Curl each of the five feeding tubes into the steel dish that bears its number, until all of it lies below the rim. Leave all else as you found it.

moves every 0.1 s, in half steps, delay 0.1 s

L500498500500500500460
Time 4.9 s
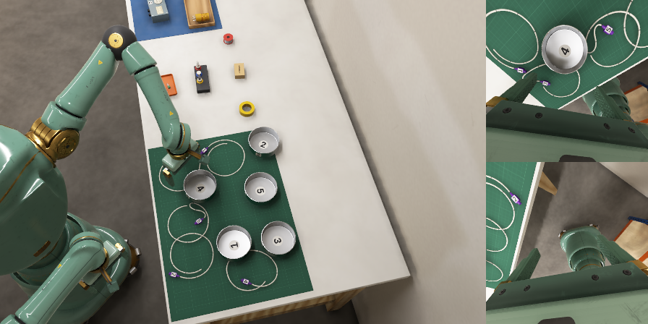C563 R413819319500600500438500422110e368764264 L460824404499600500438500421110e423732454

R504492501501496494500 L503502511500516500460
R514478503503490486500 L509506529500542500460
R525464506506484477500 L517510548500568498471
R535454507508480467500 L523514564500588498500
R539448508512476462500 L527520571500600498500
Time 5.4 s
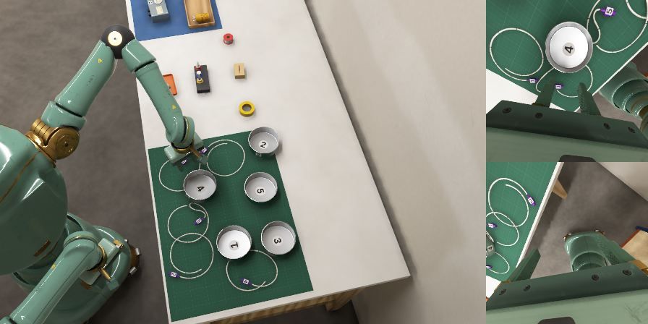C563 R419812321516599505448513415110e366762261 L464827414500600500409500459043e420737460

R543444509517472459500 L527522573502604499500
R543442509519472459500 L527526573502606499500
R541444508518474463500 L527528573500604498500
R535454509516478469500 L523526564500592498500
R526466504514484479500e489530487 L520522552502574499500
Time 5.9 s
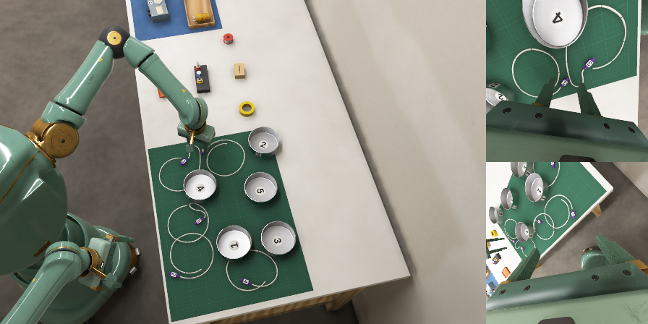C563 R430798323545585527479539410110e360766254 L471834432500600499414501551043e416745466

R514480501509492488500 L512514534502548499500
R504492499503498495500 L505504514502520500500
hold
hold
L498500500
hold
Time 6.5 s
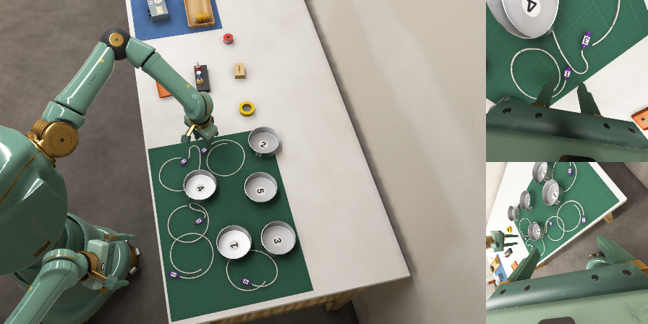C563 R432795323549581532485543411110e360769253 L473836437500600500426500568043e416747467

R500500502 L498504500500500500488
L500522500
L500544502
L500556502500500498500
L500556502
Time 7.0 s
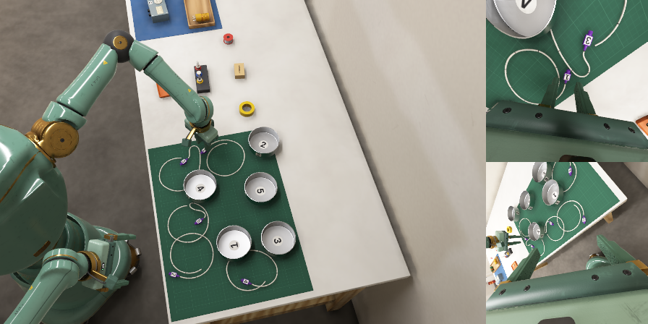C563 R432796323549582532485543411110e360769253 L473843437500600500427500568031e418749466

L500542502
L500526502
hold
hold
L500500500500500500493
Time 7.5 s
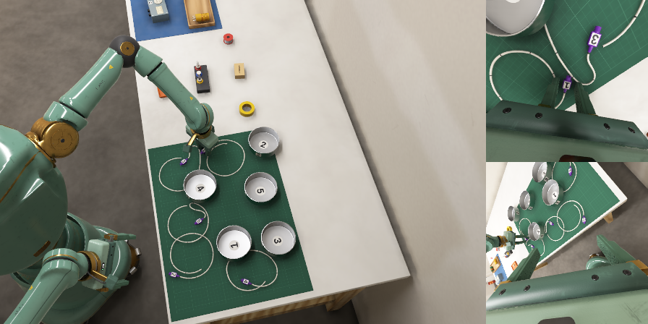C563 R432796323549582532485543411110e360769253 L473851437500600500427500568031e421754466

hold
hold
hold
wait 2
L500500500500500500477
hold
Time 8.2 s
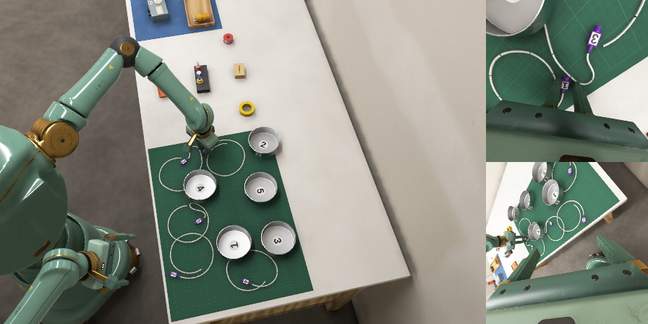C563 R432796323549582532485543411110e360769253 L473851437500600500427500568024e421754465

hold
hold
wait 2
L500490500
L500478500
L502464499
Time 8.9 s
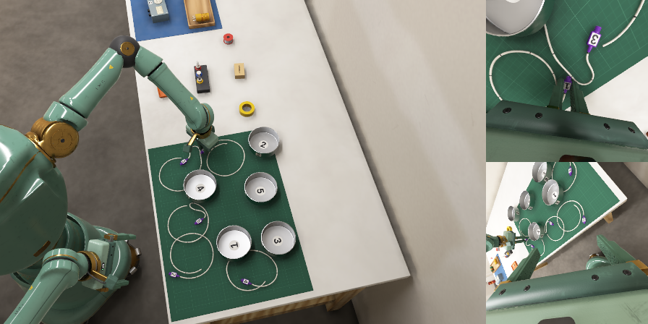C563 R432796323549582532485543411110e360769253 L473850437500600500427500568014e421753466

L502452499
L504440499
L505428497
L507414498500500498500
L506404500
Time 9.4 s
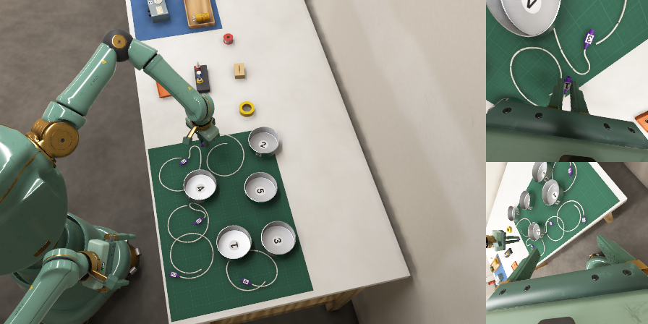C563 R432796323549582532485543411110e360769253 L474834437501600500427500568014e416745466

L507392498501500496500
L509382496501500494500e473464499
L509376496502502492500
L510376494503502488500
L512380486506508485500
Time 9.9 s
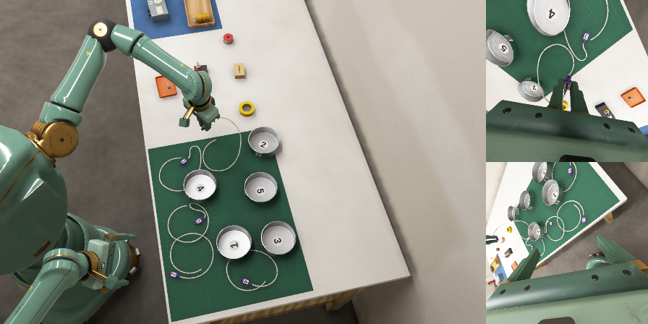C563 R432796323549582532485543411110e360769253 L477802436507600502427504568014e408734466

L514384479506512483500
L517394467506520483500
L521404458508528484500
L524416444510536484500
L525428432510542486500
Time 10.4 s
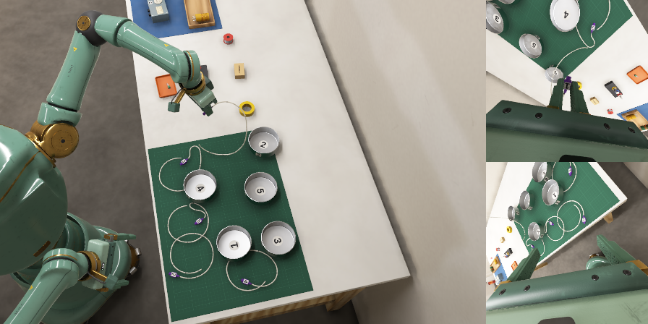C563 R432796323549582531485543411110e360769253 L481776429522597506439509579014e407727462

L528442421509552488500
L531454411511560490500
L532468399512568493500
L532478390513572497500
L533488385515576500500
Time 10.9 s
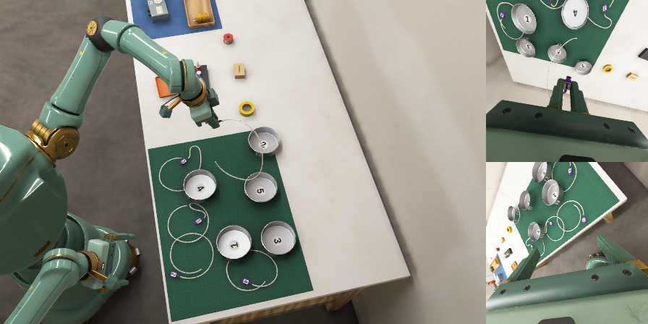C563 R432796323549582531485543411110e360769253 L490760403533595501494501600014e421722448

L534496383516578502500
L534500383516578502500
L533502387514576501500
L530502396512570501500e554514419
L526502407510564501500e552528426
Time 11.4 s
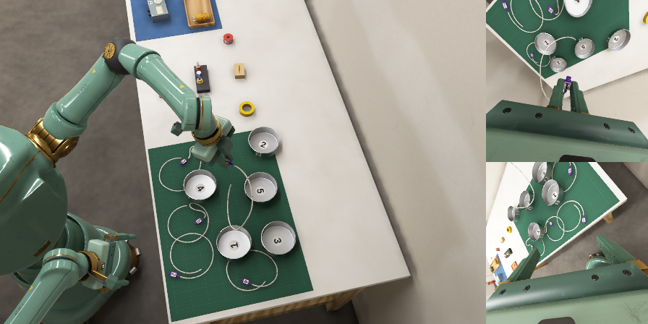C563 R432796323549582531485543411110e360769253 L498759375528596495555488583014e433719429

L524502421510554501500e547534429
L521502433508546500500e538532433
L516502446506538501500e527526443
L513502458506530501500e519522449
L510500469504522499500e514516462
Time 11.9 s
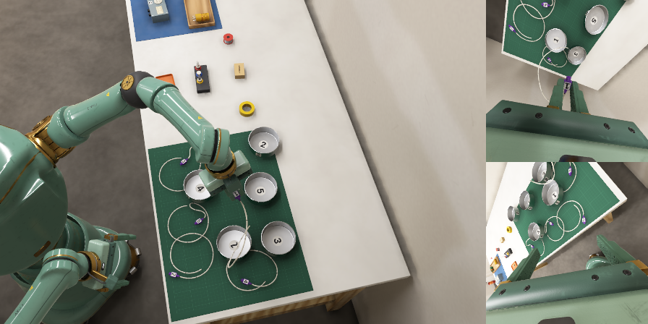C563 R432796323549582531485543411110e360769253 L504759353522597491589484543014e444728407

L505500481502514499500e507512479
L501498490e505506489
L499500498500502500500
hold
hold
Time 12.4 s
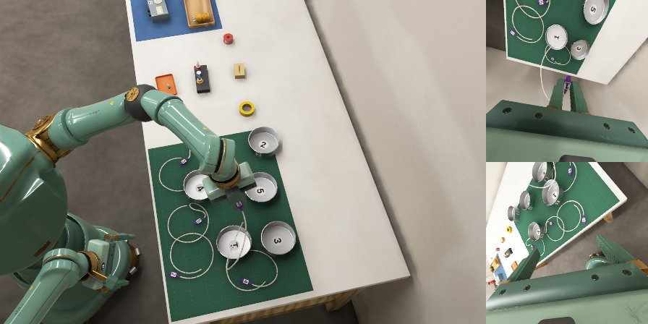C563 R432796323549582532485543411110e360769253 L505759349522597491592483534014e446729404

hold
hold
L500496502
hold
L498496501
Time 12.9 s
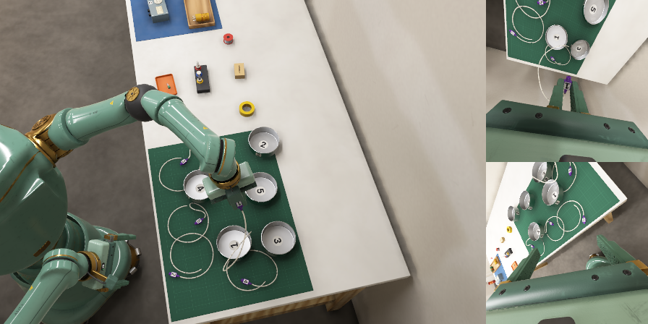C563 R432796323549582532485543411110e360769253 L505759349522597491592483534014e446729404

hold
hold
hold
hold
hold
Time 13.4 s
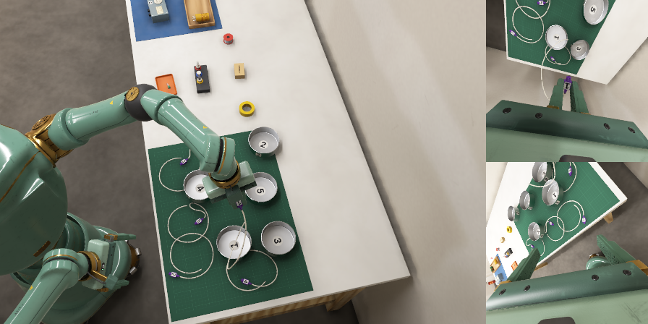C563 R432796323549582532485543411110e360769253 L505759349522597491592483535014e445729404

hold
hold
hold
hold
hold
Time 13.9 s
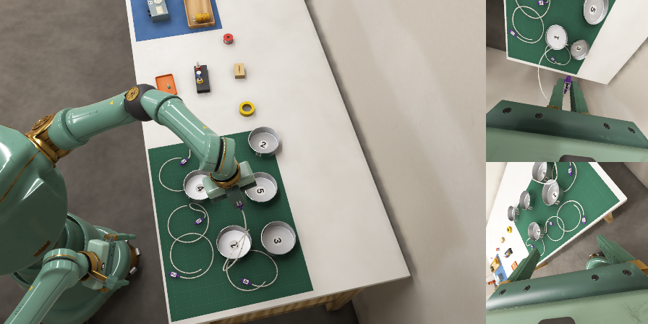C563 R432796323549582532485543411110e360769253 L505759349522597491592483535014e445729404

hold
hold
hold
hold
hold
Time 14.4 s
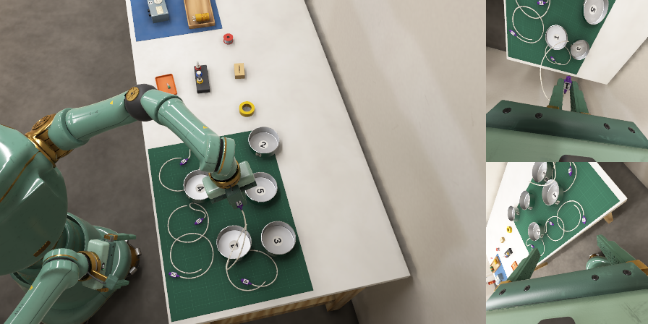C563 R432796323549582532485543411110e360769253 L505759349522597491592483535014e445729404

hold
hold
hold
L502508509498502501500
L505518520497506505500
L510536535493512511500
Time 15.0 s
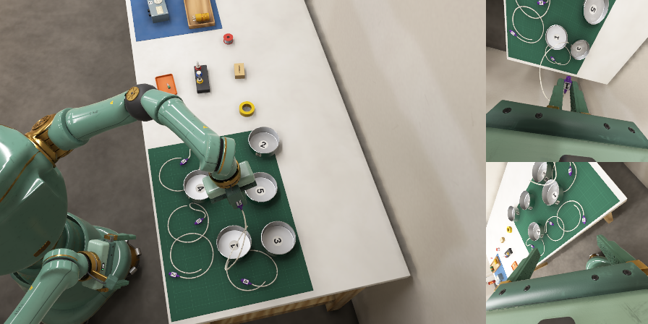C563 R432796323549582532485544411110e360769253 L505760350521597490593483534014e446730405

L510552550491514512500
L508562558490512514500
L503564561490506514500e510550558
L490562557492492515500
L478560552492480516500
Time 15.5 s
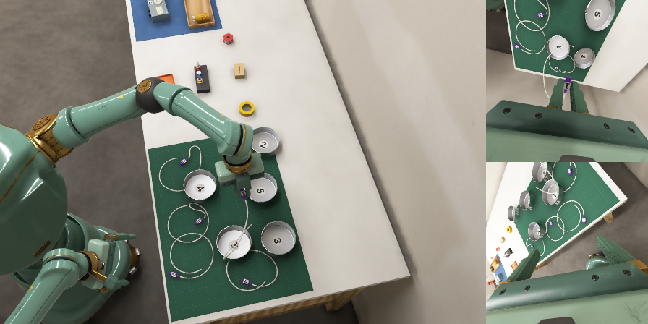C563 R432796323549582532485543411110e360769253 L507776365507598480596498527014e449742421

L463554546493464519500
L450550543497450520500
L439548538501436521500
L434548533504426524500
L433548528508420525500
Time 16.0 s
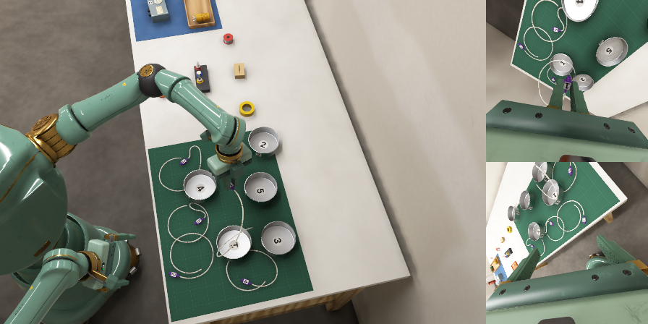C563 R432796323549582532485544411110e360769253 L495791376500598479574514566014e443749440

L433548522512414526500
L438548517510410527500e486524530
L445548513505410528500
L455550505498412531500
L464550495495412530500
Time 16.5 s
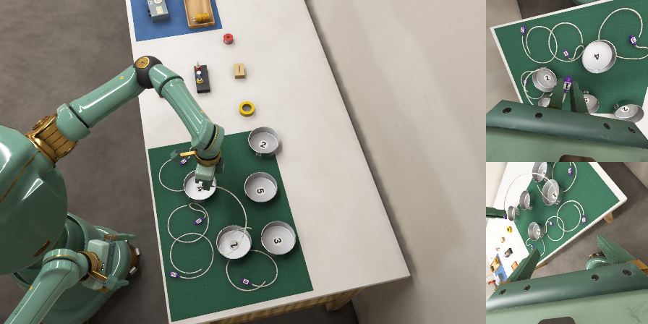C563 R432796323548582532485544411110e360769253 L478804381492598482497518598014e439756449

L473548483494412525500
L485546471495414521500
L494544457496416517500
L504542445497416514500
L512536435497418514500e525488465
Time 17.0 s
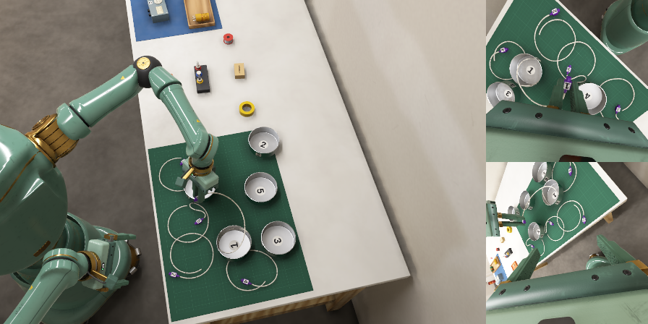C563 R432796323549582531485543411110e360769253 L473818373492595470423513563014e439757449

L517530426497418514500
L520520421496418516500
L523510417494418515500
L525502418490418516500
L526496420486416515500e521470433
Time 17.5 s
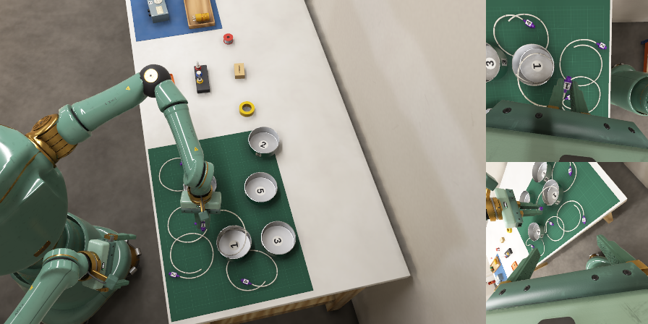C563 R432796323549582531485543411110e360769253 L479825353504594465401500489014e447749432

L535492426482418512500e516474438
L543492435482420508500e511474439
L557494446481422503500e509478438
L569498458480424499500e507480438
L577502474481428495500e506484437
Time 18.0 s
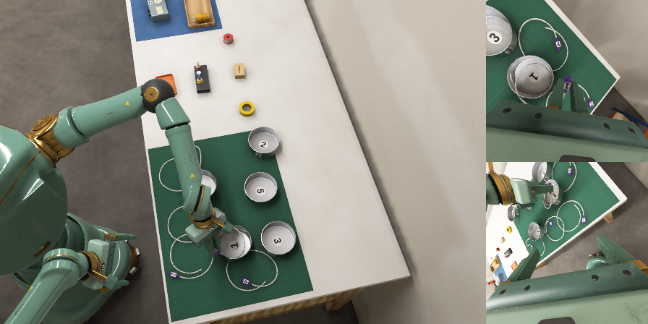C563 R432796323549582532485543411110e360769253 L491824335524589461436484424014e450743414

L579506489482434491500e504490443
L575512505486438488500e508512461
L566512517488442489500e509520471
L545514532490448489500e506514485
L526514546494454490500
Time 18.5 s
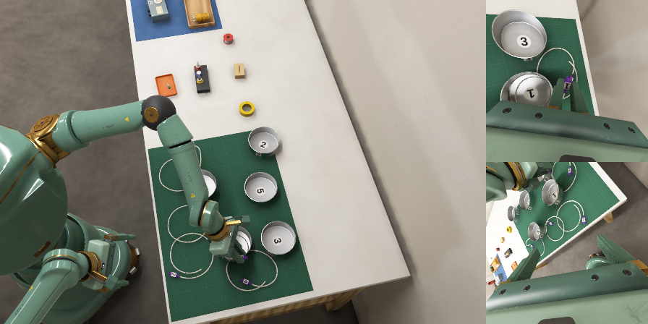C563 R432796323548582532485543411110e360769253 L509827335549582470483475405014e452744405

L505518555495456495500
L490524557496458501500
L480528555493458511500
L475532549489454520500
L478540538481450532500
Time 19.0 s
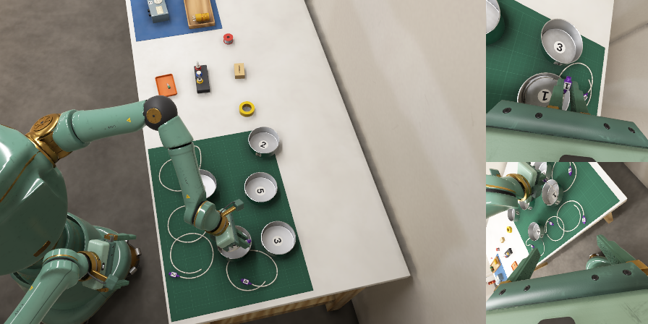C563 R432796323549582532485543411110e360769253 L509833349558580488523470407014e452745407

L486546523473446541500
L492546508467448541500
L498540500464452536500
L500530498466462527500
L502520499475474516500
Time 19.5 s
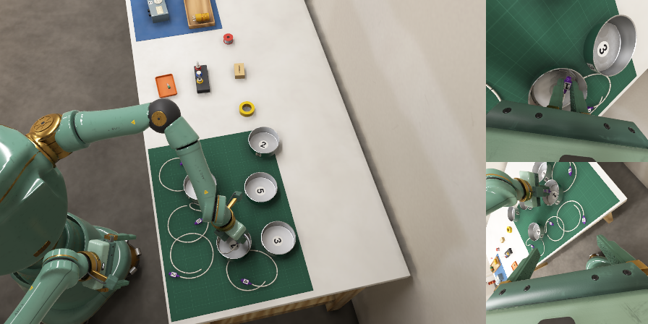C563 R432796323549582532485543411110e360769253 L506845354533594489573468440014e454752409

L502508499486488507500
hold
L498498500500500500500
hold
hold
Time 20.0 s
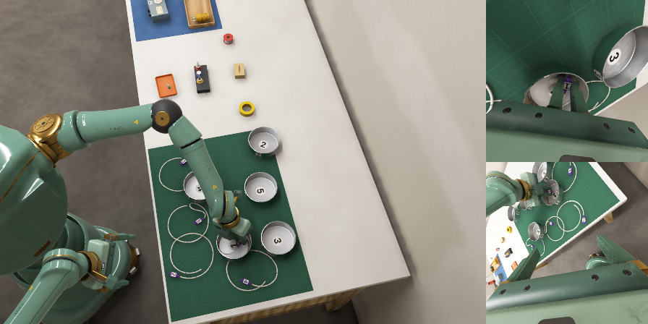C563 R432796323549582532485543411110e360769253 L507848354527595482582467453014e454756411

L500500500500500500510
hold
hold
hold
L498496500
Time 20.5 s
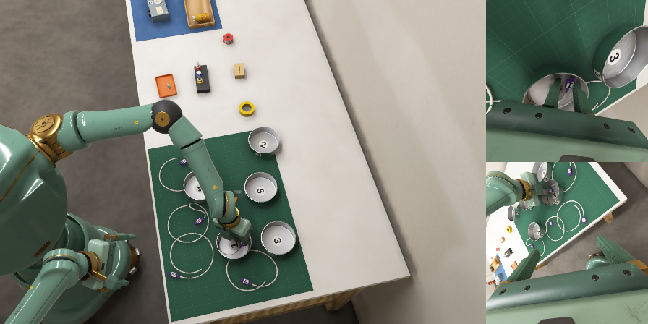C563 R432796323549582532485543411110e360769253 L507848354527595482582467453024e454756411

L496484499501500502500
L494466499506500508500
L487440493517500523500
L482422483526500537500
L474428471524502537500
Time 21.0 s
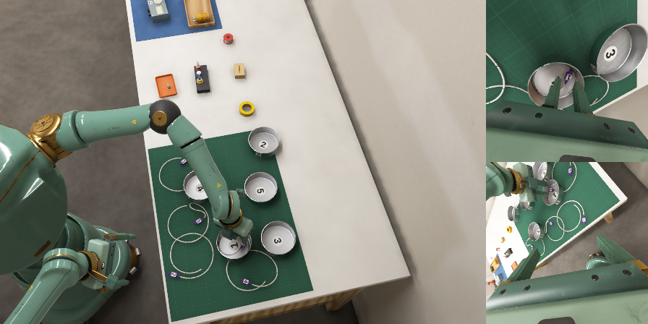C563 R432796323549582531485543411110e360769253 L505837352512599493586486451024e454751405

L473448466514502524500
L485472480507500512500
hold
L498498500
hold
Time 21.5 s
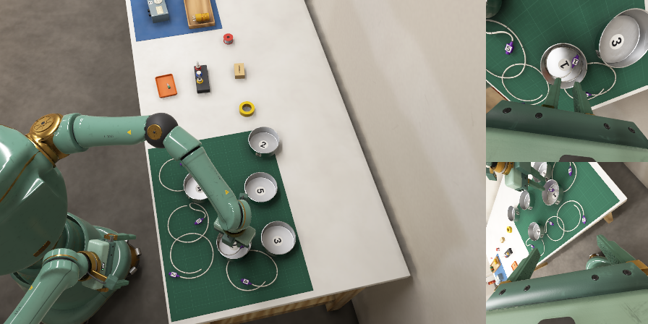C563 R432796323549582532485543411110e360769253 L501830348500600500586500450024e453750397

hold
hold
L500498502
R498498500e502502499 Le501504504
Re505504497 L500496502e503506505
Re509508496 Le502506507
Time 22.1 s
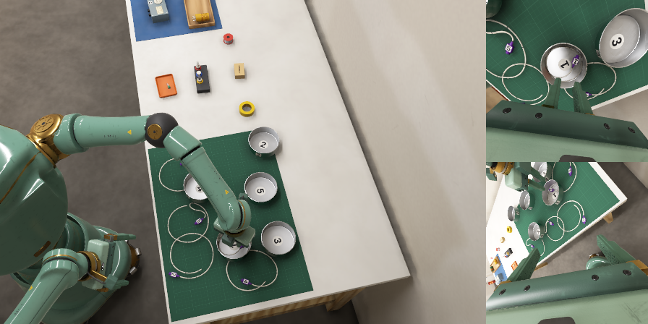C563 R432796323549582532485543411110e360769253 L501830348500600500586500450024e453750397

R498496501e511510497 Le504508509
Re513512497 Le504512509
Re514512495 Le504512509
Re516514496 Le506516510
Re516514496 Le505518512
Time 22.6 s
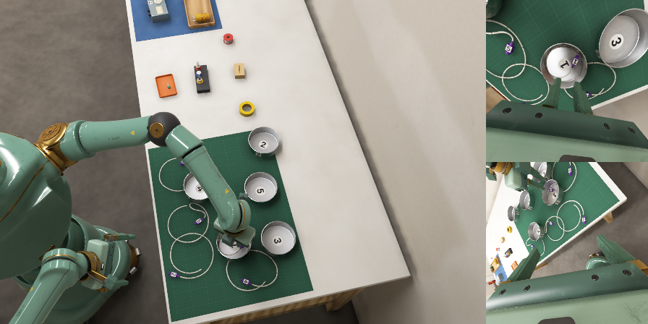C563 R432795323549581532485544411110e363772252 L501829348501600500586499450024e455753399

R500498502500498500500e516514496 Le504518509
Re515516498 Le504518509
R498498501e515514498 Le504518507
R498500501e513514497 Le503518505
Re511514497 L498502501e503518505
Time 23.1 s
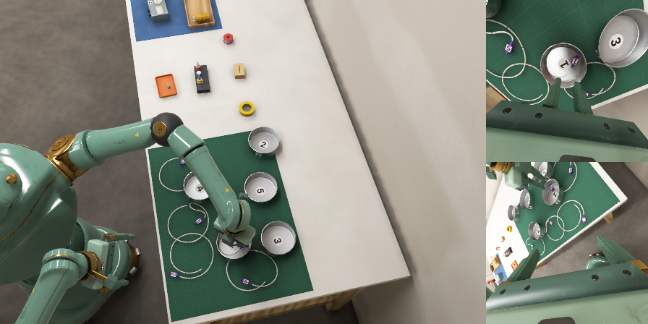C563 R432796323548582532485544411110e368777251 L501829348500600500586499450024e456759403

R500500500e509510498 Le503514503
Re506508500 Le502510500
hold
hold
hold
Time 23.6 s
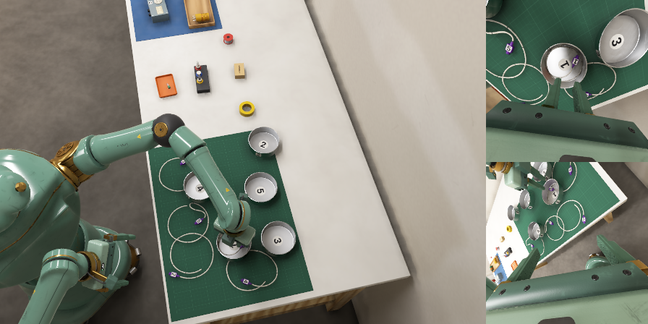C563 R432795323548581532485544411110e369778250 L501829348500600500587500450024e456761403

hold
L495500503500502500518
L477498517500508498500
L456498536500516498500
L432500555500526500500e481502582
L419506568502532500500e474514601
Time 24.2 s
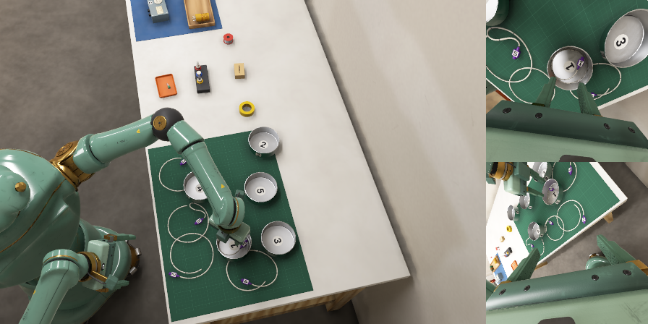C563 R432796323548581532485544411110e369779250 L497829352501600500583499444042e455760410

L414518571502532500500e474532603
L416526570502532500500e472540594
L430528557501526502500e477544573
L447524540501520502500e483540551
L472514522e492524525
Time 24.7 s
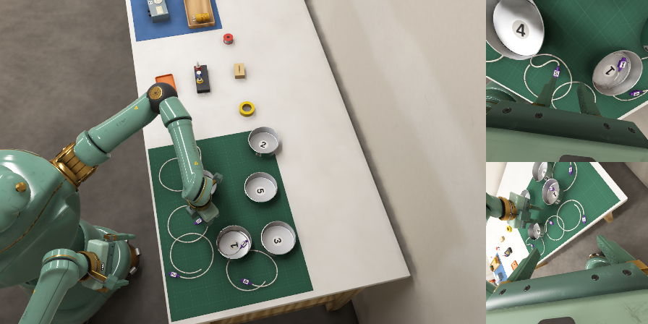C563 R432795323548581532485544411110e369779250 L474835370501600499563499422042e447770438

L490506508
L498502501501500502500
L498500501
L498502501
L498522501
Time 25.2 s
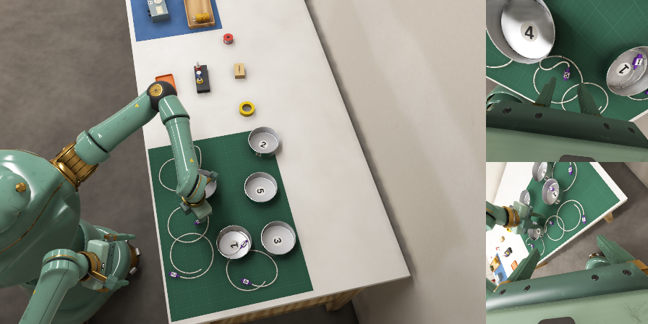C563 R432796323548581532485544411110e369779250 L472836372500600500561500420042e447772439

L496546501502502500500
L496560501
L496562501500502500500
L498550501
L498530501
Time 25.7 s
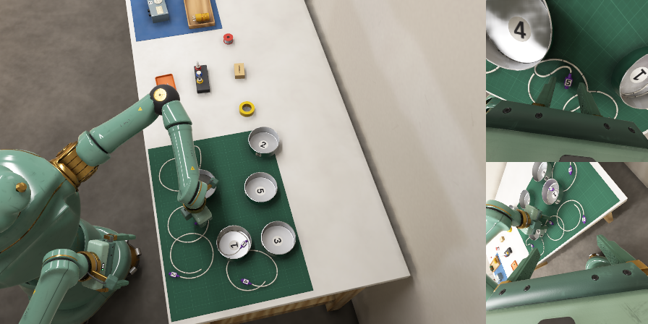C563 R432796323548581532485544411110e369779250 L471848372500600501559501420042e449774437

L498512501
hold
L498506501500502502482
hold
hold
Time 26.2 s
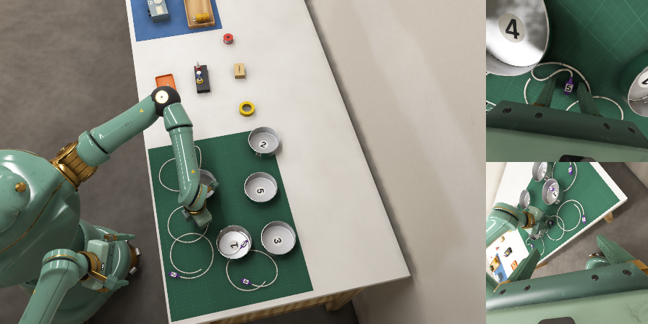C563 R432796323548581532485544411110e369779250 L471852372500600501559501419026e449775437

hold
L498506500500498500477
hold
L500500500500500500500
R500500500 L500500500
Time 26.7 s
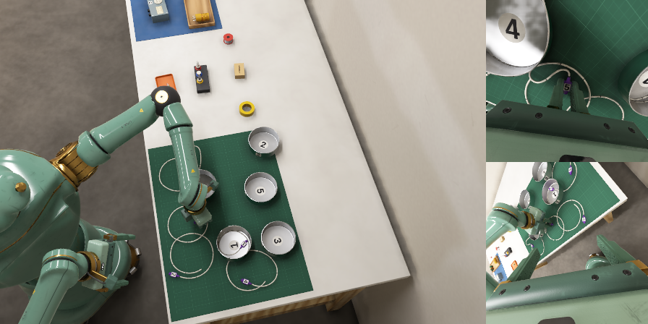C563 R432796323548581532485544411110e369779250 L471852372500600500559501419014e449776437

hold
L500500500500500500509
hold
L500500500500500500490
hold
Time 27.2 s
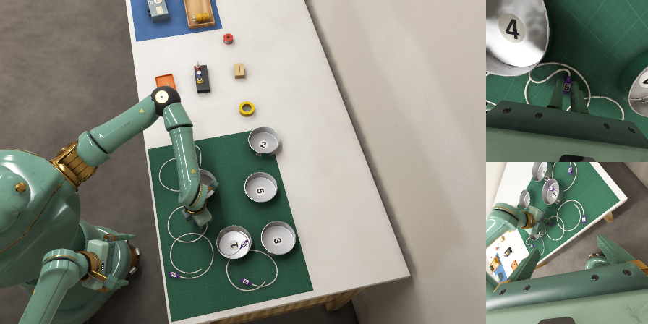C563 R432796323548581532485544411110e369779250 L471852372499600501559501419015e449775437

hold
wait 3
L496492507500506500500
L493482513500512498500
L489470520500518498500
L485462527500524498500
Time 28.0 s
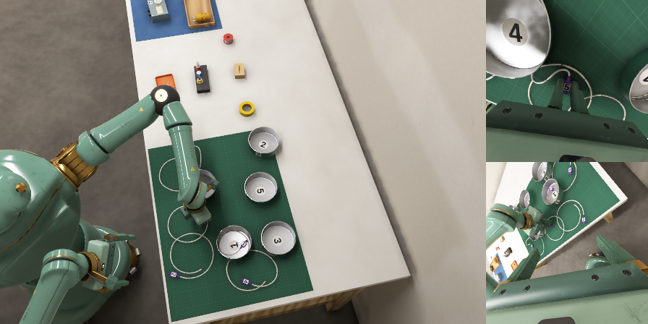C563 R432796323548581532485544411110e369779250 L470850373500600500555500416014e448776439

L484450531501532494500
L484438531505538489500
L481426532508546485500
L481414532509556482500
L481402532512564476500
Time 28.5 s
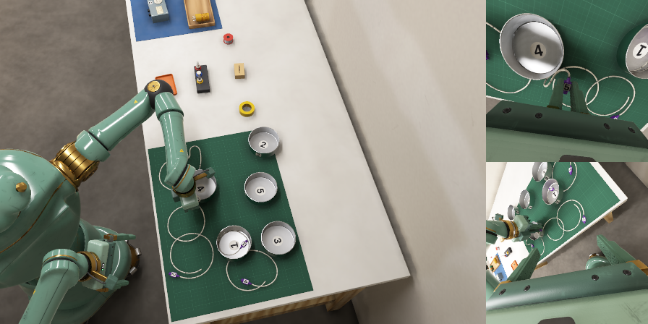C563 R432796323548581532485544411110e369779250 L466835381508600501525499403014e441784450

L481392532518568471500
L485384527523572467500
L489380518528574462500
L491376510531572460500
L493374504535572459500
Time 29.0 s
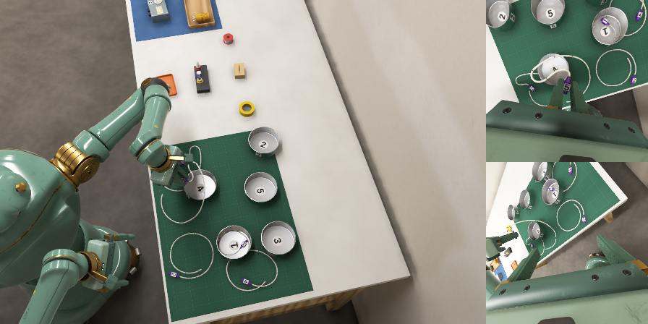C563 R432796323548581532485544411110e369779250 L462802388541591501457520412014e437780453

L493372502539570458500e468424502
L496370501544568457500e457424506
L496370499549566461500e454426503
L496372499554562464500e455432499
L501378502559560470500e460444496
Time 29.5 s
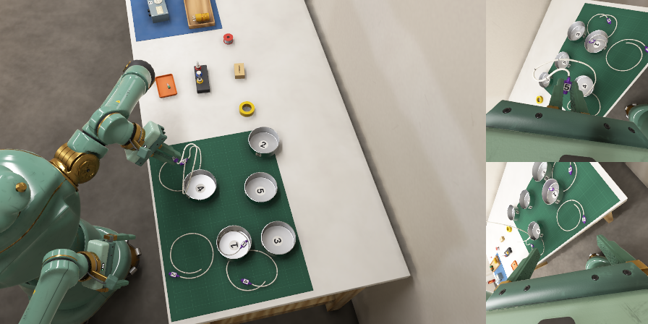C563 R432796323548581532485544411110e369779250 L462768388571571497432567469014e426761454

L511390507562558474500e466456496
L522408510565558481500e474468496
L529426516566556490500e492480492
L540446521567554496500e507490487
L552466523565552502500e513496489
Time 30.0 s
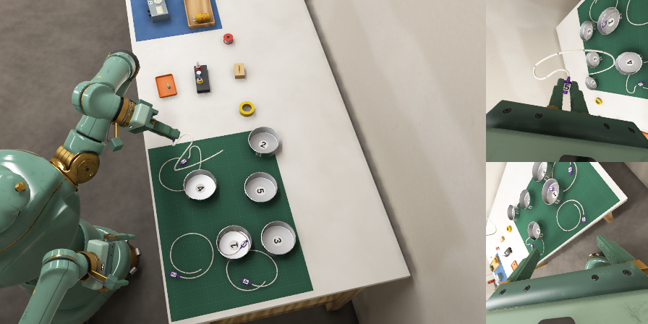C563 R432796323548581532485544411110e369779250 L467743391578562493448571548014e422753452

L562488530564552508500e521504489
L571506537563552514500e528508487
L580526541559552519500e533514486
L590542545556550524500e540520481
L593554548551550525500
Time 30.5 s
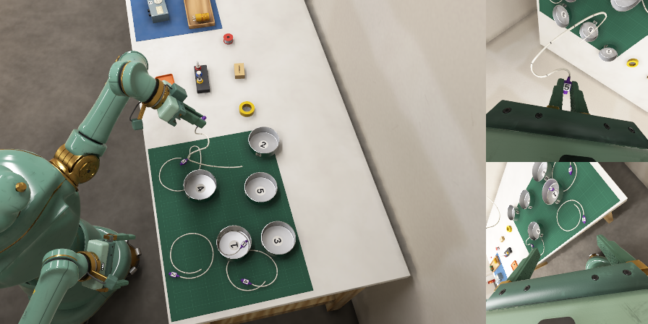C563 R432796323548581532485544411110e369779250 L486744400566575496480523595014e430755447

L591560548545550526500
L584556544539546524500
L575550540533542523500
L566544533526538519500
L557538529521534516500
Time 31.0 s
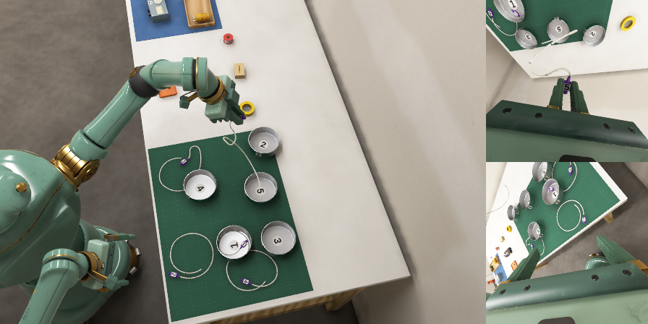C563 R432796323548581532485544411110e369779250 L507758411546589502519488597014e438758441

L546530524517528513500
L536524520514522510500
L526516513509516506500
L516512508505512503500
L507504504
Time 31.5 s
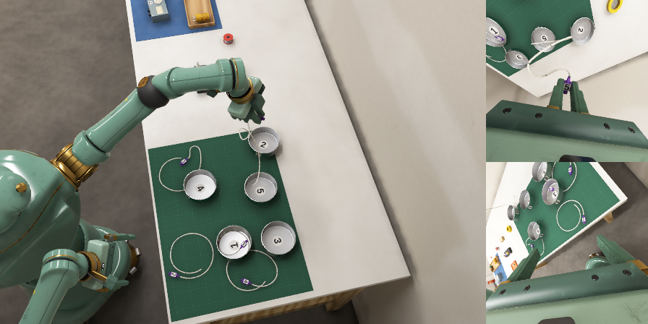C563 R432796323548581532485544411110e369779250 L520767417535593505545478587014e445758432

hold
hold
hold
hold
hold
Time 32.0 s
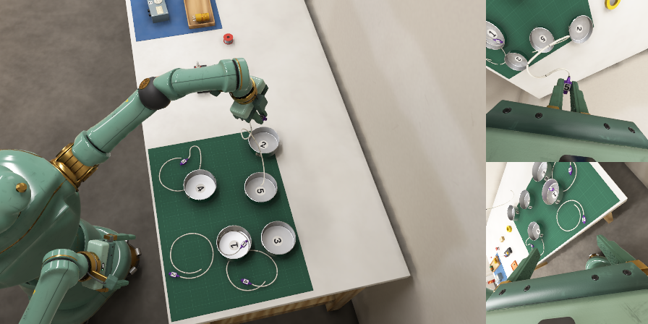C563 R432796323548581532485544411110e369779250 L520767417536593505546478586014e445758432

hold
hold
hold
hold
hold
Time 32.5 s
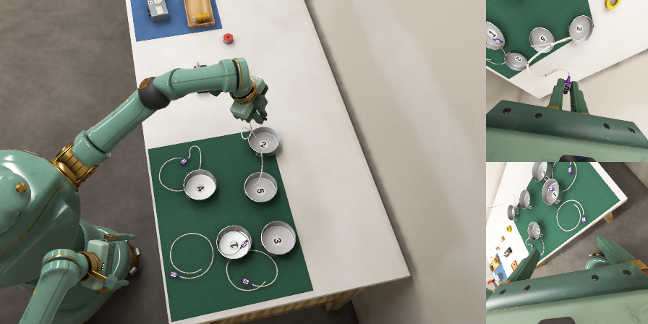C563 R432796323548581532485544411110e369779250 L520767417536593505546478586014e445758432

hold
hold
hold
hold
hold
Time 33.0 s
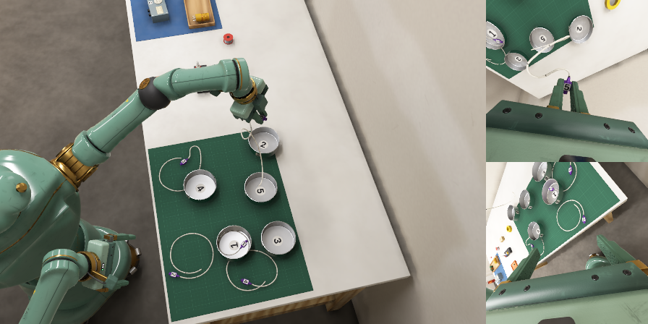C563 R432796323548581532485544411110e369779250 L520767417536593505546478586014e445758432

hold
hold
hold
hold
hold
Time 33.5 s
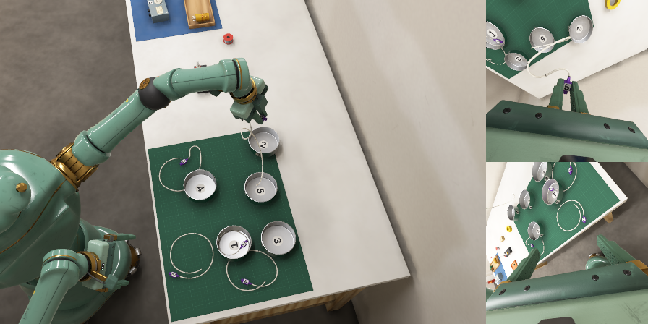C563 R432796323548581532485544411110e369779250 L520767417536593505546478586014e445758432

hold
L499512496500502502500
L498528491500502506500
L498548483499502510500
L499564473497502512500
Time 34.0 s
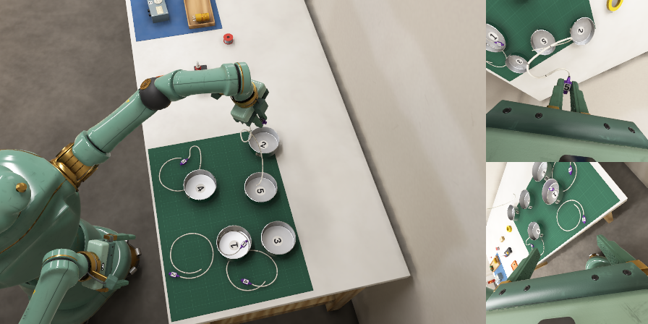C563 R432796323548581532485544411110e369779250 L520772416533594505548479585014e445759433

L500574467495498513500e516532504
L507574463495490513500
L516570461496478507500
L525562457498468500500
L536552455497454495500
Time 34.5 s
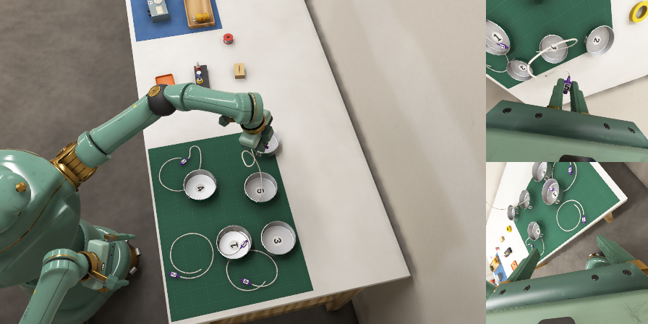C563 R432796323548582532485544411110e369779250 L524793405523597506536486592014e450766430

L546544456495440495500
L549540461496430493500
L546536466497424489500
L535534478497422487500
L521534491497422487500
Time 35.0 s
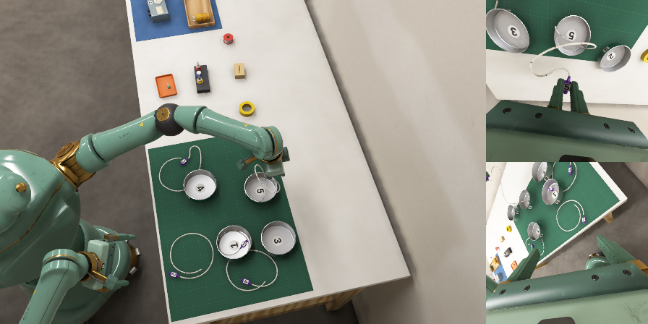C563 R432796323548581532485544411110e369779250 L535804395522596517479488597014e456765415

L503536505501424490500
L488540515501426494500
L476540521503428495500
L470540519503428495500e506512500
L473538510504426493500
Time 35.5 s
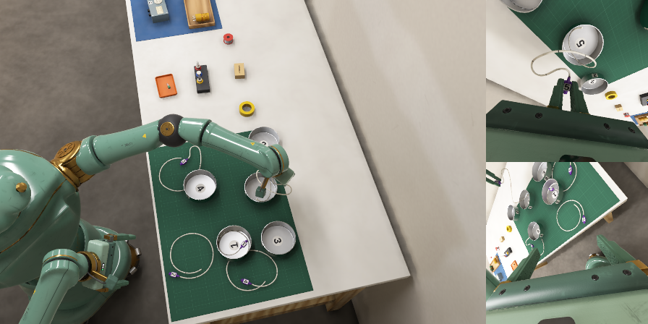C563 R432796323548581532485544411110e369779250 L532816399512594533416492553014e459768407

L476536498505426489500
L481530485506426485500
L486526474502426482500e510520461
L490522465499428479500e508522469
L488516464493430478500e507512481
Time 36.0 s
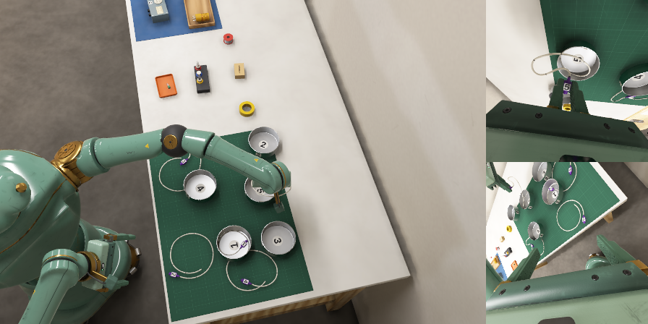C563 R432796323548581532485544411110e369779250 L528825394500592540401506486014e461772399

L482506466484434482500e499504510
L474498471472438487500e495496538
L470494480461442490500
L466486487452446494500
L464482495449446497500
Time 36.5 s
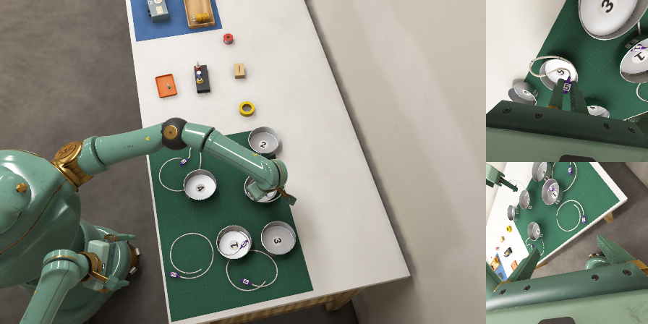C563 R432796323548581532485544411110e369779250 L522825387496599516423507437014e460771407

L471484501452444502500
L483492502459442506500
L493496502466438512500
L503502505473432518500
L515506508480428524500
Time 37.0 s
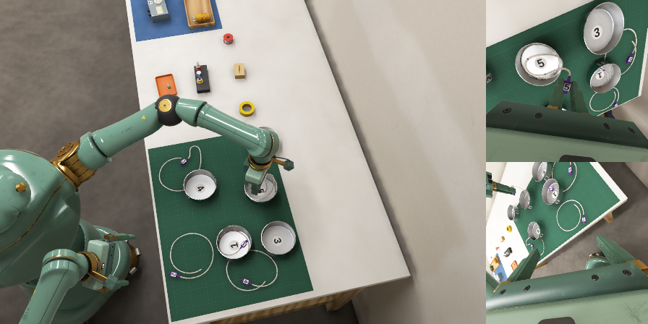C563 R432796323548581532485544411110e369779250 L517823387494597476470475408014e454772427

L522508510481426526500e508526500
L526508511481426528500e512540503
L527506517479426526500e503534511
L526502519476426521500e491522527
L522502520475428510500e473522559
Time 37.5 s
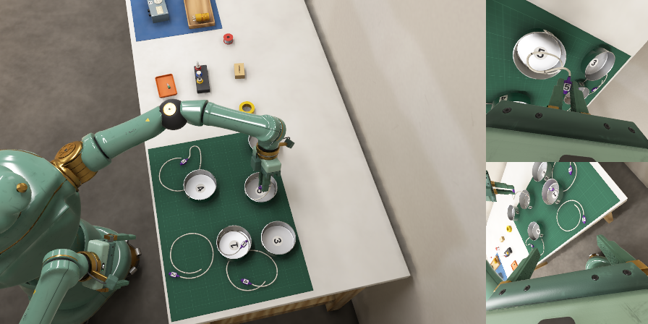C563 R432796323548581532485544411110e369779250 L524826390496589454543460419014e455779428

L515506522477432500500
L509516523485440494500
L506528518494450492500
L499544510502462492500
L493560504512474495500
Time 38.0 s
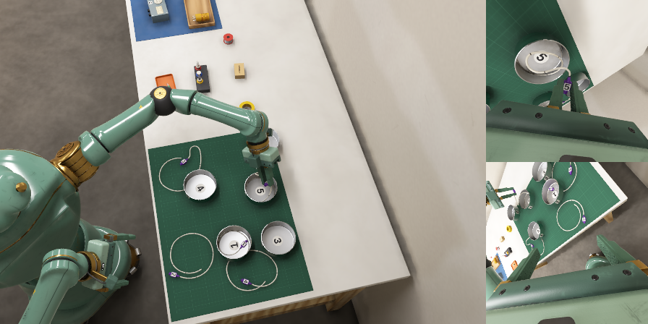C563 R432796323548581532485544411110e369779250 L528831395526582448577450461014e445786445

L488570499518486501500
L486570497520494503500
L489556495518498502500
L490540498514500501500
L494520499
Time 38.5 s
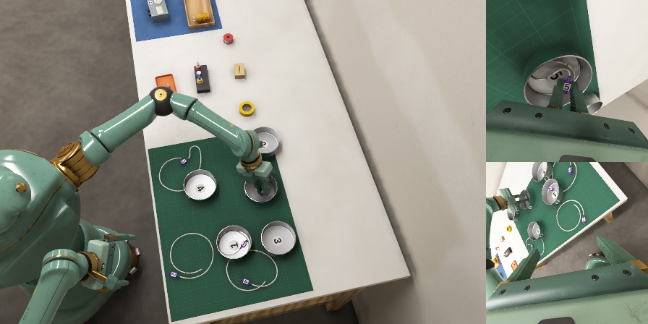C563 R432796323548581532485544411110e369779250 L525848395530588464581456461014e444789447

hold
hold
L498500501500500502510
hold
hold
L498504501
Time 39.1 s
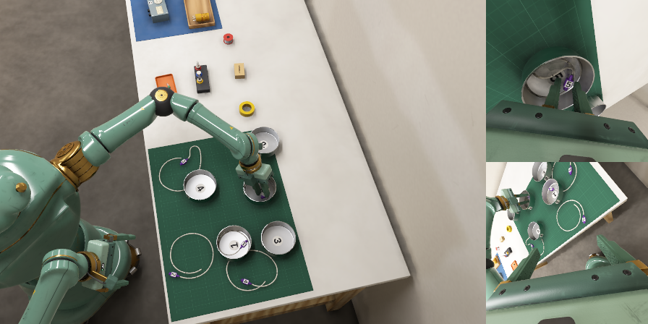C563 R432796323548581532485544411110e369779250 L525849394530589466581457460023e445789447

L498502501
L497494503501500502500
L497484503505500505500
L495464503517500515500
L494446500529500526500
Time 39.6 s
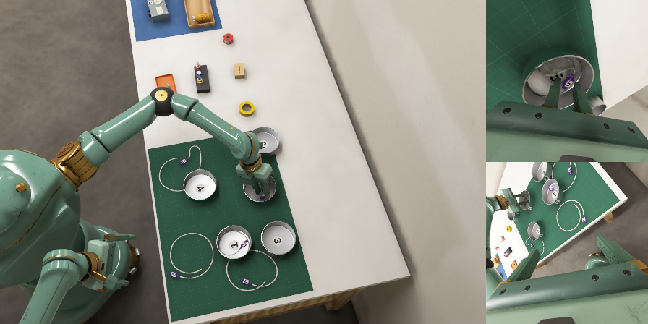C563 R432796323548581532485544411110e369779250 L524848395529590467582459460024e445788446

L490438491537500534500
L484440482540500537500
L483450477532500529500
L485462478518500517500
L491480487
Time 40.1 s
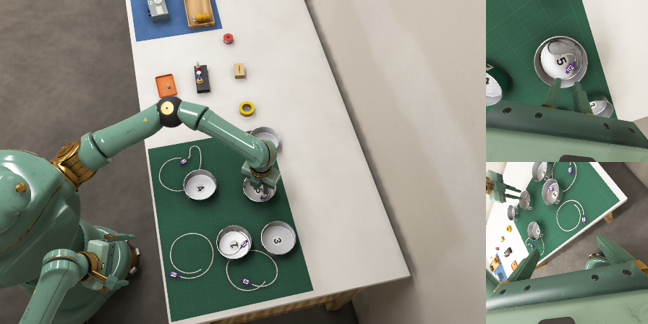C563 R432796323548581532485544411110e369779250 L522833392503600497588496453024e455773425

L495492497
L498498500
hold
L496498501502502500518
L473496510504504501500e489502528
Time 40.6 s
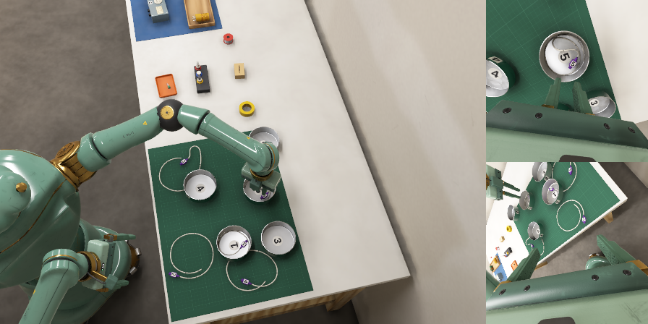C563 R432796323548581532485544411110e369779250 L520831390500600500588500453025e455771422

L445494521506506501500e472506561
L419490535508508500500e460512583
L400490543510508501500e452524591
L392490545512510501500e449540588
L396492544512510503500e457562572
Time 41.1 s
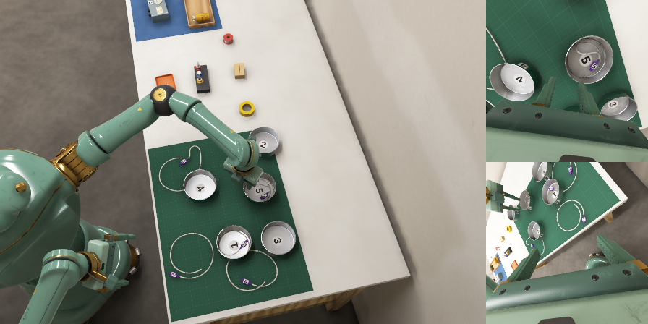C563 R432796323548581532485544411110e369779250 L504829397500600506585503448042e448774439

L428496531507508504500
L463500517505504503500
L476500513
L477500511501502502500
L477500511501502502500
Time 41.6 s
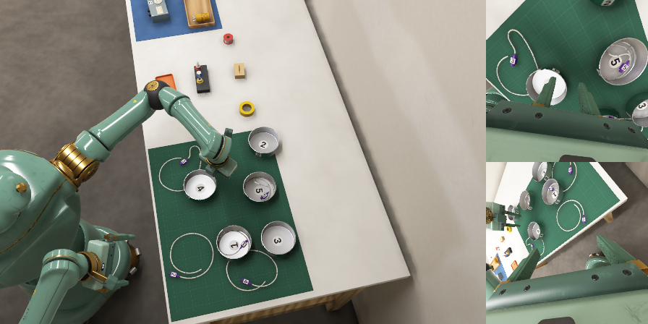C563 R432796323548581532485544411110e369779250 L488828404500599512582507443042e440787451

L479500511504502501500
L479500511502502500500
L479500511502504500500
L479500509e491516510
L479500509501502502500e489504512
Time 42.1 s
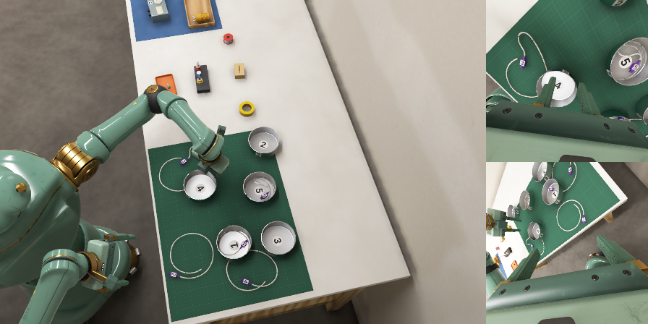C563 R432796323548581532485544411110e369779250 L482829407500599513580507441042e438796453

Re499498498 L471502515501504502500e479500517
L465506522500506502500e471508526
L458506528500506502500e464512530
L455504530500506502500e462510528
L455508530500506502500e460512527
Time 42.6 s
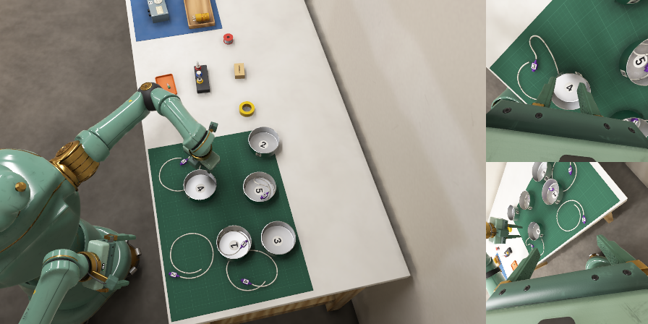C563 R432796323548581532485544411110e369778250 L473830413500599513578508437042e430799460

L444518543497510503500e435520537
L429526560494512507500e410524545
Re500498500 L434522558494512507500e410516537
L450518543495510505500e428508525
L474510522
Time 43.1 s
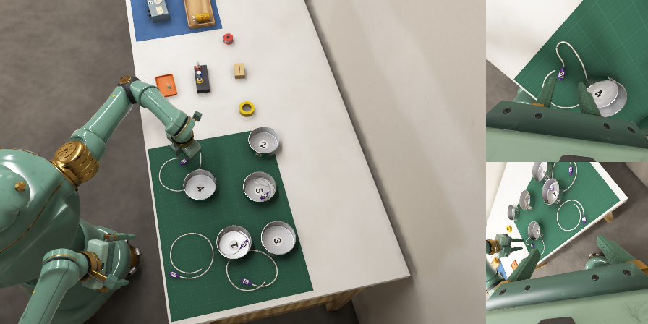C563 R432796323548581532485544411110e369778250 L457835426497600509571508430042e409804470

hold
hold
hold
hold
L499522498500500502488
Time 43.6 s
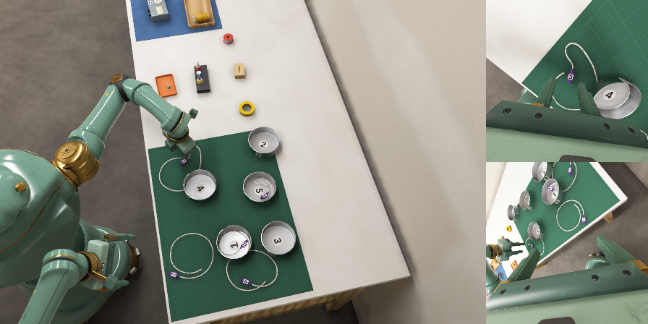C563 R432796323548581532485544411110e369778250 L455836427496600508570508429042e407804470

L501546496e496516499
Re500498500 L501556494500502502500e492526498
Re502506500 L501556496
L501544496498502500500
L499528498
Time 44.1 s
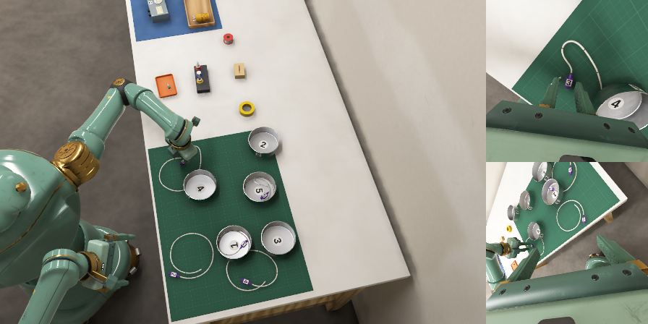C563 R432796323548581532485544411110e369779250 L456847426495600508569510428030e407809469

L499512498
hold
hold
L500500500500500500493
hold
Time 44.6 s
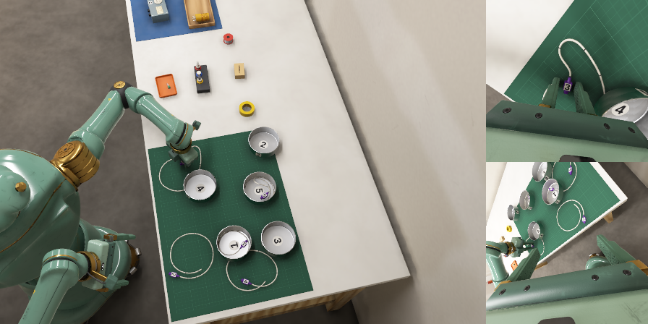C563 R432796323548581532485544411110e369779250 L456851426495600508569509428025e406812469

hold
hold
L498498500500500500478
hold
hold
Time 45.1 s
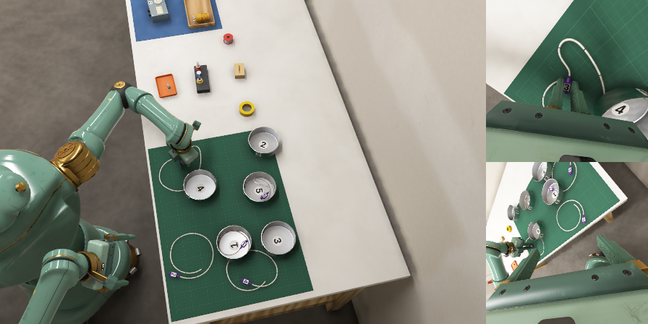C563 R432796323548581532485544411110e369779250 L455851426495600508569509428014e406812469

hold
L500500500
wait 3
L504490501503506497500
L508478500506514493500
L515466498507522489500
L519456497508526485500
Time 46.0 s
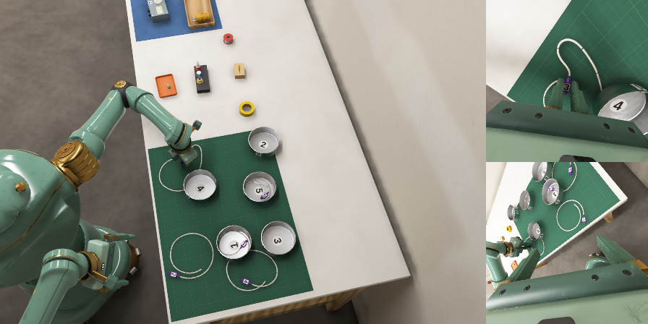C563 R432796323548581532485544411110e369779250 L458847426501599511562508422014e408810469

L527446499511534482500e516476500
L533434498512542478500
L539422502511550474500
L542410504510556469500e507498498
L549398508510564469500e506494500
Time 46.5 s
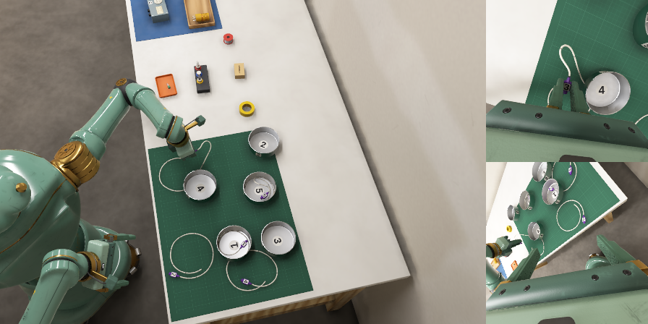C563 R432796323548581532485544411110e369779250 L467827426528595514526506404014e411807468

L553390511510570469500e509498498
L555384518506570468500e511504497
L554382524504568468500e528510487
L552384530505566470500e537502485
L551384536507564471500e541484486
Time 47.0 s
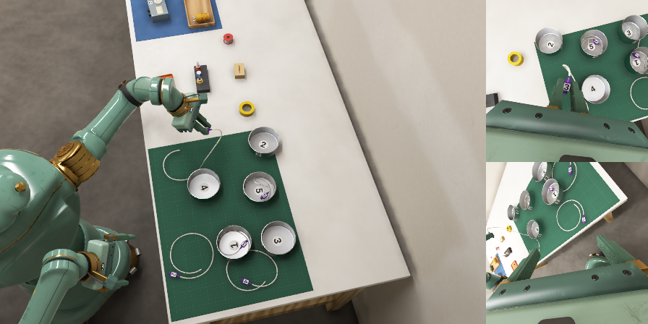C563 R432796323548581532485544411110e369779250 L482797431555583490464513408014e417806466

L549384541509562471500
L551386544514560470500
L549388541520558468500
L548392537525556467500
L547400524531554467500
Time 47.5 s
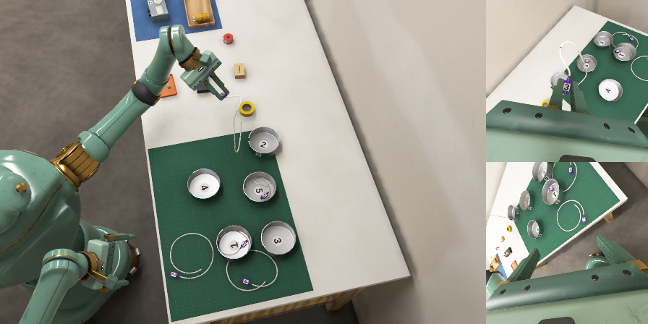C563 R432796323549581532485544411110e369779250 L495769440562572468428536440014e429797461

L545410511539554467500
L541424494546556466500
L538436479551556470500
L537450462556556473500e516430461
L534462447562558474500e509436463
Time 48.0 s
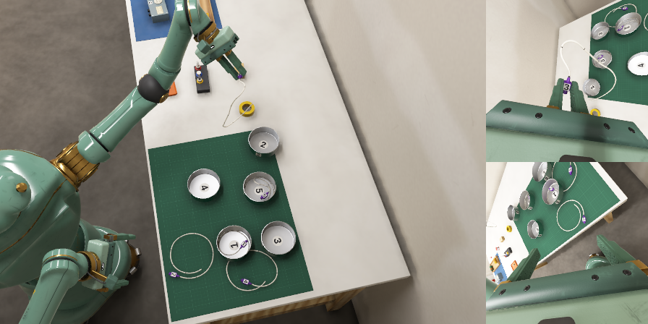C563 R432796323548581532485544411110e369779250 L508747438561570462429569513014e440771447

L530476431565560479500e513444458
L527488416568562484500e517452451
L526500404571564487500e520460445
L522508396568566491500e521466441
L521512392566568492500
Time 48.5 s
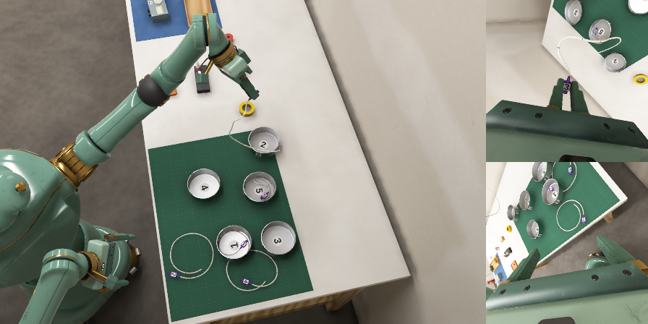C563 R432796323548582532485544411110e369779250 L515745417553581475464548580014e444760436

L522514390562568491500
L522514390558570490500
L521514392554570491500
L517512399546566491500
L516510411539562491500
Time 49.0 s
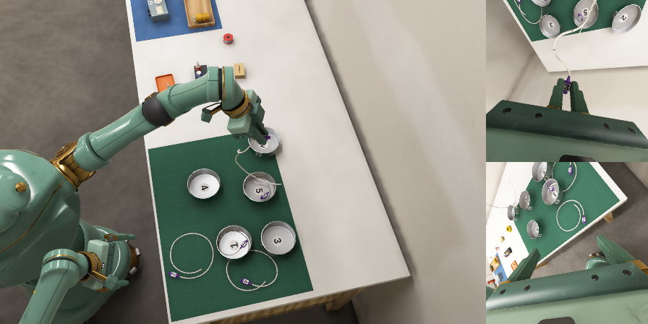C563 R432796323548581532485544411110e369779250 L521749384548587490533492594014e451754413

L515508423531554491500
L513508433525546492500
L510506445520538493500
L507506456516532494500
L504502468509524496500
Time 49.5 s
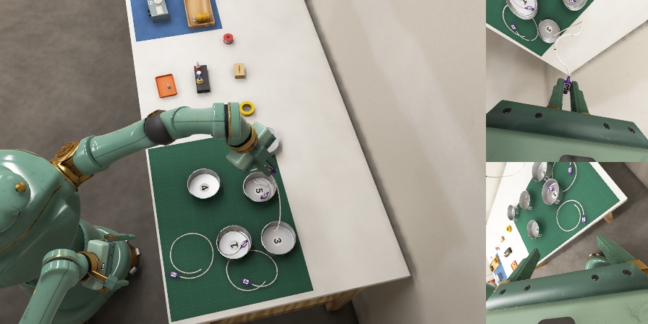C563 R432796323548581532485544411110e369779250 L525752368549586491565470570014e453754401

L503502478505516497500
L501500490
L499498498
hold
hold
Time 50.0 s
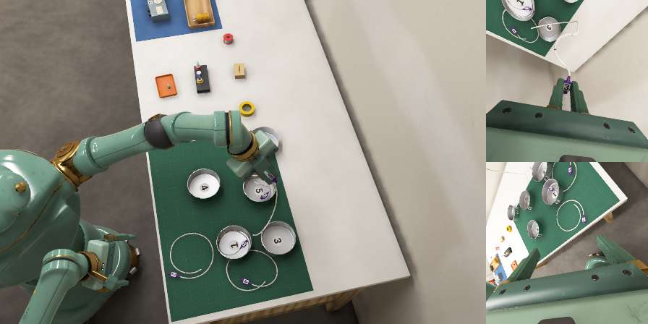C563 R432796323548581532485544411110e369779250 L525752364550586489571467562014e453754398

hold
hold
hold
hold
hold
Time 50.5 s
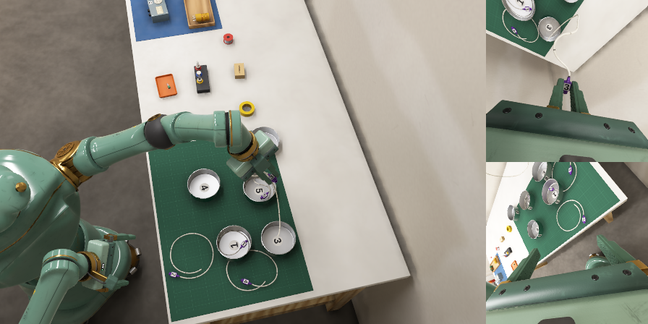C563 R432796323548581532485544411110e369779250 L525752364550586489571467562014e453754398

hold
hold
hold
hold
hold
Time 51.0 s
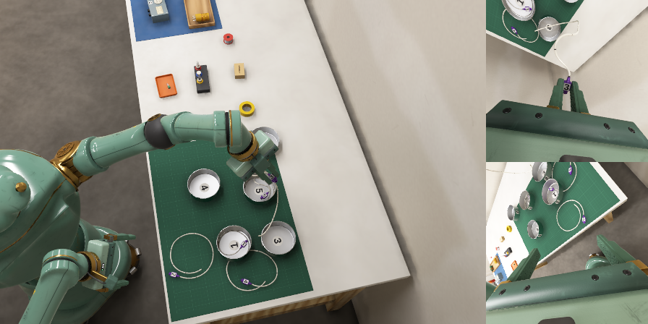C563 R432796323548581532485544411110e369779250 L525752364550586489571467562014e453754398

hold
hold
hold
hold
hold
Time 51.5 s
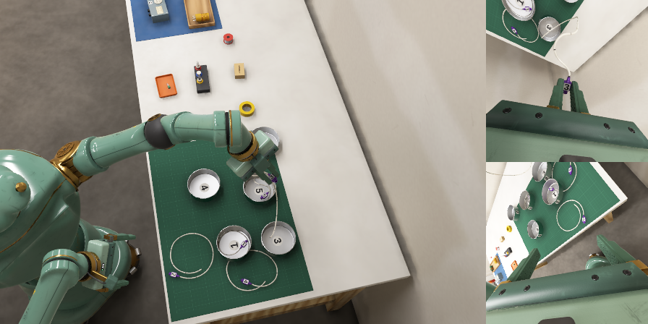C563 R432796323548581532485544411110e369779250 L525752364550586489571467562014e453754398

hold
hold
hold
hold
hold
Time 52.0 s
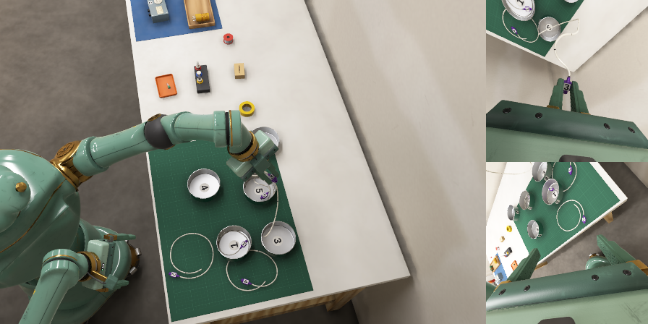C563 R432796323548581532485544411110e369779250 L525752364550586489571467562014e453754398

hold
hold
hold
hold
hold
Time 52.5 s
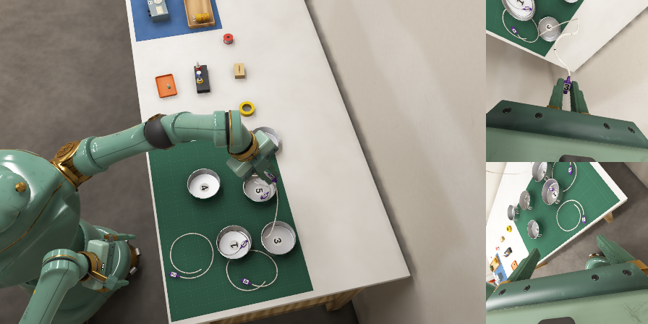C563 R432796323548581532485544411110e369779250 L525752364550586489571467562014e453754398

hold
L499508496504504501500
L503522486507506504500
L508542475511508505500
L513560464513510505500
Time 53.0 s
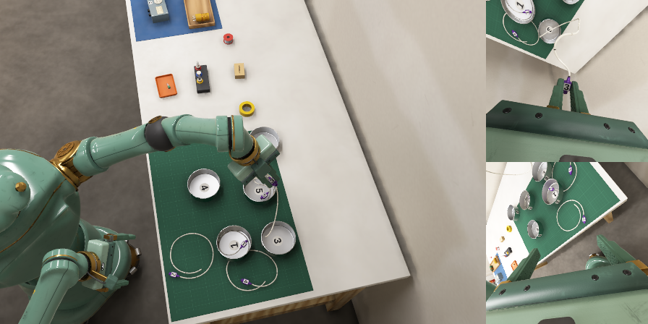C563 R432796323548581532485544411110e369779250 L526756362548587491573466559014e454755397

L516568461511508507500
L517572459504504507500e518536471
L521572460494494507500
L526570461482484506500
L529566466472470503500
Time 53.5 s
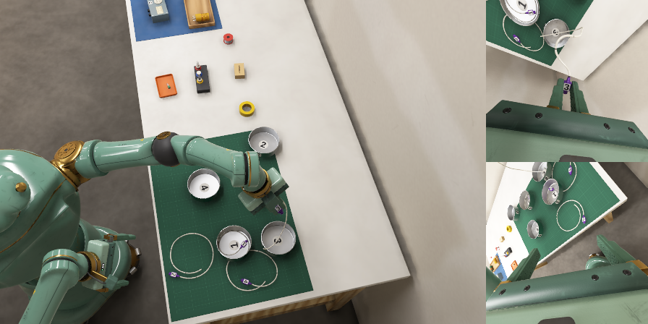C563 R432796323548581532485544411110e369779250 L531775351542590493576469557014e457763390

L531564469464456503500
L536562470460442502500
L541560469458434502500e506522501
L543562470455428499500e508520502
L547562471453424498500e505528497
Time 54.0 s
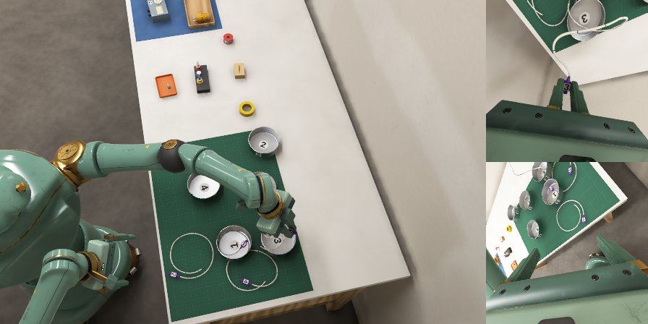C563 R432796323548582532485544411110e369779250 L542796341547586483531501595014e461773389

L547562471447422499500e506526493
L546568472440424501500
L538562479434428506500
L527558492435432512500e504526516
L513552507441434522500e504514517
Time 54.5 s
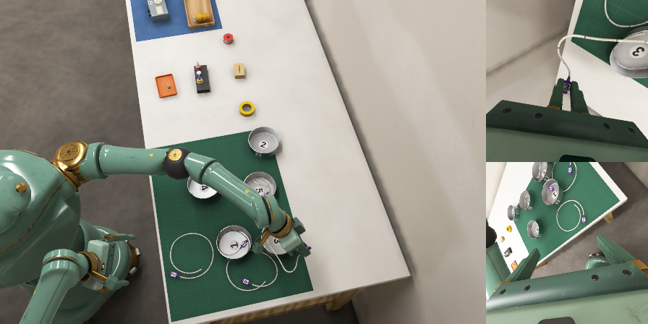C563 R432796323548581532485544411110e369779250 L553812335557579476470547583014e462780388

L498546524448436532500e501506521
L479540542463436540500
L465530557474434545500
L459522566482432545500
L460516570487430544500
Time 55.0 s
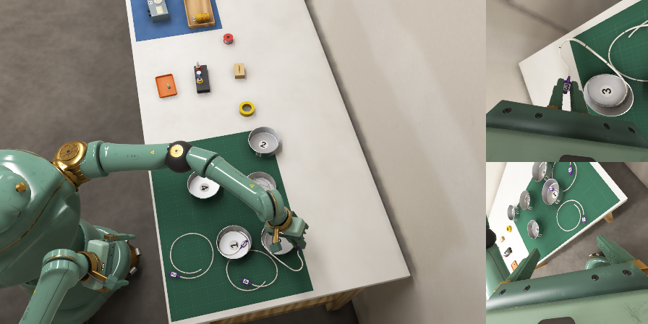C563 R432796323548581532485544411110e369779250 L548824347543588481414547520014e463781395

L469508566487426536500
L480502561485422527500
L494498550479418519500
L505496538474416512500
L506500524470414511500
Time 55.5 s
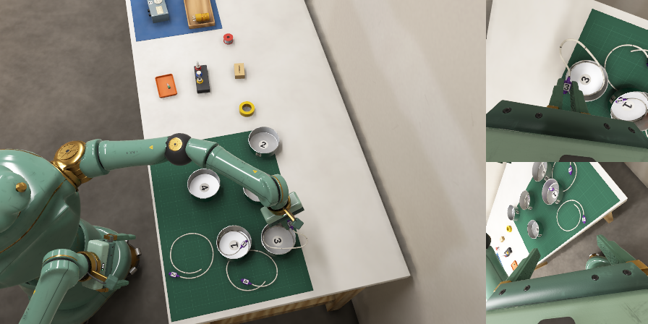C563 R432796323548581532485544411110e369779250 L544826361532594491419522446014e462778399

L503506513468412511500
L492516500472412513500
L480528489474412520500
L466536479477414527500e501514486
L455540472478416531500
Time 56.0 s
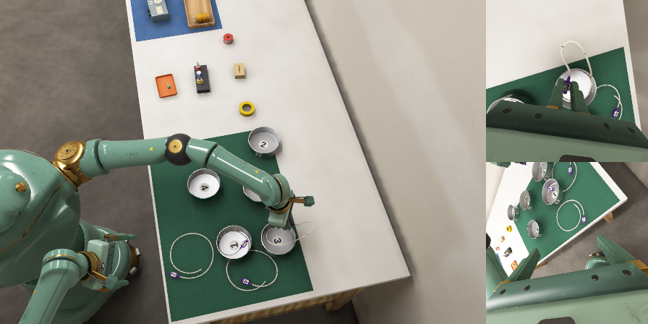C563 R432796323548581532485544411110e369779250 L542831361526596491479497402014e462778398

L450536469477418535500
L449526466474422539500
L457508466472430538500
L467492469473434534500
L478480474474438530500
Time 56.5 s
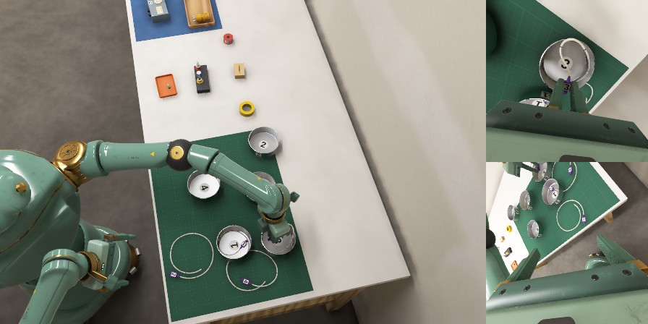C563 R432796323548581532485544411110e369779250 L529837351502597477558480421014e463781395

L488472481477442525500
L501476486485444517500
L511490490491442510500e498496518
L520514495495440505500e499504520
L528536503498442501500
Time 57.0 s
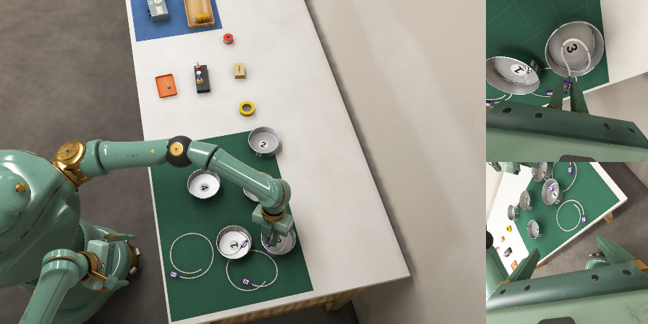C563 R432796323548581532485544411110e369779250 L530834348504594466591483463014e463780398

L533552506500446500500
L533558508500452500500
L525552508498464500500
L517538506498476500500
L509518504500488500500
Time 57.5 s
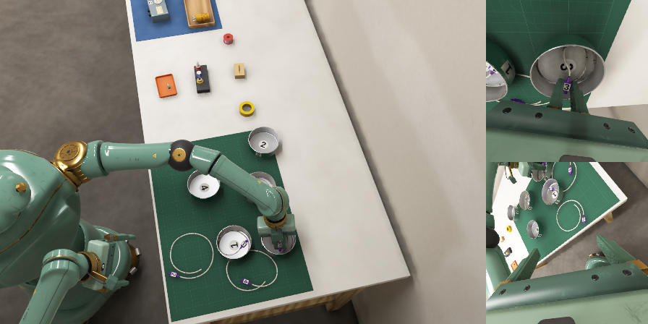C563 R432796323548581532485544411110e369779250 L537848349517594469599484504014e463785397

hold
L498498500500498498500
hold
L500498502
hold
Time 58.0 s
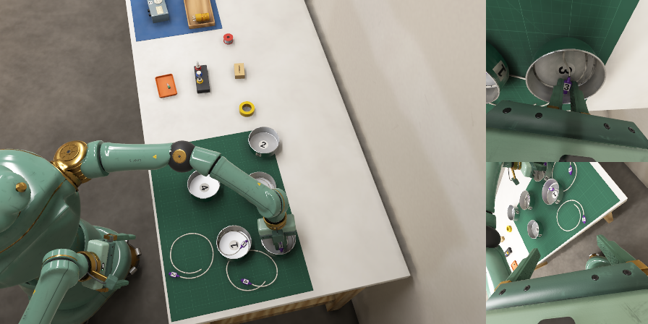C563 R432796323548581532485544411110e369779250 L538849349519594470598483509014e463786397

hold
L498498500500500500510
hold
hold
hold
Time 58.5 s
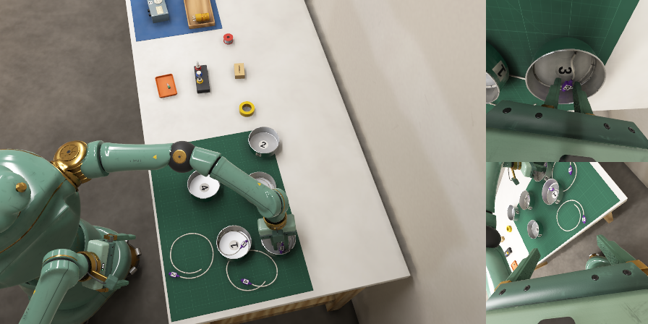C563 R432796323548581532485544411110e369779250 L538849349518594470598484509024e463786397

L500496502
L499484504502500500500
L497468503508500500500
L496440499521498497500
L496420493531496491500
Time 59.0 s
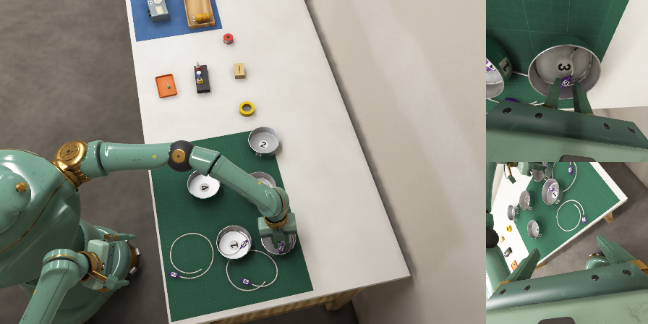C563 R432796323548581532485544411110e369779250 L538844350518595475598483508024e463784396

L495426480527496490500
L497446472517498490500
L501472480
L500490494
hold
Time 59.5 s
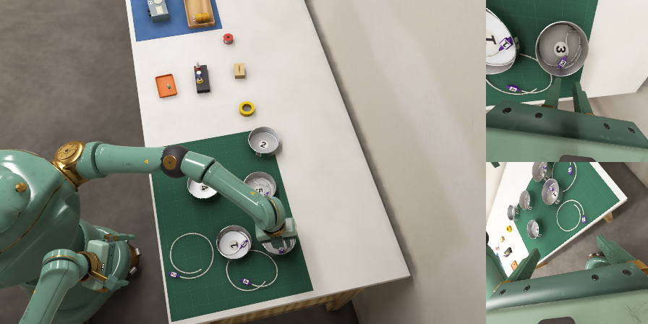C563 R432796323548581532485544411110e369779250 L538830345526596491597475507024e461775387

hold
R485498484502498500500 L486498490506524501518
R472500464503494505500 L474496479514550503500
R458500444501492513500 L461494467517574504500e500506492
R449500433497492522500 L454494463519590505500e502510492
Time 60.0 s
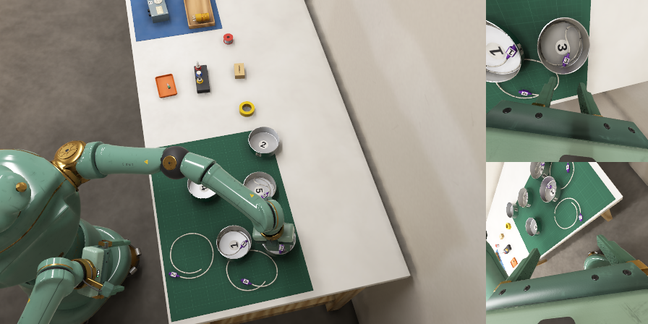C563 R427796316544583535486544411110e364780245 L533830341521597491593478472042e461775385

R443500430496492524500 L452496463517598504500
R445500430497494520500 L450502462515600506500
R455500443501496511500 L448508460516602502500
R467500461506496501500 L450514461515602498500
R483500479506498500500 L452518461515600491500e504514507
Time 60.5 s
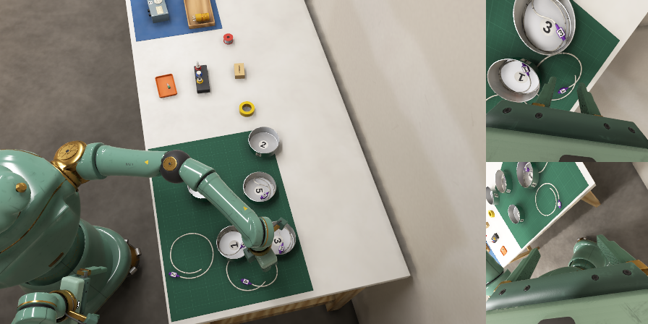C563 R414796300531587537486543411110e351781235 L520831330510599493530490405042e461776384

R493498494502500500500 L454522462512594486500e505508514
L462520470507578487500
R500498502 L470512478502560490500
L483506487501534494500
hold
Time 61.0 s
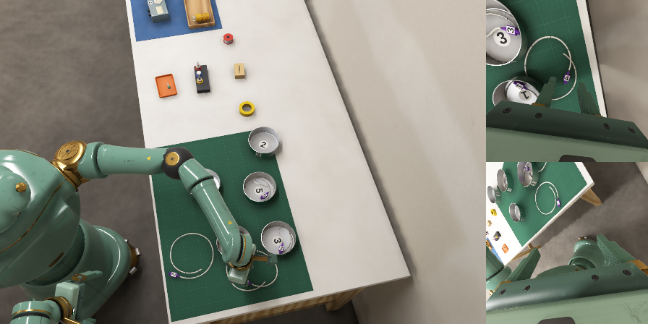C563 R414796299531587538486544411110e350781234 L511836323515598492465497406042e462778387

L498500500
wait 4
R498498501
hold
hold
L500520502500502500487
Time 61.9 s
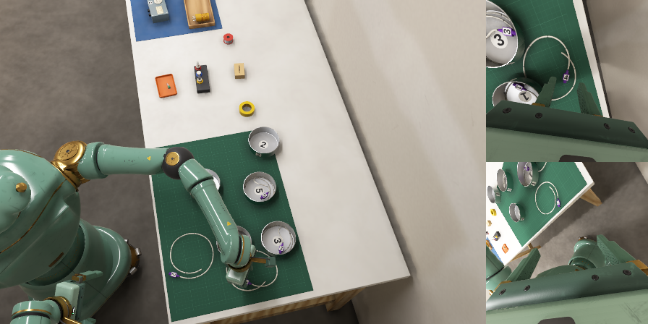C563 R413796299531587538486544411110e351781234 L511836323515598492465497406042e462778387

L500542500
L498556500
L498556500
L498542500498502500500
L498524500
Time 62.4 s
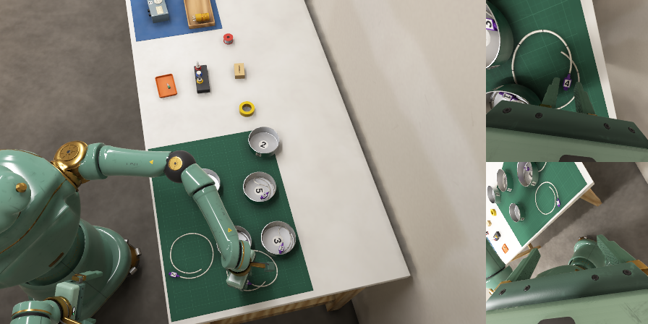C563 R413796299531587538486544411110e350781234 L510848323515599492464497407029e462782387

L498510501
hold
hold
L500498500500500500494
hold
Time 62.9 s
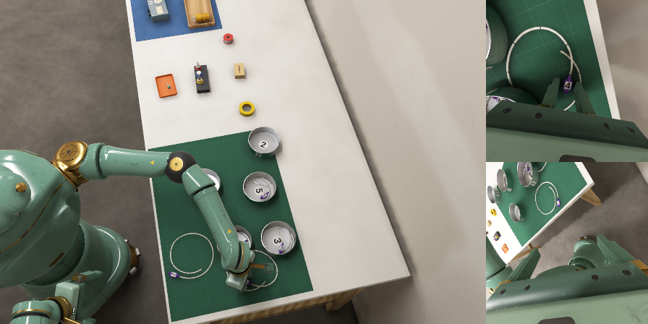C563 R413796299531587538486544411110e350781234 L510851323515598491463497407023e463784387

hold
hold
L498498500500500500477
hold
hold
hold
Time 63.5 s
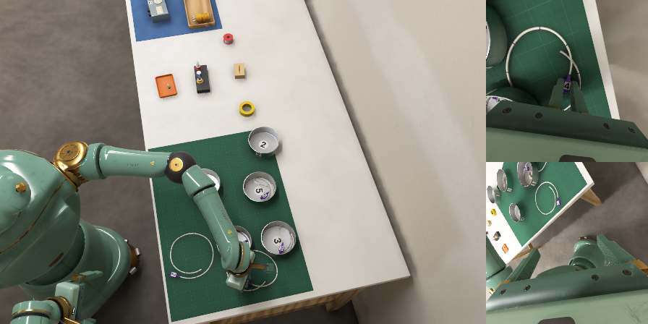C563 R413796299531587538486544411110e350781234 L510851322515598491463497407014e463784387

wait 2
L502490507500498500500
L505480514500496500500
L507468520500496502500
L510458525500494502500e499488518
L514446533500492502500e498484522
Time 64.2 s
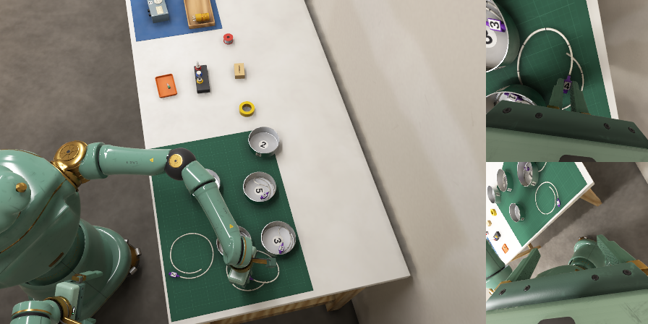C563 R413796299531587538486544411110e351781234 L512844326514599491467496406014e463781390

L515436537500490502500e497476522
L520422542500488500500e492468523
L521412547500486498500e493466521
L523400549499484498500
L527390550497482495500
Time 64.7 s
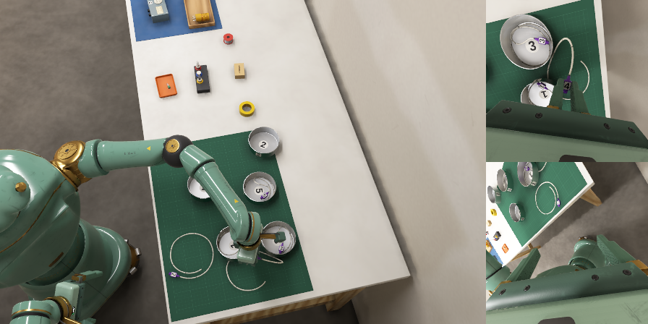C563 R413796299531587538486544411110e350781234 L518823338516598492478495402014e461773396

L528382546494482490500
L525378539493482488500
L525376533492480483500
L524374527490480481500
L524370520488480474500e479460501
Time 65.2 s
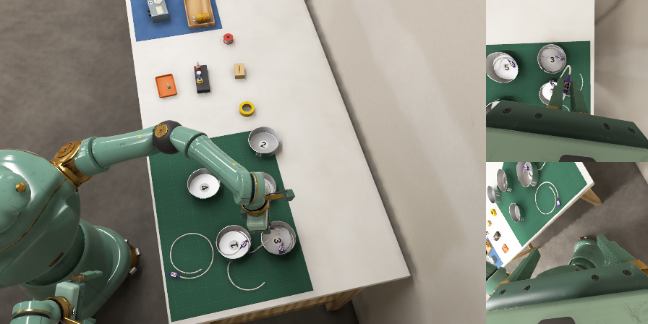C563 R414796299531587538486544411110e350781234 L525793347528595488494490401014e457762399

L523368516485480469500
L521368514481478468500
L515370514479478468500
L505380520480476472500
L495394530481474479500
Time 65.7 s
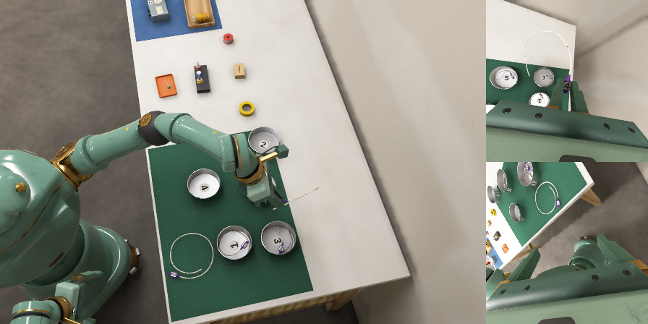C563 R413796299531587538486544411110e350781234 L530754352557580482511471405014e449748399

L482410539479470486500
L470426546479468493500
L457444557480466499500e478482546
L446462565481464503500e477490560
L436480574480462505500e475494574
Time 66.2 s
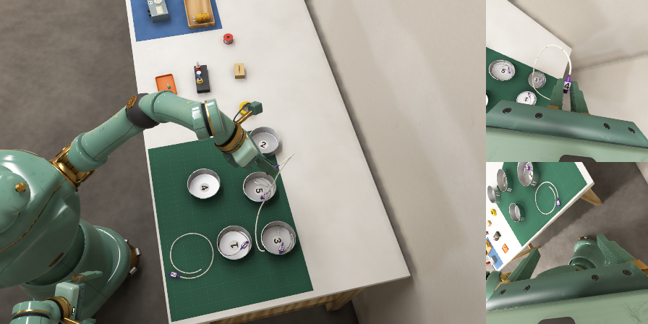C563 R413796299531587538486544411110e350781234 L523737364567573486533454418014e444742406

L424494582481462510500
L414510588480460514500
L409524590480460514500
L409532592483460508500
L411532589485460502500
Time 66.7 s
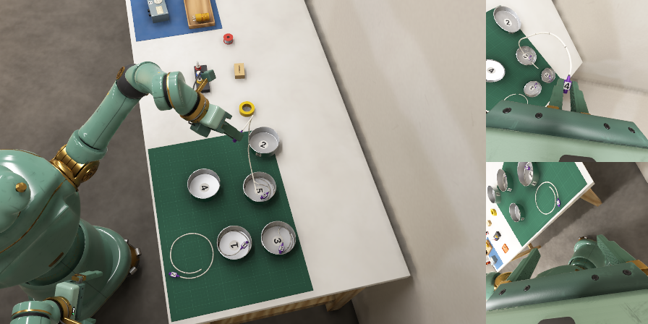C563 R413796299531587538486544411110e350781234 L501738387565576496562443446014e434743431

L418530580488462499500e431514577
L426526572489466495500e420506564
L434522564491470496500e419502552
L443520554493474496500e424500539
L454516544495478497500e435500529
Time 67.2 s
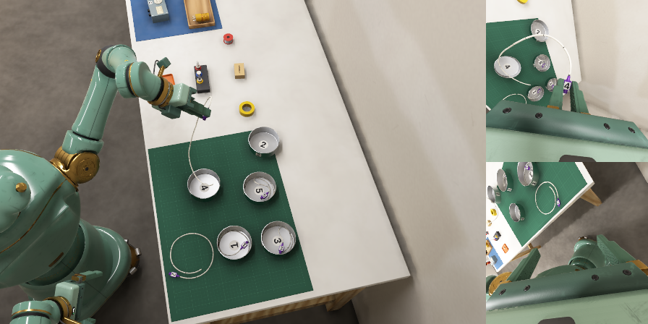C563 R413796299531587538486544411110e350781234 L481746408569572509572434477014e412748454

L462512536497482497500e441496520
L473508526499488498500e450492512
L481504518499492498500e463494507
L489502510
L497500503500498500500
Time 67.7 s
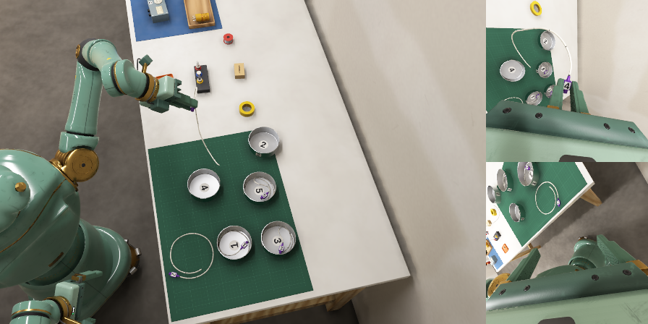C563 R413796299531587538486544411110e350781234 L474748415570570515572432486014e401748457

hold
hold
hold
hold
hold
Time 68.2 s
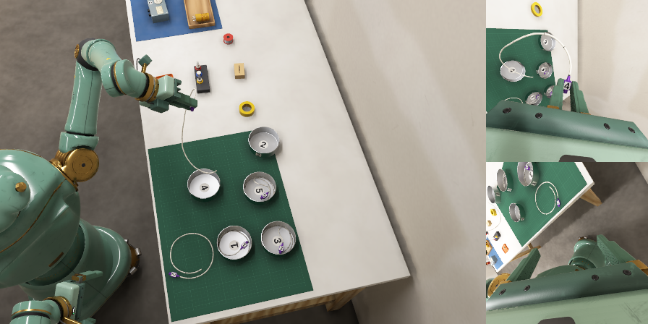C563 R413796299531587538486544411110e350781234 L474748415570570515572432486014e401747457

hold
hold
hold
hold
hold
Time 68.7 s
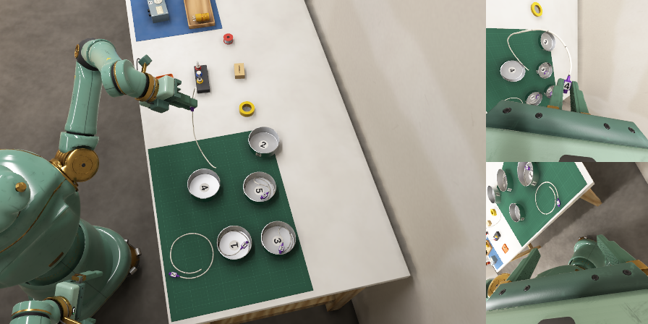C563 R413796299531587538486544411110e350781234 L474748415570570515572432486014e401747457

hold
hold
hold
hold
hold
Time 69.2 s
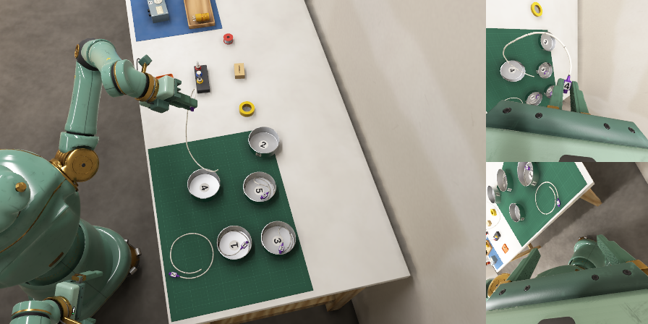C563 R413796299531587538486544411110e350781234 L474748415570570515572432486014e401747457

hold
hold
hold
hold
hold
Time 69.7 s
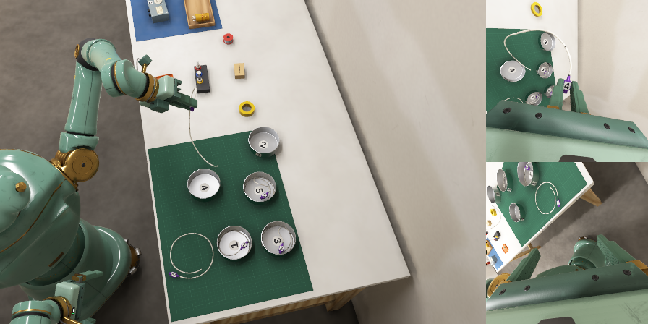C563 R413796299531587538486544411110e350781234 L474748415570570515572432486014e401747457

hold
hold
hold
hold
hold
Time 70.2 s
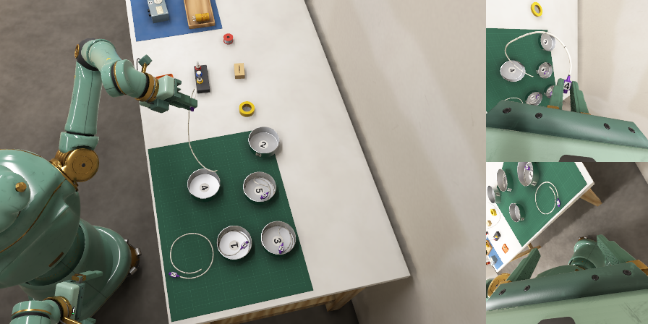C563 R413796299531587538486544411110e350781234 L474748415570570515572432486014e401747457

hold
hold
hold
hold
hold
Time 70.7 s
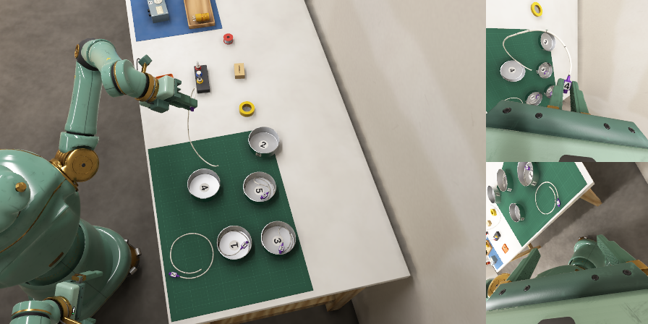C563 R413796299531587538486544411110e350781234 L474748415570570515572432486014e401747457

hold
hold
hold
hold
hold
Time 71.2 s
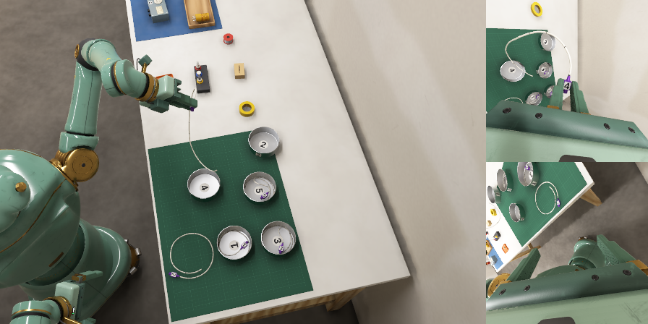C563 R413796299531587538486544411110e350781234 L474748415570570515572432486014e401747457

hold
hold
hold
hold
hold
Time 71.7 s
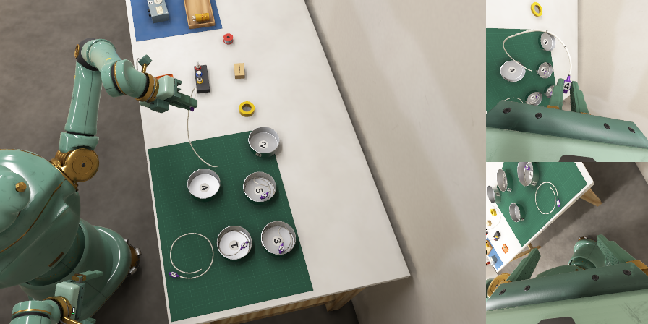C563 R413796299531587538486544411110e350781234 L474748415570570515572432486014e401747457

hold
hold
hold
hold
hold
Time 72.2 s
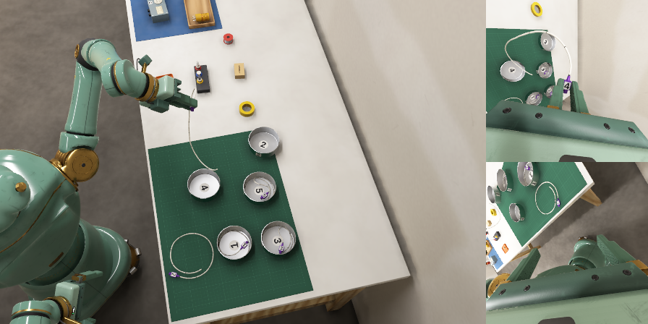C563 R413796299531587538486544411110e350781234 L474748415570570515572432486014e401747457

hold
hold
hold
hold
hold
L503508495498498501500
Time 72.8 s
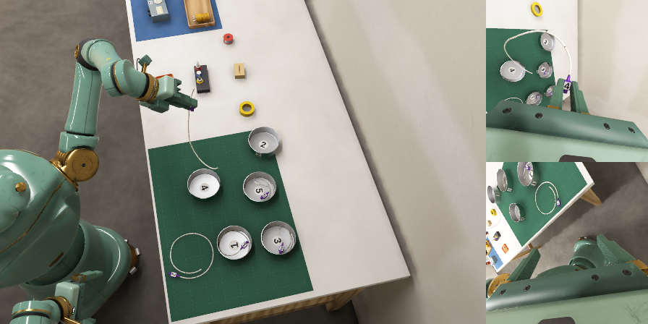C563 R413796299531587538486544411110e350781234 L474748415570570515572432486014e401747457

L509520488495496505500e498490493
L518540478493496511500e496480484
L523556467490494514500e502474478
L524566461492496516500e513474474
L523570458498500518500e523478475
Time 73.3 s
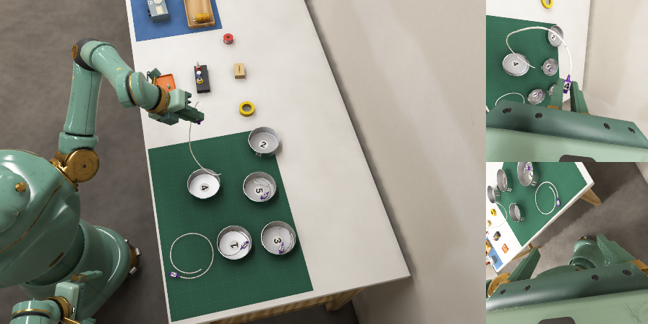C563 R413796299531587538486544411110e350781234 L479760408561578514579439494014e402742452

L513570456501510519500
L503570455504520517500
L491566454508534517500
L483562454509546515500e532530512
L475562452507560512500e529546524
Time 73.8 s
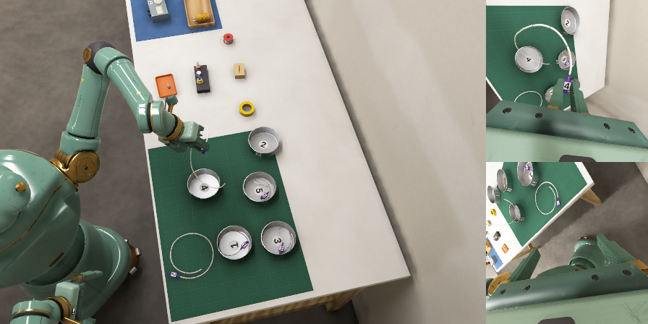C563 R414796299531587538486544411110e350781234 L480778397551586508584452475014e409742450

L469562451505570512500e539568535
L467562450504576509500e552590538
L467562450502582507500e559602529
L469564451507584506500e561600513
L471566451513584505500e563588495
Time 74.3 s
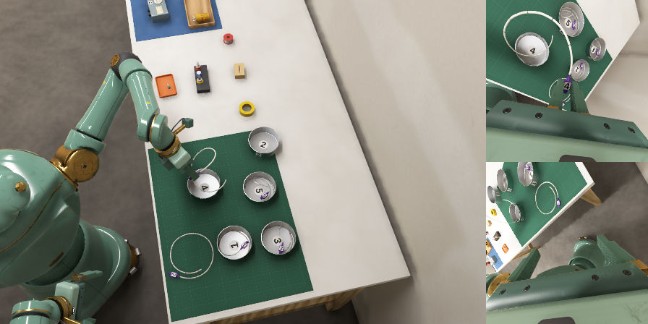C563 R413796299531587538486544411110e350781234 L470797381537590477543462419014e425768458

L473566458520586503500e560574484
L473562468525586500500e551558480
L473560485525584498500e535548484
L476558498524582496500e514528493
L479544509516572494500e487498509
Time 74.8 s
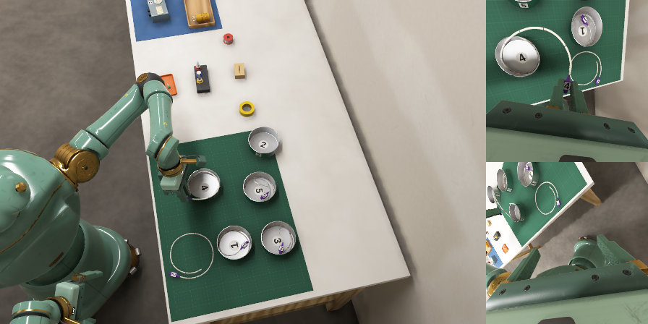C563 R414796299531587538486544411110e350781234 L464813374518595475476479405014e435782455

L483532518512560495500e468472521
L485526525510554494500
L489530536512562493500
L492530549519574490500
L499524562526584488500
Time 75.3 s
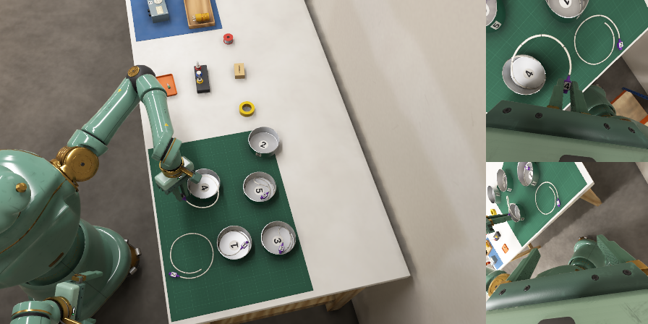C563 R414796299531587538486544411110e350781234 L460822381509597478424493435014e429778459

L511516571530588489500
L525506574525588490500e481504512
L537500575518588492500
L544498571510588492500
L545498567502588492500
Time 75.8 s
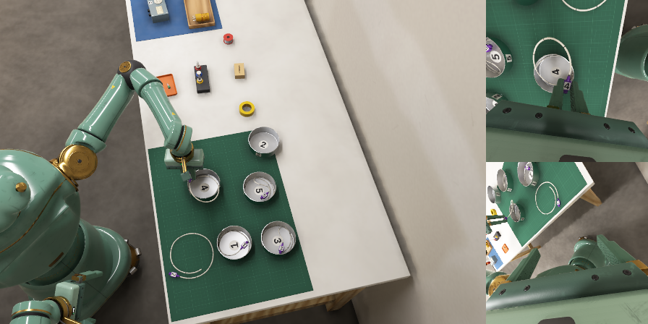C563 R413796299531587538486544411110e350781234 L466825400506599491401507513014e421777463

L543504558504586493500
L541510550510586492500
L534520536521584489500e517526496
L527526525534582480500e516524496
L520528511540582473500
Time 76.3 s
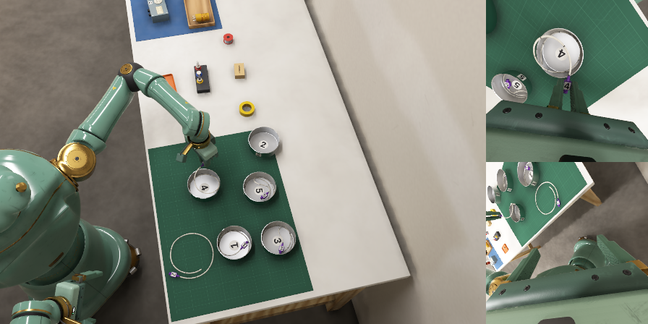C563 R414796299531587538486544411110e350781234 L478830414510600500449505586014e421783465

L515528498542582472500
L508524484539580477500
L503518472537578485500
L497514462534578494500
L495512455532574504500
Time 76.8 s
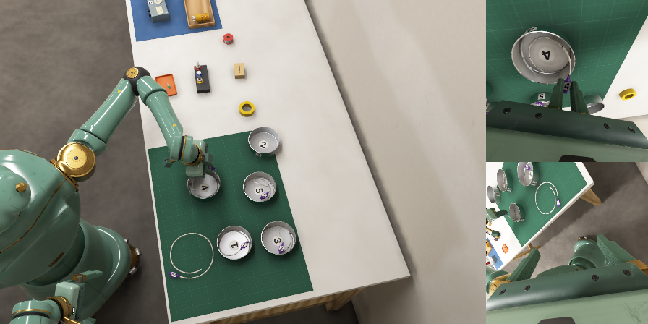C563 R413796299531587538486544411110e351781234 L480836410534593517514477596014e424785463

L495512455529570509500
L495516462524566512500
L497522470517558515500
L501528482509552515500
L504532493500546516500
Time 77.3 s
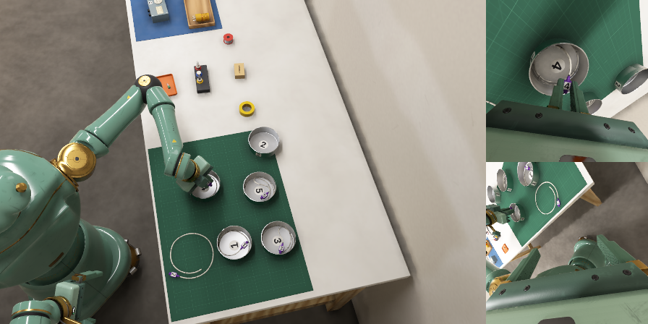C563 R413796299531587538486544411110e351781234 L479842399534593514572464559014e432789458

L504534501494538517500
L503530505492528515500e485502511
L502522507493518513500
L501510504496510507500
hold
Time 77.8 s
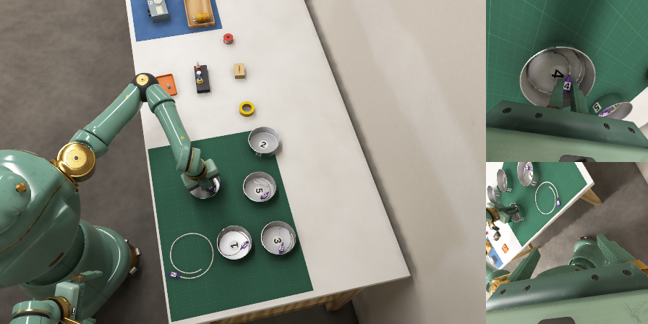C563 R414796299531587538486544411110e351781234 L480849400524597503588477541014e429789460

L500500502
L500500502500500500500
hold
L500498500500500500510
hold
hold
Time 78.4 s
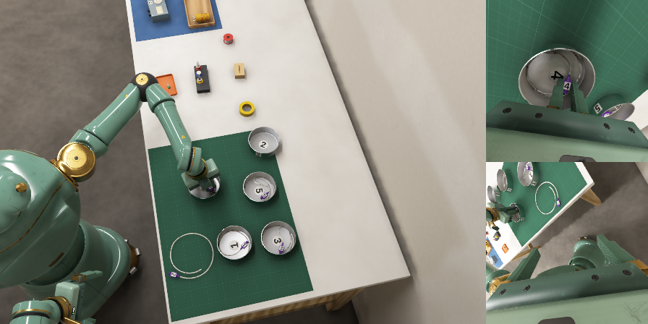C563 R413796299531587538486544411110e351781234 L480849400524597503588478541024e429789460

L498488501500500502500
L496474501499500504500
L497450497498500516500
L496424491496500532500
L501424480496500532500
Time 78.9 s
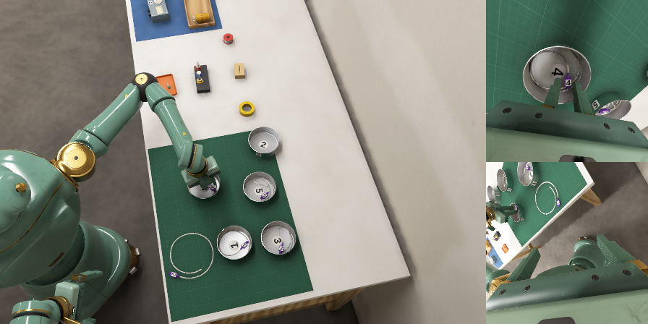C563 R413796299531587538486544411110e351781234 L480843400518598502589483541024e430789460

L507442471497502520500
L508466477499502510500
L503486488
L500496498
hold
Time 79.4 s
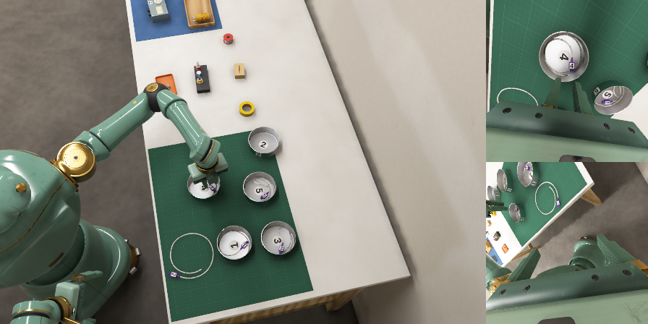C563 R414796299531587538486544411110e351781234 L481830395501600500591499541024e439792453

L500498500500498500518
L492496490498480500500
L483490477498456501500
L474486463496430501500
L469482453494408499500
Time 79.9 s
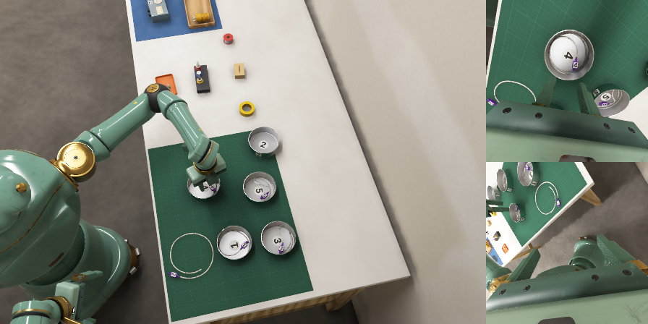C563 R413796299531587538486544411110e351781234 L479829393501600499583499555042e440792452

L464480447490398499500
L462480445488396499500
L465482444487396501500e519498480
L467484444487396503500e523494473
L467486444488394505500e527494468
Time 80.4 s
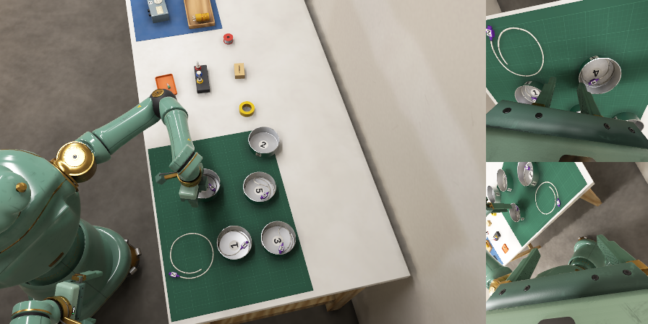C563 R414796299531587538486544411110e350781234 L469824377506600493496507600042e446792445

L469492443490394506500
L474496442492396506500
L474502442494396509500
L476506440494394509500
L481510437496394507500
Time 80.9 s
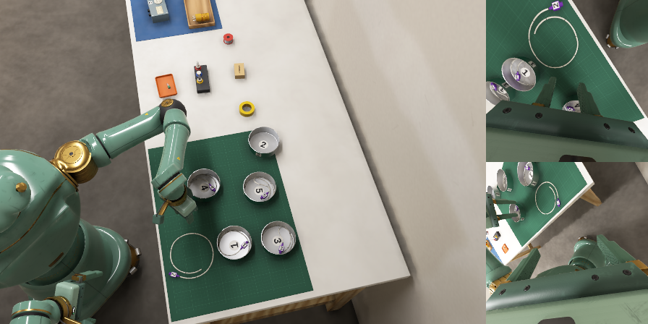C563 R413796299531587538486544411110e351781234 L462823363509599493419511558042e453791435

L483516438496394507500
L485520436496394507500
L485524436494396507500
L487526437494396507500
L490528435495394505500
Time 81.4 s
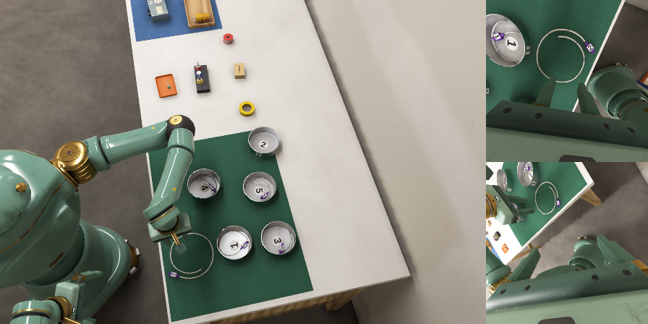C563 R413796299531587538486544411110e351781234 L457829344507600499411506454042e461785414

L490528435493396502500
L490524444493410502500
L490518456494430500500
L494510474496456501500
hold
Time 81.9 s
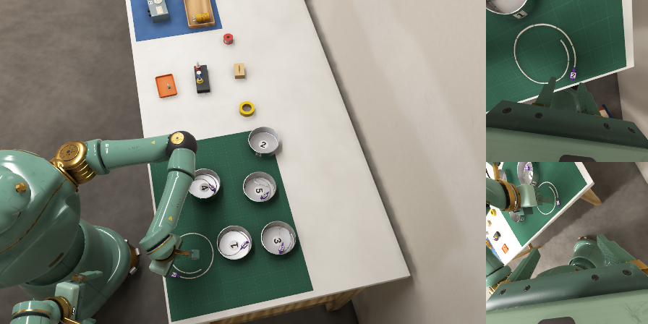C563 R413796299531587538486544411110e351781234 L455835330506600500469502405042e463781401

hold
L496520491498494500487
L495542480500486500500
L496556483500488500500
L498560491
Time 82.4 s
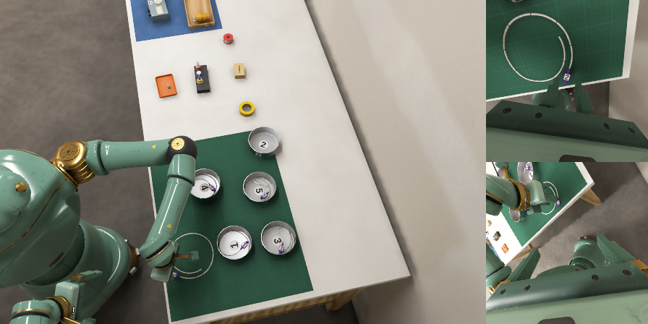C563 R413796299531587538486544411110e350781234 L454842326505600500482501402029e463785397

L498548500
L498528501
L500514500
L500514500500500500494
hold
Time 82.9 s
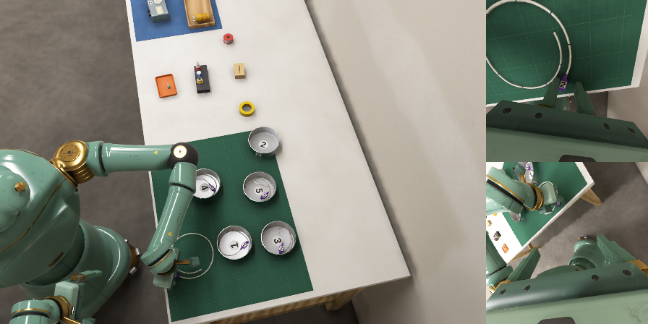C563 R413796299531587538486544411110e350781234 L454849325506600500483501401030e464788396

hold
hold
L499514498498500500476
hold
hold
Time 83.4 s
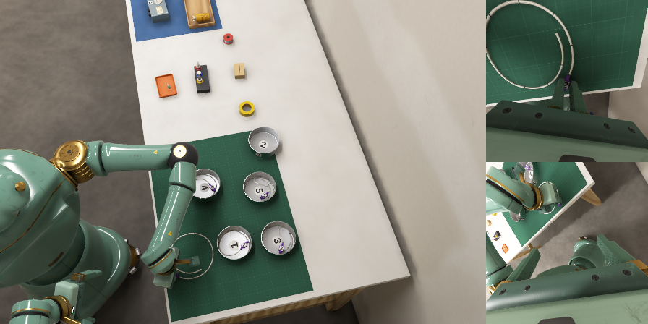C563 R413796299531587538486544411110e350781234 L454849326506600500483501401000e464788396

hold
L499514498
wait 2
L499504498
L499496498500500502538
L499490498
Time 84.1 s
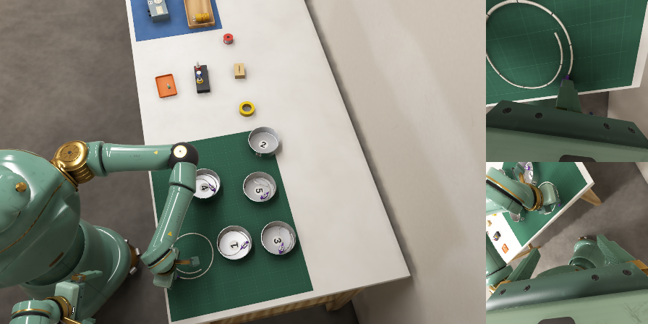C563 R413796299531587538486544411110e350781234 L454849325506600500483501401003e464788396

L498484500
hold
hold
hold
hold
L500498502
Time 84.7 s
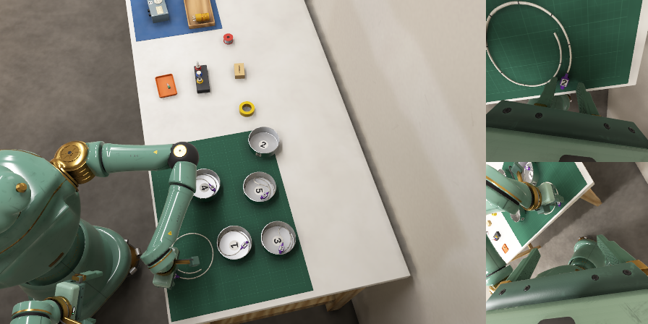C563 R414796299531587538486544411110e351781234 L454847325505600500483501401038e464787397

L500502502500502498500
L499512504500508498500
L499518506500512500500
L500516508500512500500
L500510506500508500500
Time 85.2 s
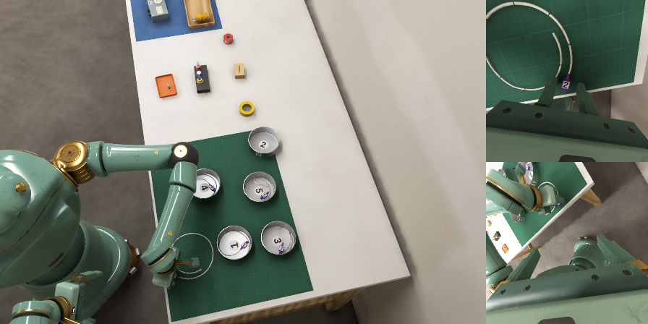C563 R413796299531587538486544411110e351781234 L454850326506600500476501403038e464789398

hold
L498500500
L498500500500500498487
hold
hold
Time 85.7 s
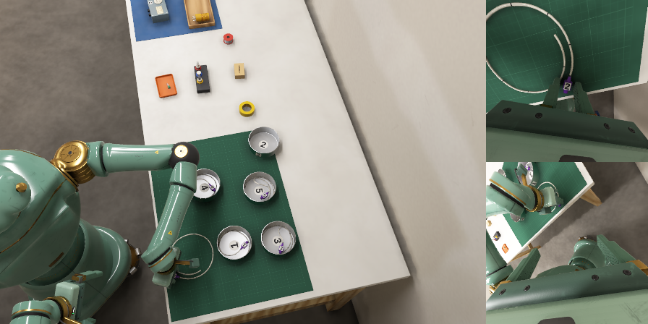C563 R413796299531587538486544411110e351781234 L454851327507600500475502403025e464789398

hold
L500500500500500502475
hold
hold
hold
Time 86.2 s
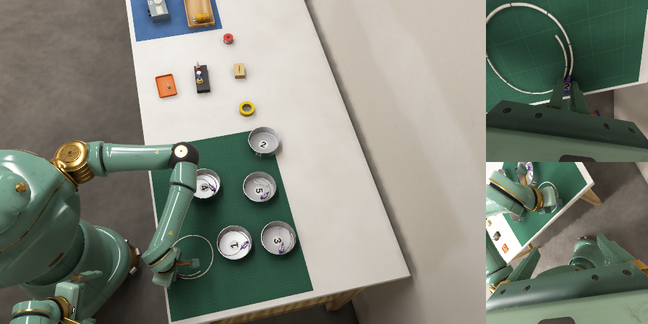C563 R413796299531587538486544411110e350781234 L454851326506600500475501403014e464790398

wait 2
L502490500
L504478499498500501500
L507464498495500503500
L509454498495500505500
L511440497493500504500
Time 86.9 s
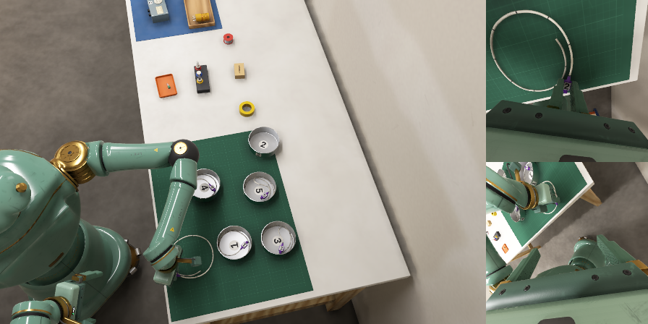C563 R413796299531587538486544411110e350781234 L455845326504600498475499403014e464788399

L513428497489500503500e496482516
L517416496485502502500
L520406495481502501500
L524392494477500500500
L527380492476500498500
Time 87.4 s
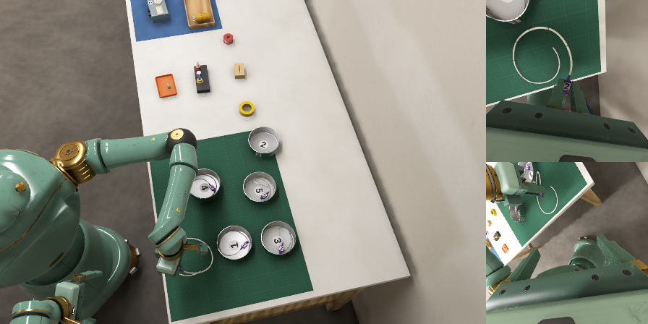C563 R414796299531587538486544411110e350781234 L460823324501599484474485405014e462781404

L527374492474500497500
L526374494472500495500
L528374497469498492500
L531376502469494492500
L532382510471490493500
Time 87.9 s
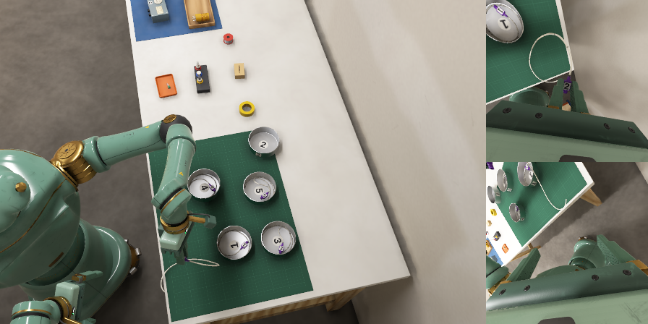C563 R413796299531587538486544411110e350781234 L468789323505591458474461412014e459772410

L534388519473486493500
L535400534477482494500
L538412547480476497500
L541426560484468500500
L541438572485464500500
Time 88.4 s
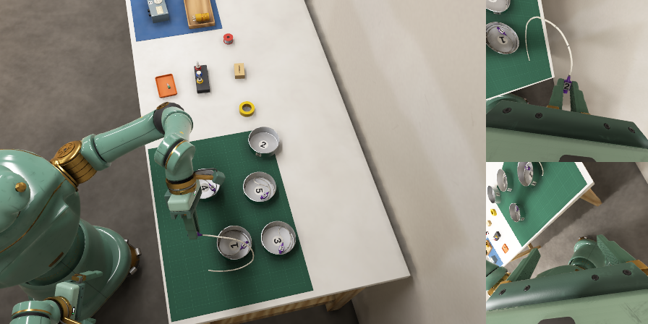C563 R413796299531587538486544411110e350781234 L479761331518579442487443419014e456766416

L544452587489458503500
L547464599492452506500
L549476609496448509500
L547486615497444512500
L548494621499442512500
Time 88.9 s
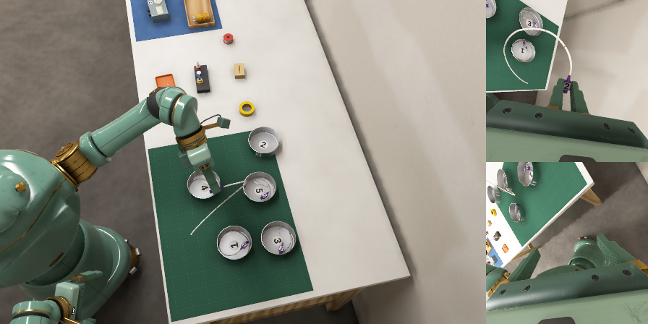C563 R413796299531587538486544411110e350781234 L493750360540576449530437429014e449764430

L547500623501442513500
L547502625500442515500
L547502625500440515500
L547500625501440513500
L547500625499440512500
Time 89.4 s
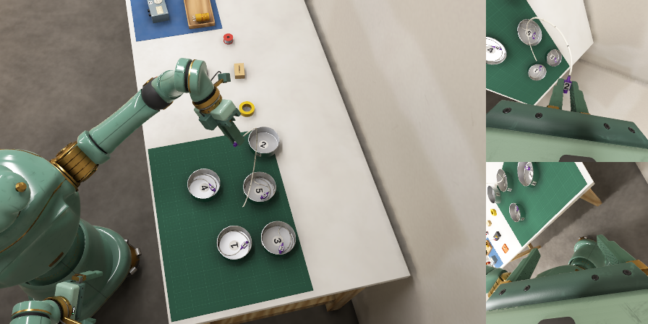C563 R413796299531587538486544411110e350781234 L507750395551582474570443458014e445764437

L547500623498440508500
L547500623497438503500
L546500621498440500500
L544500618497442495500
L541500607498448491500
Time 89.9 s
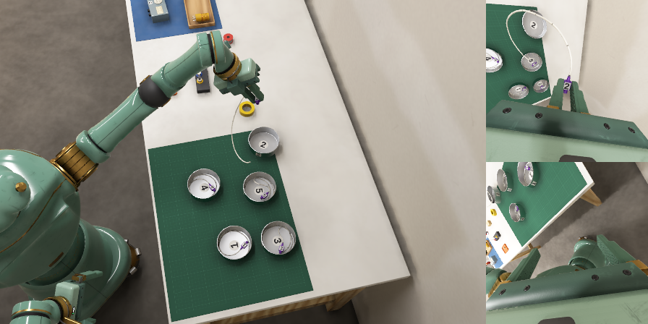C563 R413796299531587538486544411110e350781234 L520751428555583500583445505014e444761436

L536500596499454489500e512506486
L531498582499460487500e515510483
L527500571501464488500e512508486
L523498557503470486500e507508496
L517496546503478486500e503510503
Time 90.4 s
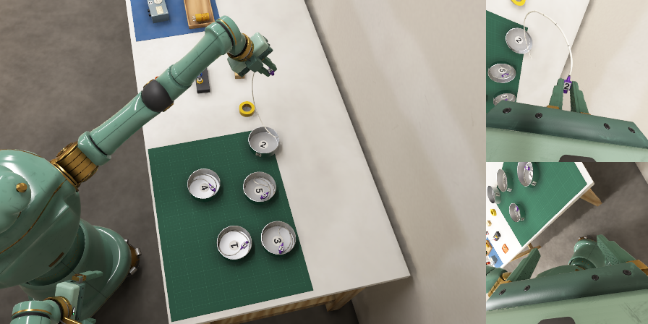C563 R414796299531587538486544411110e350781234 L528751449560577520570437534014e447762433

L513498532501484490500e504510501
L507498520500490492500e506508501
L504498509
hold
hold
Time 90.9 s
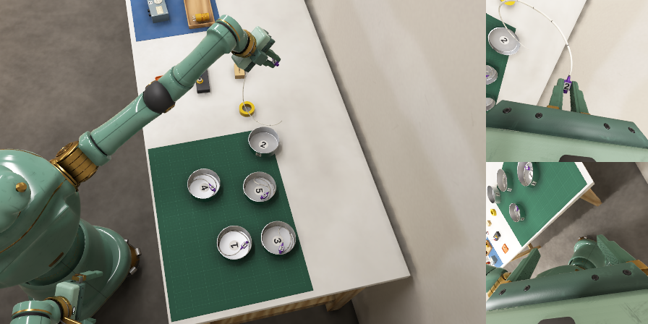C563 R414796299531587538486544411110e350781234 L530751454563574525563433539014e447764433

hold
hold
hold
hold
L498500500
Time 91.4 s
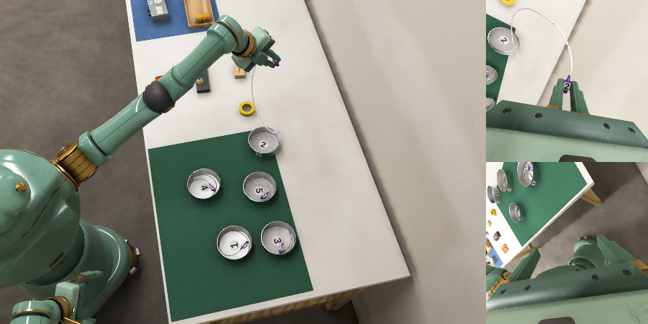C563 R413796299531587538486544411110e350781234 L530751454563574525563433539014e447764433

hold
hold
hold
hold
hold
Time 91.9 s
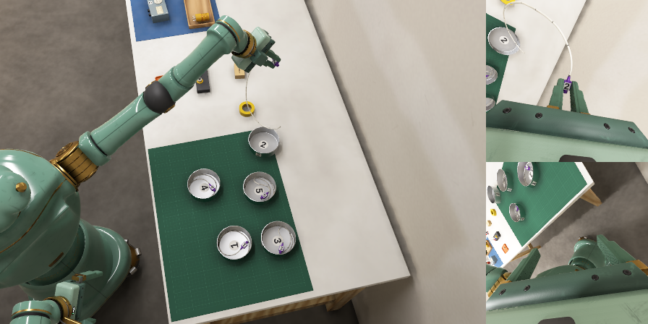C563 R413796299531587538486544411110e350781234 L530751454563574525563433539014e447764433

hold
hold
hold
hold
hold
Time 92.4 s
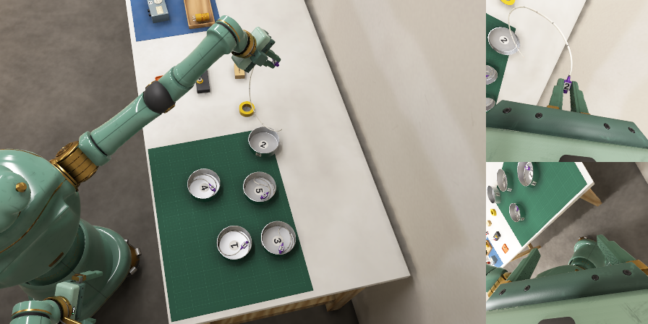C563 R413796299531587538486544411110e350781234 L530751454563574525563433539014e447764433

hold
hold
hold
hold
hold
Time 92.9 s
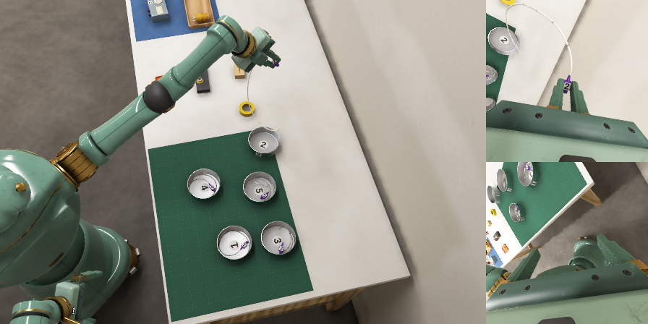C563 R413796299531587538486544411110e350781234 L530751454563574525563433539014e447764433

hold
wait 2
L501506496498498501500
L503516488495498505500
L506534475487498509500
L511548464482496512500
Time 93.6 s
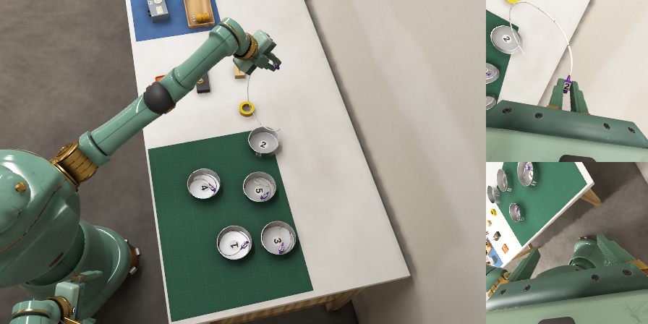C563 R413796299531587538486544411110e350781234 L531754452561576523564436542014e448764433

L513558458484500515500
L510560453483504516500
L506560450485512517500
L506558446488524515500
L502554443490536514500
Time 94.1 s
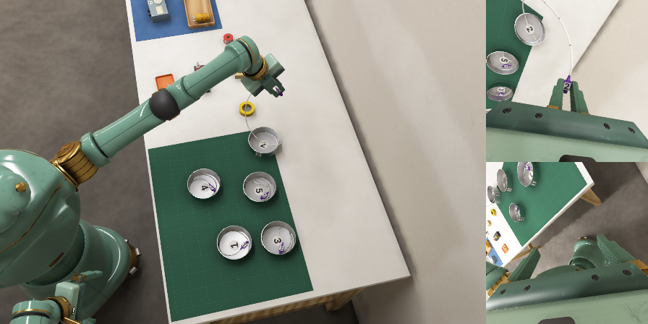C563 R413796299531587538486544411110e350781234 L534770439550586509575452546014e451769430

L497552439490548514500
L491550438492560515500
L485550438495568513500
L478552439498578510500
L472554441501584504500
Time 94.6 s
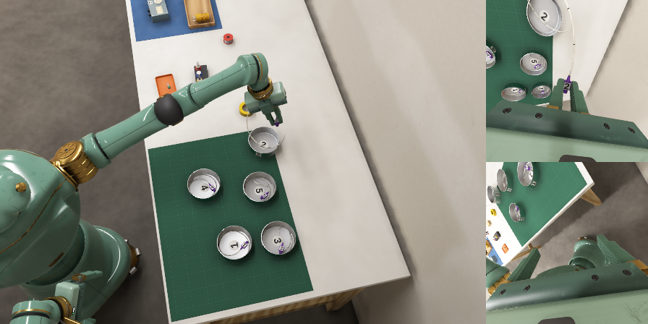C563 R413796299531587538486544411110e350781234 L531787421532592479594466495014e454777430

L466556446506588500500e494536523
L462558453510590494500
L460560463511590488500
L461560476512590485500
L465558493516590485500
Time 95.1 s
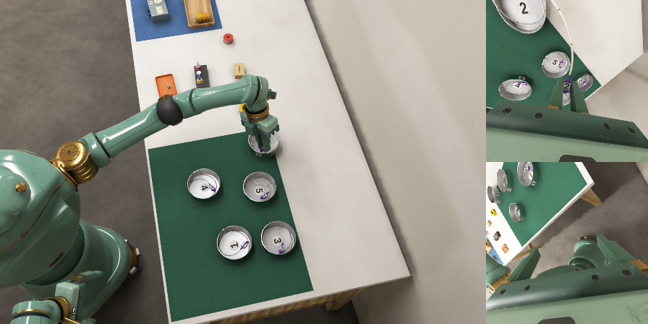C563 R414796299531587538486544411110e350781234 L523802410517594469563466430014e452785436

L471554509520588486500
L478550530527584490500
L482546545534582494500
L485542558539580500500
L487534569543580503500
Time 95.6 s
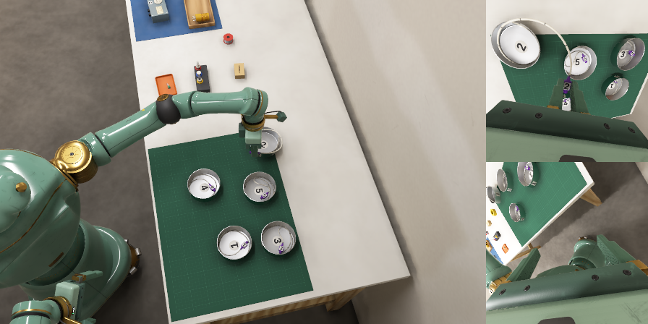C563 R413796299531587538486544411110e350781234 L516817418503599488481488403014e450791440

L483524574540580506500
L476514579537580509500
L471506581533582508500
L469502581529582509500
L474500578524582510500
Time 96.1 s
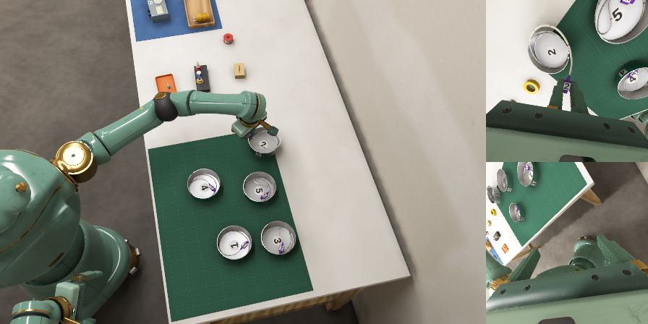C563 R414796299531587538486544411110e350781234 L511821437499598518422510438014e447792444

L481500574521580514500
L493504570518576517500
L506510566518572519500
L521516557519568523500
L533520550520566526500
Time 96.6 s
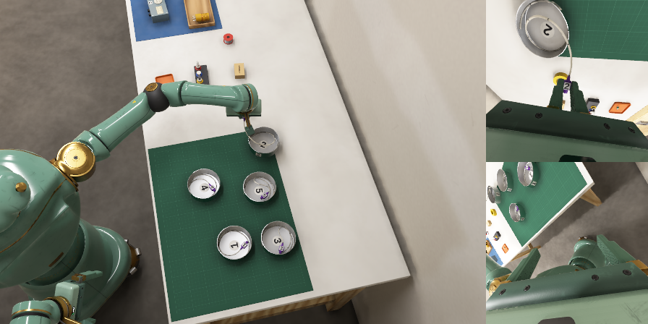C563 R413796299531587538486544411110e350781234 L510823458502593537401497513014e440792451

L543520534522562526500
L549518519525562523500
L550512496527562517500
L549506477526562511500
L547500462523566506500
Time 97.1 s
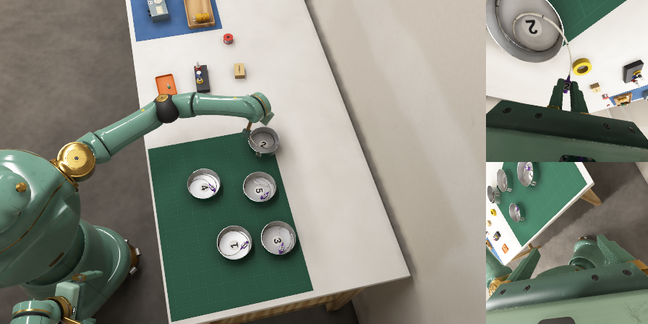C563 R414796299531587538486544411110e350781234 L523828461511584554427470561014e447796444

L541502451517568504500
L534510447511568505500
L529520450506570508500
L520538462502572515500
L511554472500570523500
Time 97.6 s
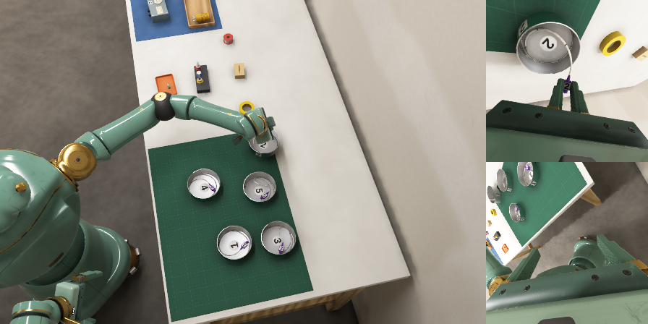C563 R413796299531587538486544411110e350781234 L532833448538580546481458589014e443796448

L504562484501564527500
L500564494503556528500
L496554499504542524500
L496536501504528516500
L498518501502514509500
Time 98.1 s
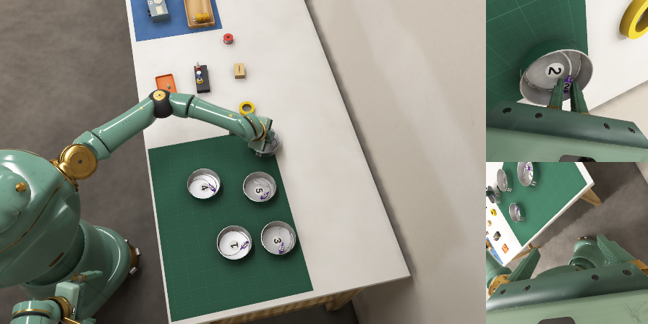C563 R414796299531587538486544411110e350781234 L532848447536587532532456584014e442796450

hold
hold
L498498500
L498498500500500498510
hold
hold
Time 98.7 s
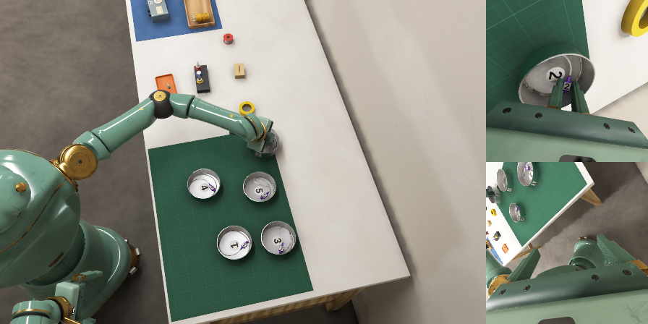C563 R413796299531587538486544411110e350781234 L532848447536588532533456583024e442797450

hold
L498500500500500502500
L498488500
L497472497497500503500
L491446496490500508500
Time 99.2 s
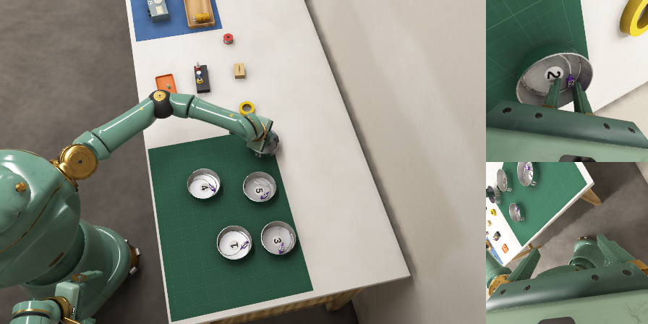C563 R414796299531587538486544411110e350781234 L531848447536588532534456583024e442797449

L489424493484500515500
L490410489479500519500
L490408483474502520500
L490408481475502518500
L492412483478502515500
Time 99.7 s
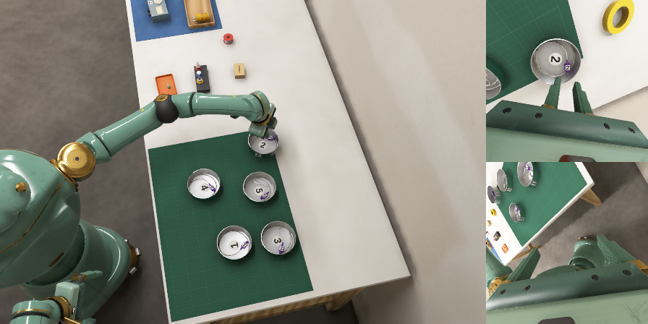C563 R414796299531587538486544411110e350781234 L529827444523596517539475589024e447796443

L494426484485502509500
L495444488
L497470495
L498490500
hold
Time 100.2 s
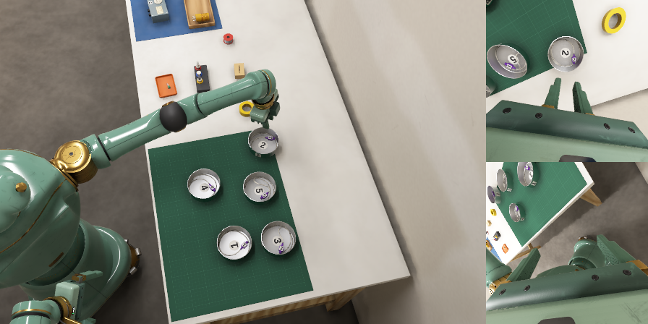C563 R413796299531587538486544411110e350781234 L528810441517598505541488590024e454788432

hold
hold
hold
hold
hold
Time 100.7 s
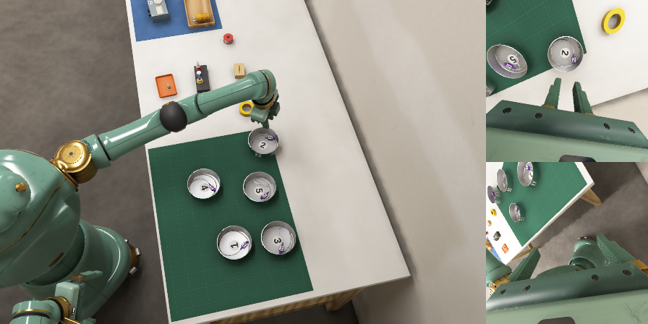C563 R413796299531587538486544411110e350781234 L528810441517598506541488590024e454789432

hold
hold
hold
hold
hold
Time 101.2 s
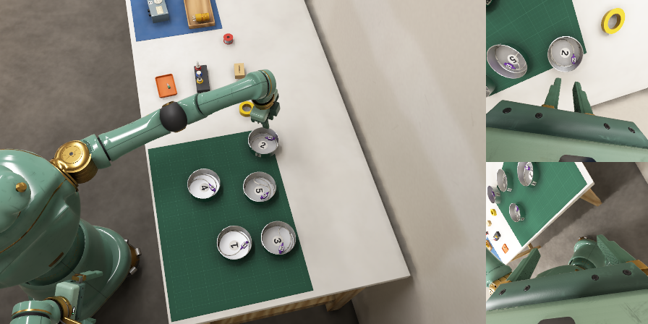C563 R413796299531587538486544411110e350781234 L528810441517598506541488590024e454789432

done
